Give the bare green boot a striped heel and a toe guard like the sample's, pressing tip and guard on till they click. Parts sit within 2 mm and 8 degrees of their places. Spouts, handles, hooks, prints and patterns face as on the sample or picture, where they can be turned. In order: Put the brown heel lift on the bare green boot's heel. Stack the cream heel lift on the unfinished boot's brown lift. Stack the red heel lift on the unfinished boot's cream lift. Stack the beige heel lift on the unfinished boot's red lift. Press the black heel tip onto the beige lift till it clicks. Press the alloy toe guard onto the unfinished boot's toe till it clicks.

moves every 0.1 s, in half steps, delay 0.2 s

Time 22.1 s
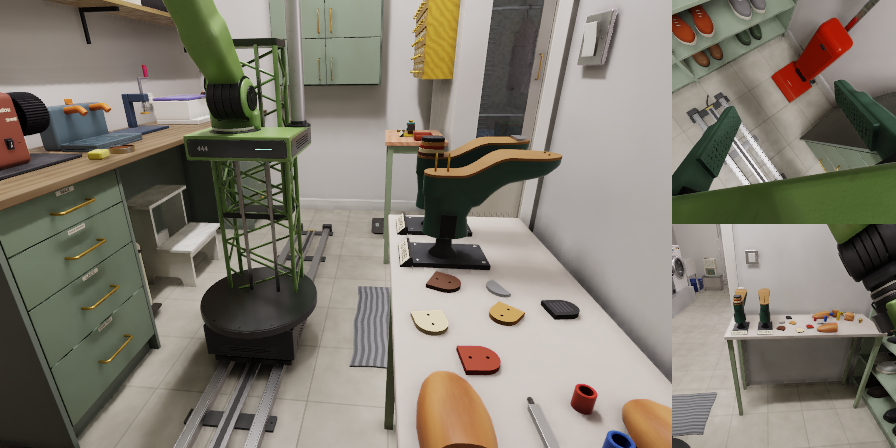C522 R340507370442574466421461548104e392378472

hold
B500500503
B500500512
B500500524
B500500537
B500500548
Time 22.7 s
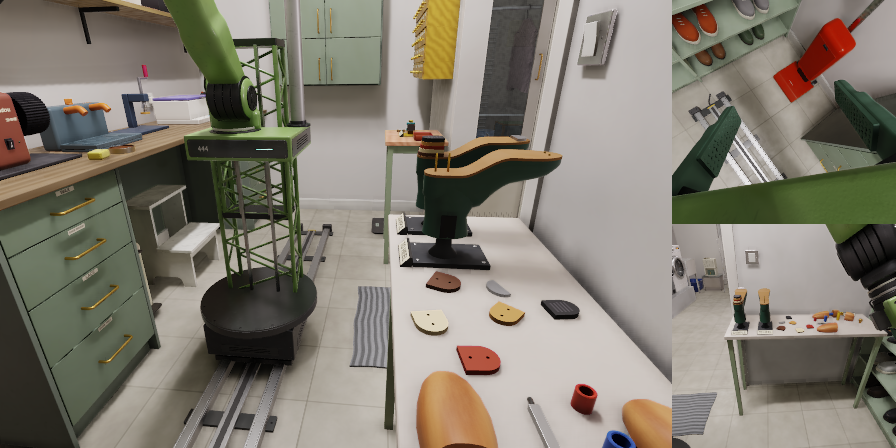C522 R345507369443575465420461546104e393378472

B500500557
B500500565
B500500571
B500500575
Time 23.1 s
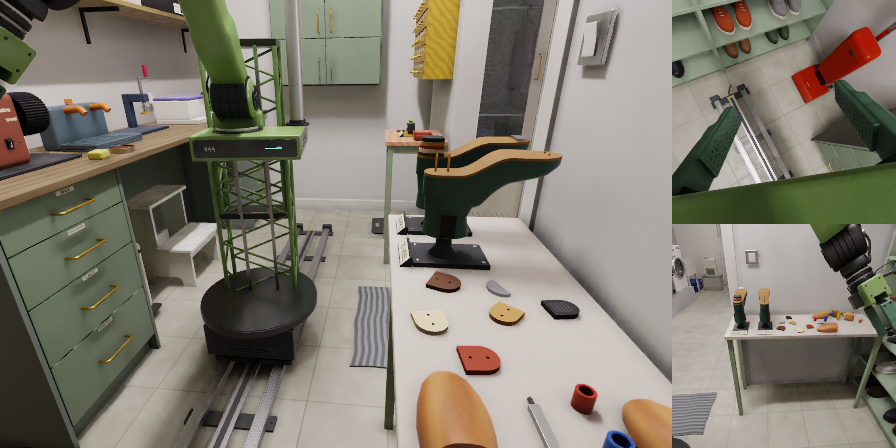C522 R379507361449574457414461534104e410378470

B500500578
B500500579
B500500577
B500500573
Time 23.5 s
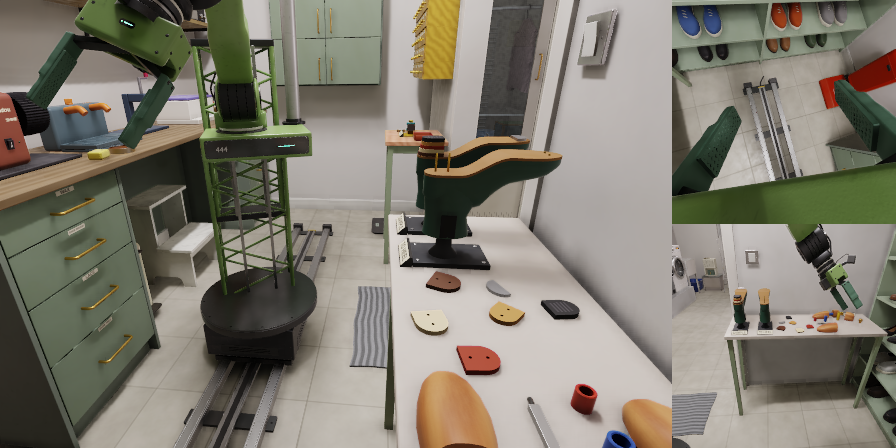C522 R432507359460574447409461514104e437378472

B500500567
B500500560
B500500552
B500500542
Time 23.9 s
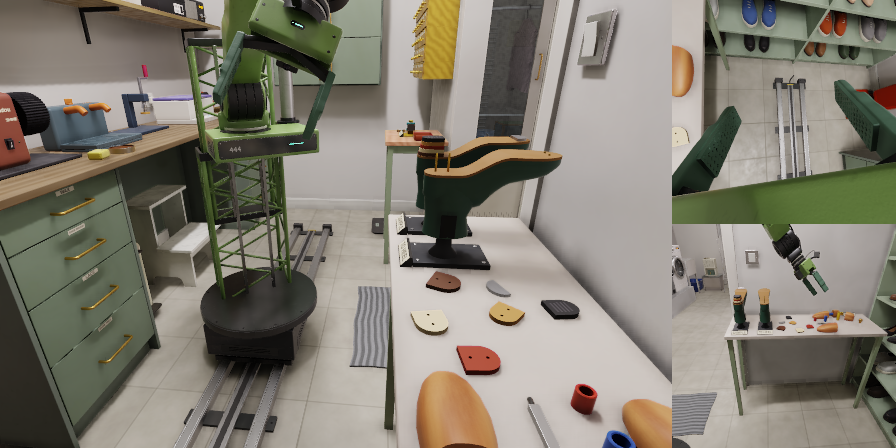C522 R481507368472574439408461494104e462378480

B500500530
B500500517
hold
hold
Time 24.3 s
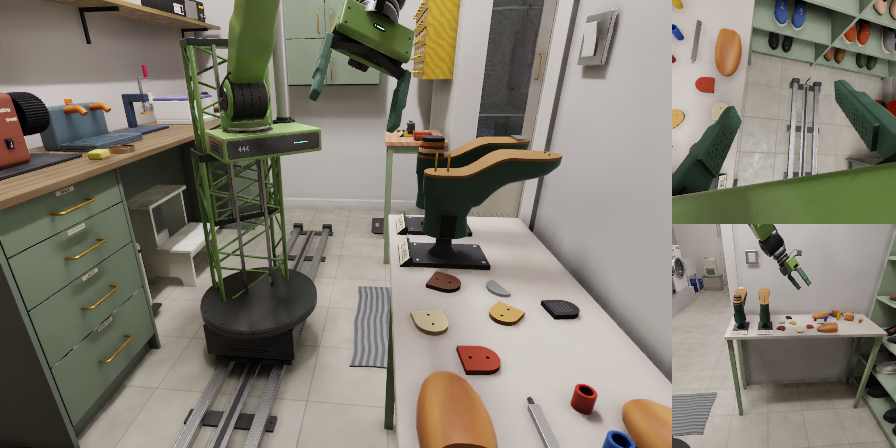C522 R506507377479574437410461484104e477378487

R504504502503490497500 B500500500
R509508504506478496482
R515518506508468497500
R520532508510464498500
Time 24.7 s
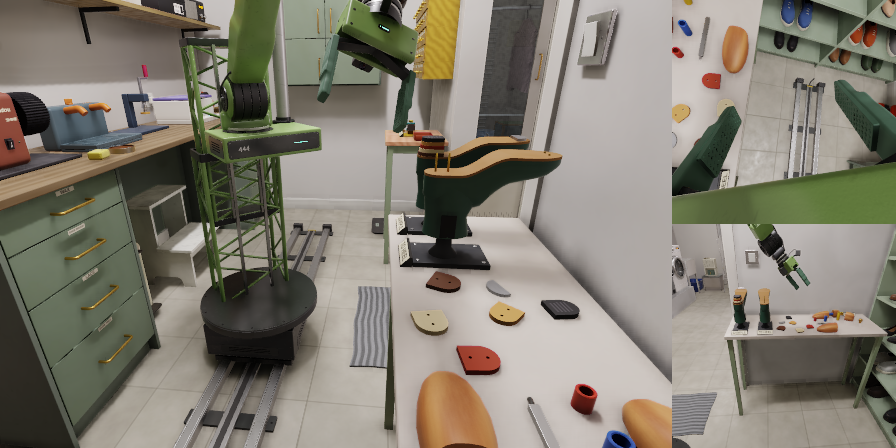C522 R508508378483576437410462478104e477378488

R526542511510462498500
R531548513510462498500
R533552514510462498500
R533558514510462496500
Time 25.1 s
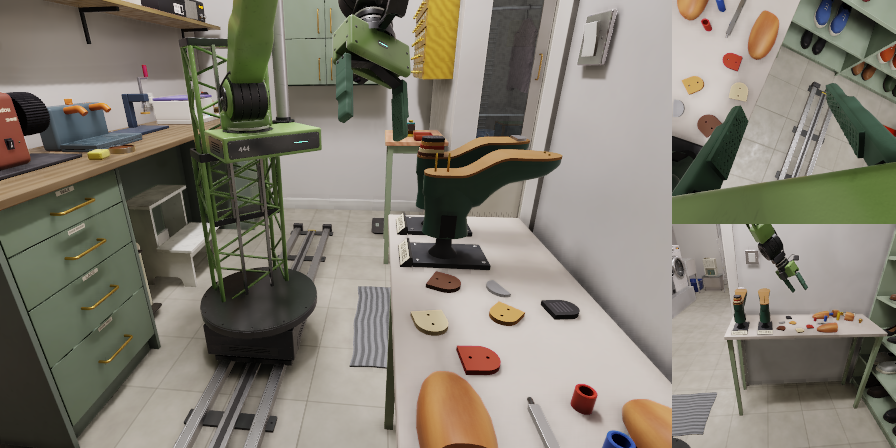C522 R513515380501580440419465453086e474378487

R531558513512464492500
R531558515514466488500
R531558515512466488500
R529556514511468489500
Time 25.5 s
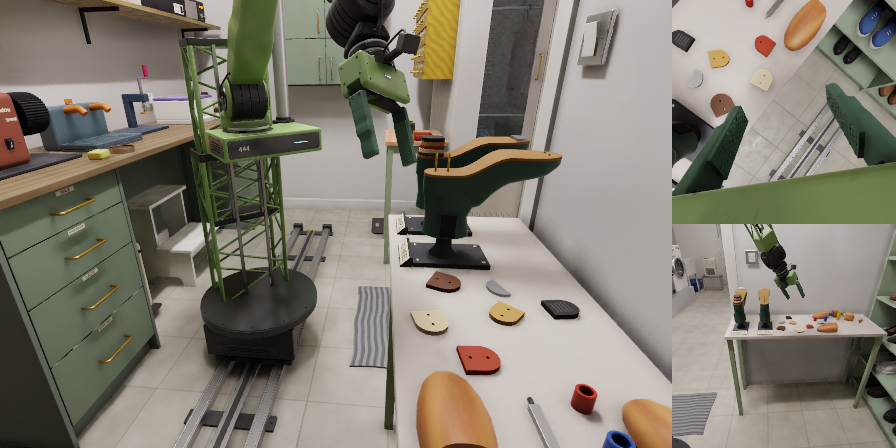C522 R520527383519584449434473430086e474383480

R520538510506478492500
hold
R501500503501498498500
hold
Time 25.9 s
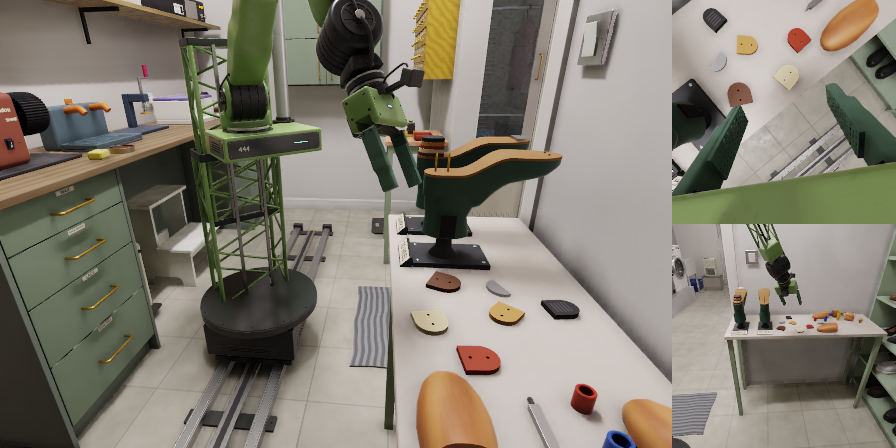C522 R525537386533585460447482417086e474389473

hold
R507518503501490498500
R517536507503480497500
R524554510506472496500
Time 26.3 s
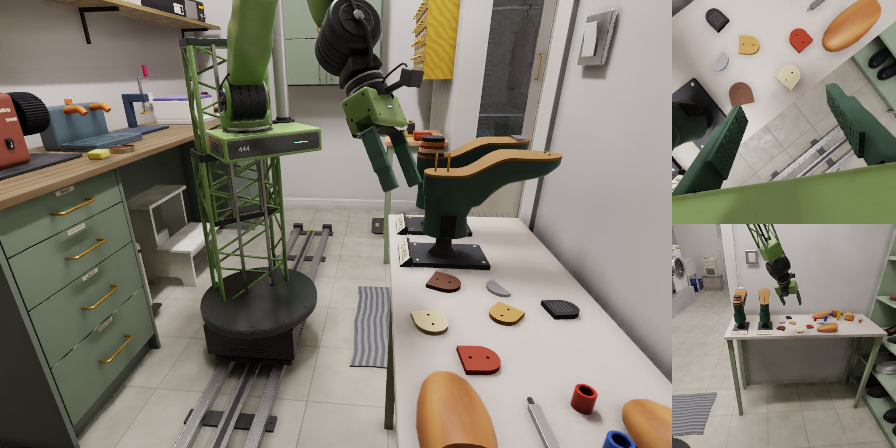C522 R525537386534585460448482417086e474389472

R528558516506468496500
R530560517506466496500
R532562518506466496500
R531562519506466496500
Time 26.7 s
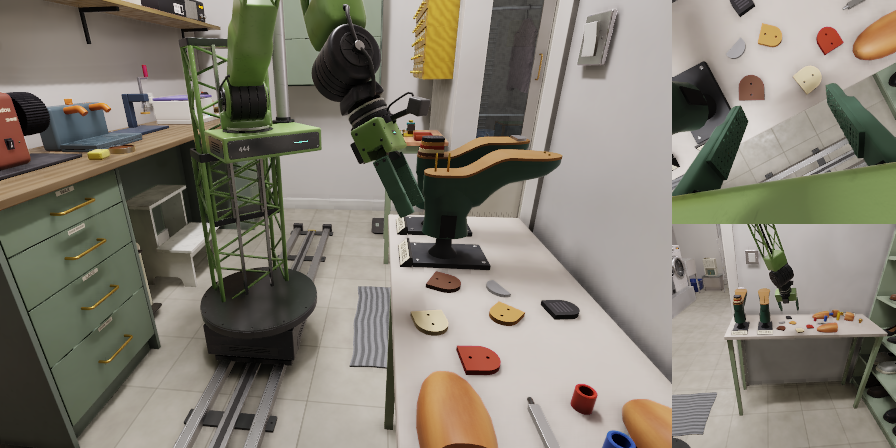C522 R530548389544585472466486407086e475396465

R531562519509466495500
R532562518509466495500
R531560519509466495500
R532556518509466495500
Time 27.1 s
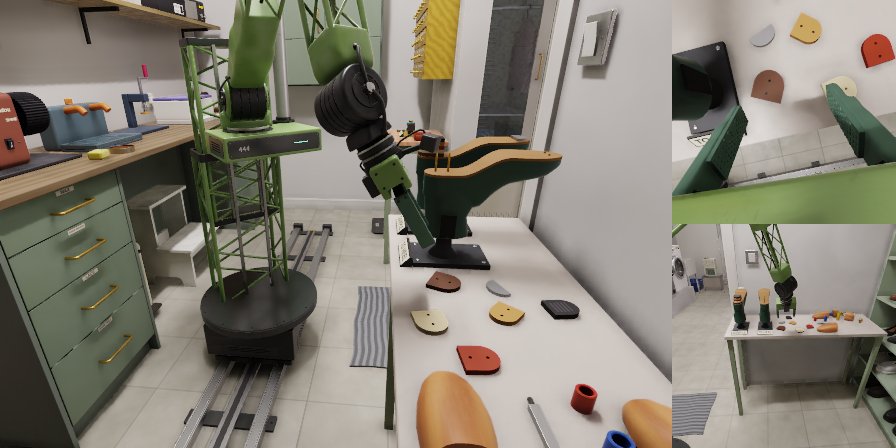C522 R537561393551585489491492401086e479407456

R528552516509468495500
R523546512506474496500
R518534510505482498500
R511518505503490499500
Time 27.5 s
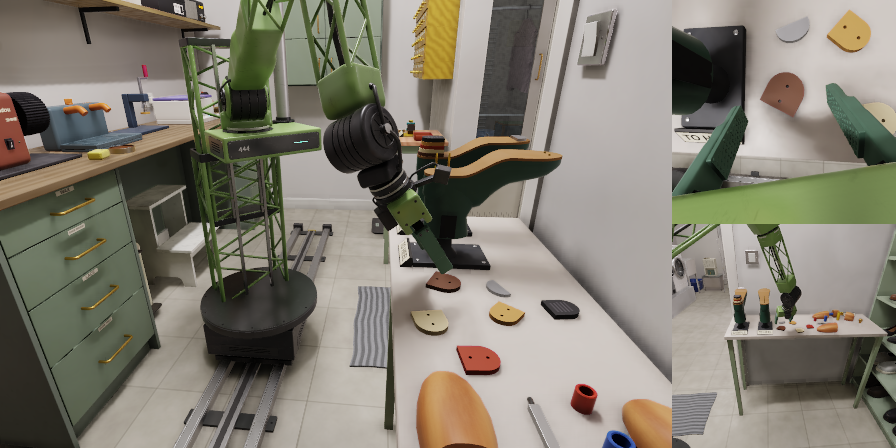C522 R543573396555584507515498401086e483420448

hold
hold
hold
R508516501
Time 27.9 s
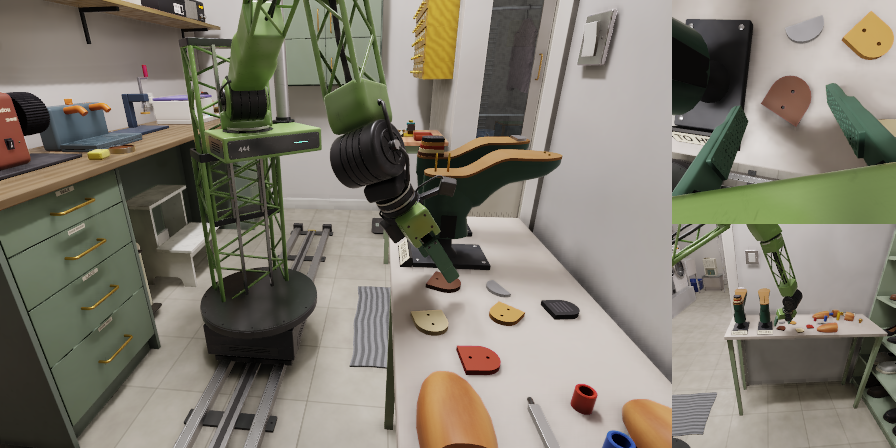C522 R545577397555583511521500402086e485426445

R518530503500500500488
R521536502
R516528502
R512520503
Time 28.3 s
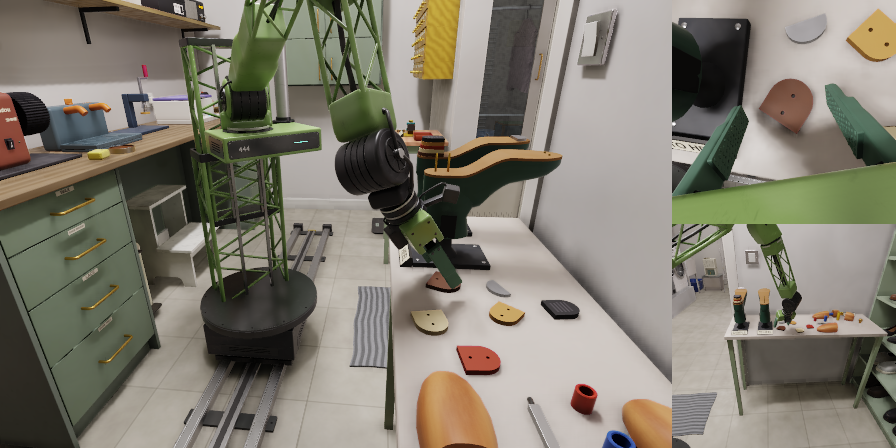C522 R547581398554583512521500402080e487428444

R507514503
R504506502
R502504501
hold
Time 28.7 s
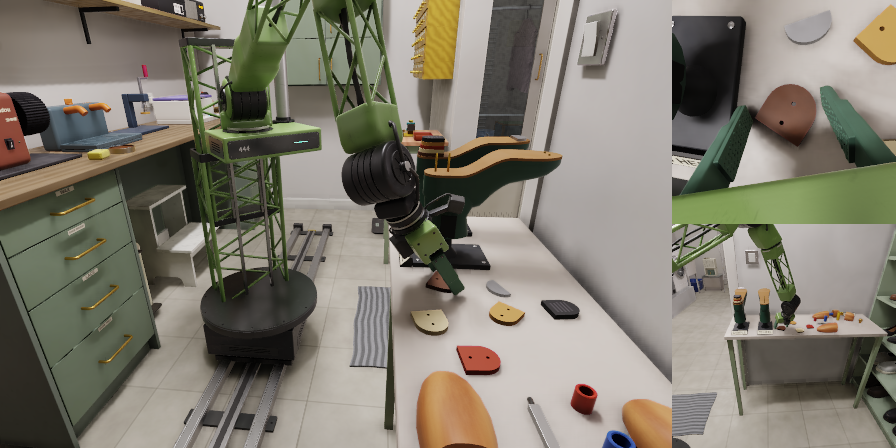C522 R549585398555583511521500402074e489432443

R500500500501500498484
hold
R500500500500500500500
hold
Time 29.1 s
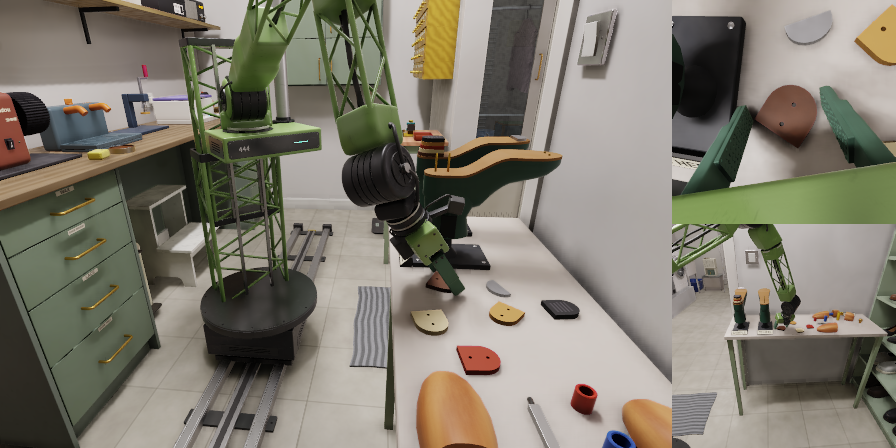C522 R550585398555583512521500402069e489433443

hold
hold
R492482499500504500490
R484464496500510500500
R480450496502520501500
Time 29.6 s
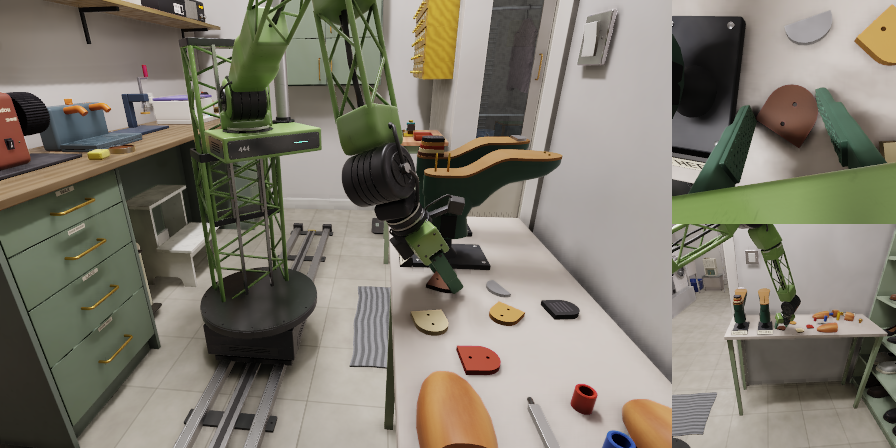C522 R550585398555583512521500402065e489433443

R483450495504530502500
R483448495504536502500
R483448495502538501500
R484450496502538501500
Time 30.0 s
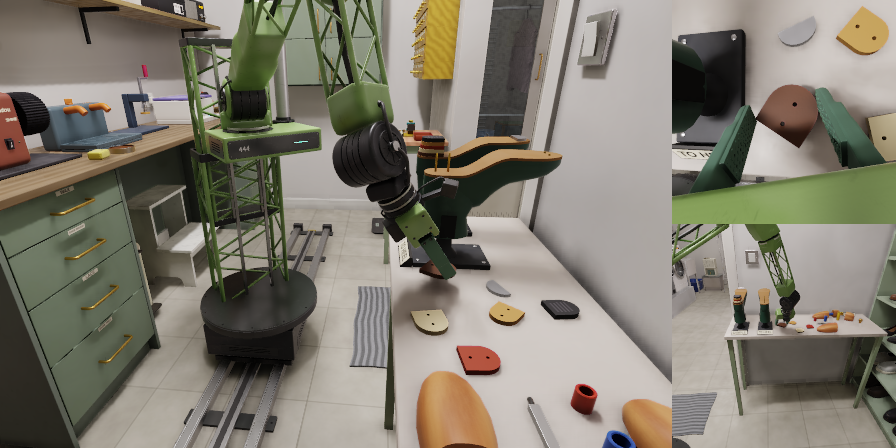C522 R546576397556583505507501400065e486424447

R486454496504538502500
R489456495506538500500
R491458496506538500500
R492460499504538500500
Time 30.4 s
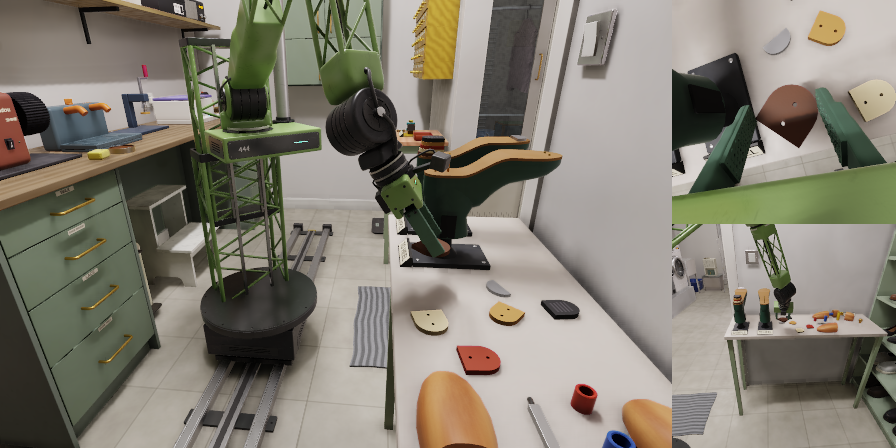C522 R543565396555583491478503402065e483412454

R494458498504538500500
R496462498507538499500
R499464497507538499500
R503464499505538498500
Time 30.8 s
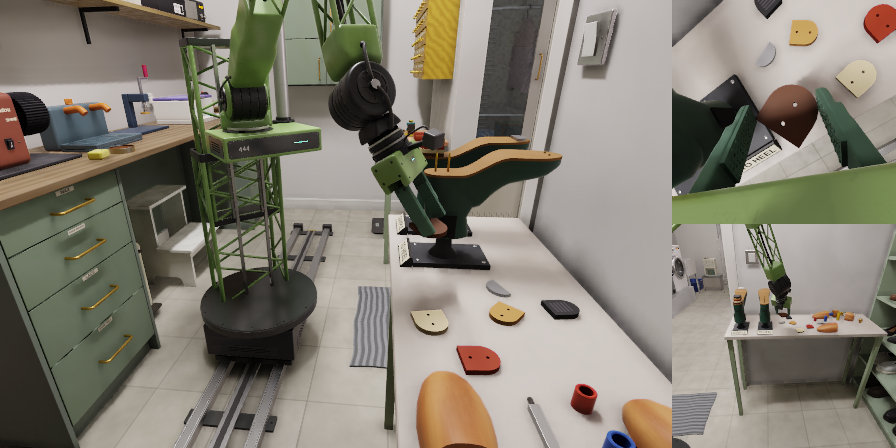C522 R541556396551584479452507413065e482404461

R504464502504538500500
R505462504504538500500
R507462505506538502500
R509460510504538506500
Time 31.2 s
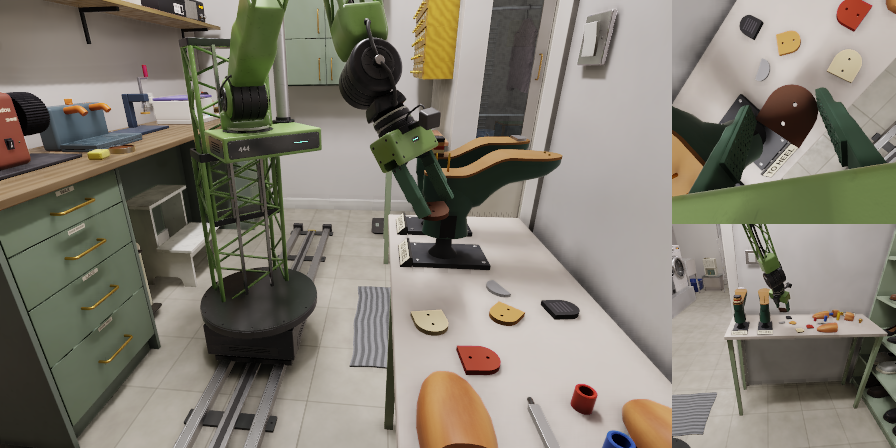C522 R541548396544584469429512430065e484397468

R509462515501536509500
R506468516501532509500
R503476514499528508500
R503480514498528506500
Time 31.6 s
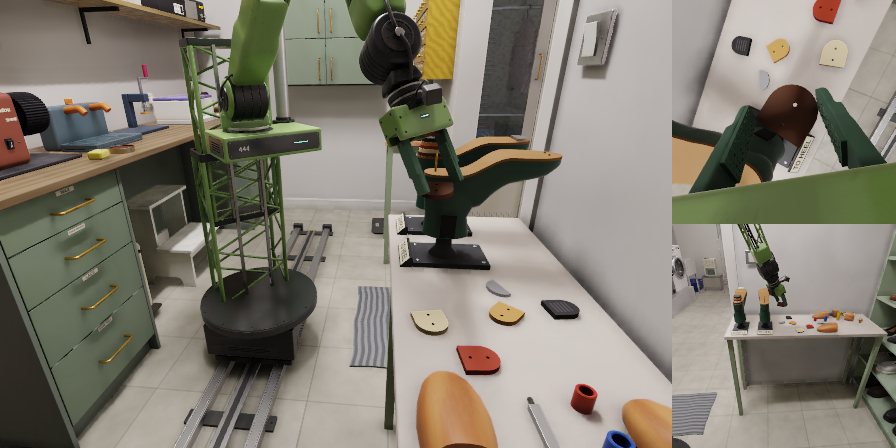C522 R543540398532586461413511453065e487390478

R502478516498532506500
R501478518498536506500
R501482518498538506500
R501484518496538505500
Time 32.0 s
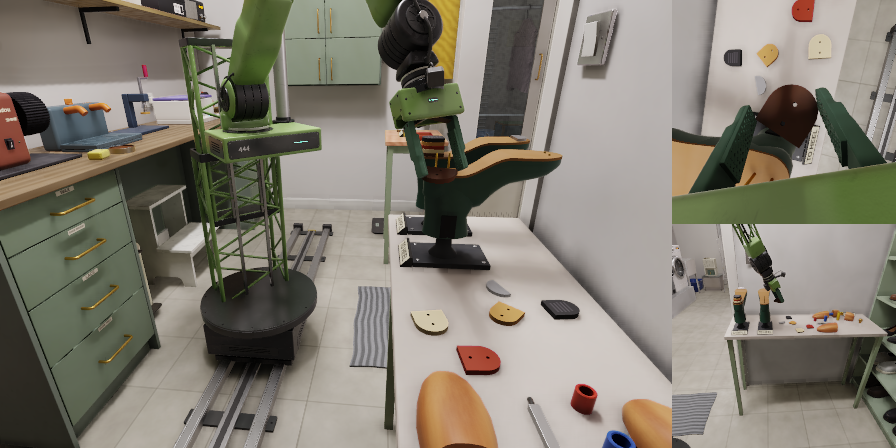C522 R543535401518587455404506473065e491387485

R499486517496538505500
R500486515498538504500
R501488513499540502500
R501490513497540501500
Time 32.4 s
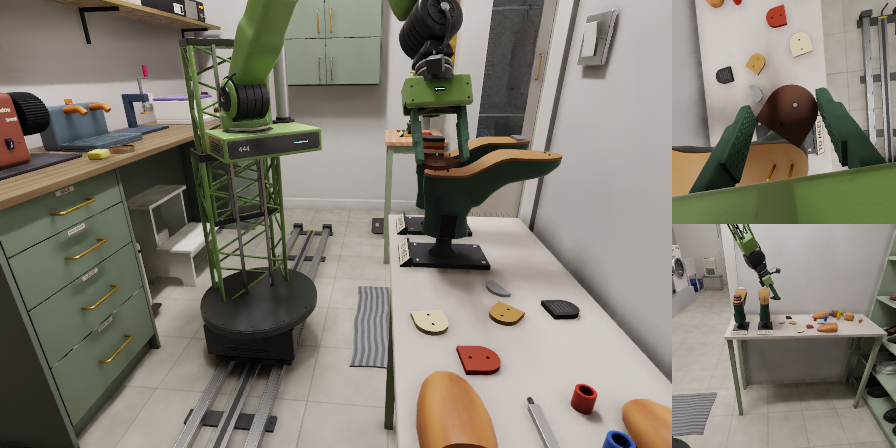C522 R543531405502586449400503501065e496386491

R500492515497538501500
R503492514497538501500
R501492513497538501500
R501494513497538501500
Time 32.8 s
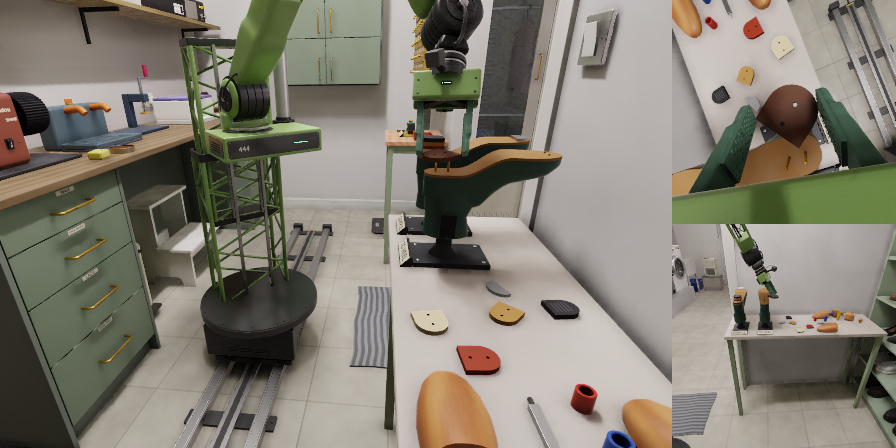C522 R544529408487586450405502530065e501386494

R502494512497538501500
R502494512499538502500
R500496511499538502500
R501498509498536504500
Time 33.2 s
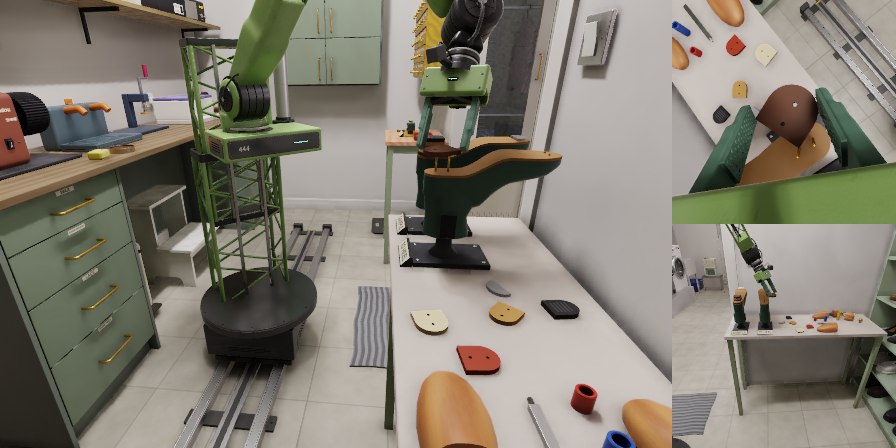C522 R544527411472585454417503555065e506389495

R501500507500530506500
R500500504501522507500
R499500502501512503500
hold
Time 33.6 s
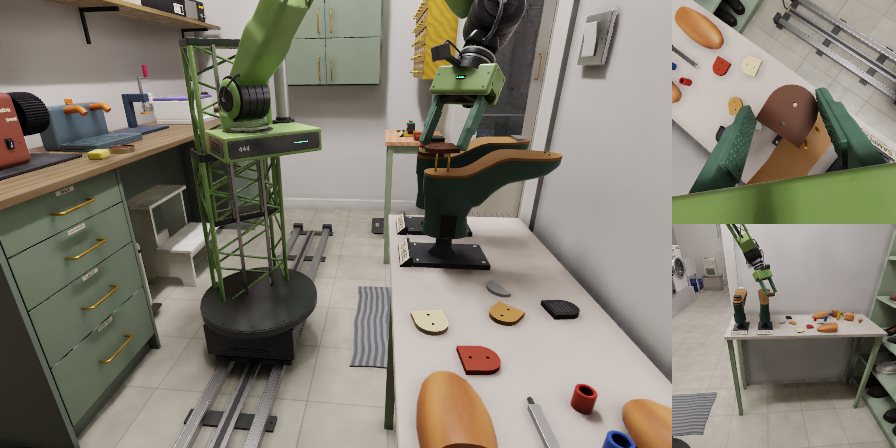C522 R544527413459583463434501575065e511393494

hold
hold
R505500513
R508502527499500502500
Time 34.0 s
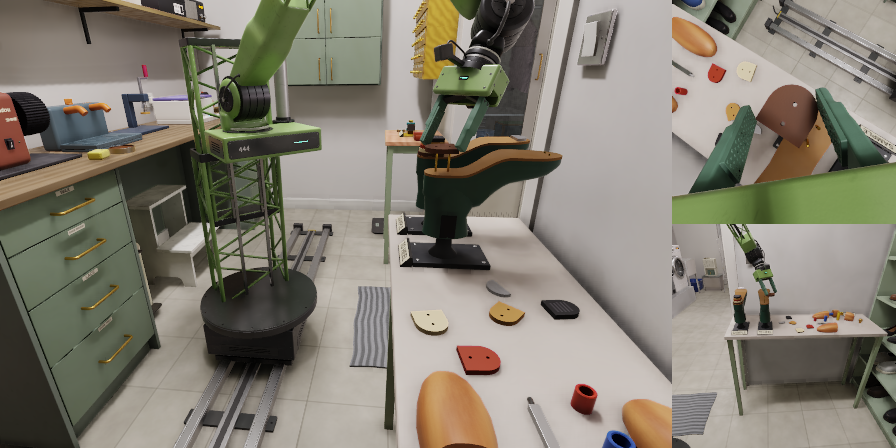C522 R544527413456583465438500578065e512394493

R511502535
R510504532
R509504525500502500500
R508504518
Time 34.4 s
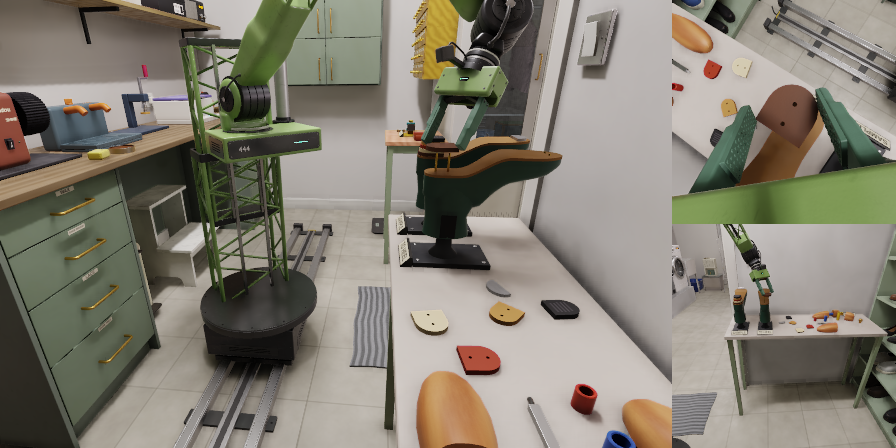C522 R546527418456582465438500578065e513394496

R503506508
R499508502
R498508499
R500508500
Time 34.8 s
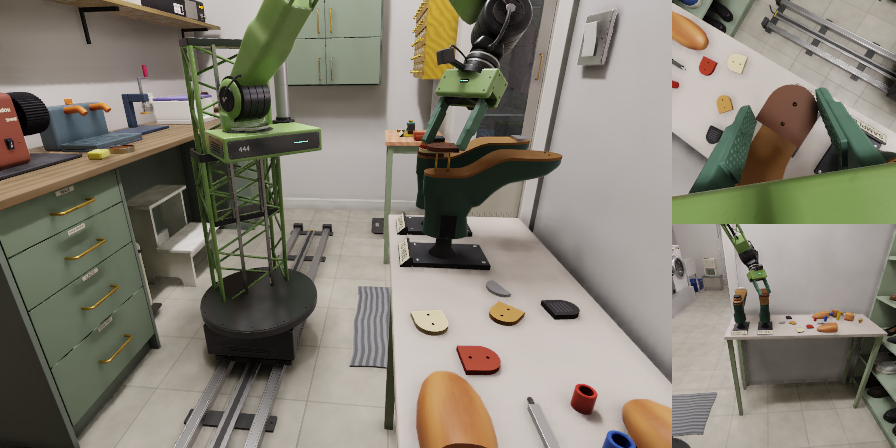C522 R547528422455582465438500579065e515394497

R500506500
R500506500
R500506500
hold
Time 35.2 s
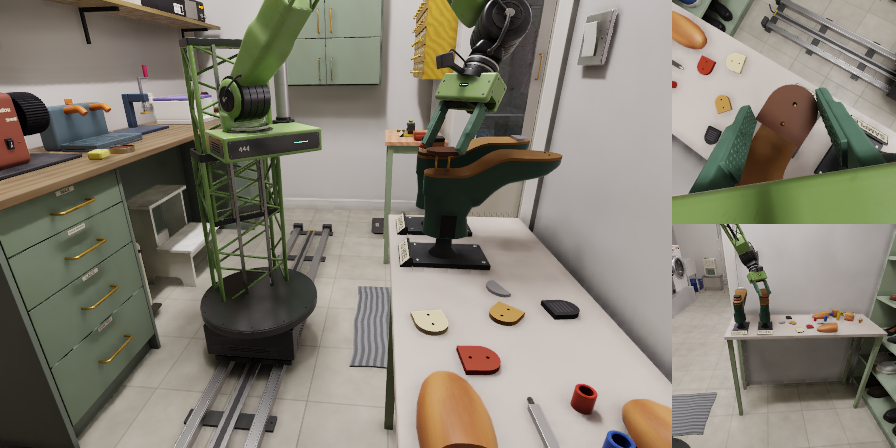C522 R547530421455582465438500579065e515394497

R500504500
hold
hold
R500510500
R500518500
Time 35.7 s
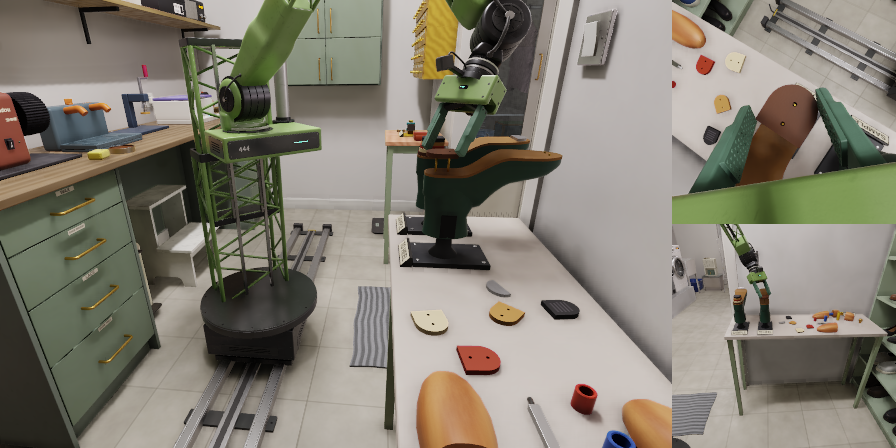C522 R547531421455582465438500579065e515395496

R500524500
R500522500
R500522500
R500524500
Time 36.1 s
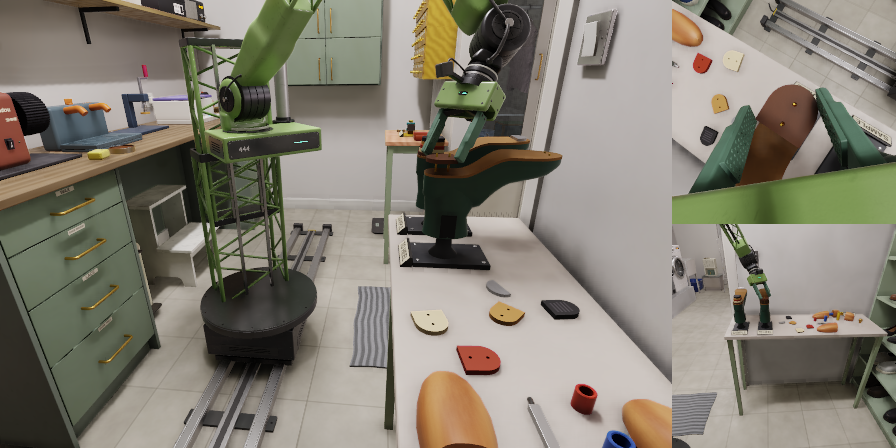C522 R547534422455582465438500579065e517397495

R500516500
R500508500500500500510
R498502499500500500507
hold
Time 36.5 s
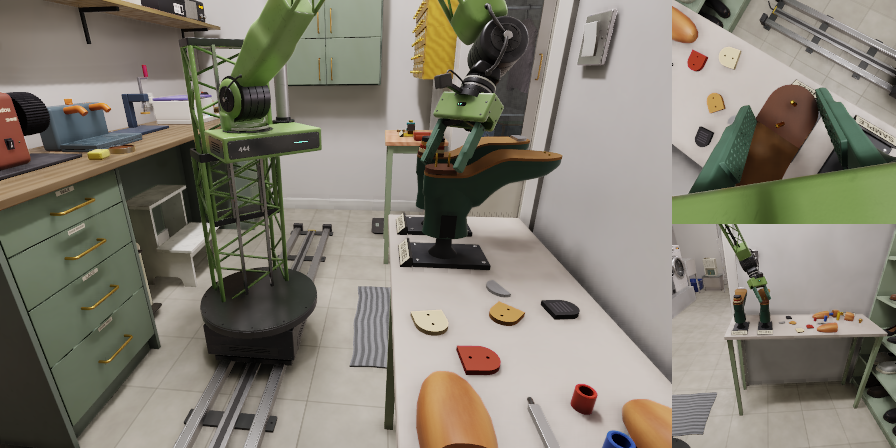C522 R547539422455582465438500579065e518399494

hold
hold
hold
hold
hold
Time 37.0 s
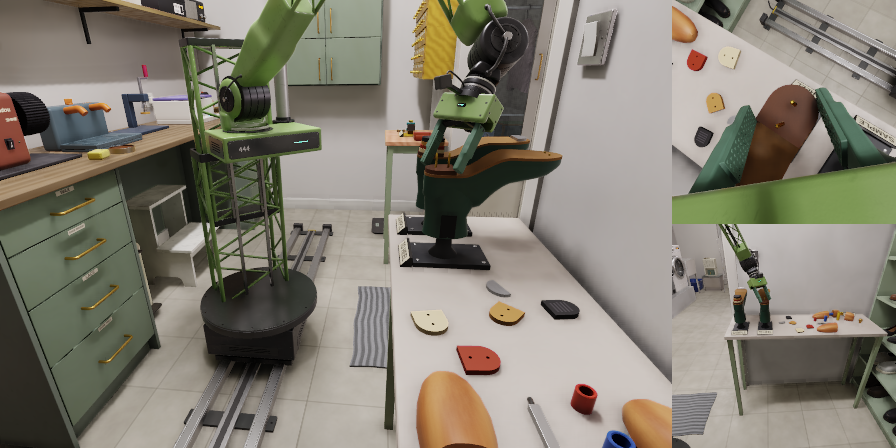C522 R547539422455582465438500579067e518399494

R502498501
R500488500499500497500
R498480499500500494500
R491482496502502484500
R484496491504504474500
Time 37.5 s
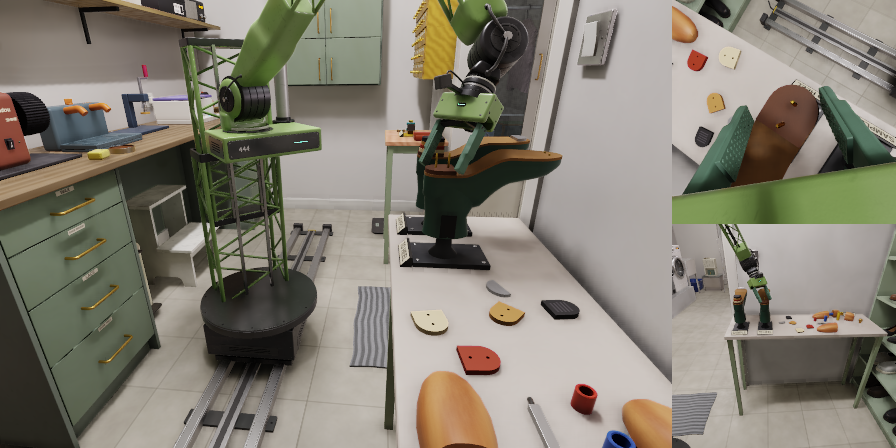C522 R547538421456583465438501579072e518398494

R473504482508504466500
R466510473509504463500
R464518461509506463500
R469522455509508463500
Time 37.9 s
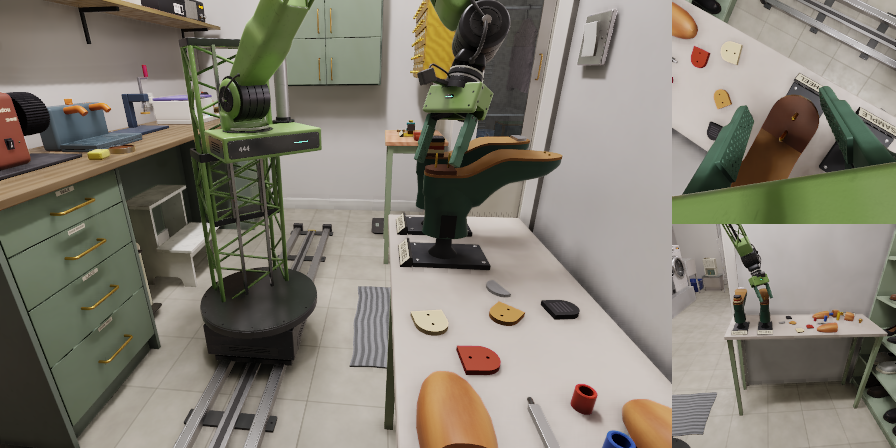C522 R543536419470590469441508580072e509392493

R476528444509510463500
R480530438508512464500
R485536431509514469500
R491540429508516471500
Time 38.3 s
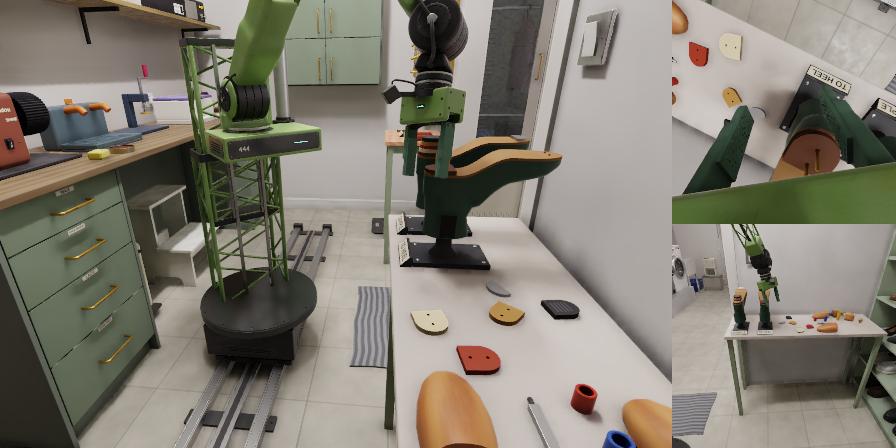C522 R537541410494597476449518584072e496391484

R494544430509516473500
R497546434511516474500
R499552435514516476500
R497554434517516475500
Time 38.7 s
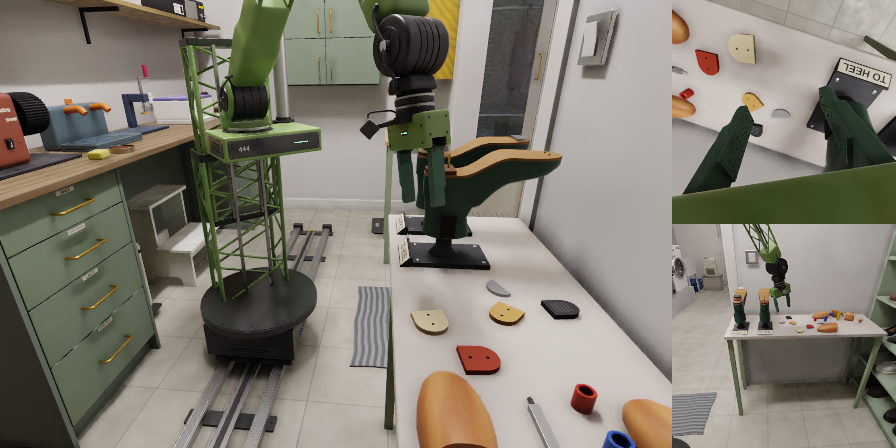C522 R534549395513598482464522591072e488398470

R498558436518516473500
R497558440519514469500
R494558446521514470500
R493556449519512469500
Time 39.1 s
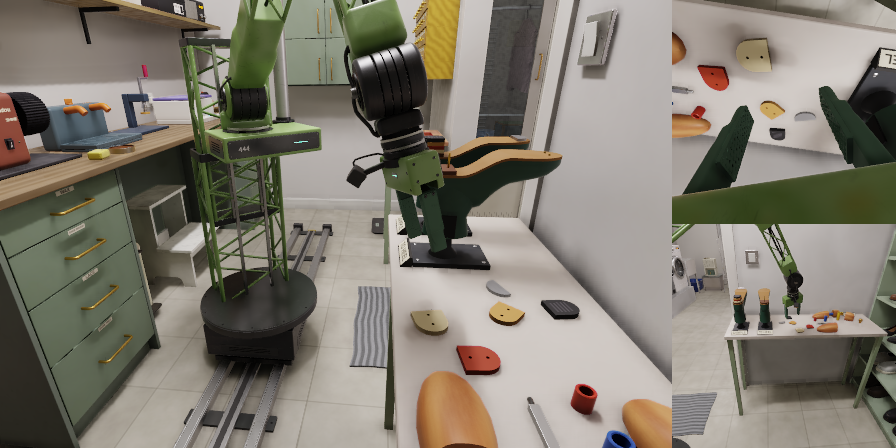C522 R534561381529595491478516596072e483412454

R495550459517510470500
R495540470515508474500
R496530479512504481500
hold
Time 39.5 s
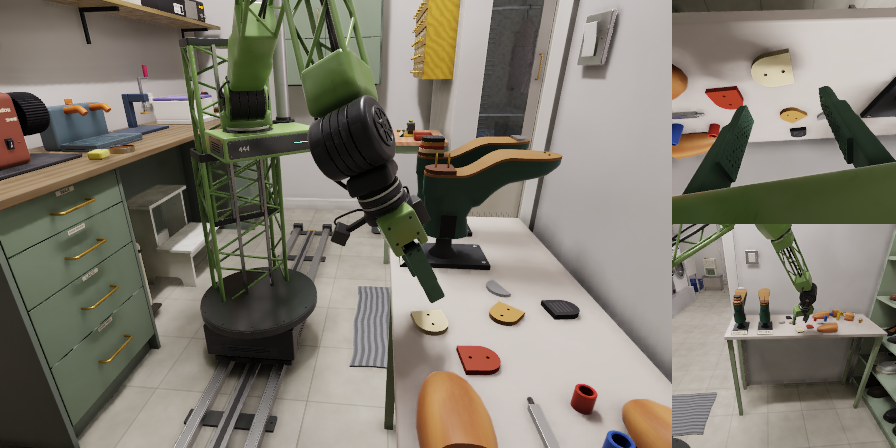C522 R533572370548588501489505599072e476429439

R499504497502500496500
hold
hold
R502500501
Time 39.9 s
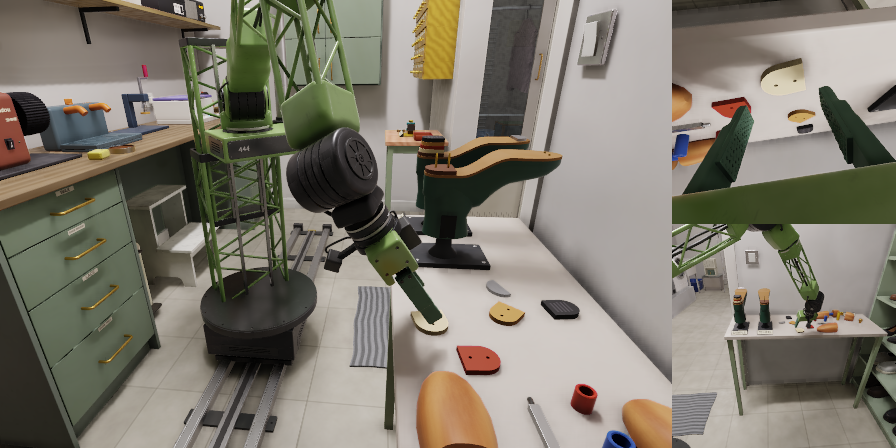C522 R532576367556583505491500600072e473435434

hold
R502500501
R501500503
hold
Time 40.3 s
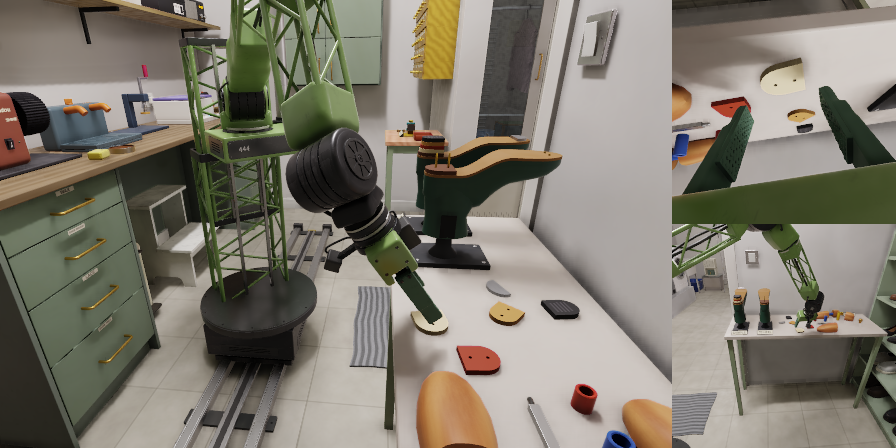C522 R532576367556583505491500600072e473435434

hold
hold
R508518501
R516536502500502500489
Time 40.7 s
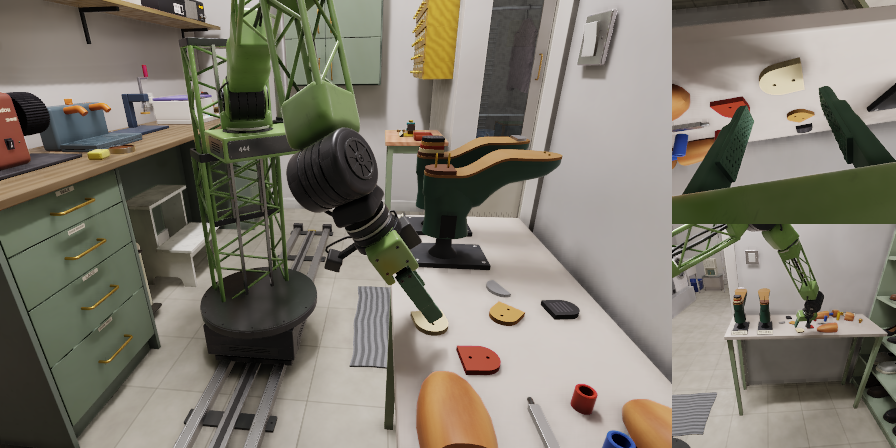C522 R533576368556583505491500600072e473435435

R519542501
R514532502
R511522500
R506514500
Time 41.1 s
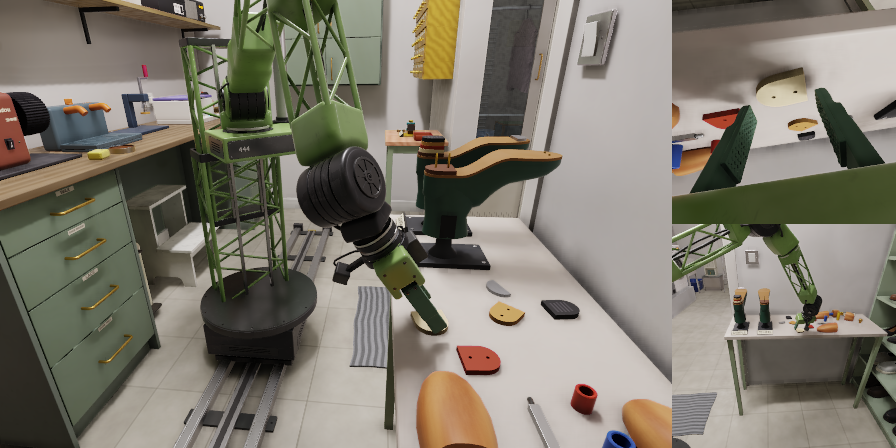C522 R536583368556583504492500600061e475439433

R503506499
hold
R502502501
R502500501500500500485
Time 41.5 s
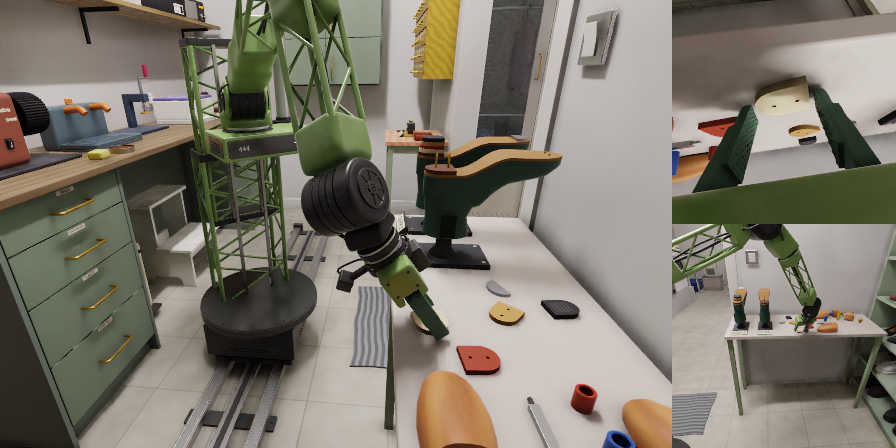C522 R537586368556583504492500600061e476442432

hold
R500500500
hold
R498498499
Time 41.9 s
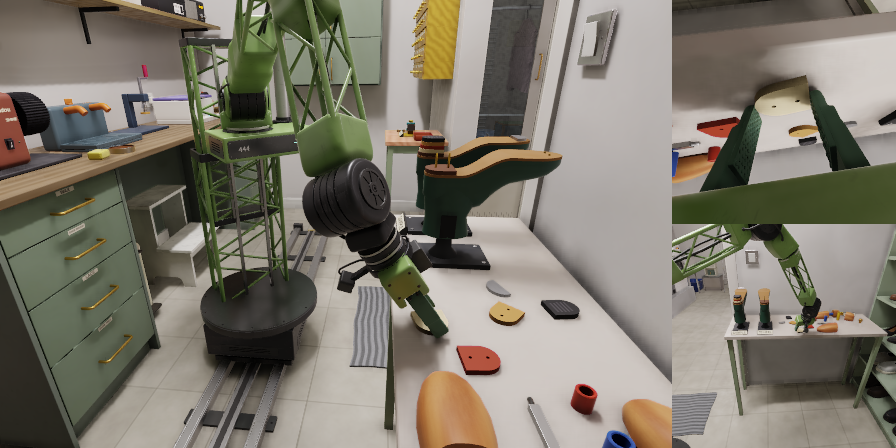C522 R537586368556583504492500600052e477442432

R494486500
R490470502499504502490
R495462511499514502500
R502460520502524501500
R506456526505532498500
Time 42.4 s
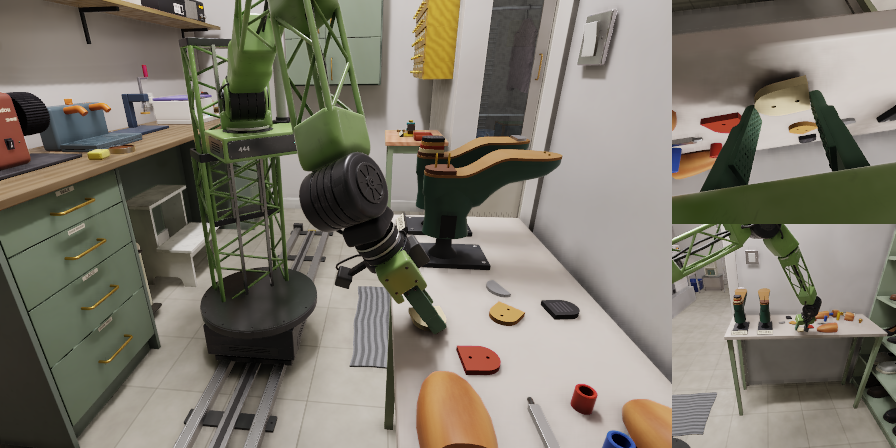C522 R536583368556583504493500600052e476439433

R509448530505536498500
R512446533507538499500
R513446536506538500500
R511442537506538500500
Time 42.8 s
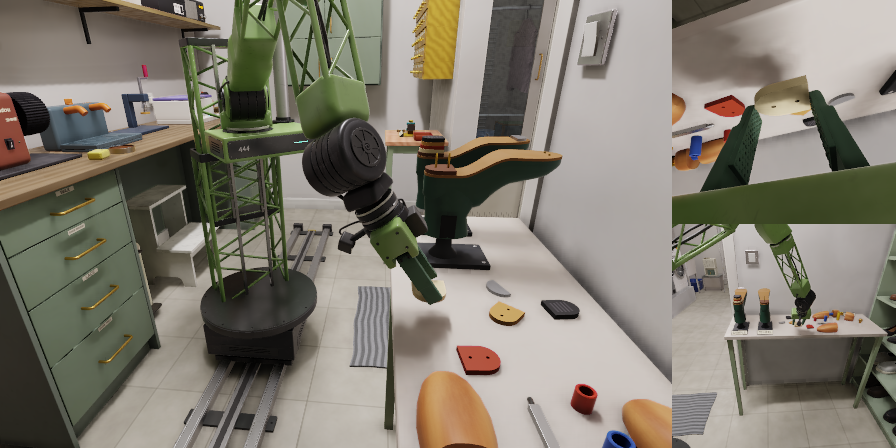C522 R537573373556583493515498599052e477427441

R512440538506536500500
R512438540506536500500
R514438540504538502500
R513434542504538502500
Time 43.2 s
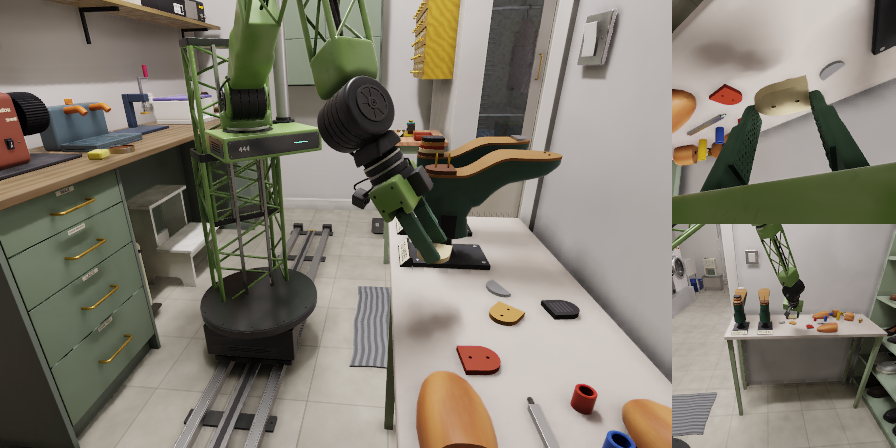C522 R539561381552583482542493590052e479413452

R515432543504538502500
R515432543503538503500
R515432547500538504500
R513436547500538504500
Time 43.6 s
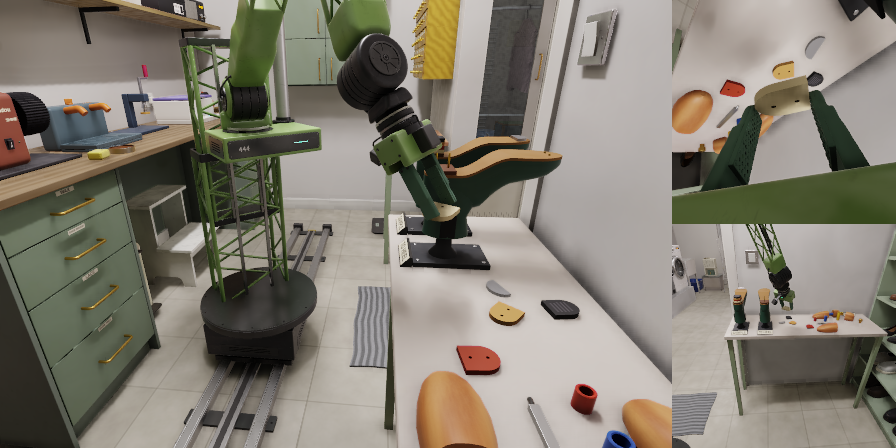C522 R542547390545584470566491574052e483398467

R511442546500538506500
R511454541500534506500
R509464536498530506500
R507472535496532505500
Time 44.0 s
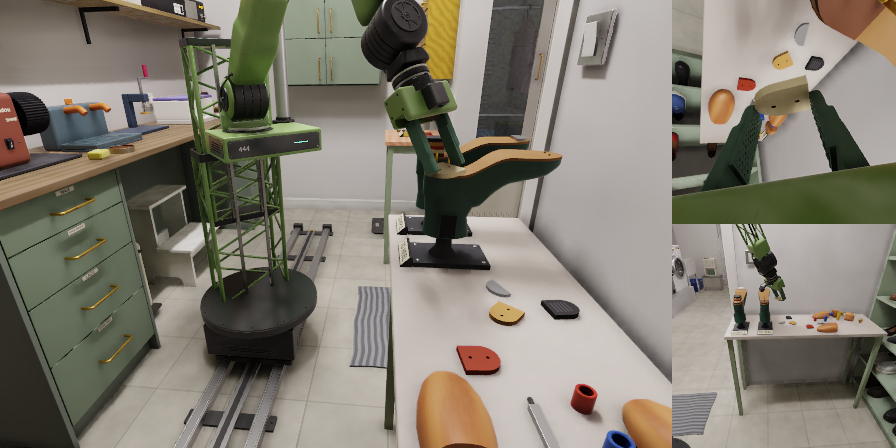C522 R545533400532585459585493553052e486386483

R505478539496534505500
R507482540496536505500
R504490536496538505500
R504498536495538502500
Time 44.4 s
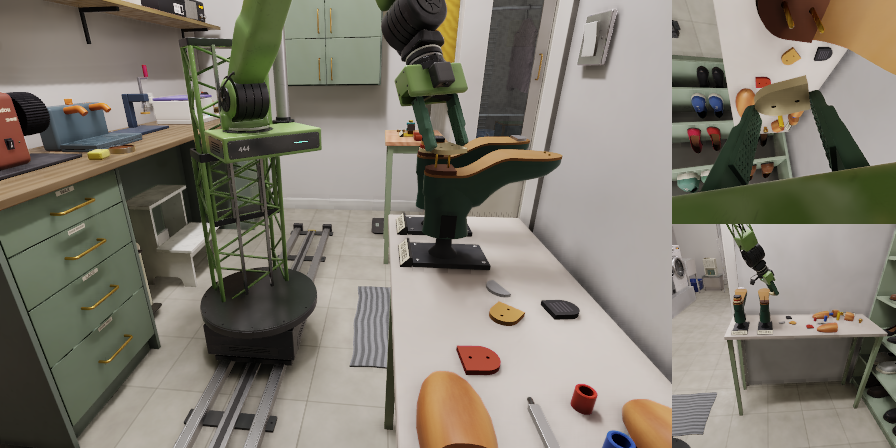C522 R547526408518585451595497531052e491381494

R503504534495538502500
R501506529497534501500
R502508520497528501500
R502506512497518501500
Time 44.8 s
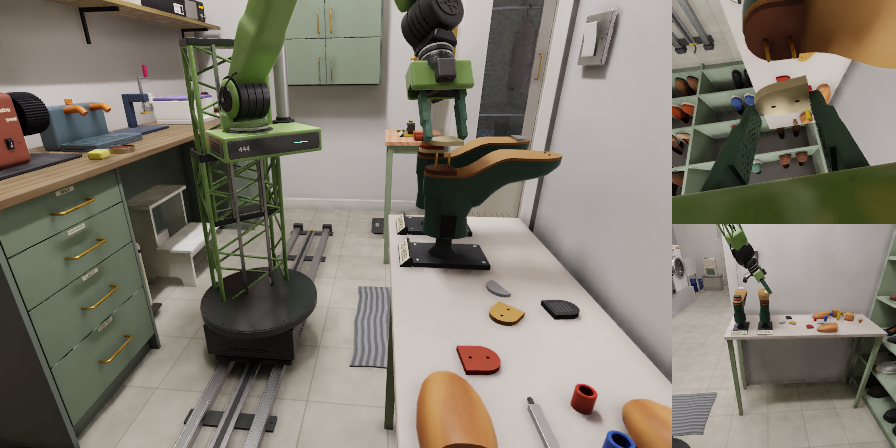C522 R547525416502583445600500504052e498380501

R500502504500510500500
hold
R500500500500500500500
hold
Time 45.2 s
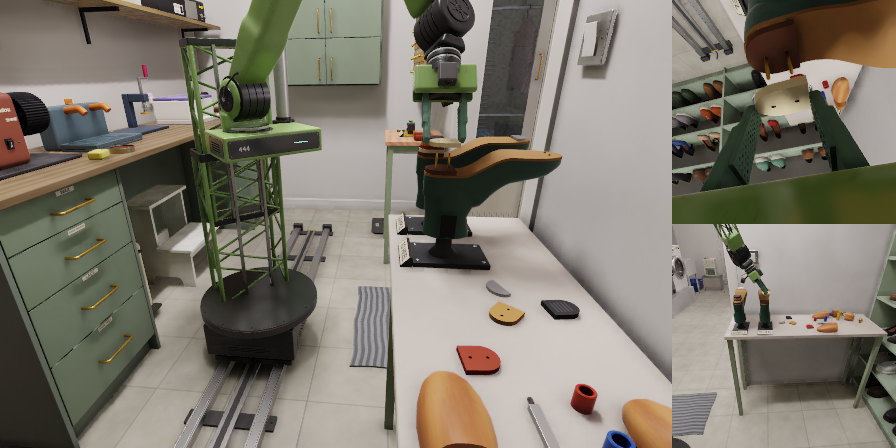C522 R548526419493583444599500488052e502382502

hold
hold
hold
R498500499
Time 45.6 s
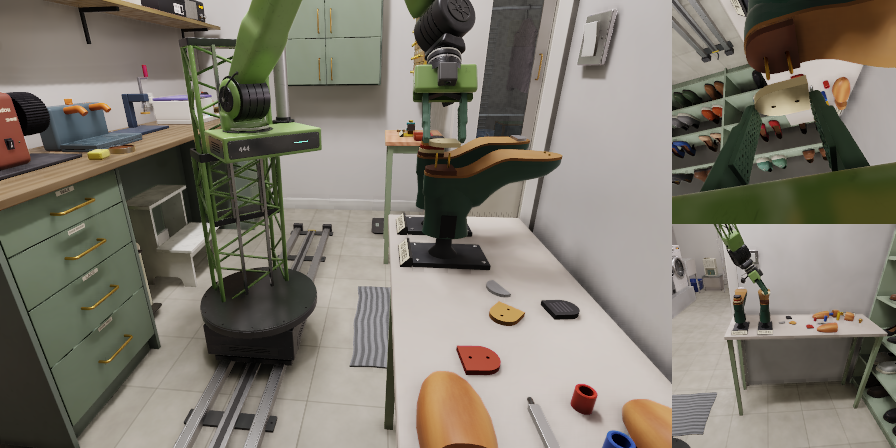C522 R548526419493583444599500488052e502382502

R496500498
hold
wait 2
R503504508
R505510513
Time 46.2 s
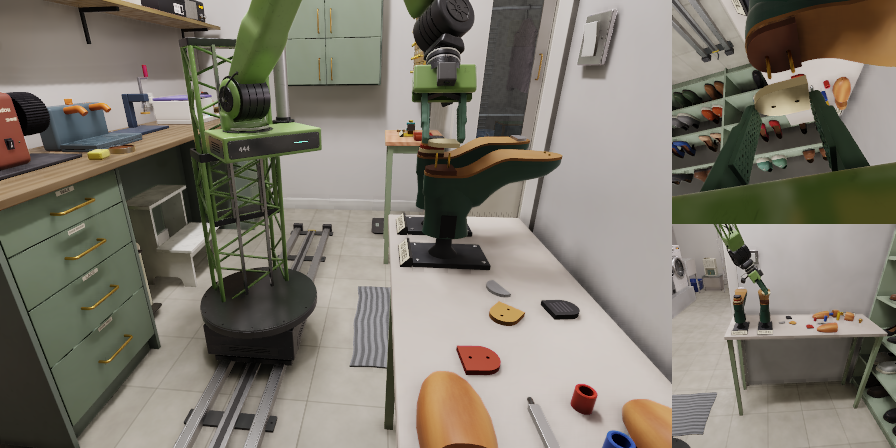C522 R547526418493583444599500488052e501382502

R505512513
R502512510500502500500
R500510506
R499510502
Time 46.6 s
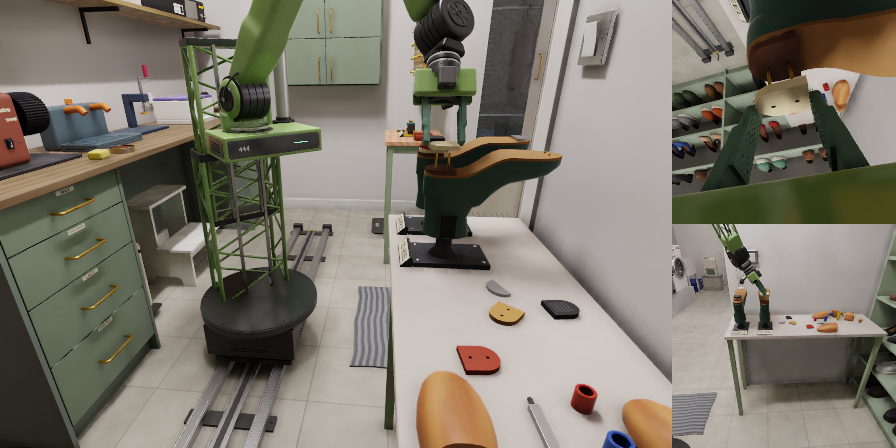C522 R548528421493583444599500488052e503382503

R500508500
R500508500
R500508500
hold
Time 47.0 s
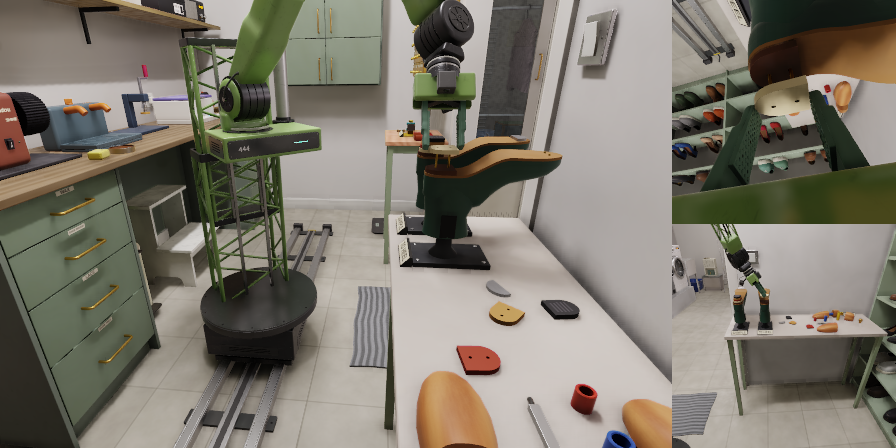C522 R548530421493583444599500488052e504383502

R500504500
R500504500
R500504500
hold
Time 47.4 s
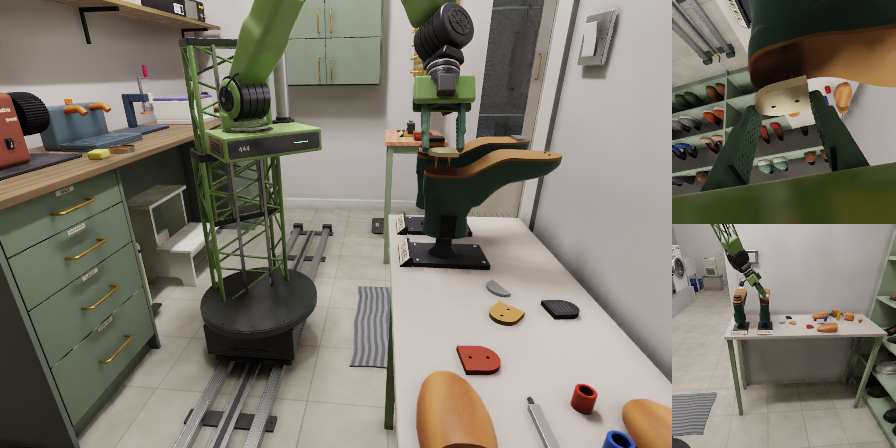C522 R548531421493583444599500488052e505384502

hold
R500510500
R500522500
R501528498
R500524500
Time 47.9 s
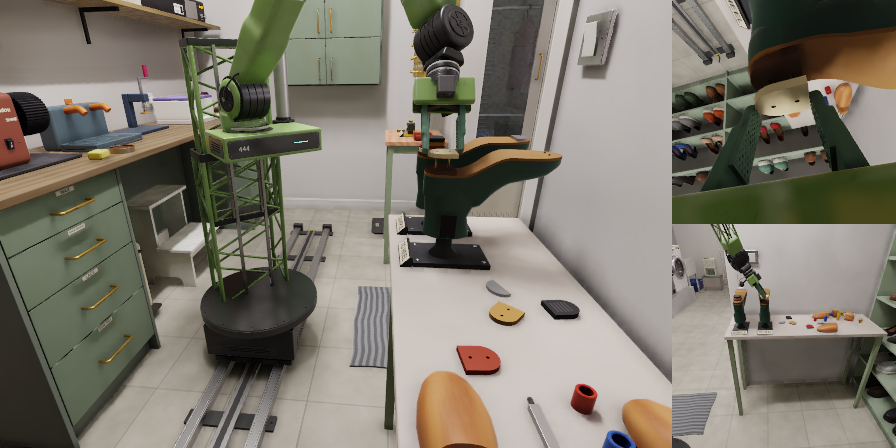C522 R548532421493583444599500488052e505384501

R500516500
R500510500500500500510
R500502500500500500507
hold
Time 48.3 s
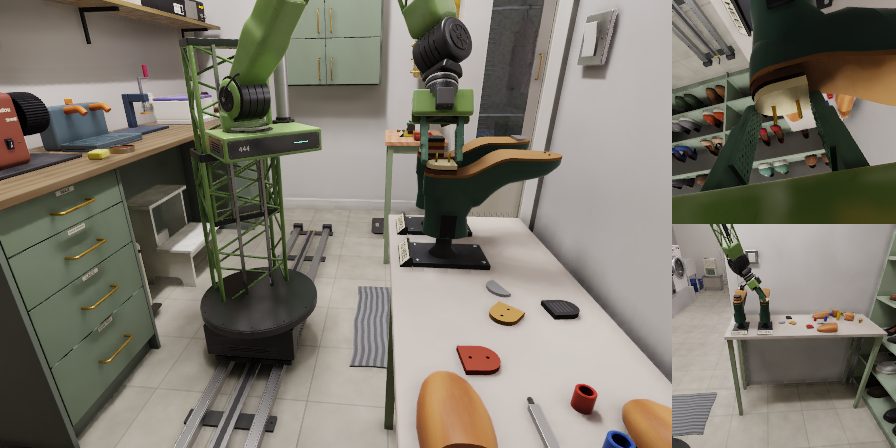C522 R548537421493583444599500488052e507387499

hold
R501498498
R500486496501502498500
R496476488500506496521
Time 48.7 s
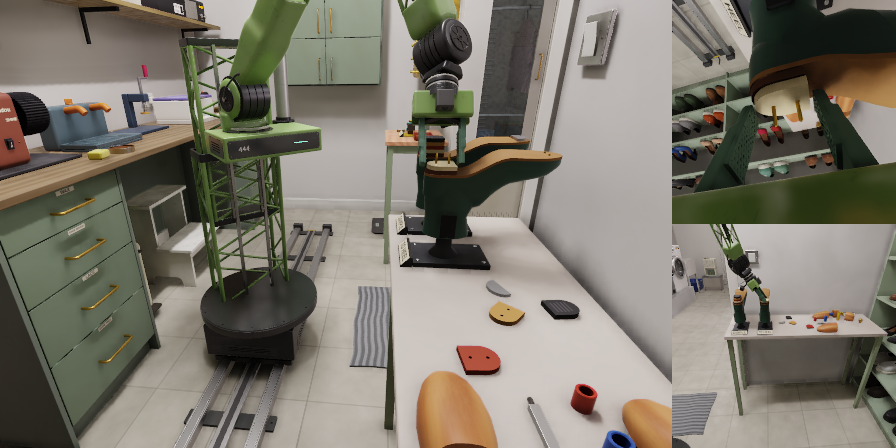C522 R548538421493583444599500488059e508387499

R489480463501514492500
R487492434503522488500
R485506407503528488500
R485512396501528487500
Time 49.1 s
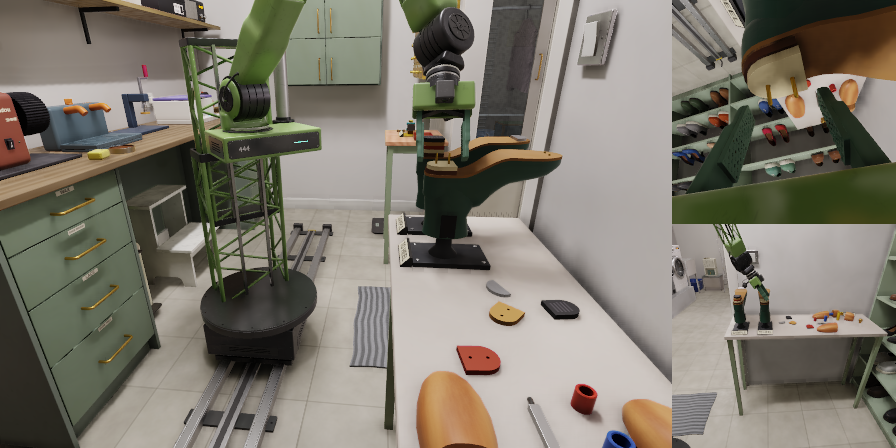C522 R547534416492584446598496480075e505386498

R491524392499526491500
R495534394500522494500
R499546398501518498500
R504556402499514502500
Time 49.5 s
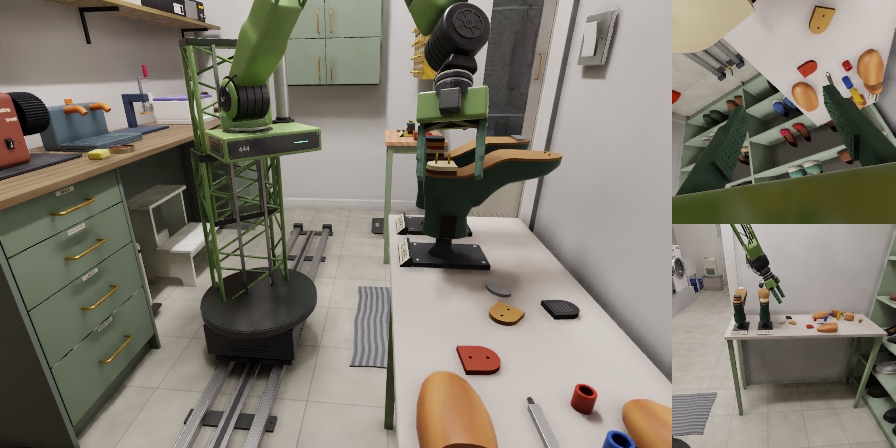C522 R544537394488585449591489461080e503394485

R510564409500512506500
R516572416498512510500
R513578421498514510500
R514582426498516510500
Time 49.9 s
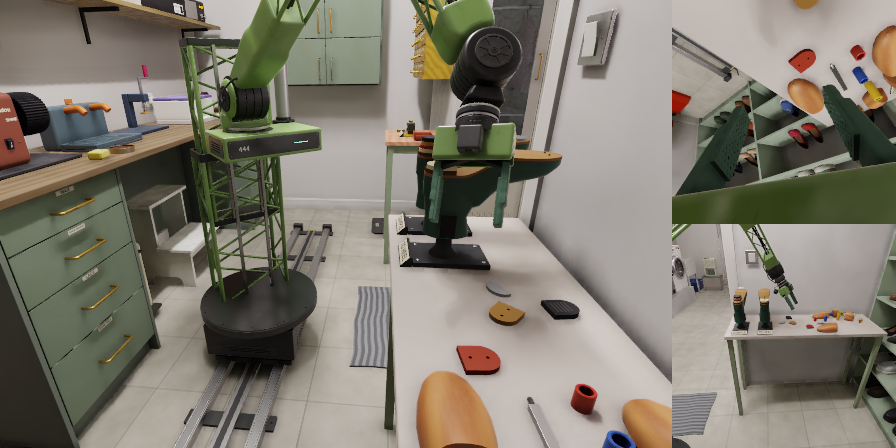C522 R546550373481585451587492451080e507411470

R509580428495520511500
R506578433494522510500
R499568445496520509500
R493554460497516507500
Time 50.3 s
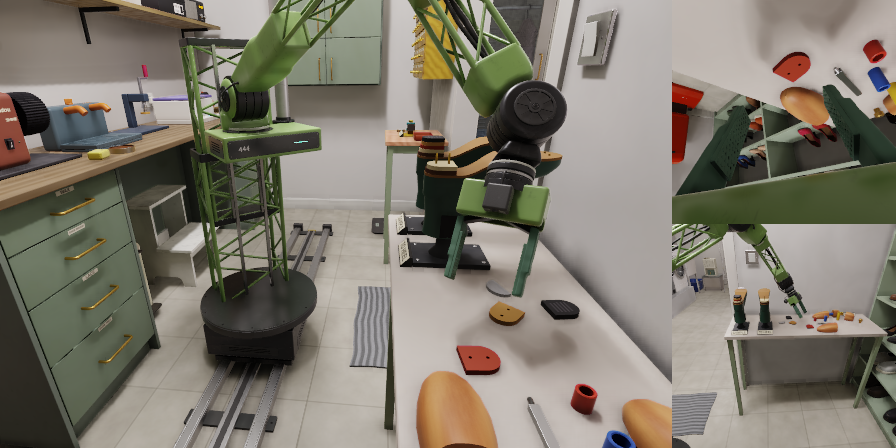C522 R548567357467582454580497440080e515435457

R494528478498510506500
R499510493
hold
hold
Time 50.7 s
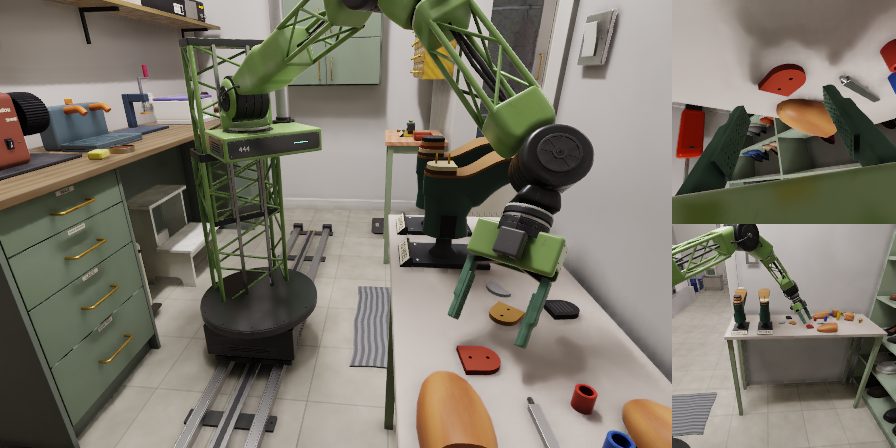C522 R547576350459580456573500432080e519453450

hold
hold
R494518493
R488534486500498500488
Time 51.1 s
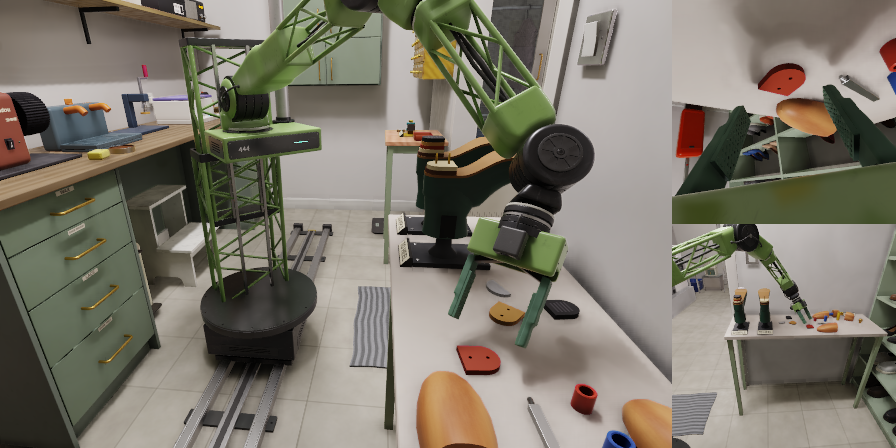C522 R547576350459580456573500432080e519453450

R487540484
R488528486
R490520492
R493516495
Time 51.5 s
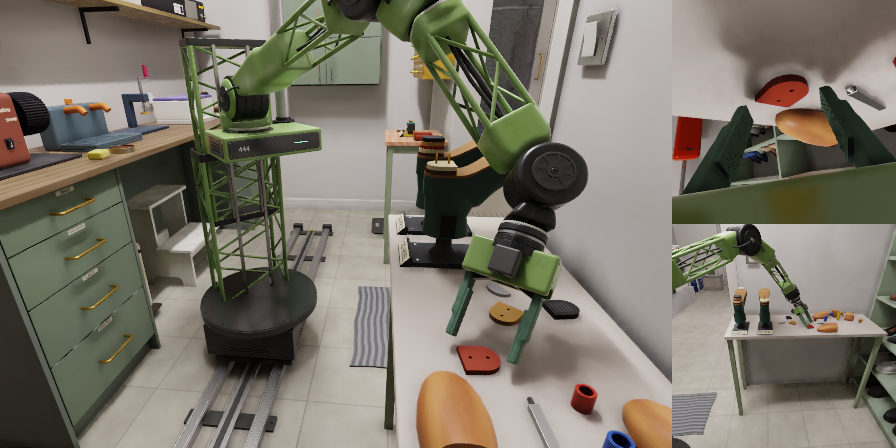C522 R545582348459580456574500432068e518458448

R497508497
hold
hold
hold
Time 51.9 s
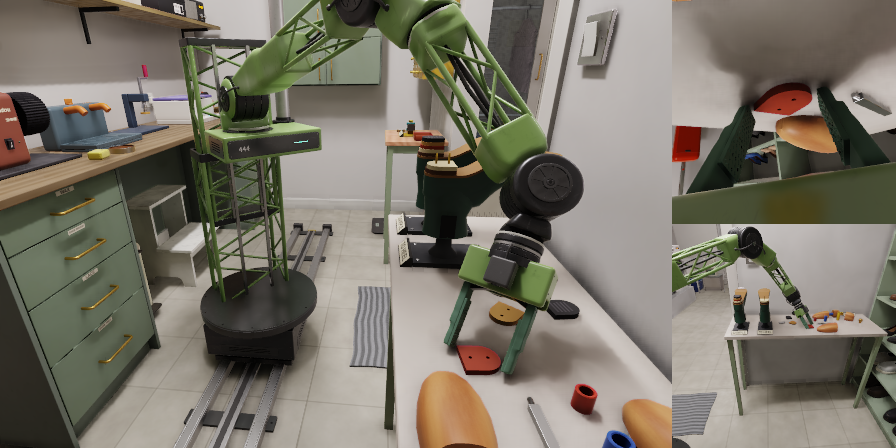C522 R544585347459580456574500432068e518460446

R500500500500500500484
hold
hold
hold
hold
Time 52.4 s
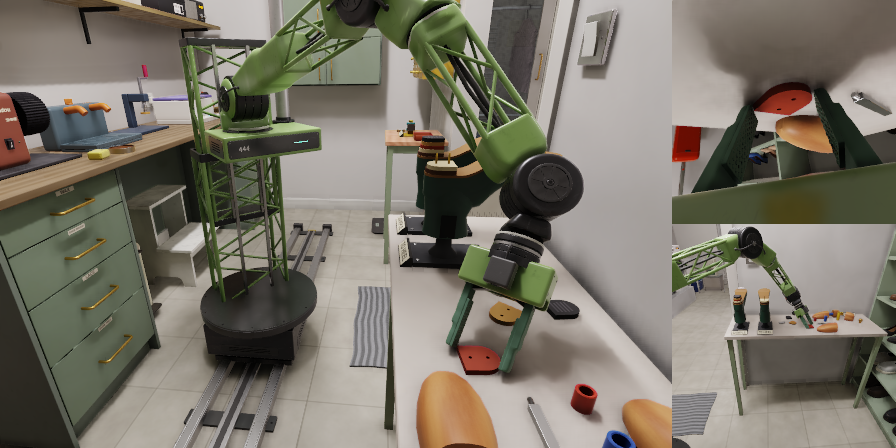C522 R544585347459580456574500432059e518460446

hold
R500500500500500500490
hold
hold
hold
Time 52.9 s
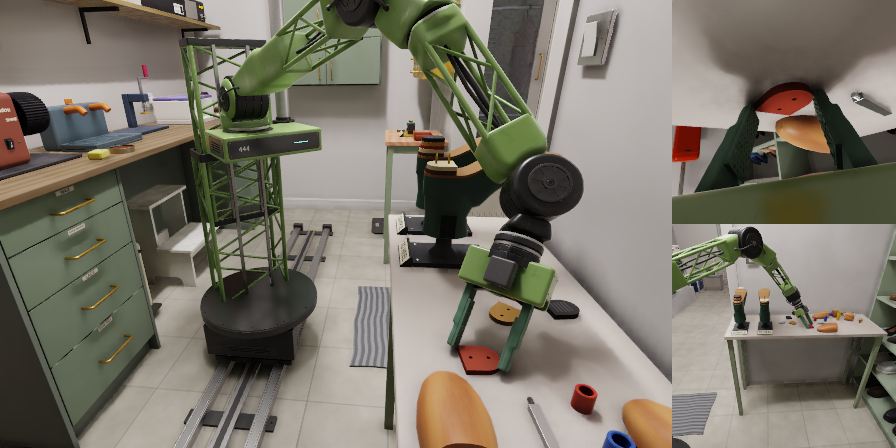C522 R544585347459580456574500432058e518460446

hold
R505484504500496500500
R510468508500492500500
R512462514500482500500
R510470513500472500500
R510468513503464499500
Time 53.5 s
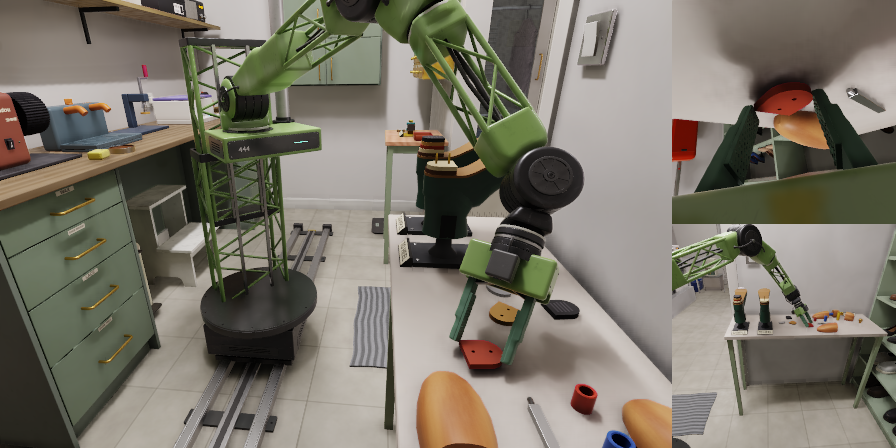C522 R545582347461580454576500435058e518457448

R510464513503462499500
R511464515502462501500
R510466517502462501500
R510466517502462501500
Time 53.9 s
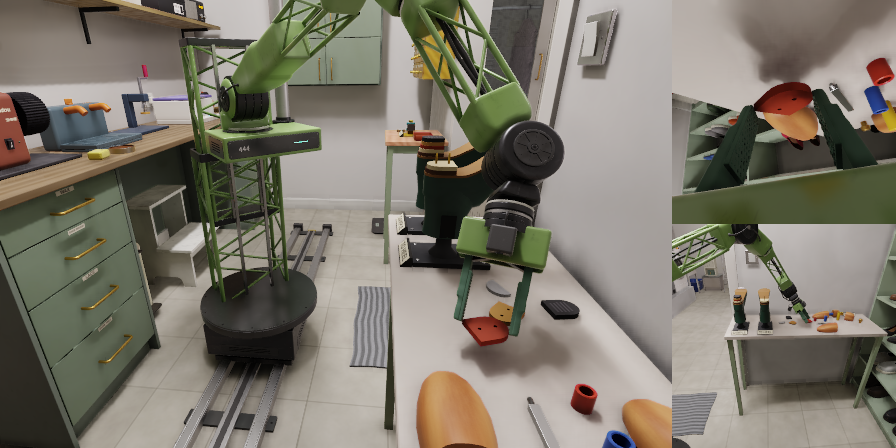C522 R547575350473580447589500455058e515445452

R509464519500462500500
R510466522499462502500
R510466524501462503500
R511466526501462503500
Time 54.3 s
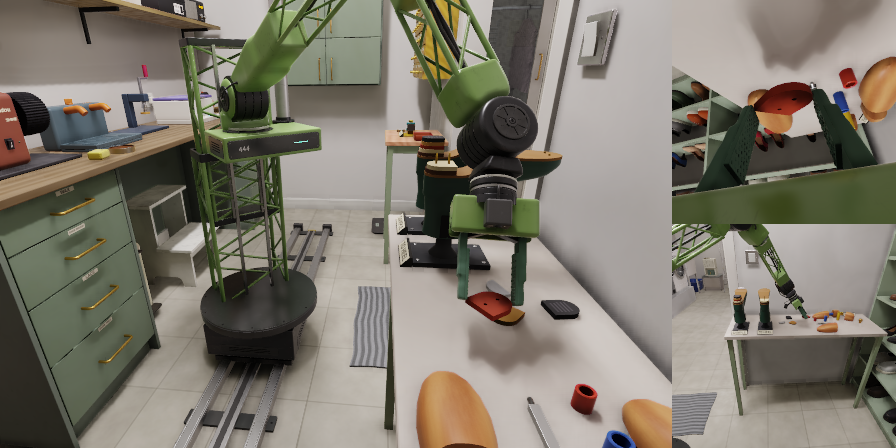C522 R549567354488580442598501482058e510433456

R510466528501464503500
R509464530500464504500
R507466531501462507500
R505464535501462507500
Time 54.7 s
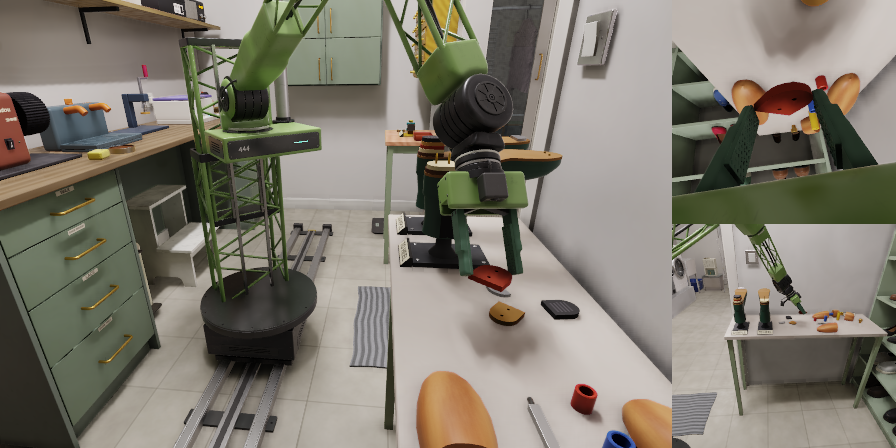C522 R551560359503580440599503510058e506422460

R505466535500462506500
R504464536500462504500
R502464536503464503500
R501464533505464498500
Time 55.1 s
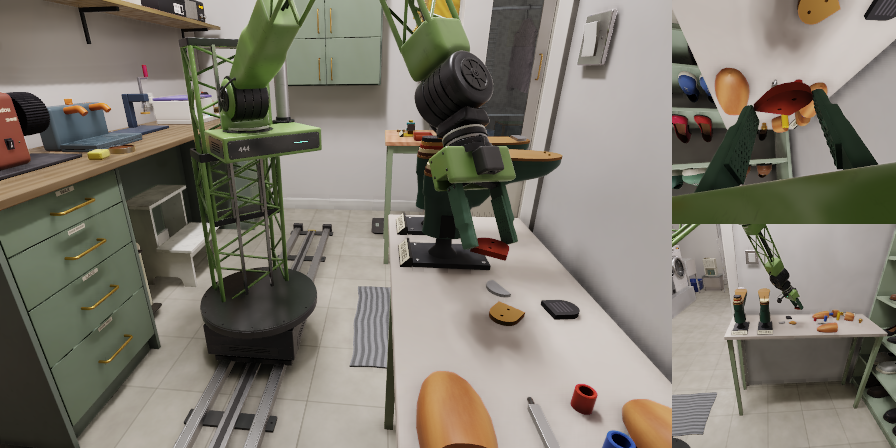C522 R553553367515581443593508537058e501413464

R502466531509464495500
R500472530507468494500
R502476527504472495500
R500480526503474497500
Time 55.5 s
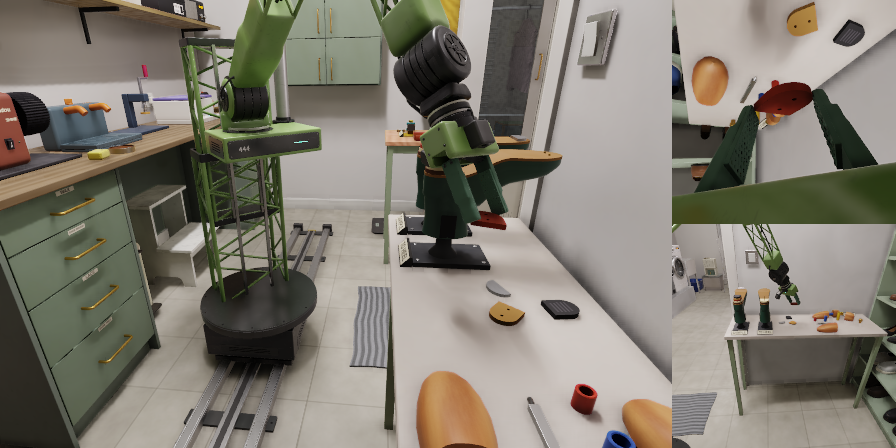C522 R553545374530582452579507561058e494404467

R500476530503472497500
R501470539502466496500
R500470546501462498500
R500472548501462498500
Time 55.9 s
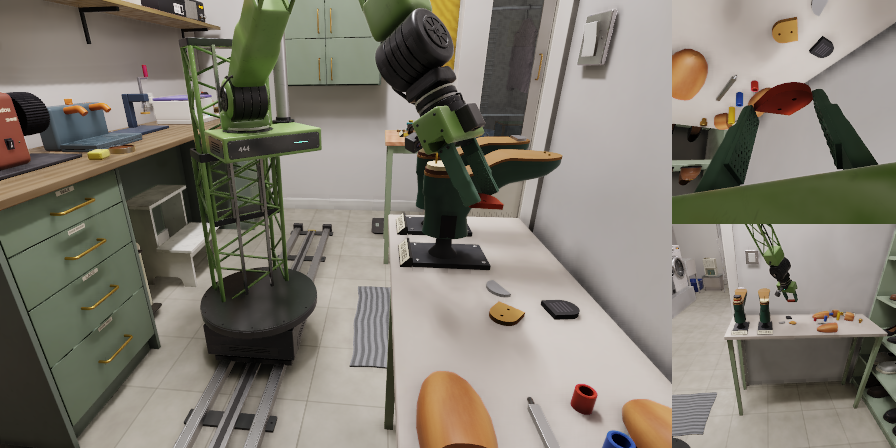C522 R553540380541583461565503576058e489399469

R502474546501462498500
R500472548500462500500
R500476548500462500500
R501478550500462500500
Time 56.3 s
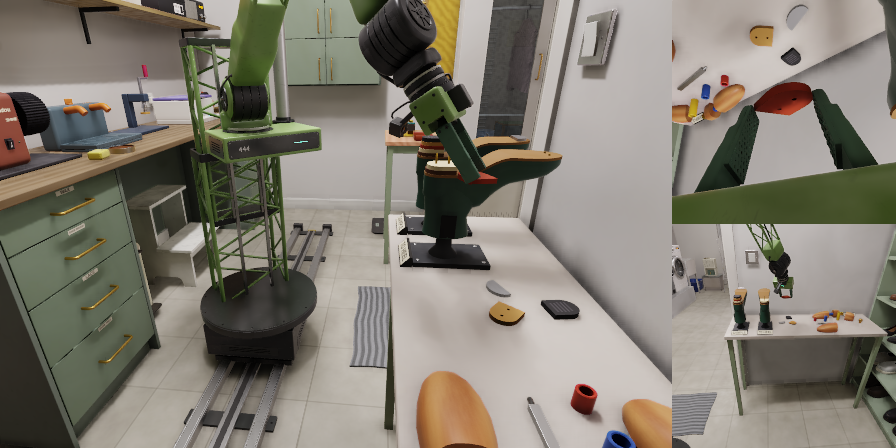C522 R554533390551582474542502591058e484394472

R500478548500460500500
R500478548498460499500
R498482547498462499500
R498482547499462502500
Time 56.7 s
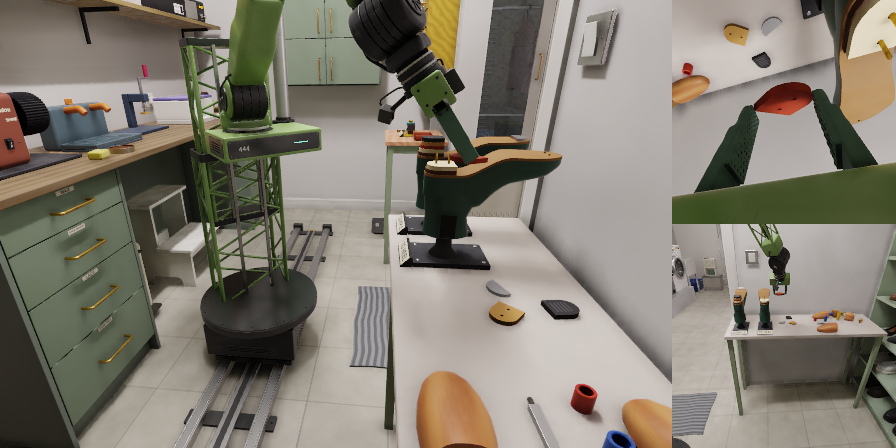C522 R554528400556582489514503599058e480390474

R499484545499462502500
R499486543500462500500
R500488541500462500500
R498490540502462501500
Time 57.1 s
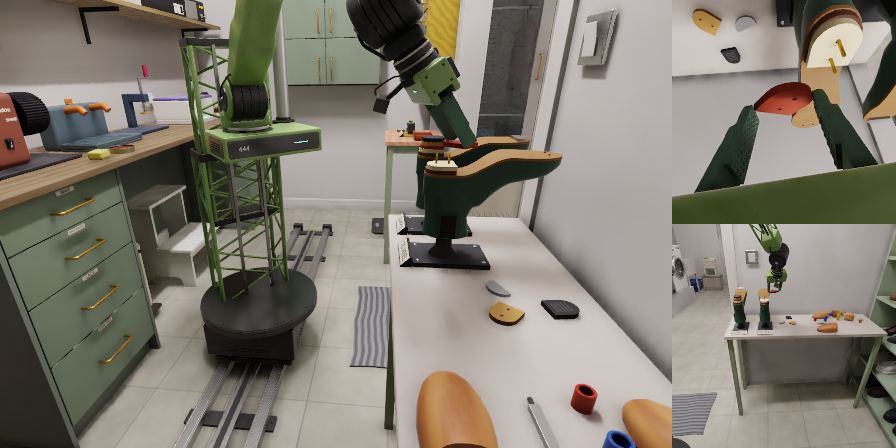C522 R553524410557582504486505599058e479388477

R499494539502462501500
R499498534503462499500
R498502530504462500500
R498504525507464499500
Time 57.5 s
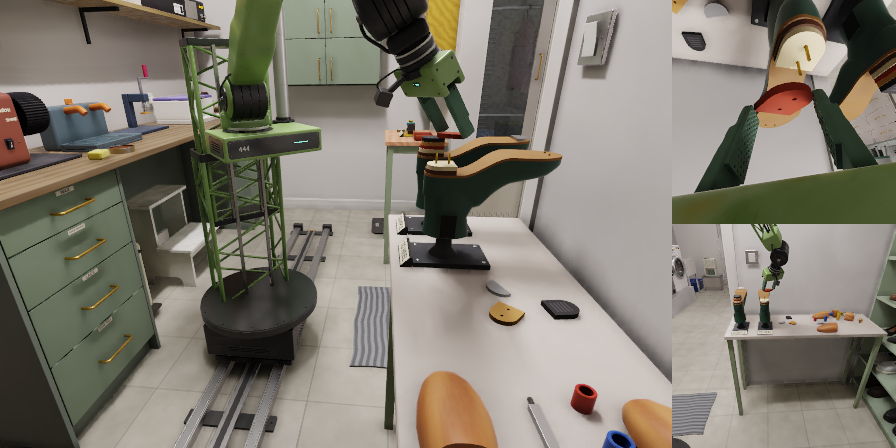C522 R553522419553582520459504591058e479387477

R499508517507470499500
R501510509507478499500
R500508504505488498500
R500502500
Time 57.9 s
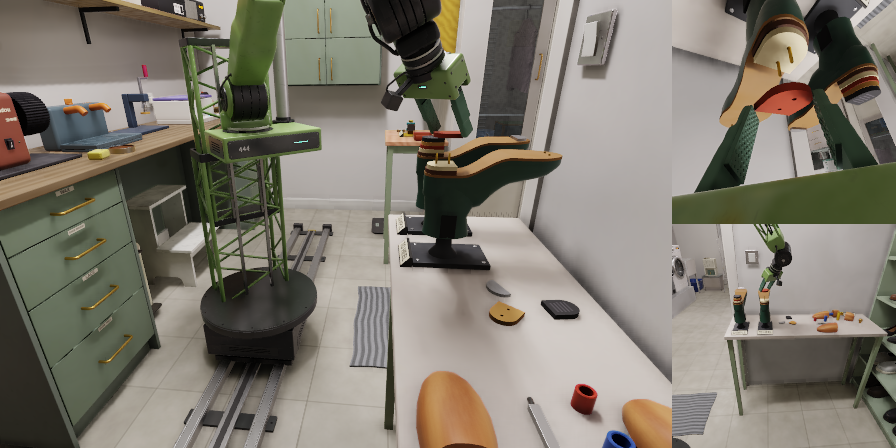C522 R552523424546581536437502577058e482391474

R500500500500500500500
R500500500
R500502500
R496516500500498500500
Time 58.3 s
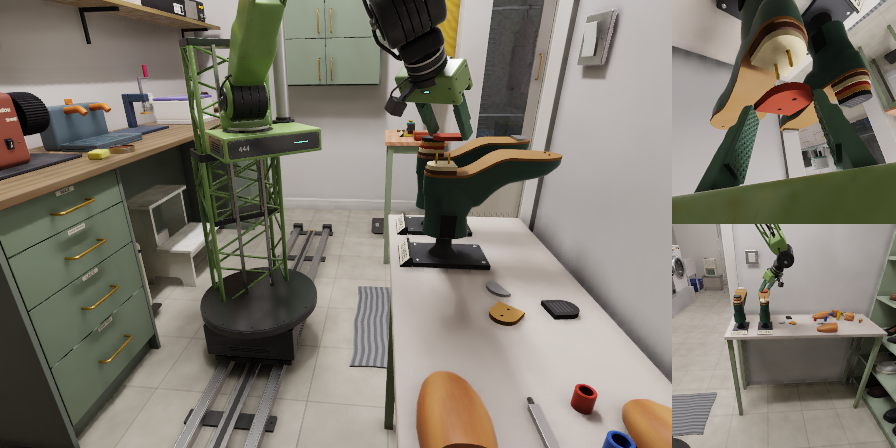C522 R552524425545580540433500574058e483393472

R491532501
R491532501
R496516500499500502500
R500508500
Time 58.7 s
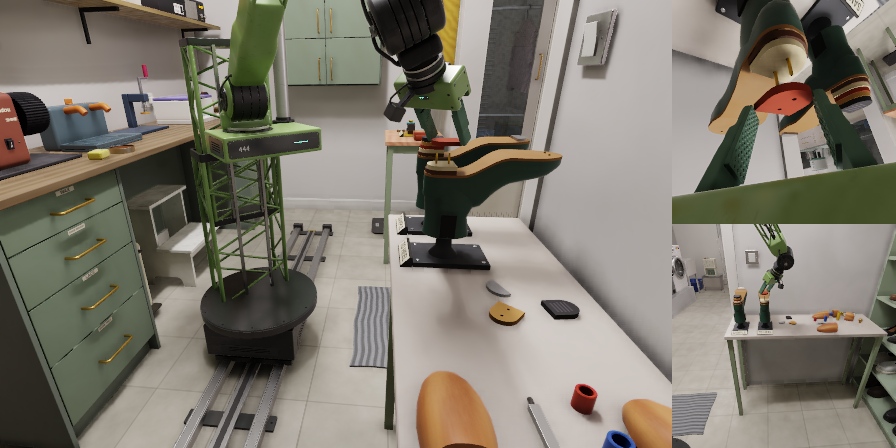C522 R552527425544580541432500573058e483395470

R500506500
R500506500
R500504500
R500506500
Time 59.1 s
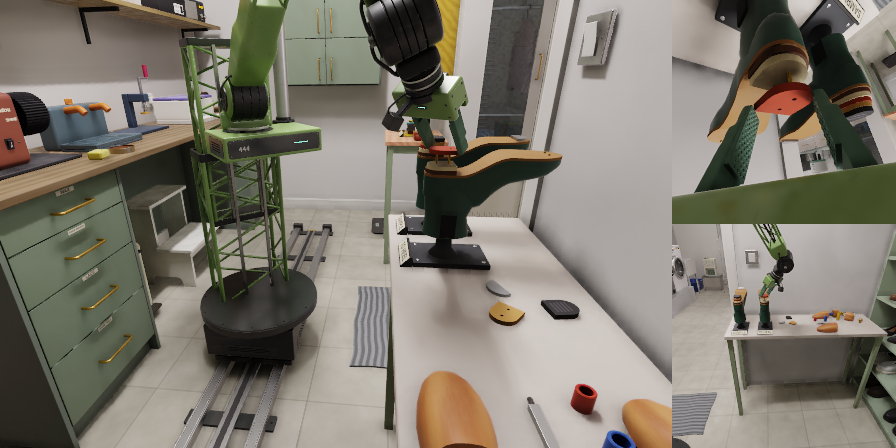C522 R551530425544580541432500573058e484396469

R500506500
hold
hold
hold
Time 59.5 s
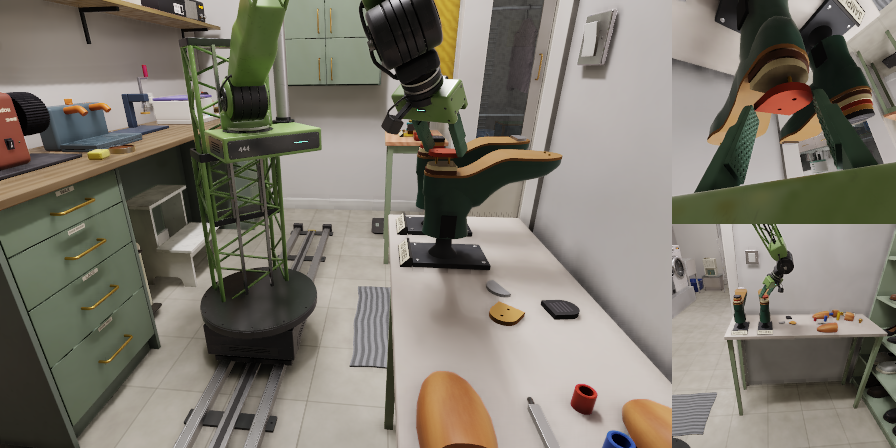C522 R551531425544580541432500573058e484397469

R500506500
R500514500
R500518500
R500516500
R500512500
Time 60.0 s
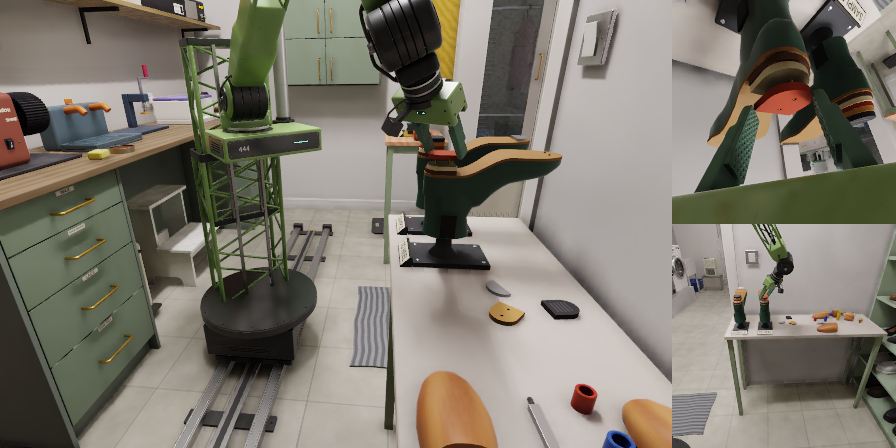C522 R551533425544580541432500573058e484398468

R500508500500500500510
R500502500500500500507
hold
hold
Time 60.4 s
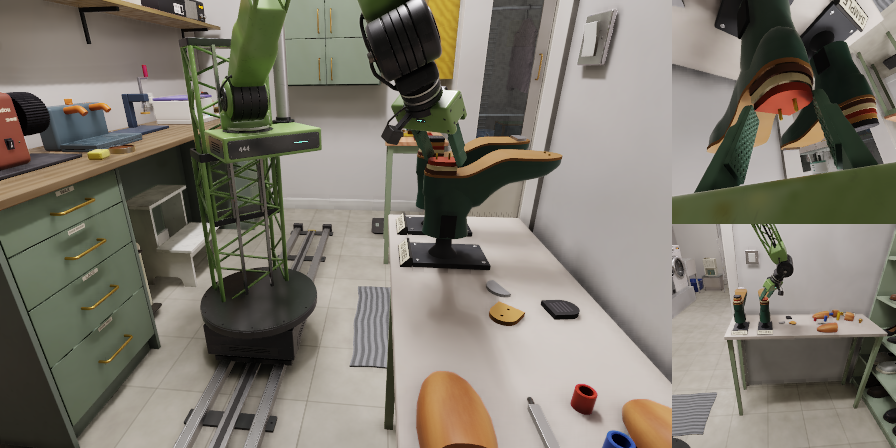C522 R551535425544580541432500573060e485399467

R500498500
R501486498500502500500
R500474494500508500511
R501466477500516500500
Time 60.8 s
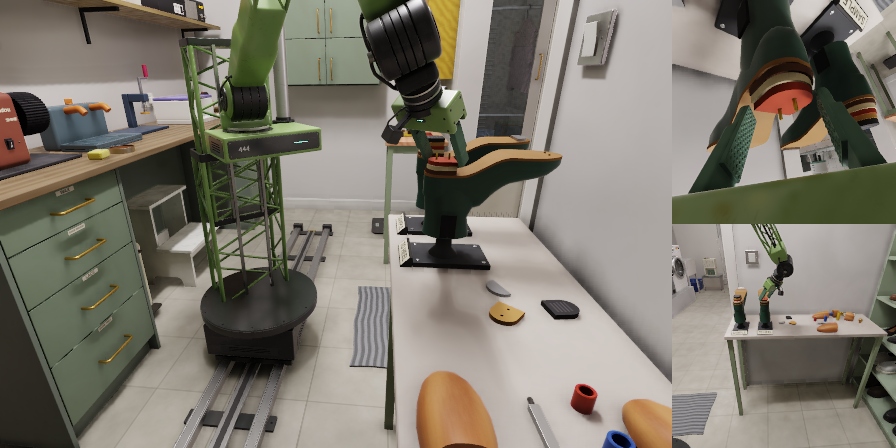C522 R551535425544580541432500573065e485399467

R502468458499526502500
R505474437499532502500
R506484424497536501500
R508512412496538500500
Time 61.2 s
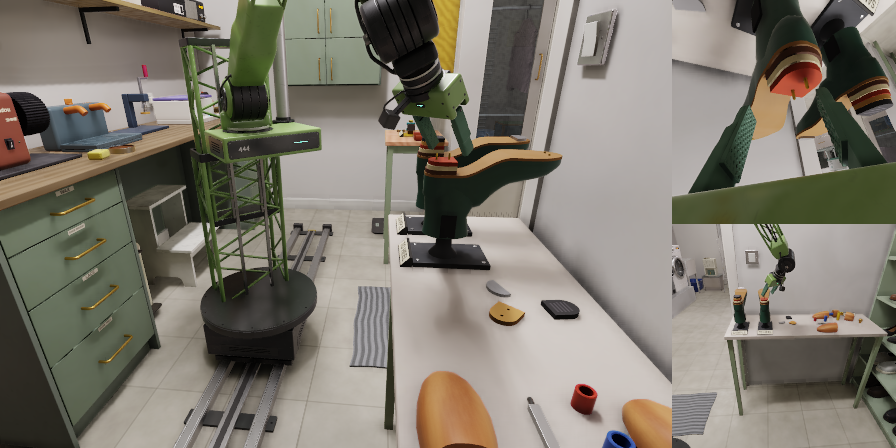C522 R552528418548581534443500582065e482396469

R511536411496538500500
R511562416496534498500
R513580423496532498500
R513590432496530498500
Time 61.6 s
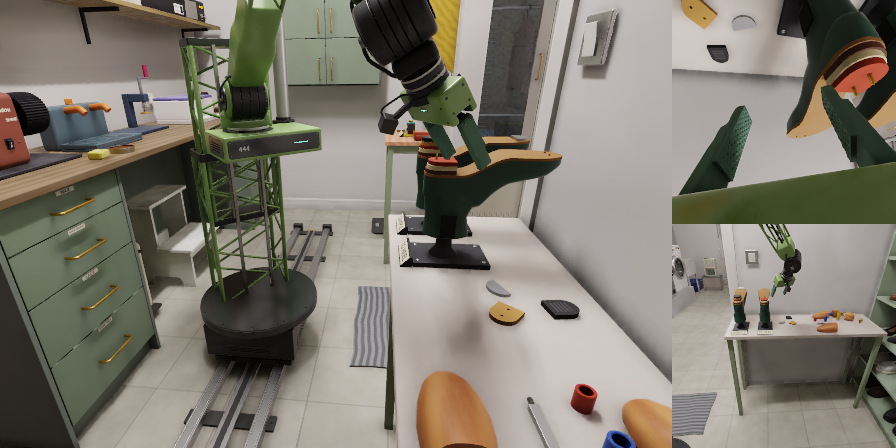C522 R554532400555582518467501595076e481399465

R514594441496530498500
R515598443498530499500
R518600447500528500500
R518598451501528498500
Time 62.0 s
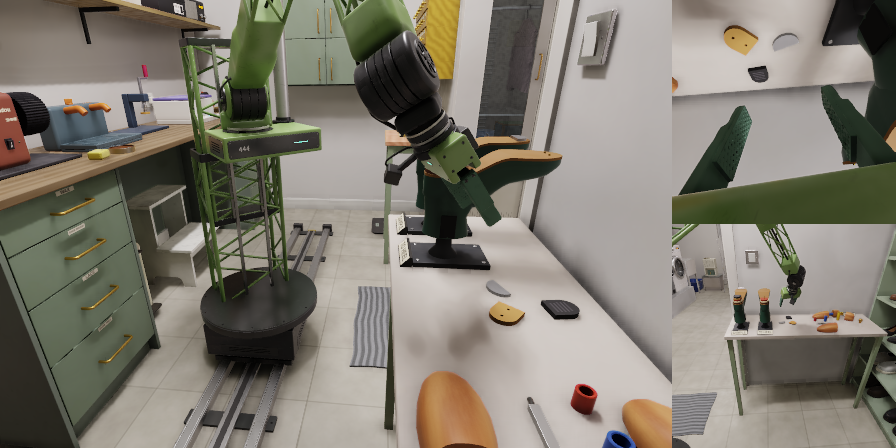C522 R556551386558581504489503599076e484412455

R518592456501530498500
R516578466503526497500
R516560476503520497500
R510534487
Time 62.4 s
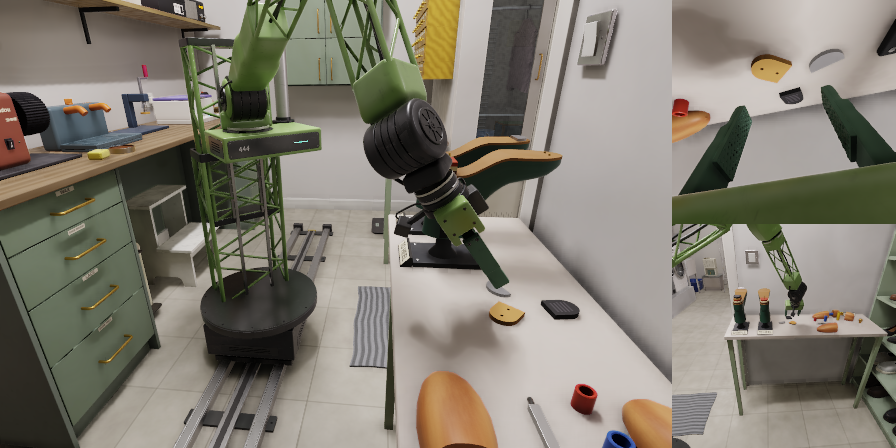C522 R560570376559581493510501600076e489428446

hold
hold
hold
R509518499
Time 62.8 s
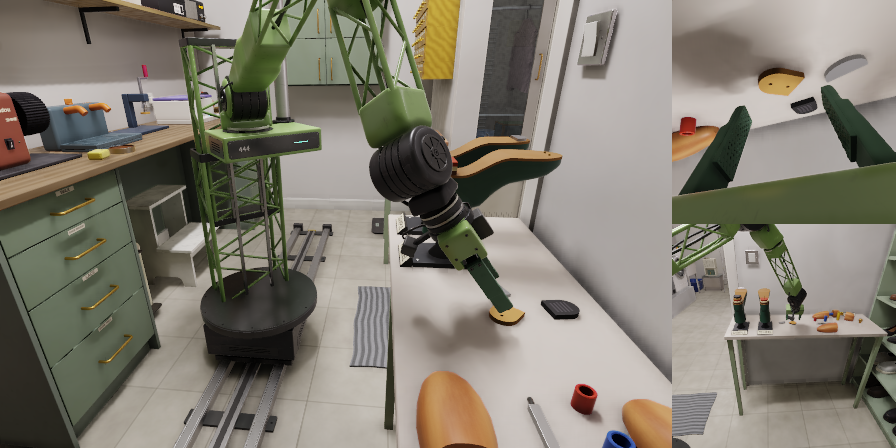C522 R562576374559580490516500599076e492435443

R516534498500502500488
R520540498
R516530498
R512522498
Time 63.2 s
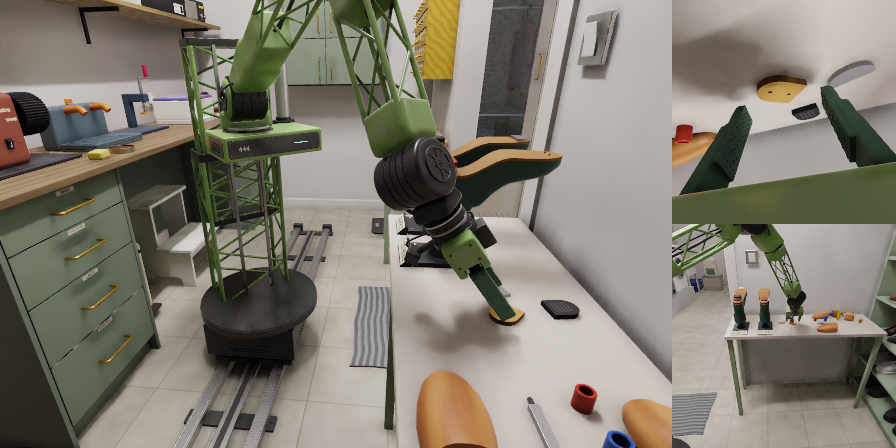C522 R564581373559580490517500599071e494438442

R510514498
R504504500
R502504501
R500502500
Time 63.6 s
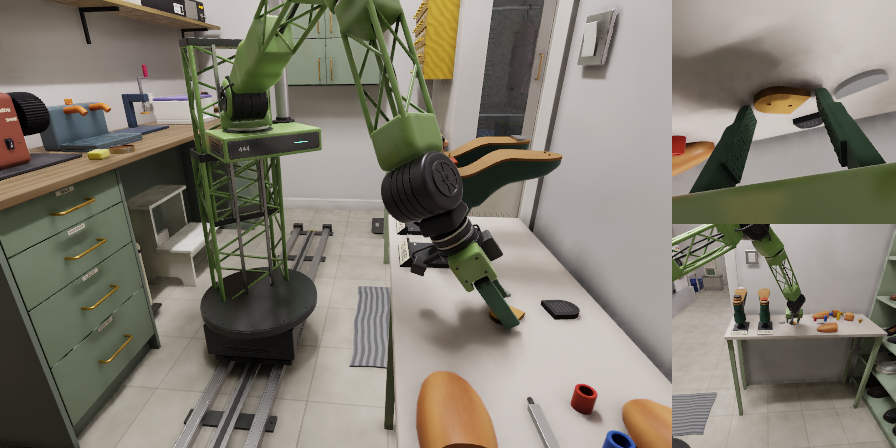C522 R567585373559580490517500599064e496442441

hold
R500500500500500500484
hold
hold
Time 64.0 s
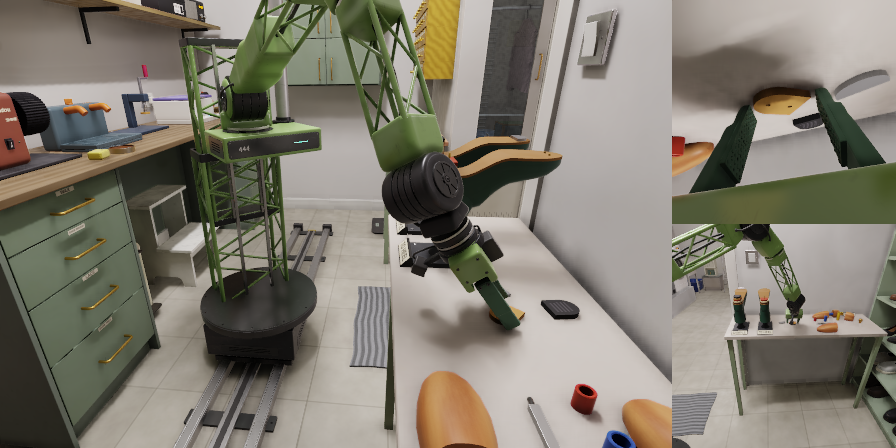C522 R567585373559580490517500599064e496443441

hold
R497496501
R490476502502502501500
R482452508503506503490
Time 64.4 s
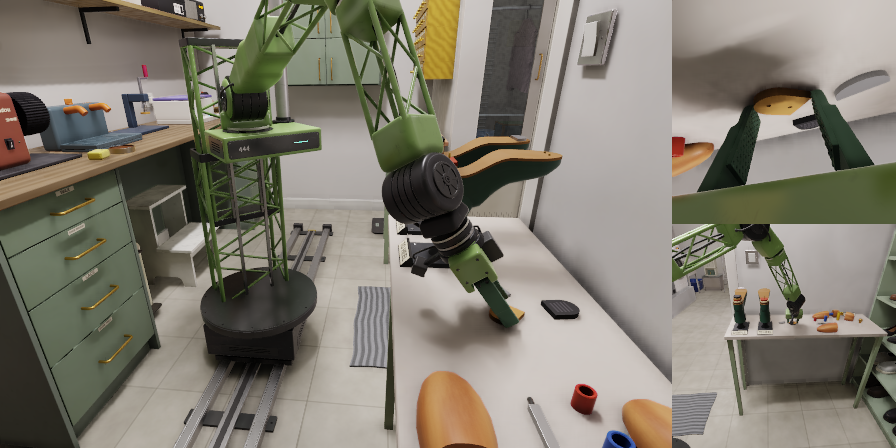C522 R567586373559580490517500599055e496443441

R478428517502516510500
R478416528505526515500
R480406537505530515500
R480404542504532512500
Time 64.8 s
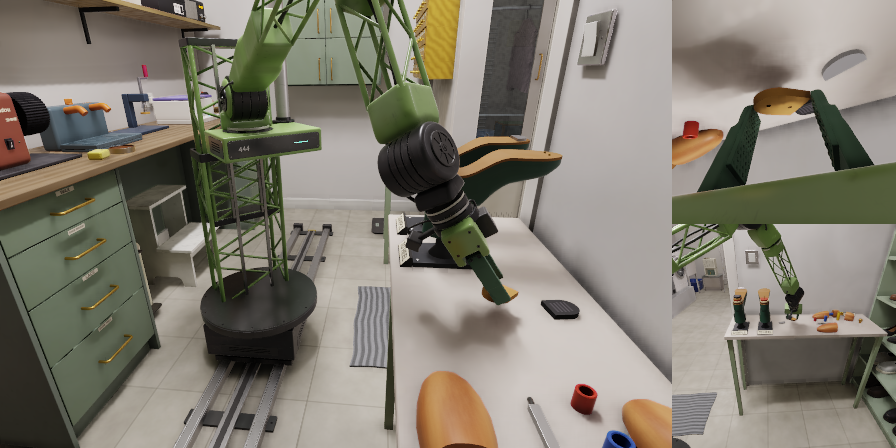C522 R563574375555583486525499597055e494433445

R484404548504532510500
R486406550506530507500
R486408555505528504500
R488412560506528502500
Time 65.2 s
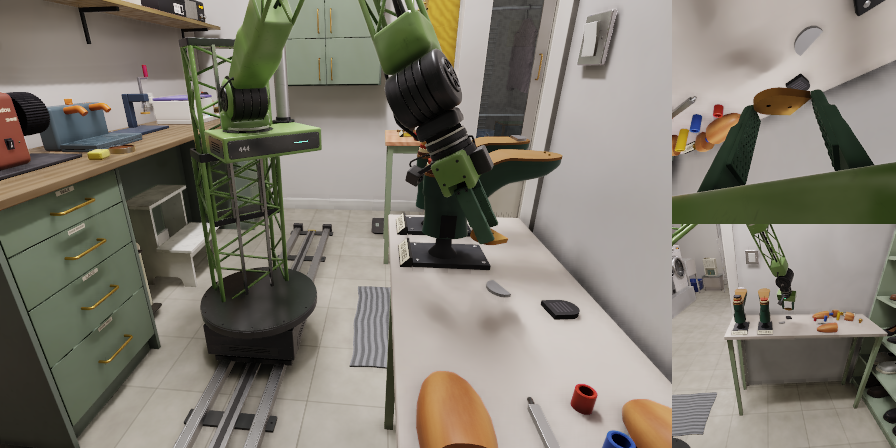C522 R559554385543587478547499588055e494412460

R490420565506528502500
R487430568506526502500
R485444572500526500500
R484456576496528498500
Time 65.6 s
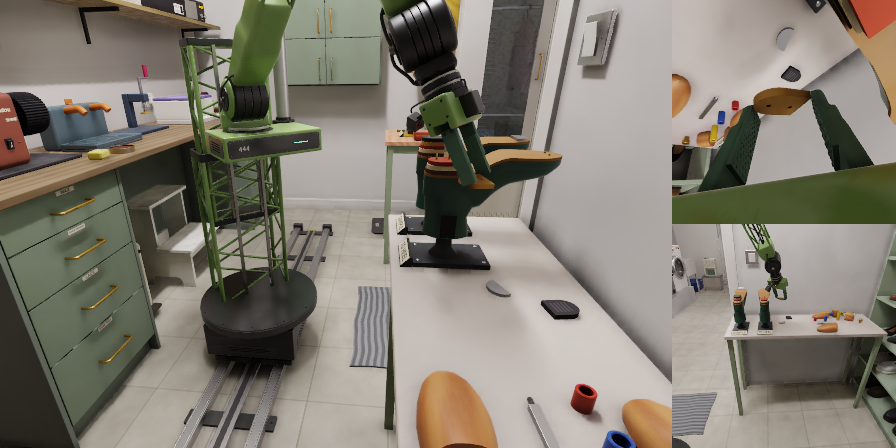C522 R557536398537589472564497577055e491394476

R484470569493528497500
R483486556489524495500
R484496548485520494500
R486500538486518492500
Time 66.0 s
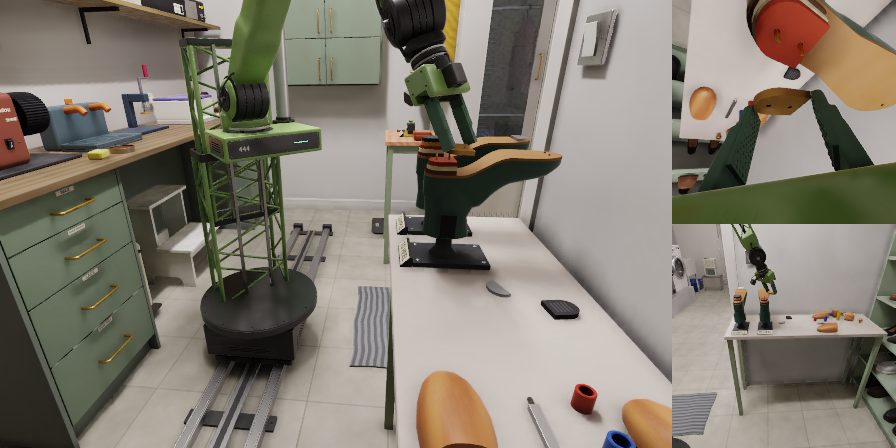C522 R553527413532587462578499563055e489382491

R488502528486516492500
R493504512490510494500
hold
hold
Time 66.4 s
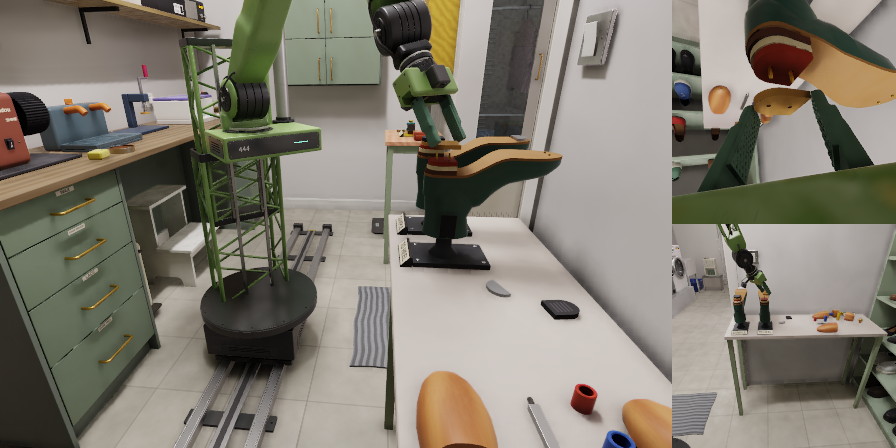C522 R550527420531580449585500553055e491378498

R500500500
hold
R500500504
R502504512
R503506514501500503500
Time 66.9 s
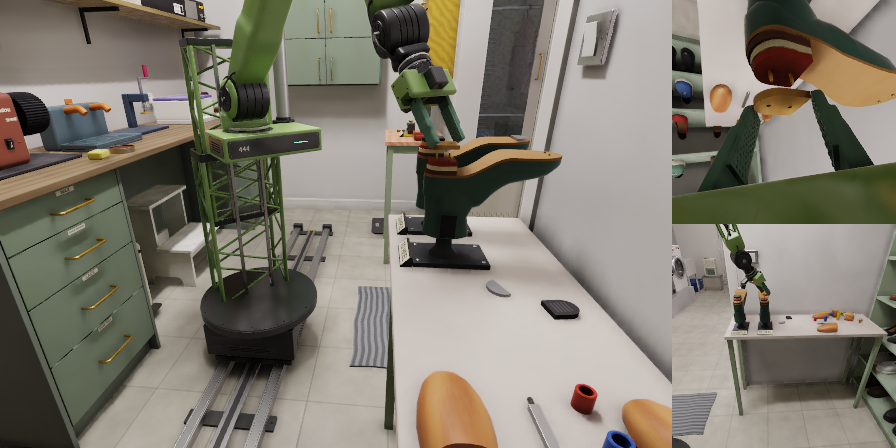C522 R550527420532580448585500552055e491378498

R504508512
R501508507
R499508502
R500508500
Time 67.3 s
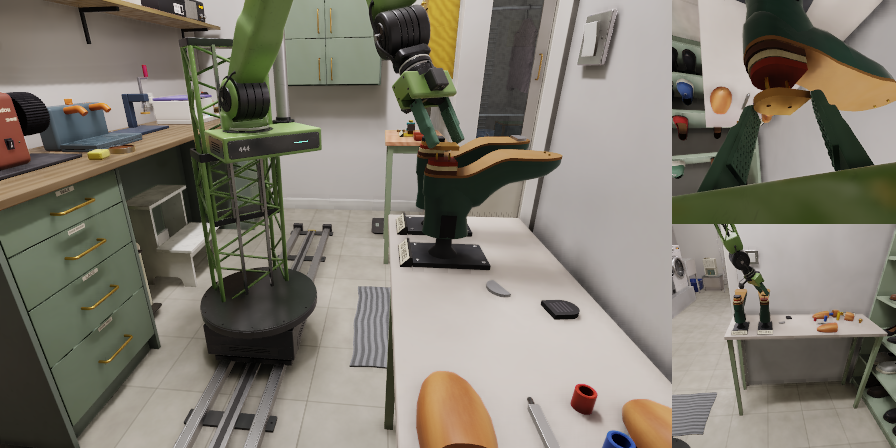C522 R551528422531580449585501552055e492378499

R500508500
R500508500
R500506500
R500506500
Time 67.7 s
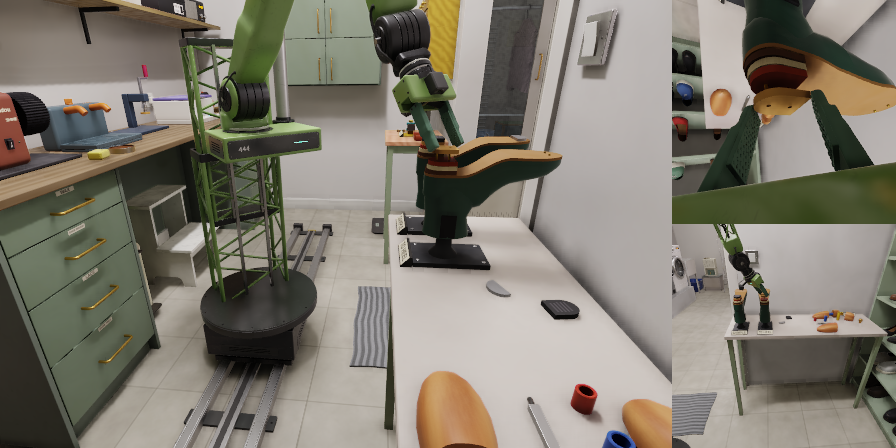C522 R551530423531580449585501552055e493379499

R500506500
hold
hold
hold
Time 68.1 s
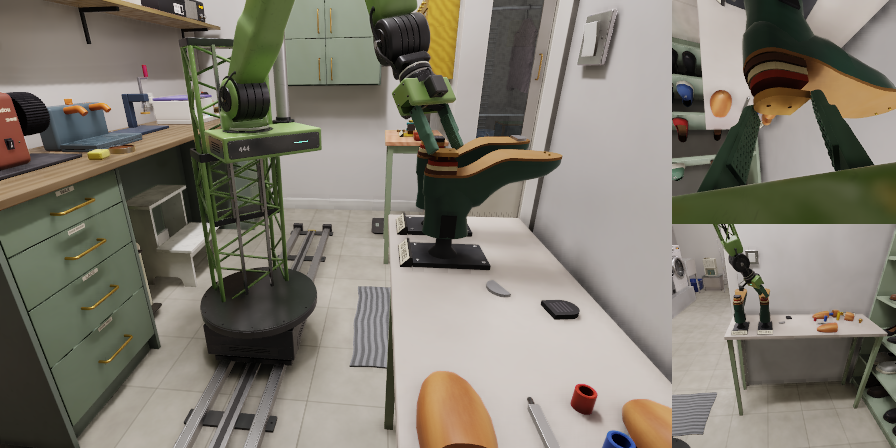C522 R551531423531580449585500552055e494380498

R500506500
R500512500
R500512500
R500506500501502498510
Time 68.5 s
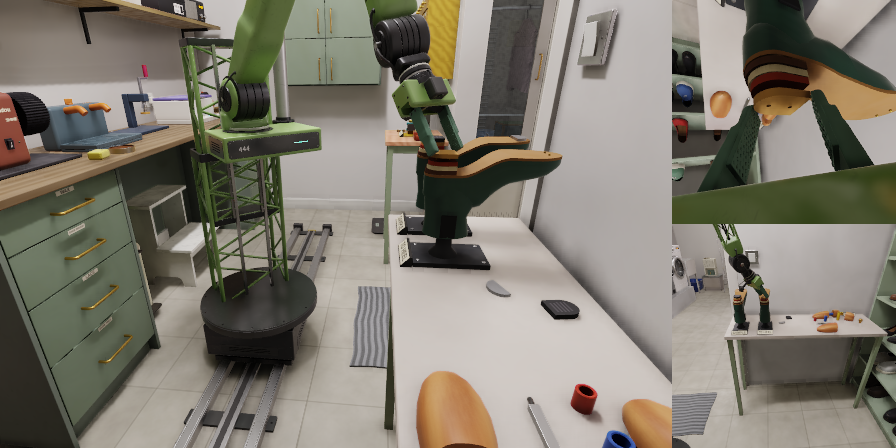C522 R551532423531580449585501552055e494380498

R500502500500502500507
R500500500500500500500
hold
hold
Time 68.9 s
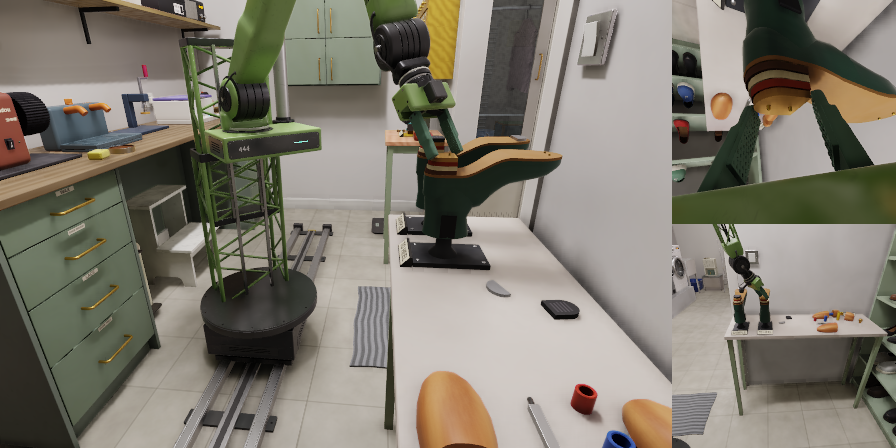C522 R551533423531580449586500552055e495381497

hold
hold
hold
R500498500
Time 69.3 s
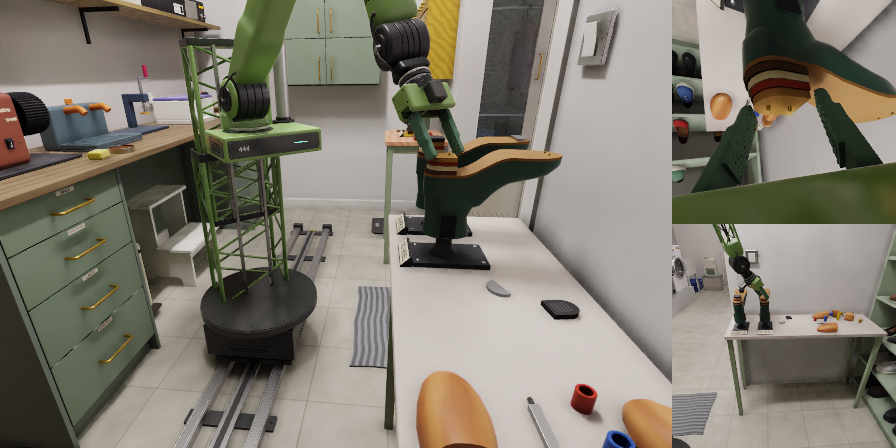C522 R551534423531580449586500552062e495381497

R500488500500498500500
R500478496500494500500
R502478486497488501500
R507484473496482500500
R512490460494476500500
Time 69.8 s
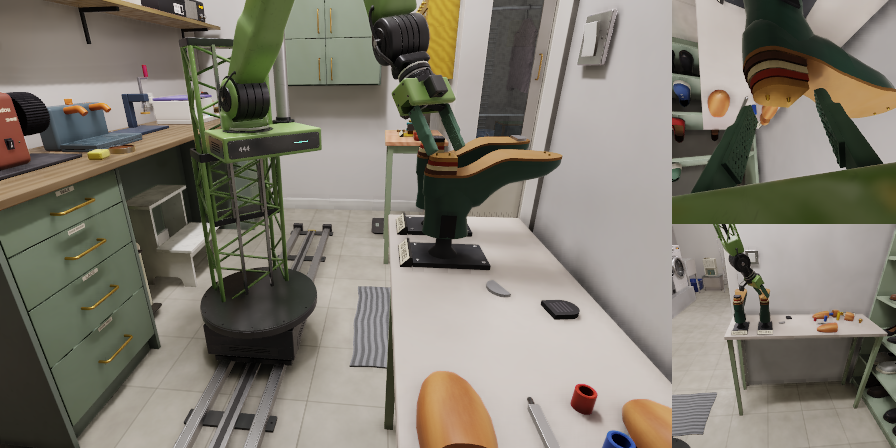C522 R551530422532580450584500554062e493380498

R513490449491474501500
R513496443491476501500
R516500442491476501500
R516508440492474503500
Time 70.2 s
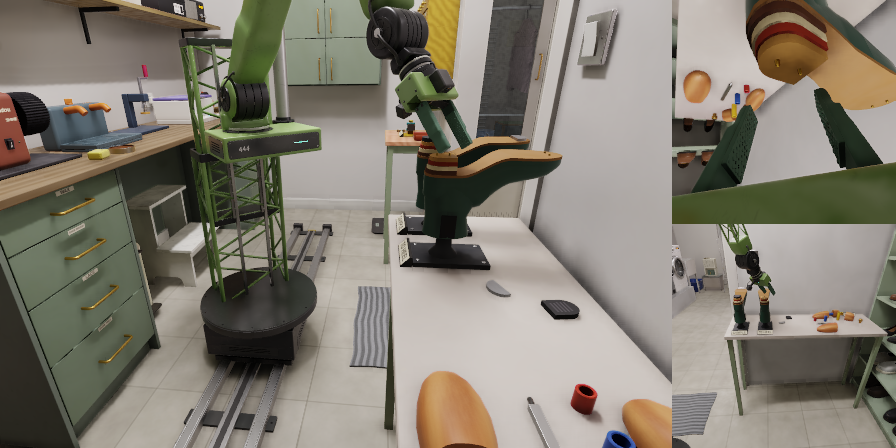C522 R553528413540578452573504568062e490381493

R521518439492474503500
R523526440494474504500
R526534444494474504500
R529542447496474505500
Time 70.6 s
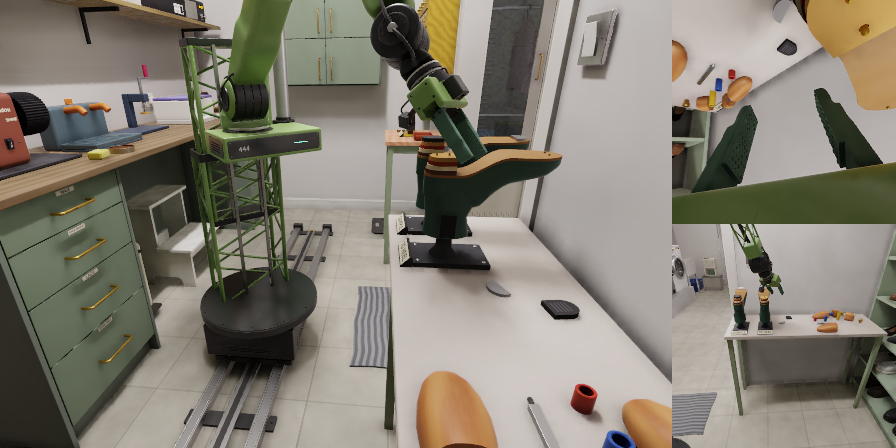C522 R557531400547576456560509580062e489387484

R531554452498472506500
R532560455498472504500
R538568460501472503500
R541576465504472502500
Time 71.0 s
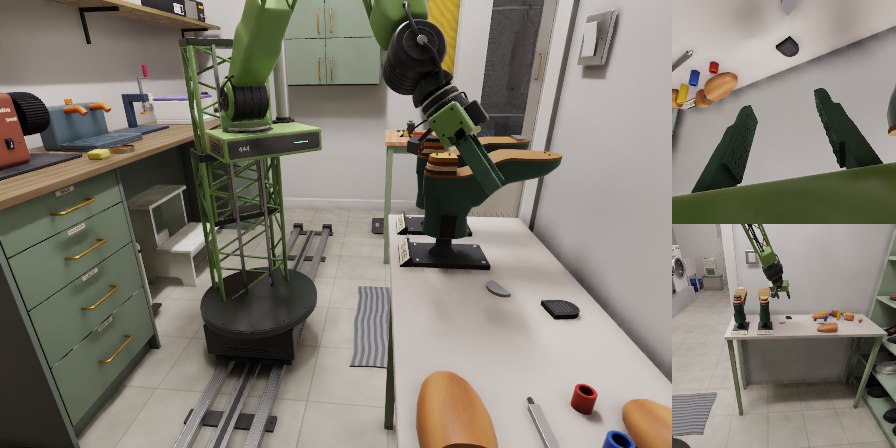C522 R564541389552577464542513590062e492398472

R546582467506470502500
R550586469510470502500
R555588471512470503500
R554584475511470505500
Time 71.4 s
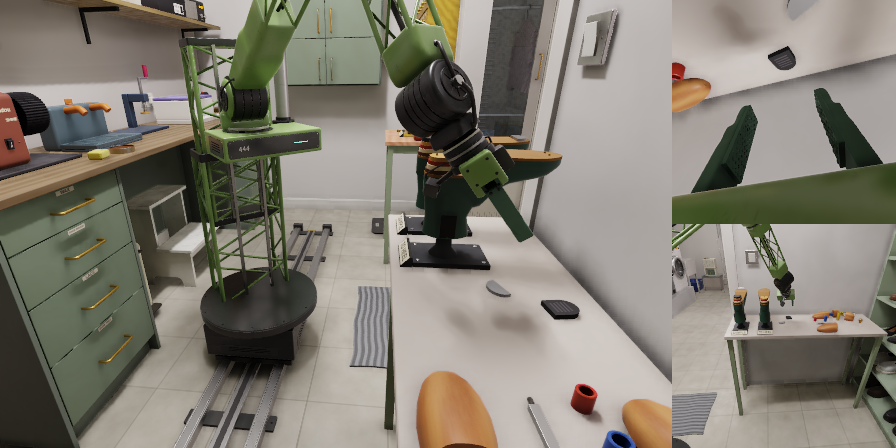C522 R573557381557579479522510597062e497415459

R550572478511472505500
R544558484509478504500
R527536487506486502500
hold
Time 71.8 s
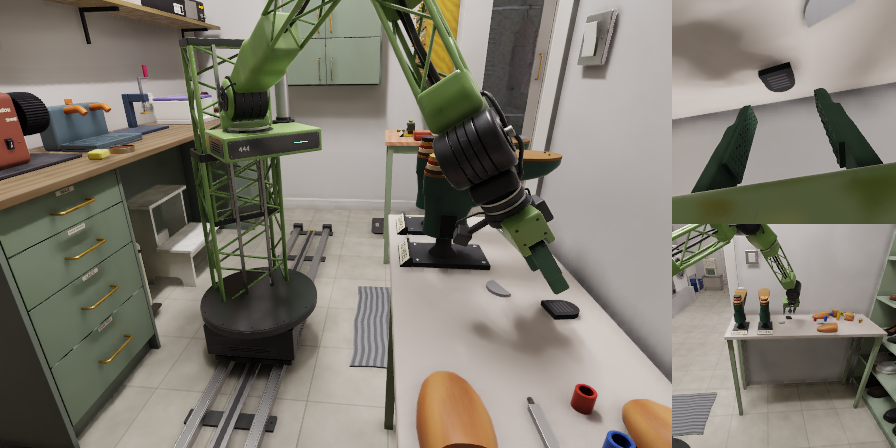C522 R584574376557582498501502600062e504438448

R501500498
hold
hold
hold
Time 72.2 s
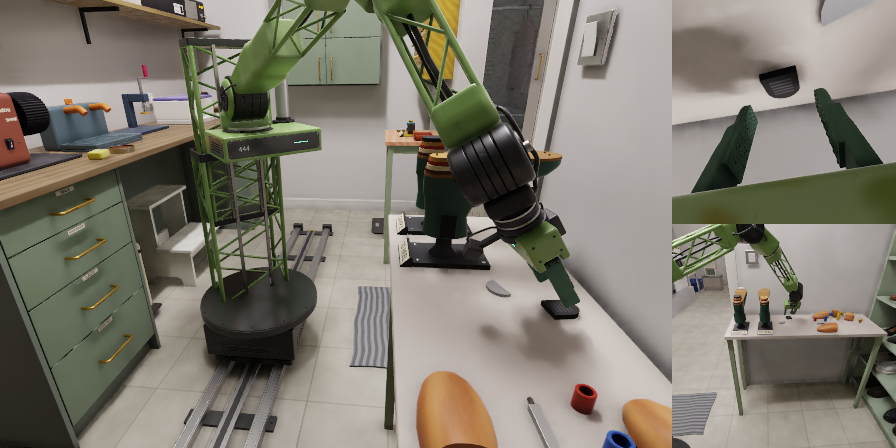C522 R586577375556583502497500600062e506446445

hold
R502498501
hold
hold
hold
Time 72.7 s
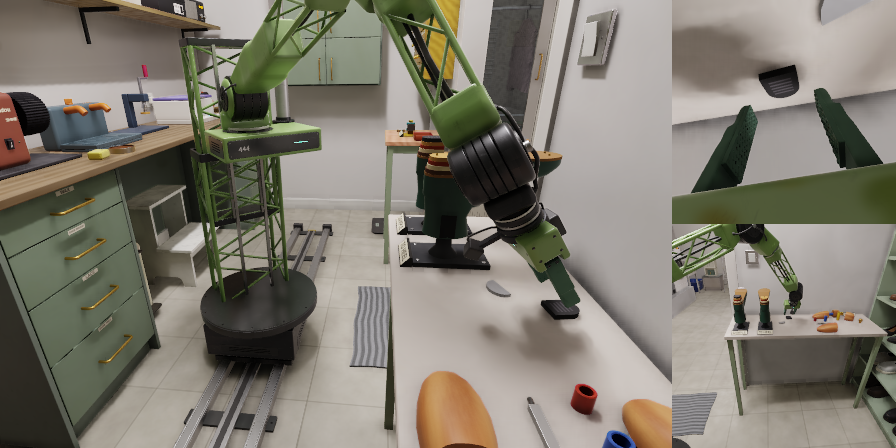C522 R587577375556583501497500600062e506445445

R509518499
R515536500500500500487
R519542501
R514530502
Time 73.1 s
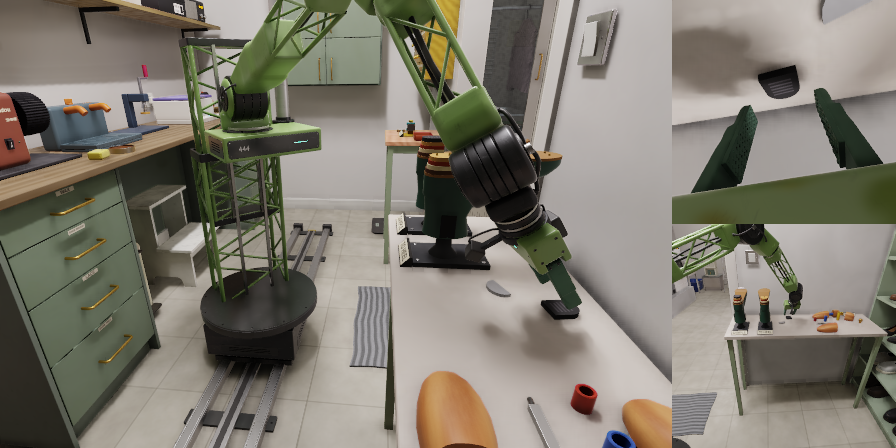C522 R588579375556583501497500600062e507446445

R511520500
R507514499
R504506500
R502504501
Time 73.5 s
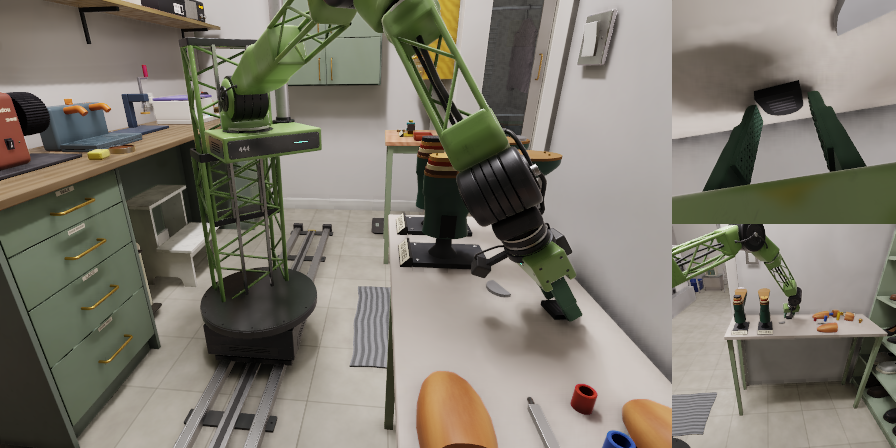C522 R591586375556583502497500600049e510452444

R502502501500500500481
hold
R500500500
hold
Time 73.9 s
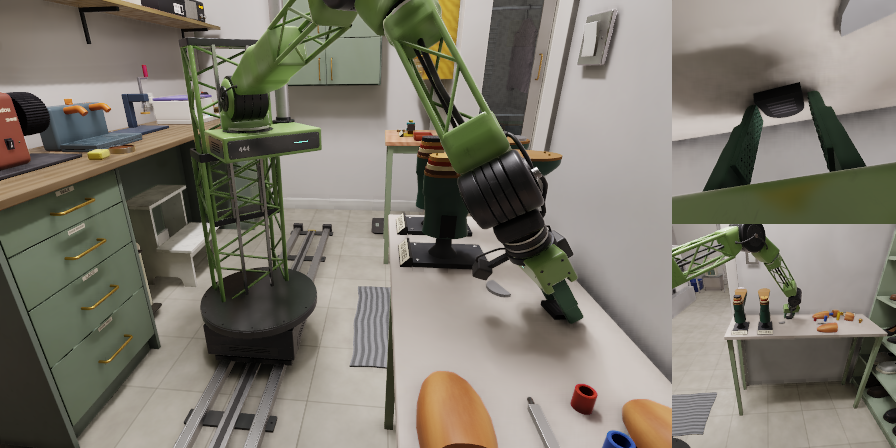C522 R591586375556583502497500600046e510453444

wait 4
R500502500
hold
hold
R493486501500504500500
R487470501500510500500
R486458498501520498500
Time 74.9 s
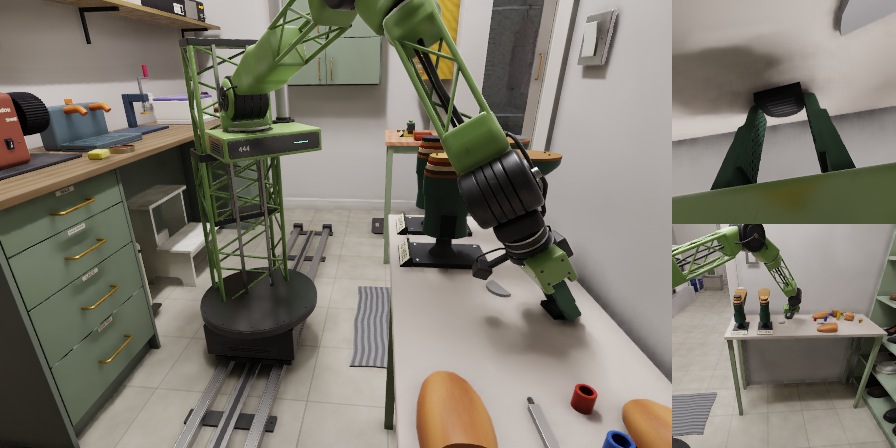C522 R591586375556583502497500600041e510454444

R486462496503530497500
R484464498504536495500
R481460499502538494500
R481458499503538497500
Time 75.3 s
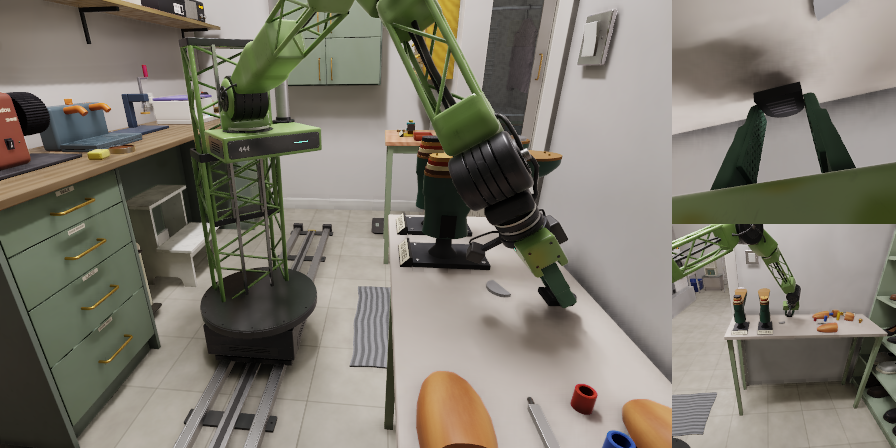C522 R588579375557582495511499599041e508445447

R482458497503538497500
R481458499504538495500
R479456498505538493500
R479456498507538494500
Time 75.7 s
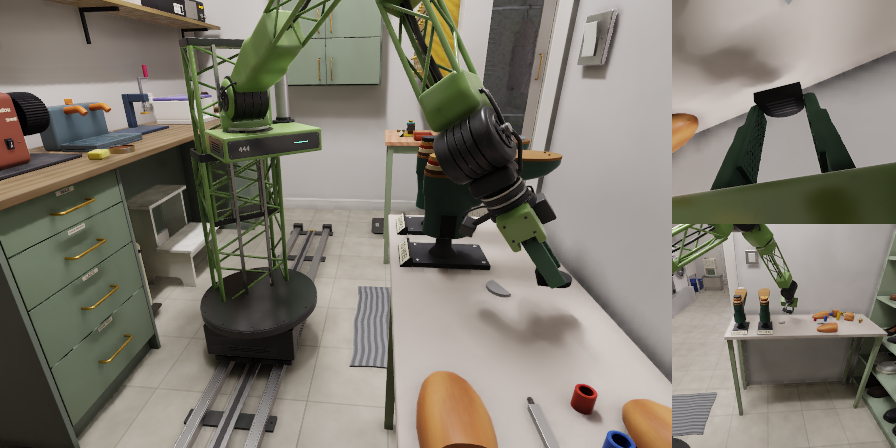C522 R584570374556580480538496592041e506434452

R477456497507538494500
R477454497508538492500
R476450496508538490500
R477448499508538490500
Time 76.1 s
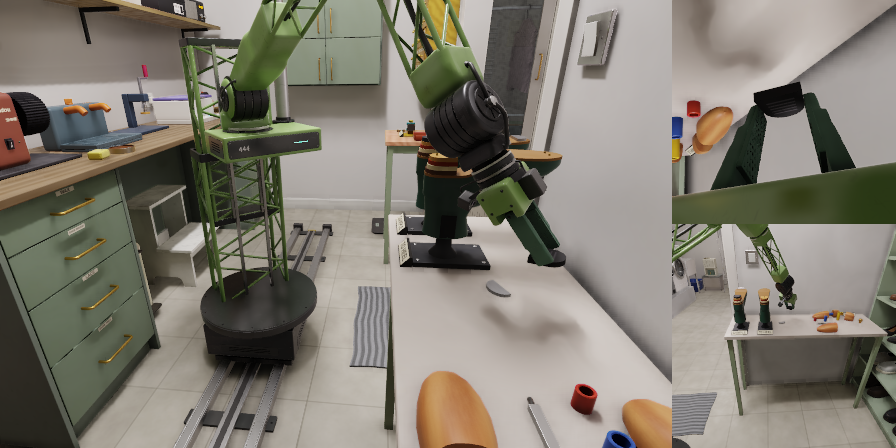C522 R580561374553579468562489577041e504424457

R475448503508538492500
R476452510508538497500
R480456518506538500500
R484462522505536504500
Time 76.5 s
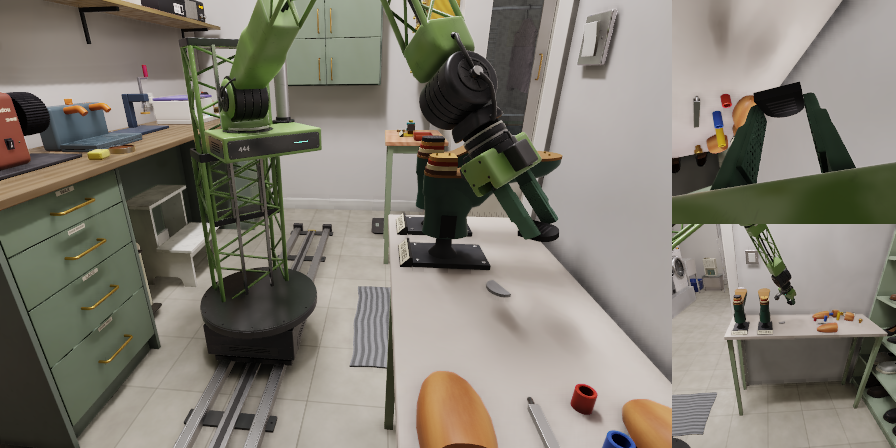C522 R575550374548578459581480556041e501414463

R486470524504534506500
R485472526504536506500
R483474530502538505500
R482474534500538504500
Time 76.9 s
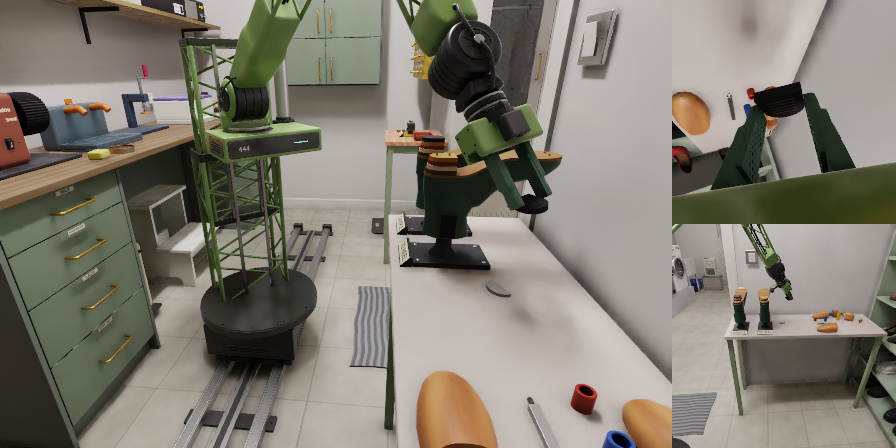C522 R571542378534580451593480532041e502406472

R482476534503538503500
R484476534503540503500
R481478535501540503500
R480478537501540503500
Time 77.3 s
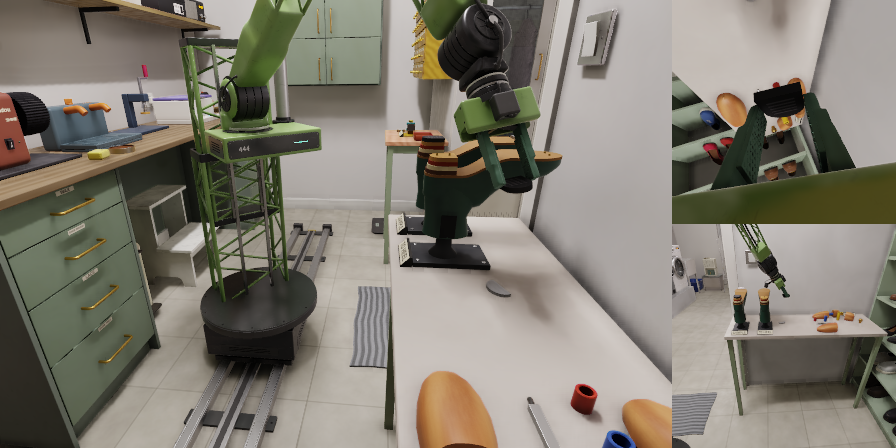C522 R567536385517582445598482504041e505400480

R481480535501540503500
R481482535502538501500
R481482535502538501500
R478482536502540501500
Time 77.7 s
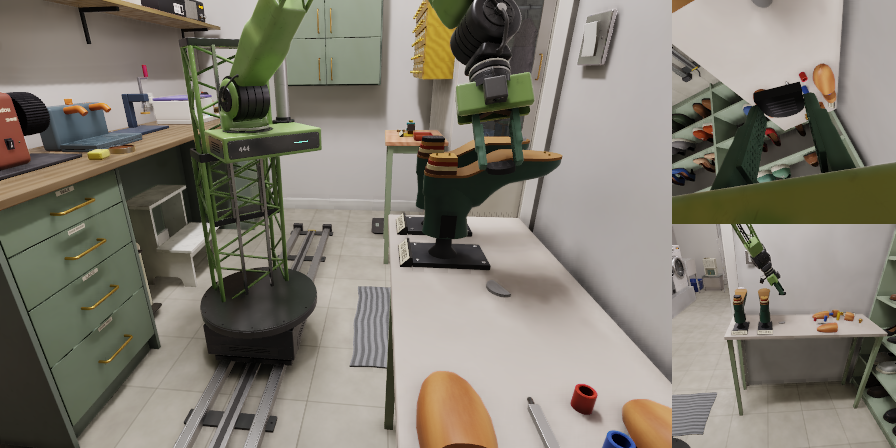C522 R563531392499583444595484475041e508396487

R480484537502540501500
R480486537503540499500
R479486535503540499500
R481488535504538500500
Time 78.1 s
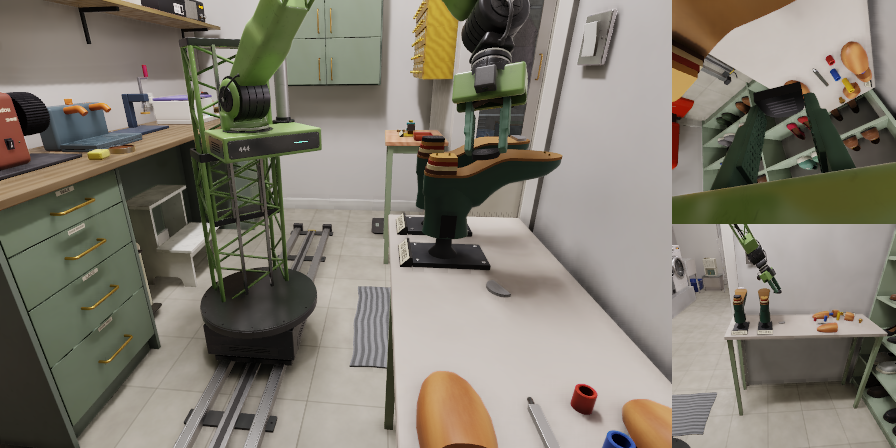C522 R558528400484583447584484448041e510394492

R481488535504538500500
R479488535504540500500
R480490533504540502500
R482494532506540502500
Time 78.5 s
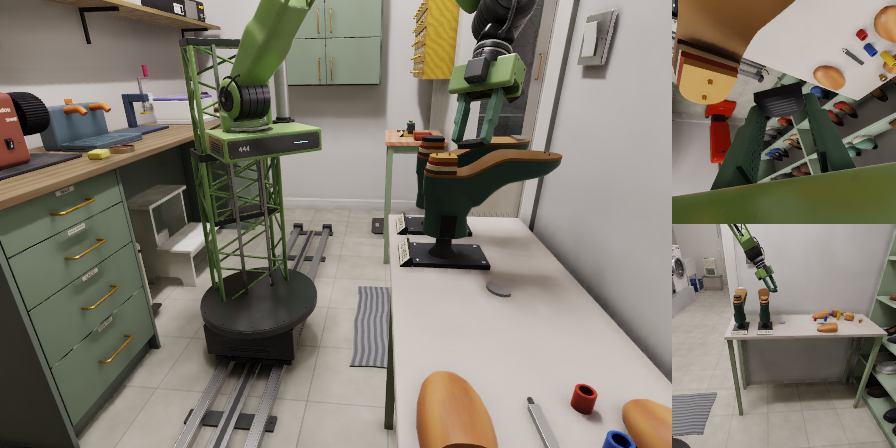C522 R554525408470585456566485426041e511393494

R482496532506538500500
R481496529506538500500
R481496529507538503500
R485500526507540503500
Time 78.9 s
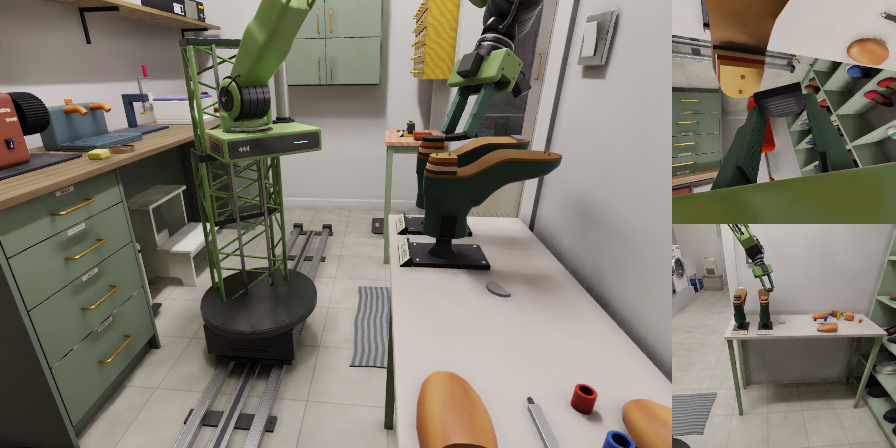C522 R550523415459586469541488410041e512394495

R486504522508538506500
R487504521508538506500
R493506517510536508500
R495508513510530508500
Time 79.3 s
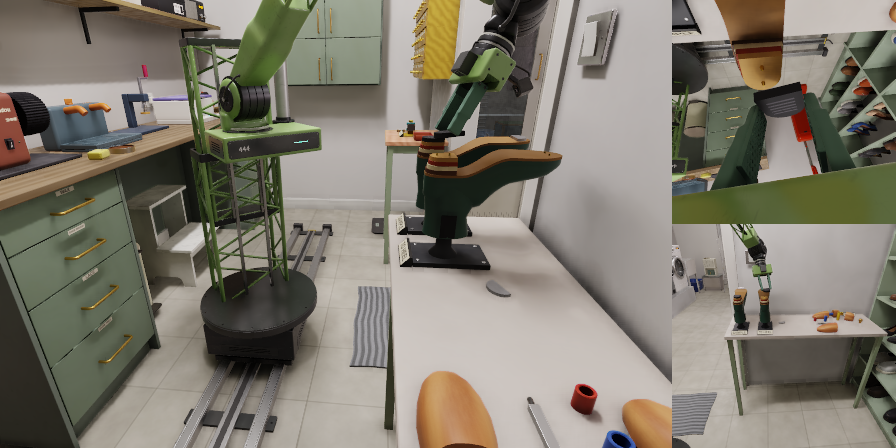C522 R546523420451586487514493401041e513396492

R498510506508524508500
R497506503505516504500
hold
hold
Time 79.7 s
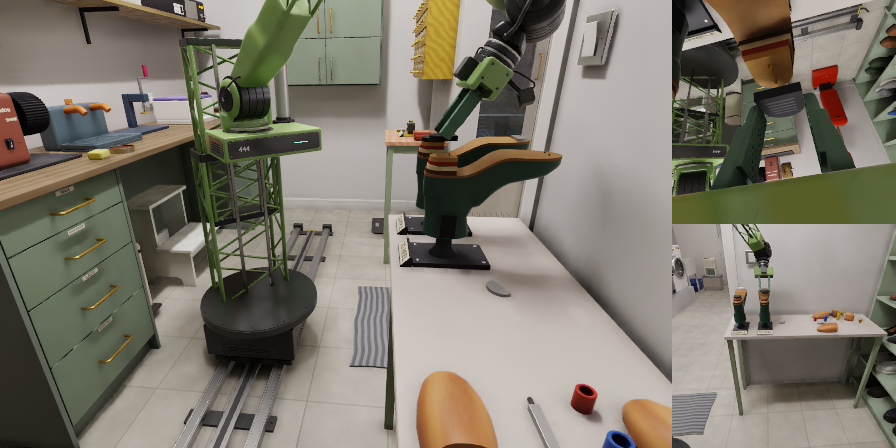C522 R545524423445583504492499400041e515402486

hold
R506508502
R509516504
R509520504499500502500
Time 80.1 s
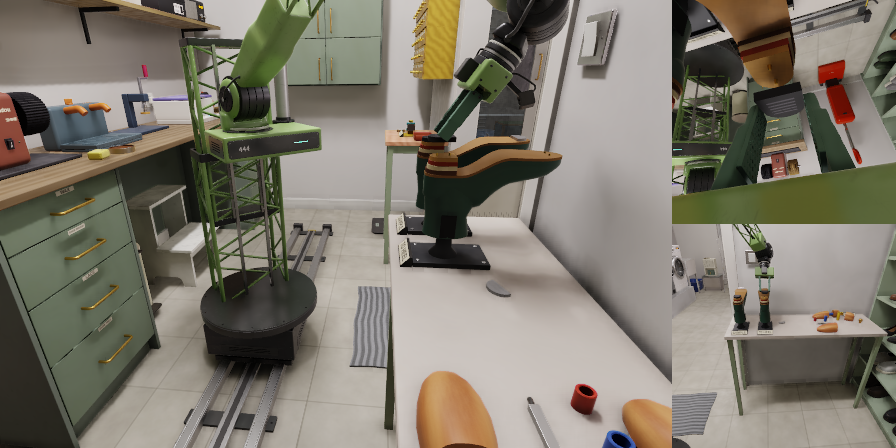C522 R545525423444583507489500401041e515403485

R507518505
R503516503
R502512501
R500508500
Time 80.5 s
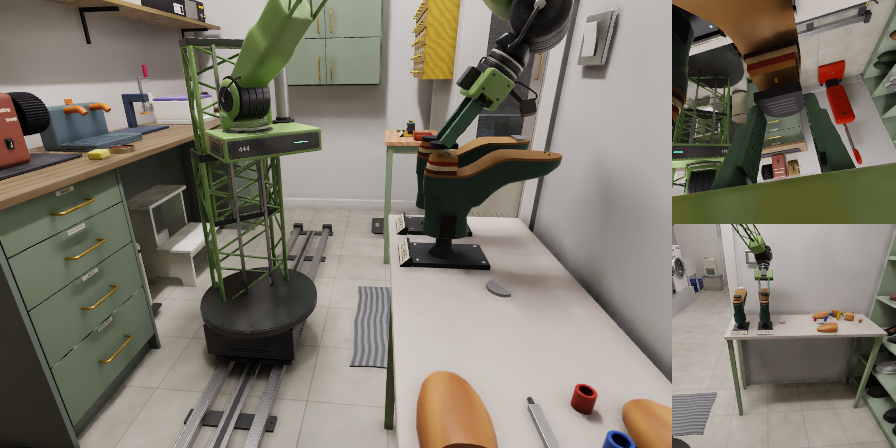C522 R546528424444583506489500401041e517405485

R500508500
R500508500
R500506500
R500506500
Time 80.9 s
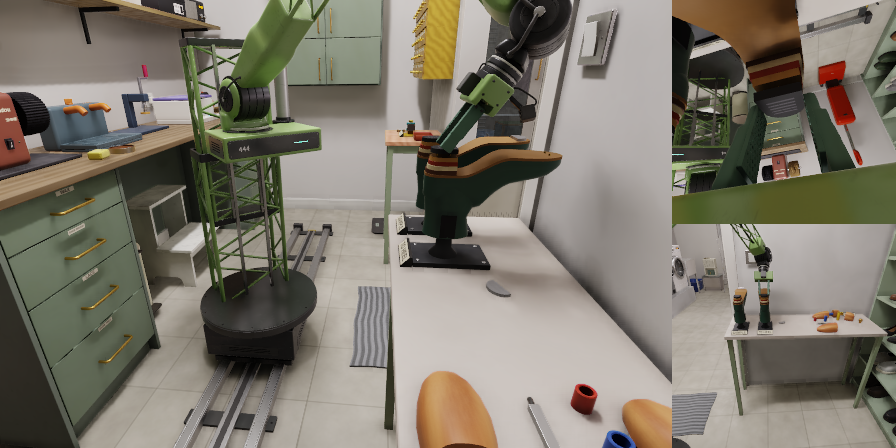C522 R547531424444583506489500401041e518407484

R500506500
hold
hold
R500506500
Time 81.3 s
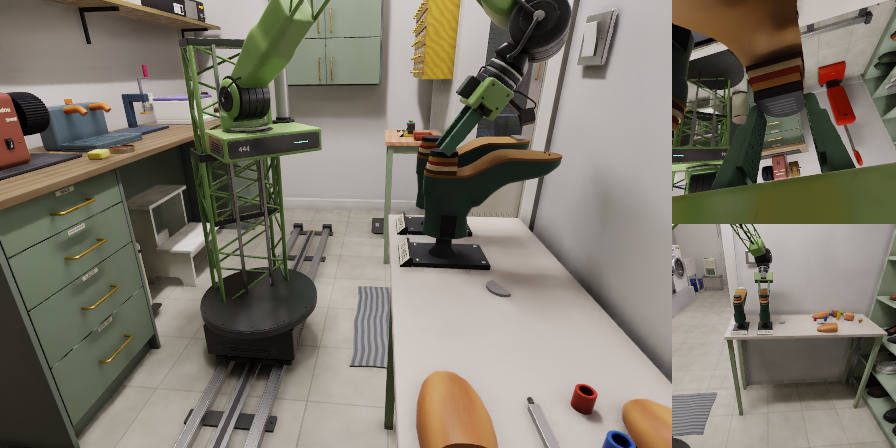C522 R547532424444582506489500401041e518407484

R497510501
R497514501
R497518501
R496522500
R496524500
R496526500
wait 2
R496530500
R495534502
R495536502
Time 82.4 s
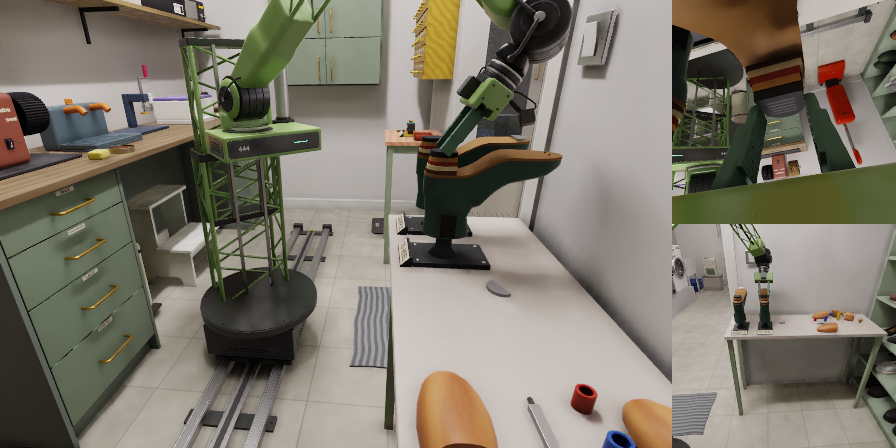C522 R547532424443582506489500401040e519408484

R493538501
R493538501
hold
hold
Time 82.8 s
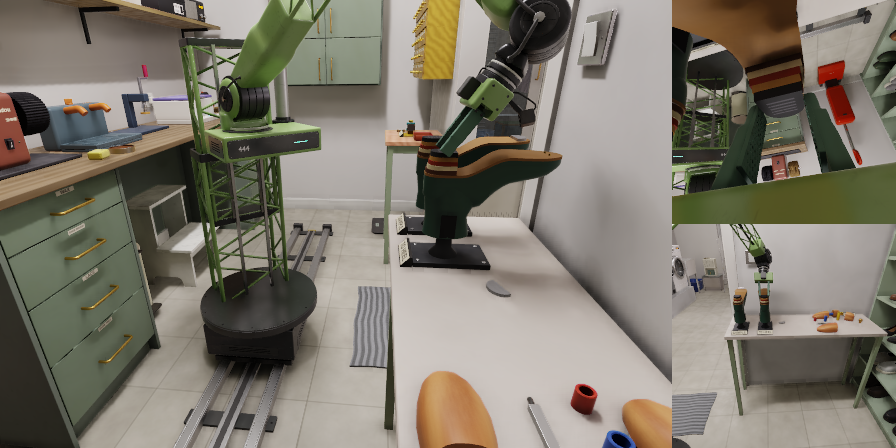C522 R547532424444582506489499401041e519408484

R495526502
R497514501
R499504502
R499496502
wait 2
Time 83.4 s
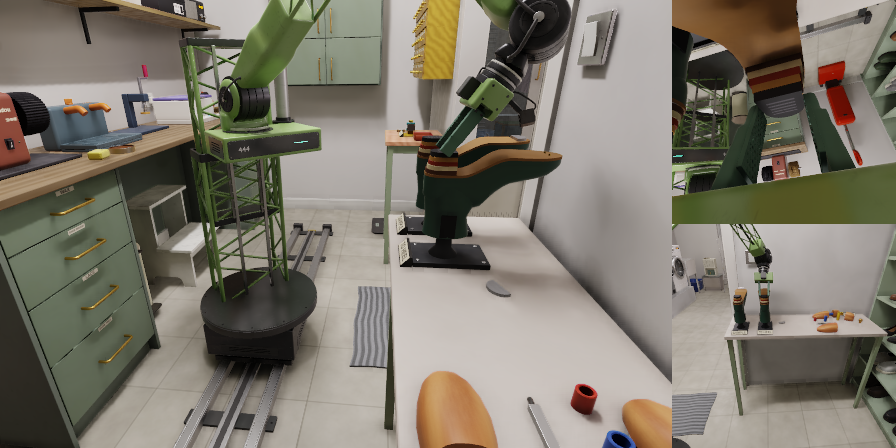C522 R547532424444583506489500401041e518407484

R500500500
hold
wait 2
R500500500500500500510
R500500500500500500507
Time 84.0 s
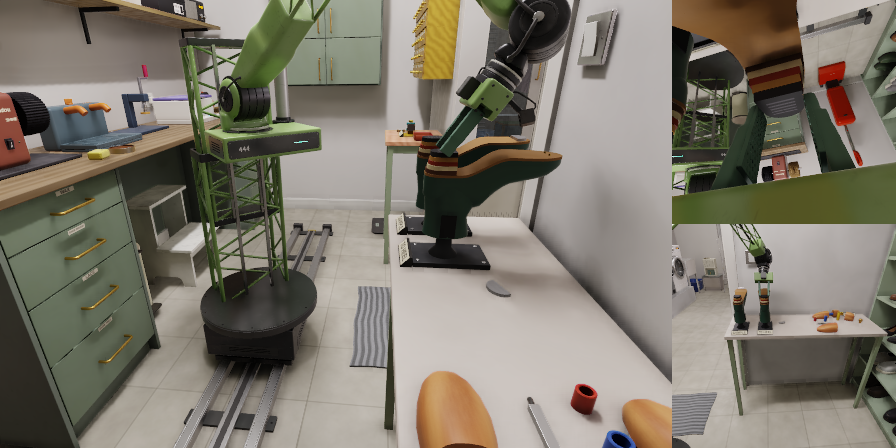C522 R547532424444583506489500401041e518407484

hold
hold
R500494500
R503478499503498497500
R508466490503494493519
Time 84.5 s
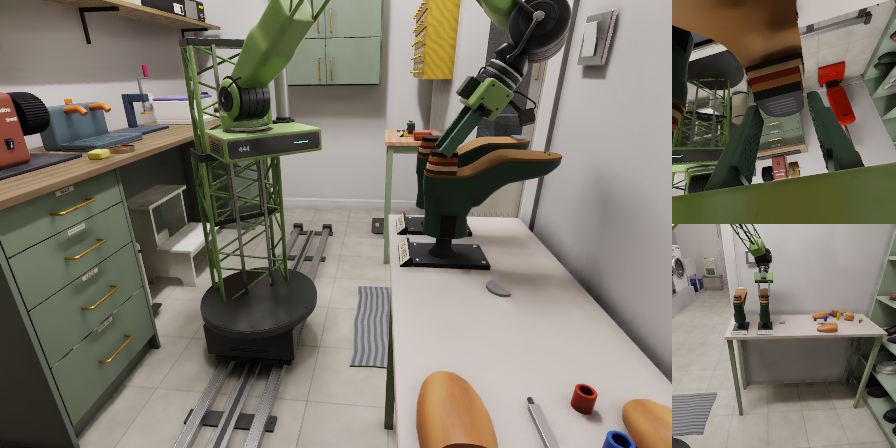C522 R547532424444583506489500401048e518407484

R518462468504488486500
R529472445505482483500
R539488423506480481500
R544510410505480483500
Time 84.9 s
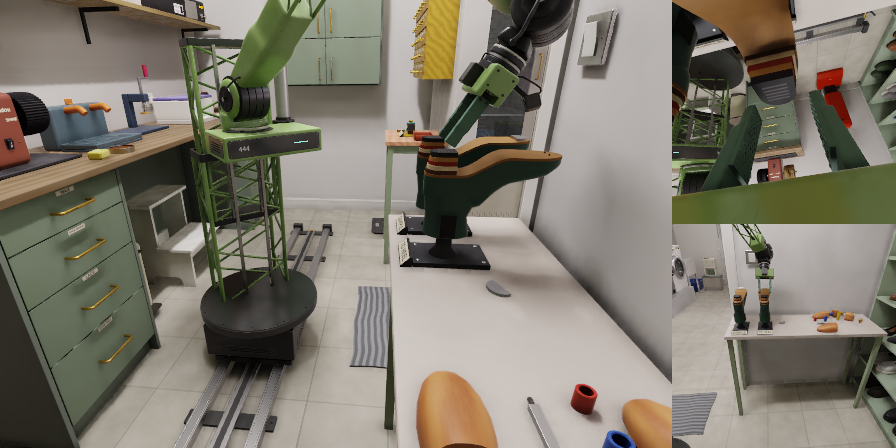C522 R549526421448585505493502400057e516404485

R540536410504484484500
R534560419503488488500
R529578432502492490500
R528592444502494490500
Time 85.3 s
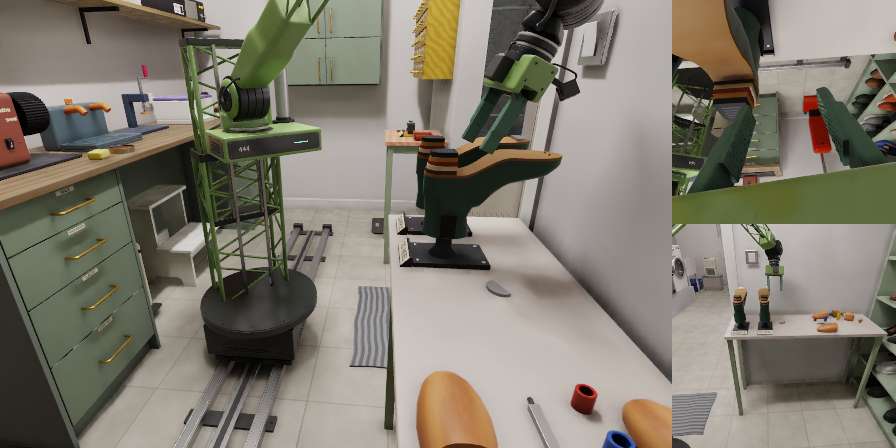C522 R557527404459591503508507401067e516412476

R525600456500494489500
R526604470498494488500
R525606482499492487500
R524606495498492484500
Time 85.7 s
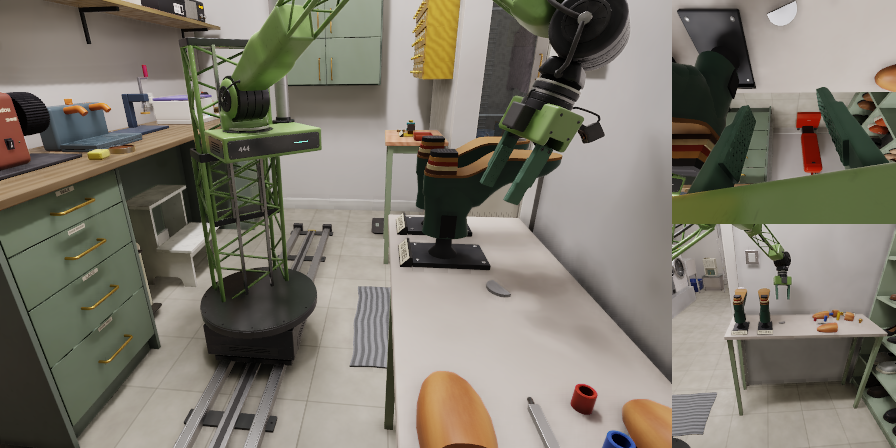C522 R563545391465594503513508401067e520428466

R524604506496490483500
R523590512496490483500
R519574517495490485500
R514550514494494489500
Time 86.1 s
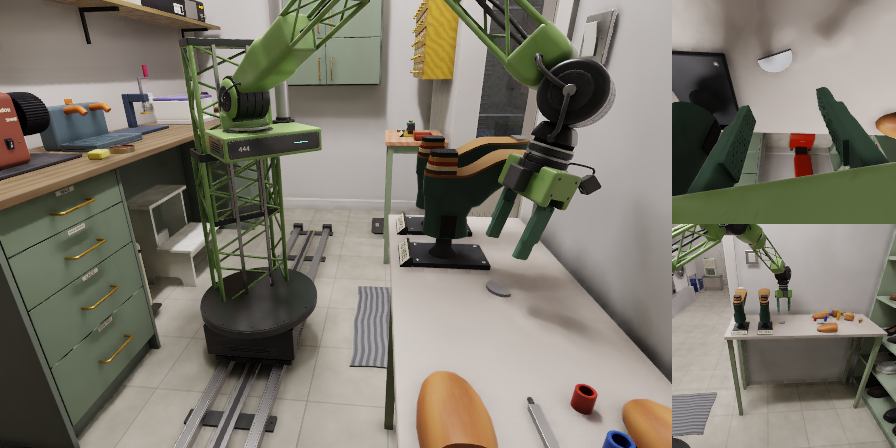C522 R568567389475597499520505402067e523439461

R507522509
hold
hold
hold
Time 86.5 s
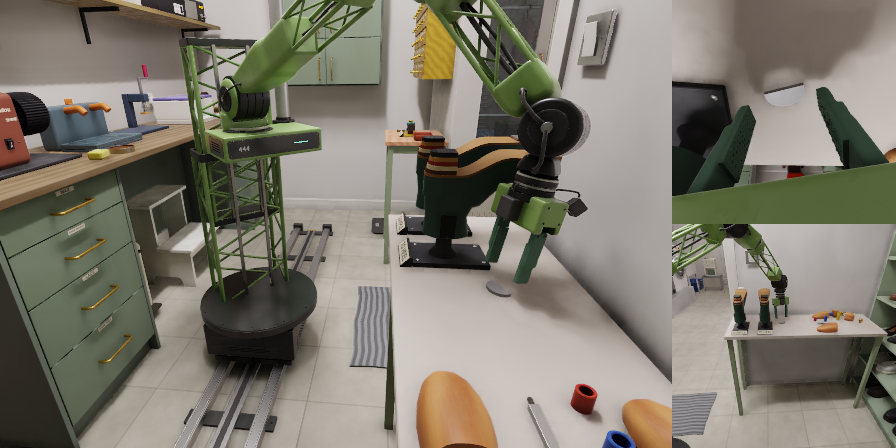C522 R571579392483598495525500403067e525441461

hold
R499516497
R497532497500500500488
R494540498
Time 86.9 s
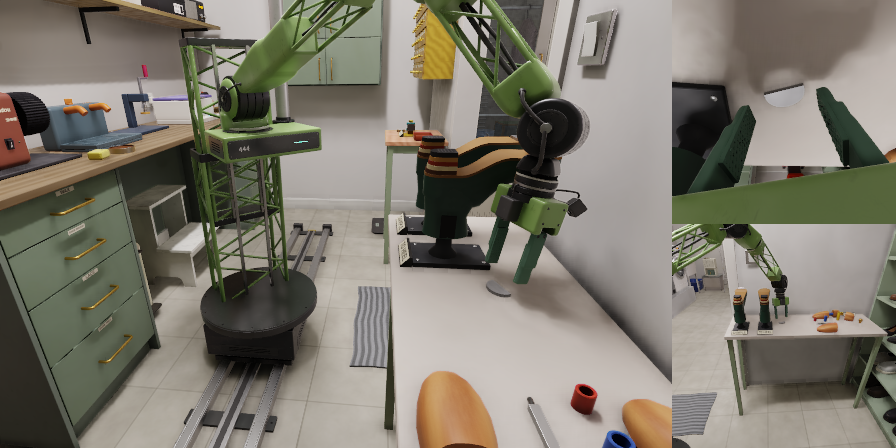C522 R571579392483598495525500403067e525441461

R494532500
R496522498
R500514500
R500506500
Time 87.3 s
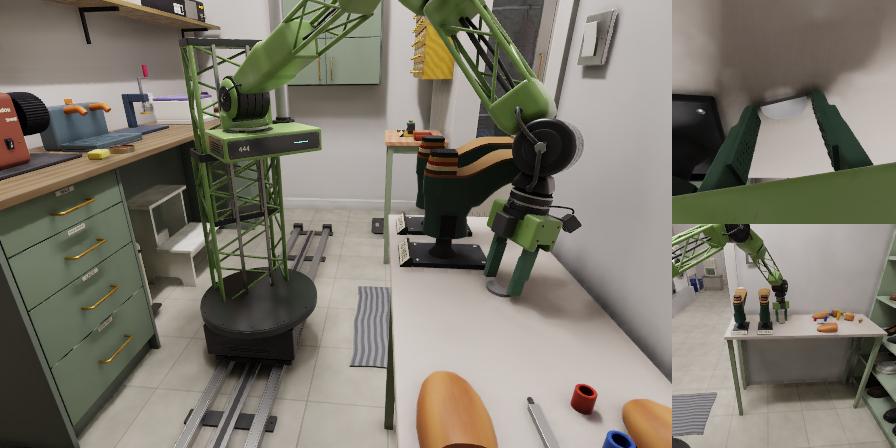C522 R570586392483598496525500403055e525445459

hold
R500500500500500500483
R500500500
hold
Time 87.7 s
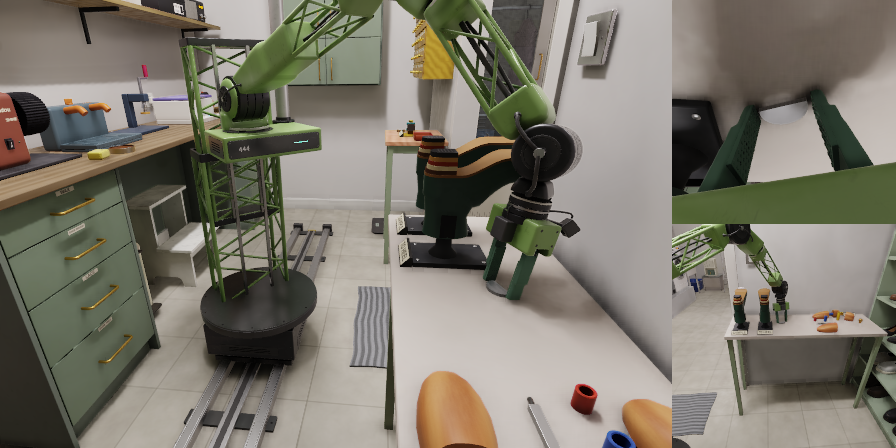C522 R570587391483598495525500403055e526447459

hold
hold
hold
R503484499500498500500
R504468495498494499500
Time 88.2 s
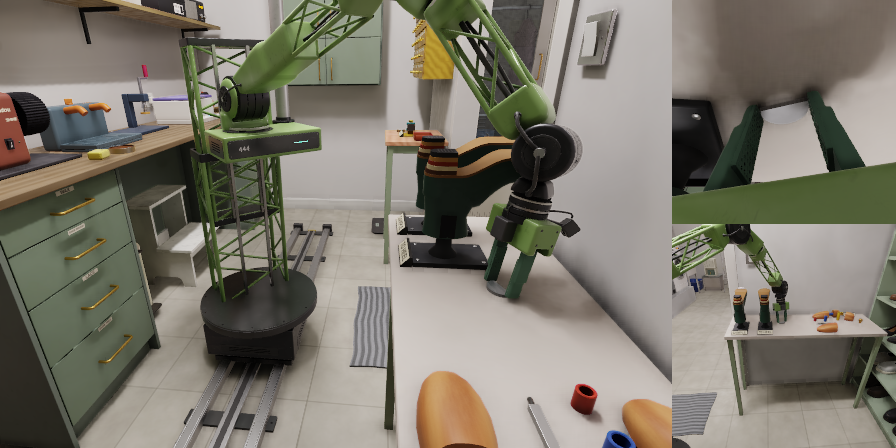C522 R570587391483598495525500403048e526447459

R507456483492488499500
R510454470486480496500
R514448460484474496500
R516440457483470495500
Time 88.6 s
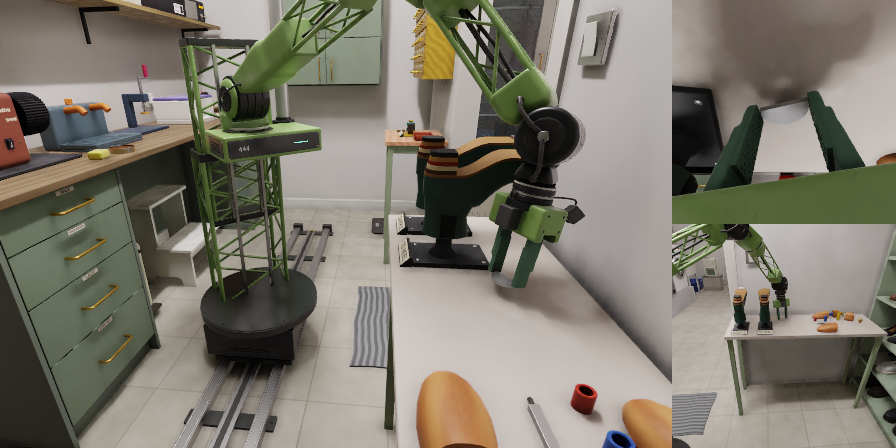C522 R571580389484598491531496405048e525443460

R518440462481466494500
R519442471483466495500
R520440478485466494500
R518442484487464495500
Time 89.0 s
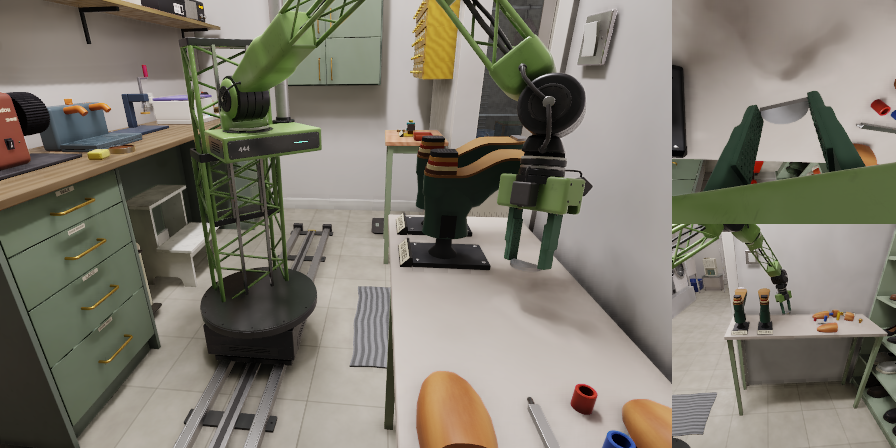C522 R575568381492597475552483416048e522435463

R517444490487464495500
R519446497489464495500
R519448501490464498500
R518452508490464498500
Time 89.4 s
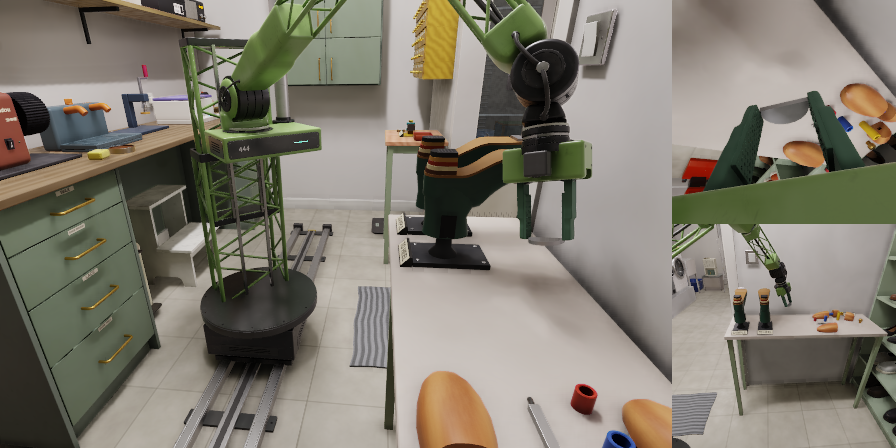C522 R579556378504594466571473434048e518425467

R519454512490464498500
R516456518489462500500
R516458520491462501500
R516462524490464502500
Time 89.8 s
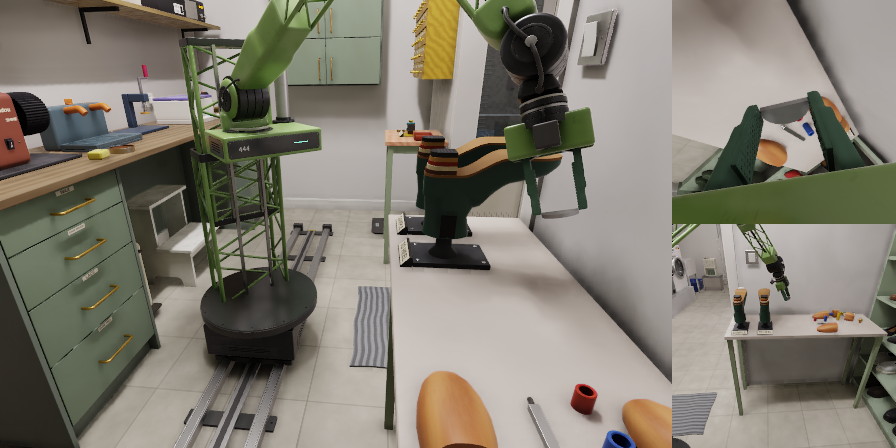C522 R583546380515591461585468458048e515416472

R516466524490464502500
R514468528491464505500
R514470530491464507500
R515472532491464507500
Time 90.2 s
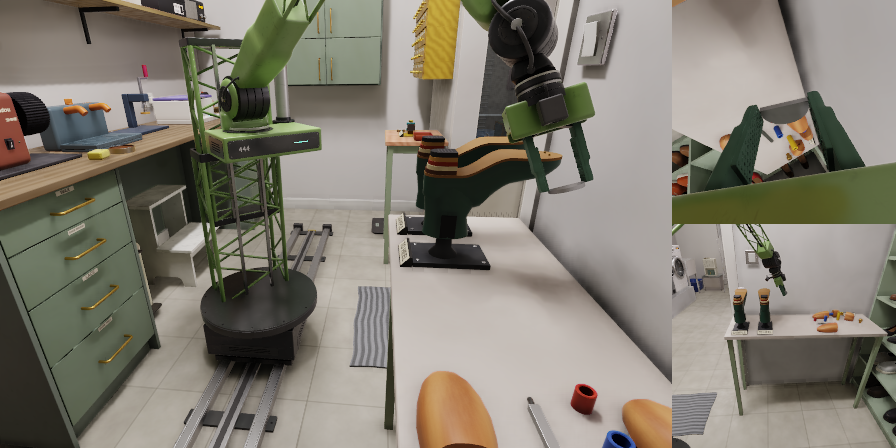C522 R587538385524588460594468486048e512409477

R515476532491464507500
R512478533492464510500
R511480535492464510500
R511484535492464510500
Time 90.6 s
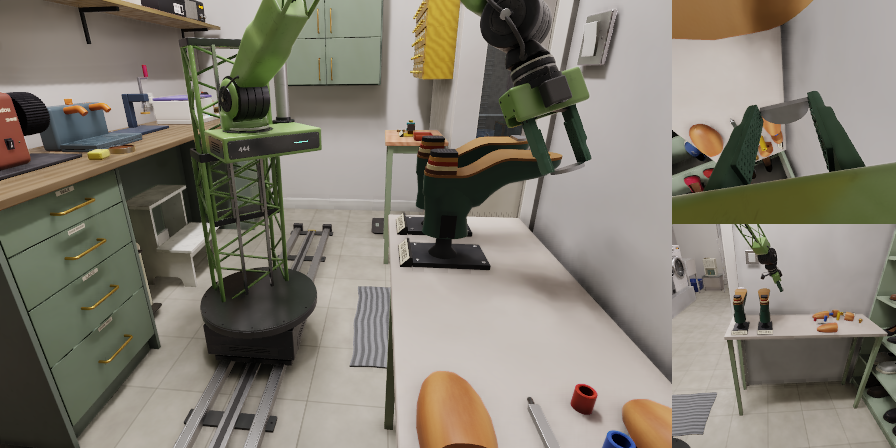C522 R589532392530587461595473513048e511403481

R510486532491464511500
R510486532493464512500
R510490534495464513500
R508494532495464513500
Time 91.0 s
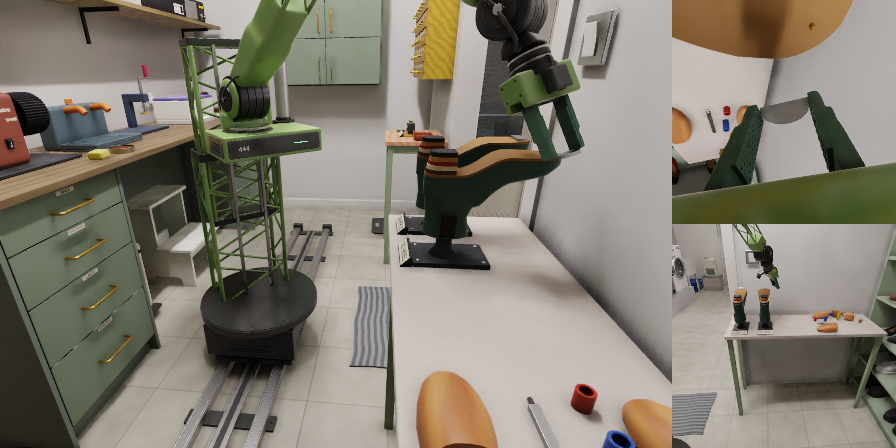C522 R592528399533587464590482540048e510399486

R508494532495464513500
R507494531495464513500
R507496529496464514500
R508498527499464513500
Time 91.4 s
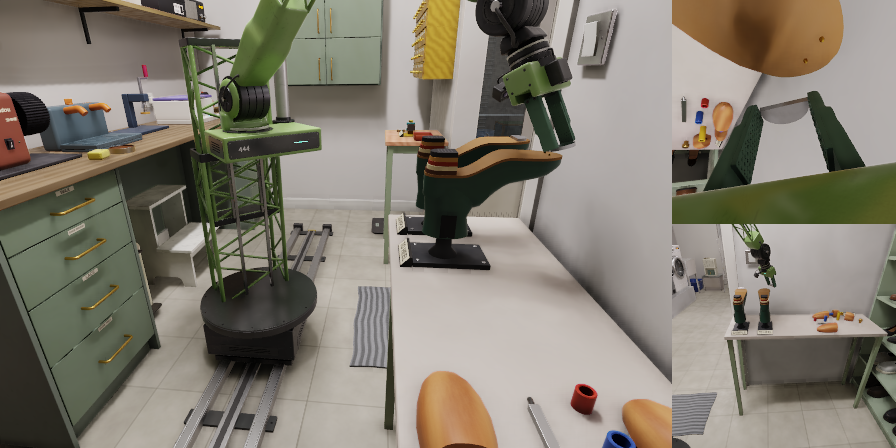C522 R593527406534589469577493563048e510396489

R507500525499464513500
R504502521499464513500
R504504521501466513500
R503504519504466512500
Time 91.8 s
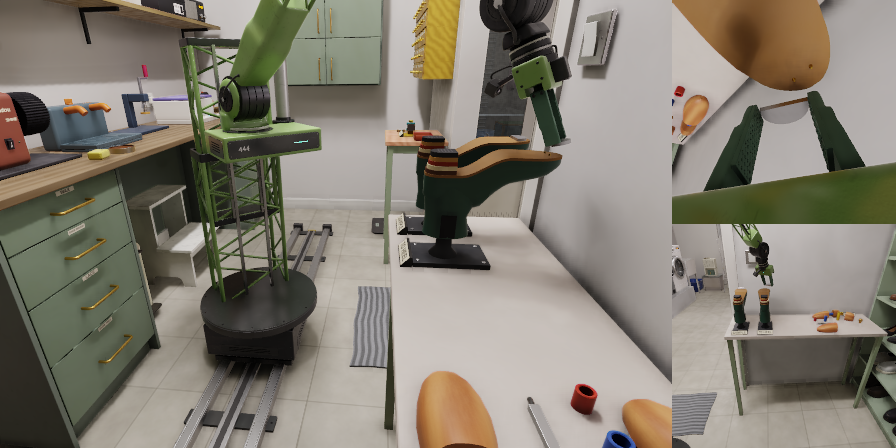C522 R595526412533592476558500582048e511396490

R504504517505464513500
R503506514505464513500
R502508512506466516500
R501506509508470516500
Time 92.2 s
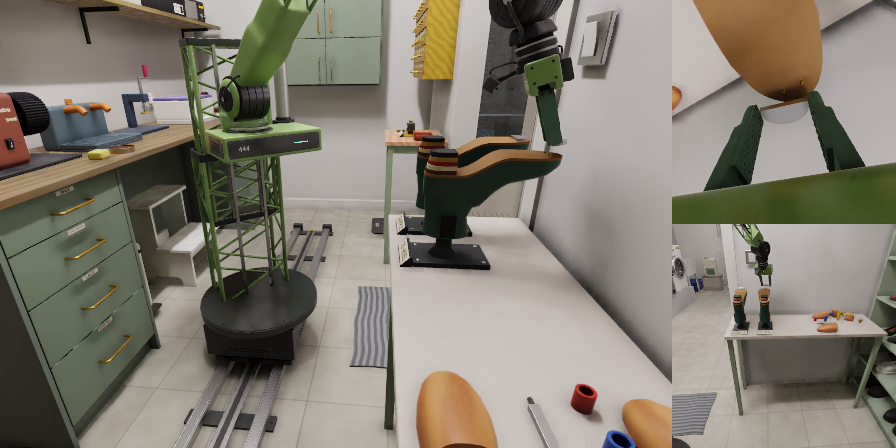C522 R596527416528595487534503594048e512397490

R500504504506476516500
R501502503505482513500
R499502502503490508500
R500502500
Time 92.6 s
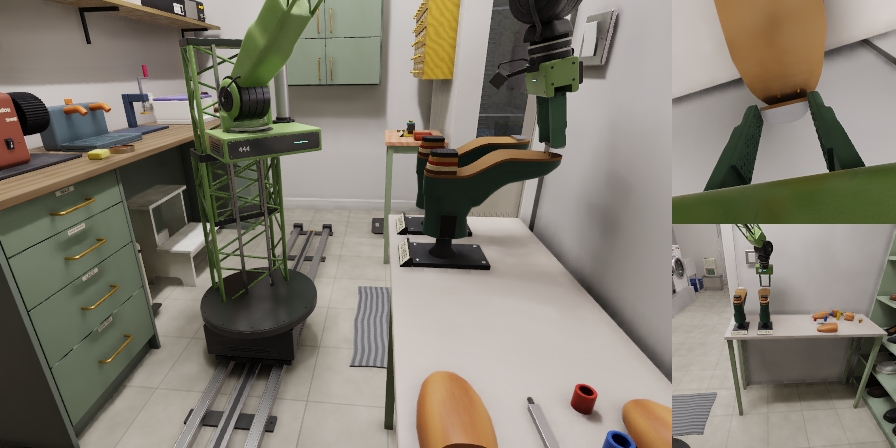C522 R596528417519598496514501599048e515401487

hold
hold
R496504505
R492506508
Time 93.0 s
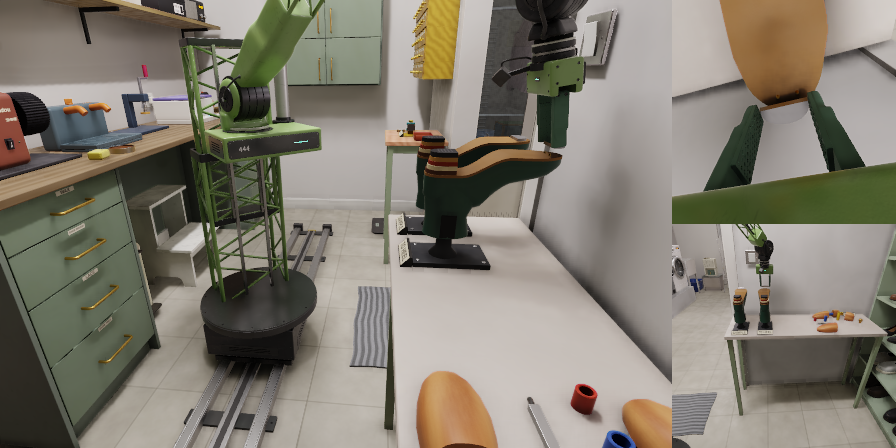C522 R596528417517599498511500599048e516403487

R492504508
R496506505
R498508504
R499508502
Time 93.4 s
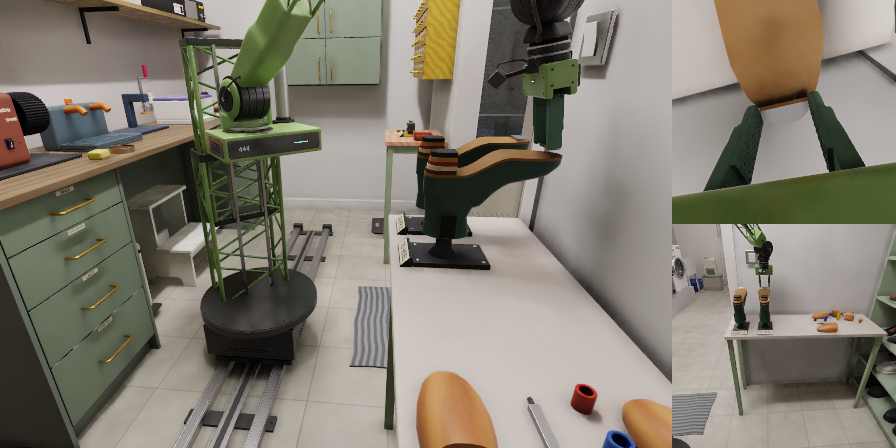C522 R594529419517599498511500599048e516402487

R500508500
R500508500
R500506500
R500504500
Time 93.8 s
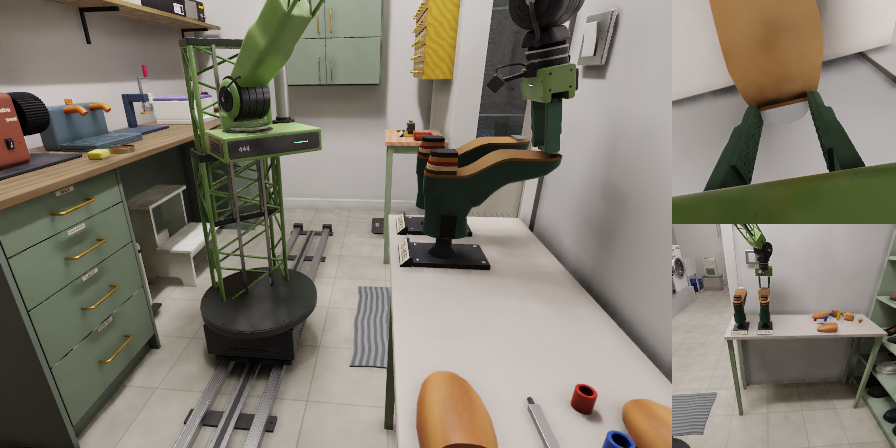C522 R594531419517599498511500599048e516402487

R500504500
R500506500
hold
hold
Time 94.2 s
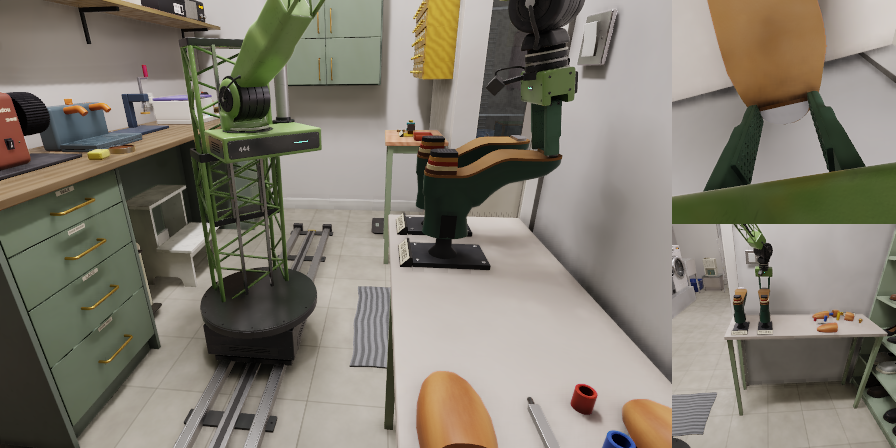C522 R594532419517598498512500599048e516403487

R500506500
R502510501
R502514501
R502518501500500500500
R502522501
R502524501
R502524501
hold
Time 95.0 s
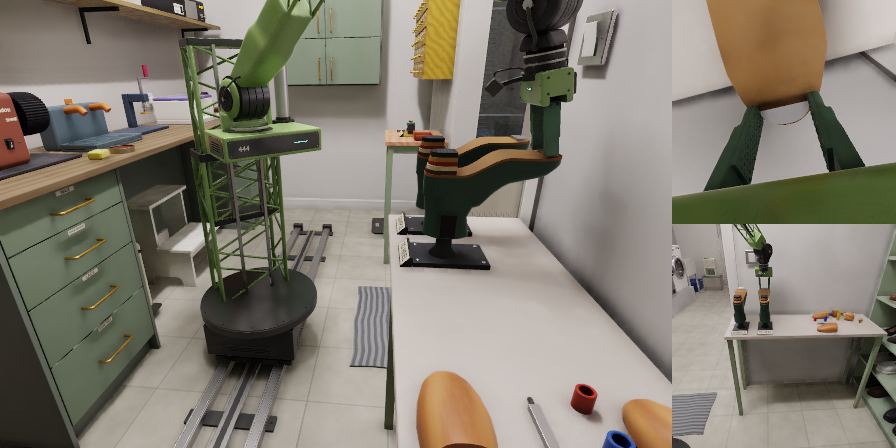C522 R594532419518598498512500599048e516403486

hold
R502516501
R502510501
R502504501
R502498501
hold
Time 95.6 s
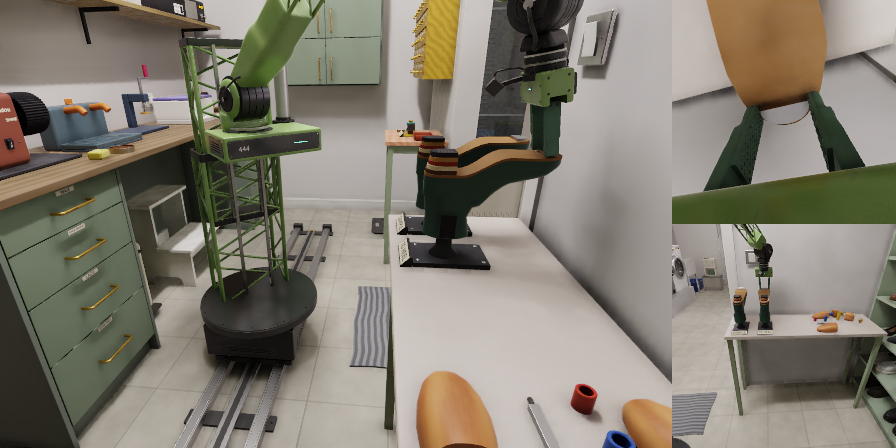C522 R594532419518598498512500599048e516403486

hold
R500500500
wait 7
R500500500500500500510
R500500500500500500507
hold
hold
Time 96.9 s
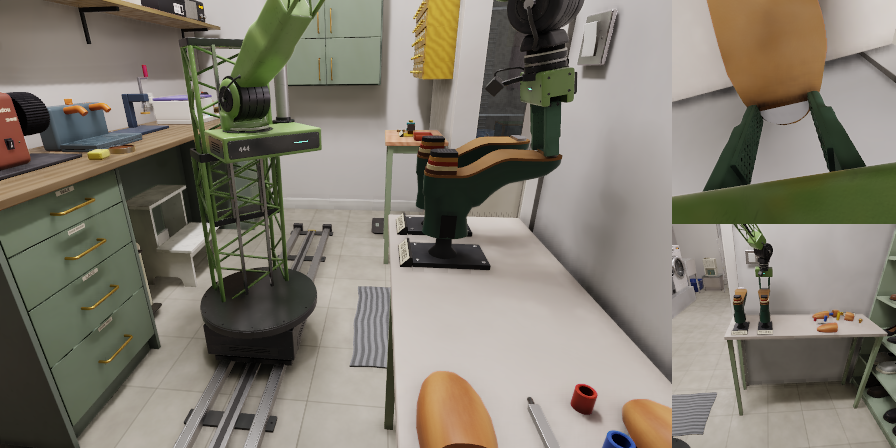C522 R594532419518598498512500599053e516403486

R500496500
R499478502
R496456505500500500520
R486436512
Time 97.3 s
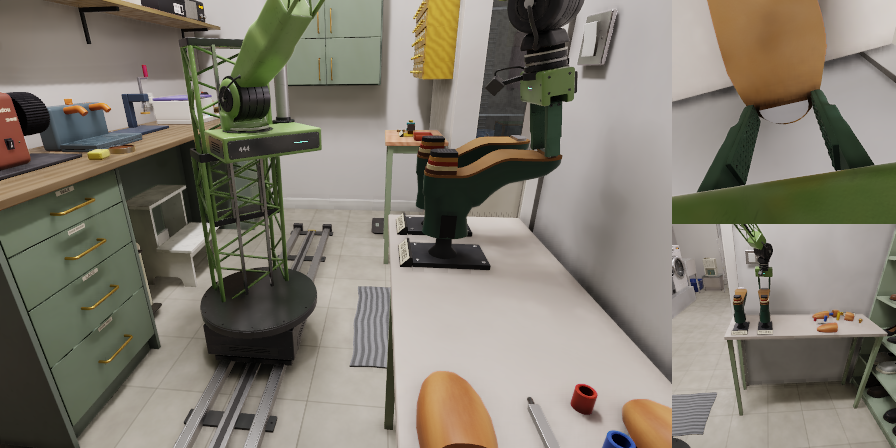C522 R594532419518598498512500599055e516403487

R476428516
R467428523
R467434523
R472444521
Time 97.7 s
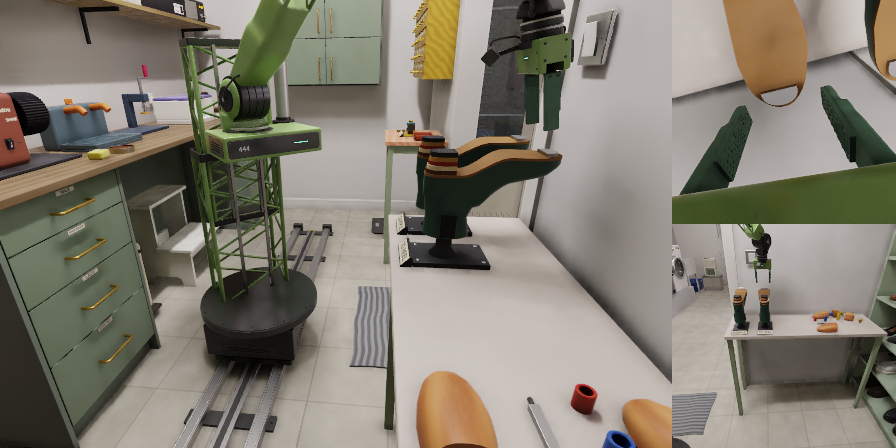C522 R590518422518598498512500599075e511395491

R479458515
R489478506
R497494501
hold
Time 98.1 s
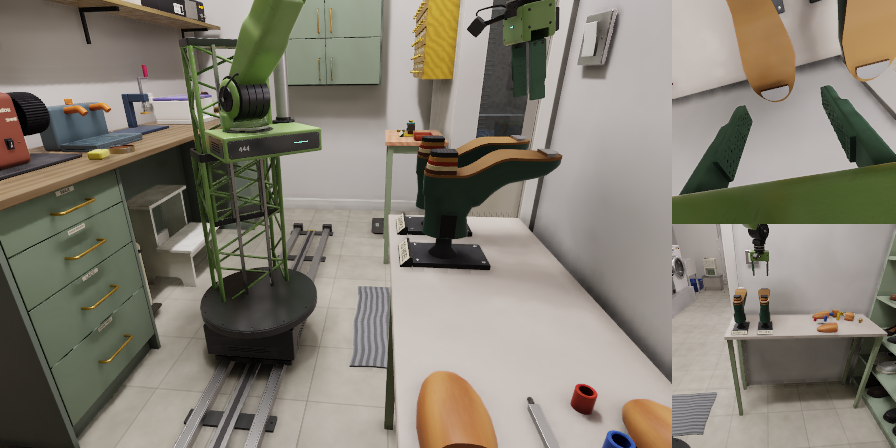C522 R585507425518598498512500599075e504386497

hold
hold
hold
hold
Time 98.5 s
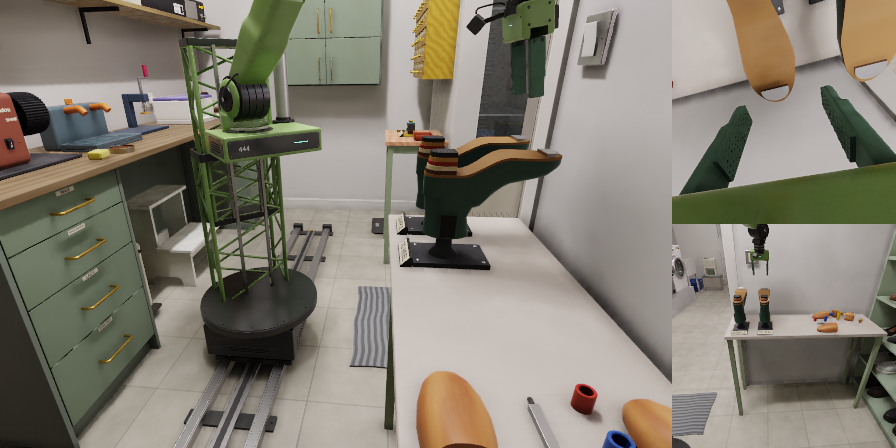C522 R585507425518598498512500599075e504386497

hold
hold
hold
hold
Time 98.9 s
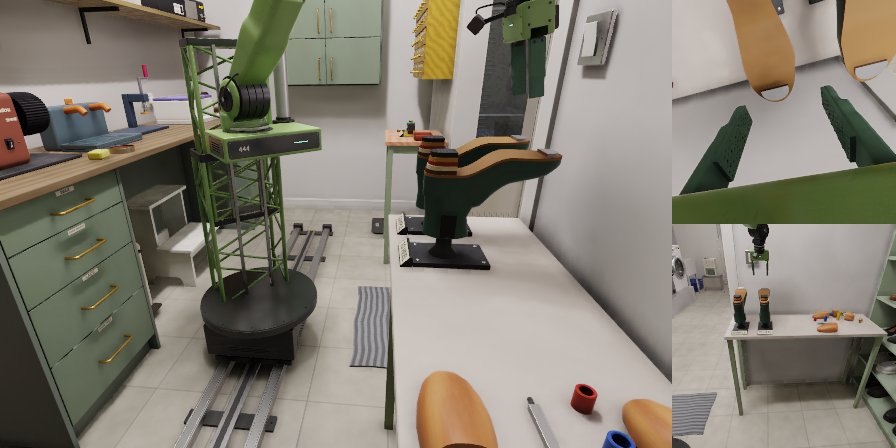C522 R585507425518598498512500599075e504386497

hold
hold
hold
hold
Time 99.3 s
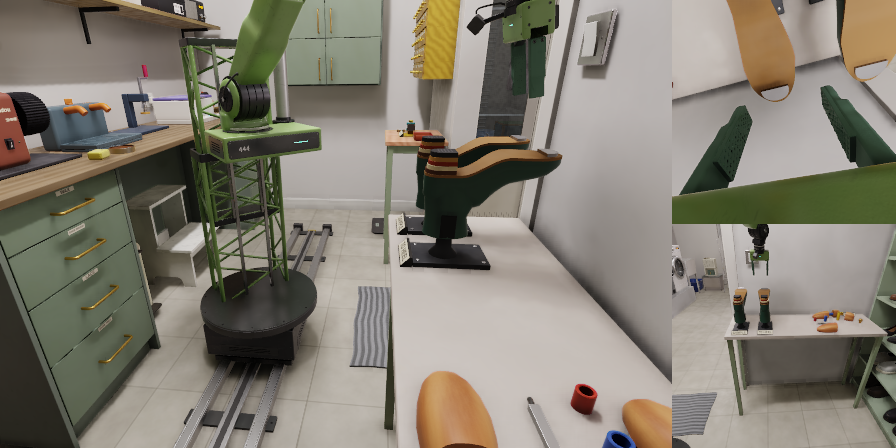C522 R585507425518598498512500599075e504386497

done
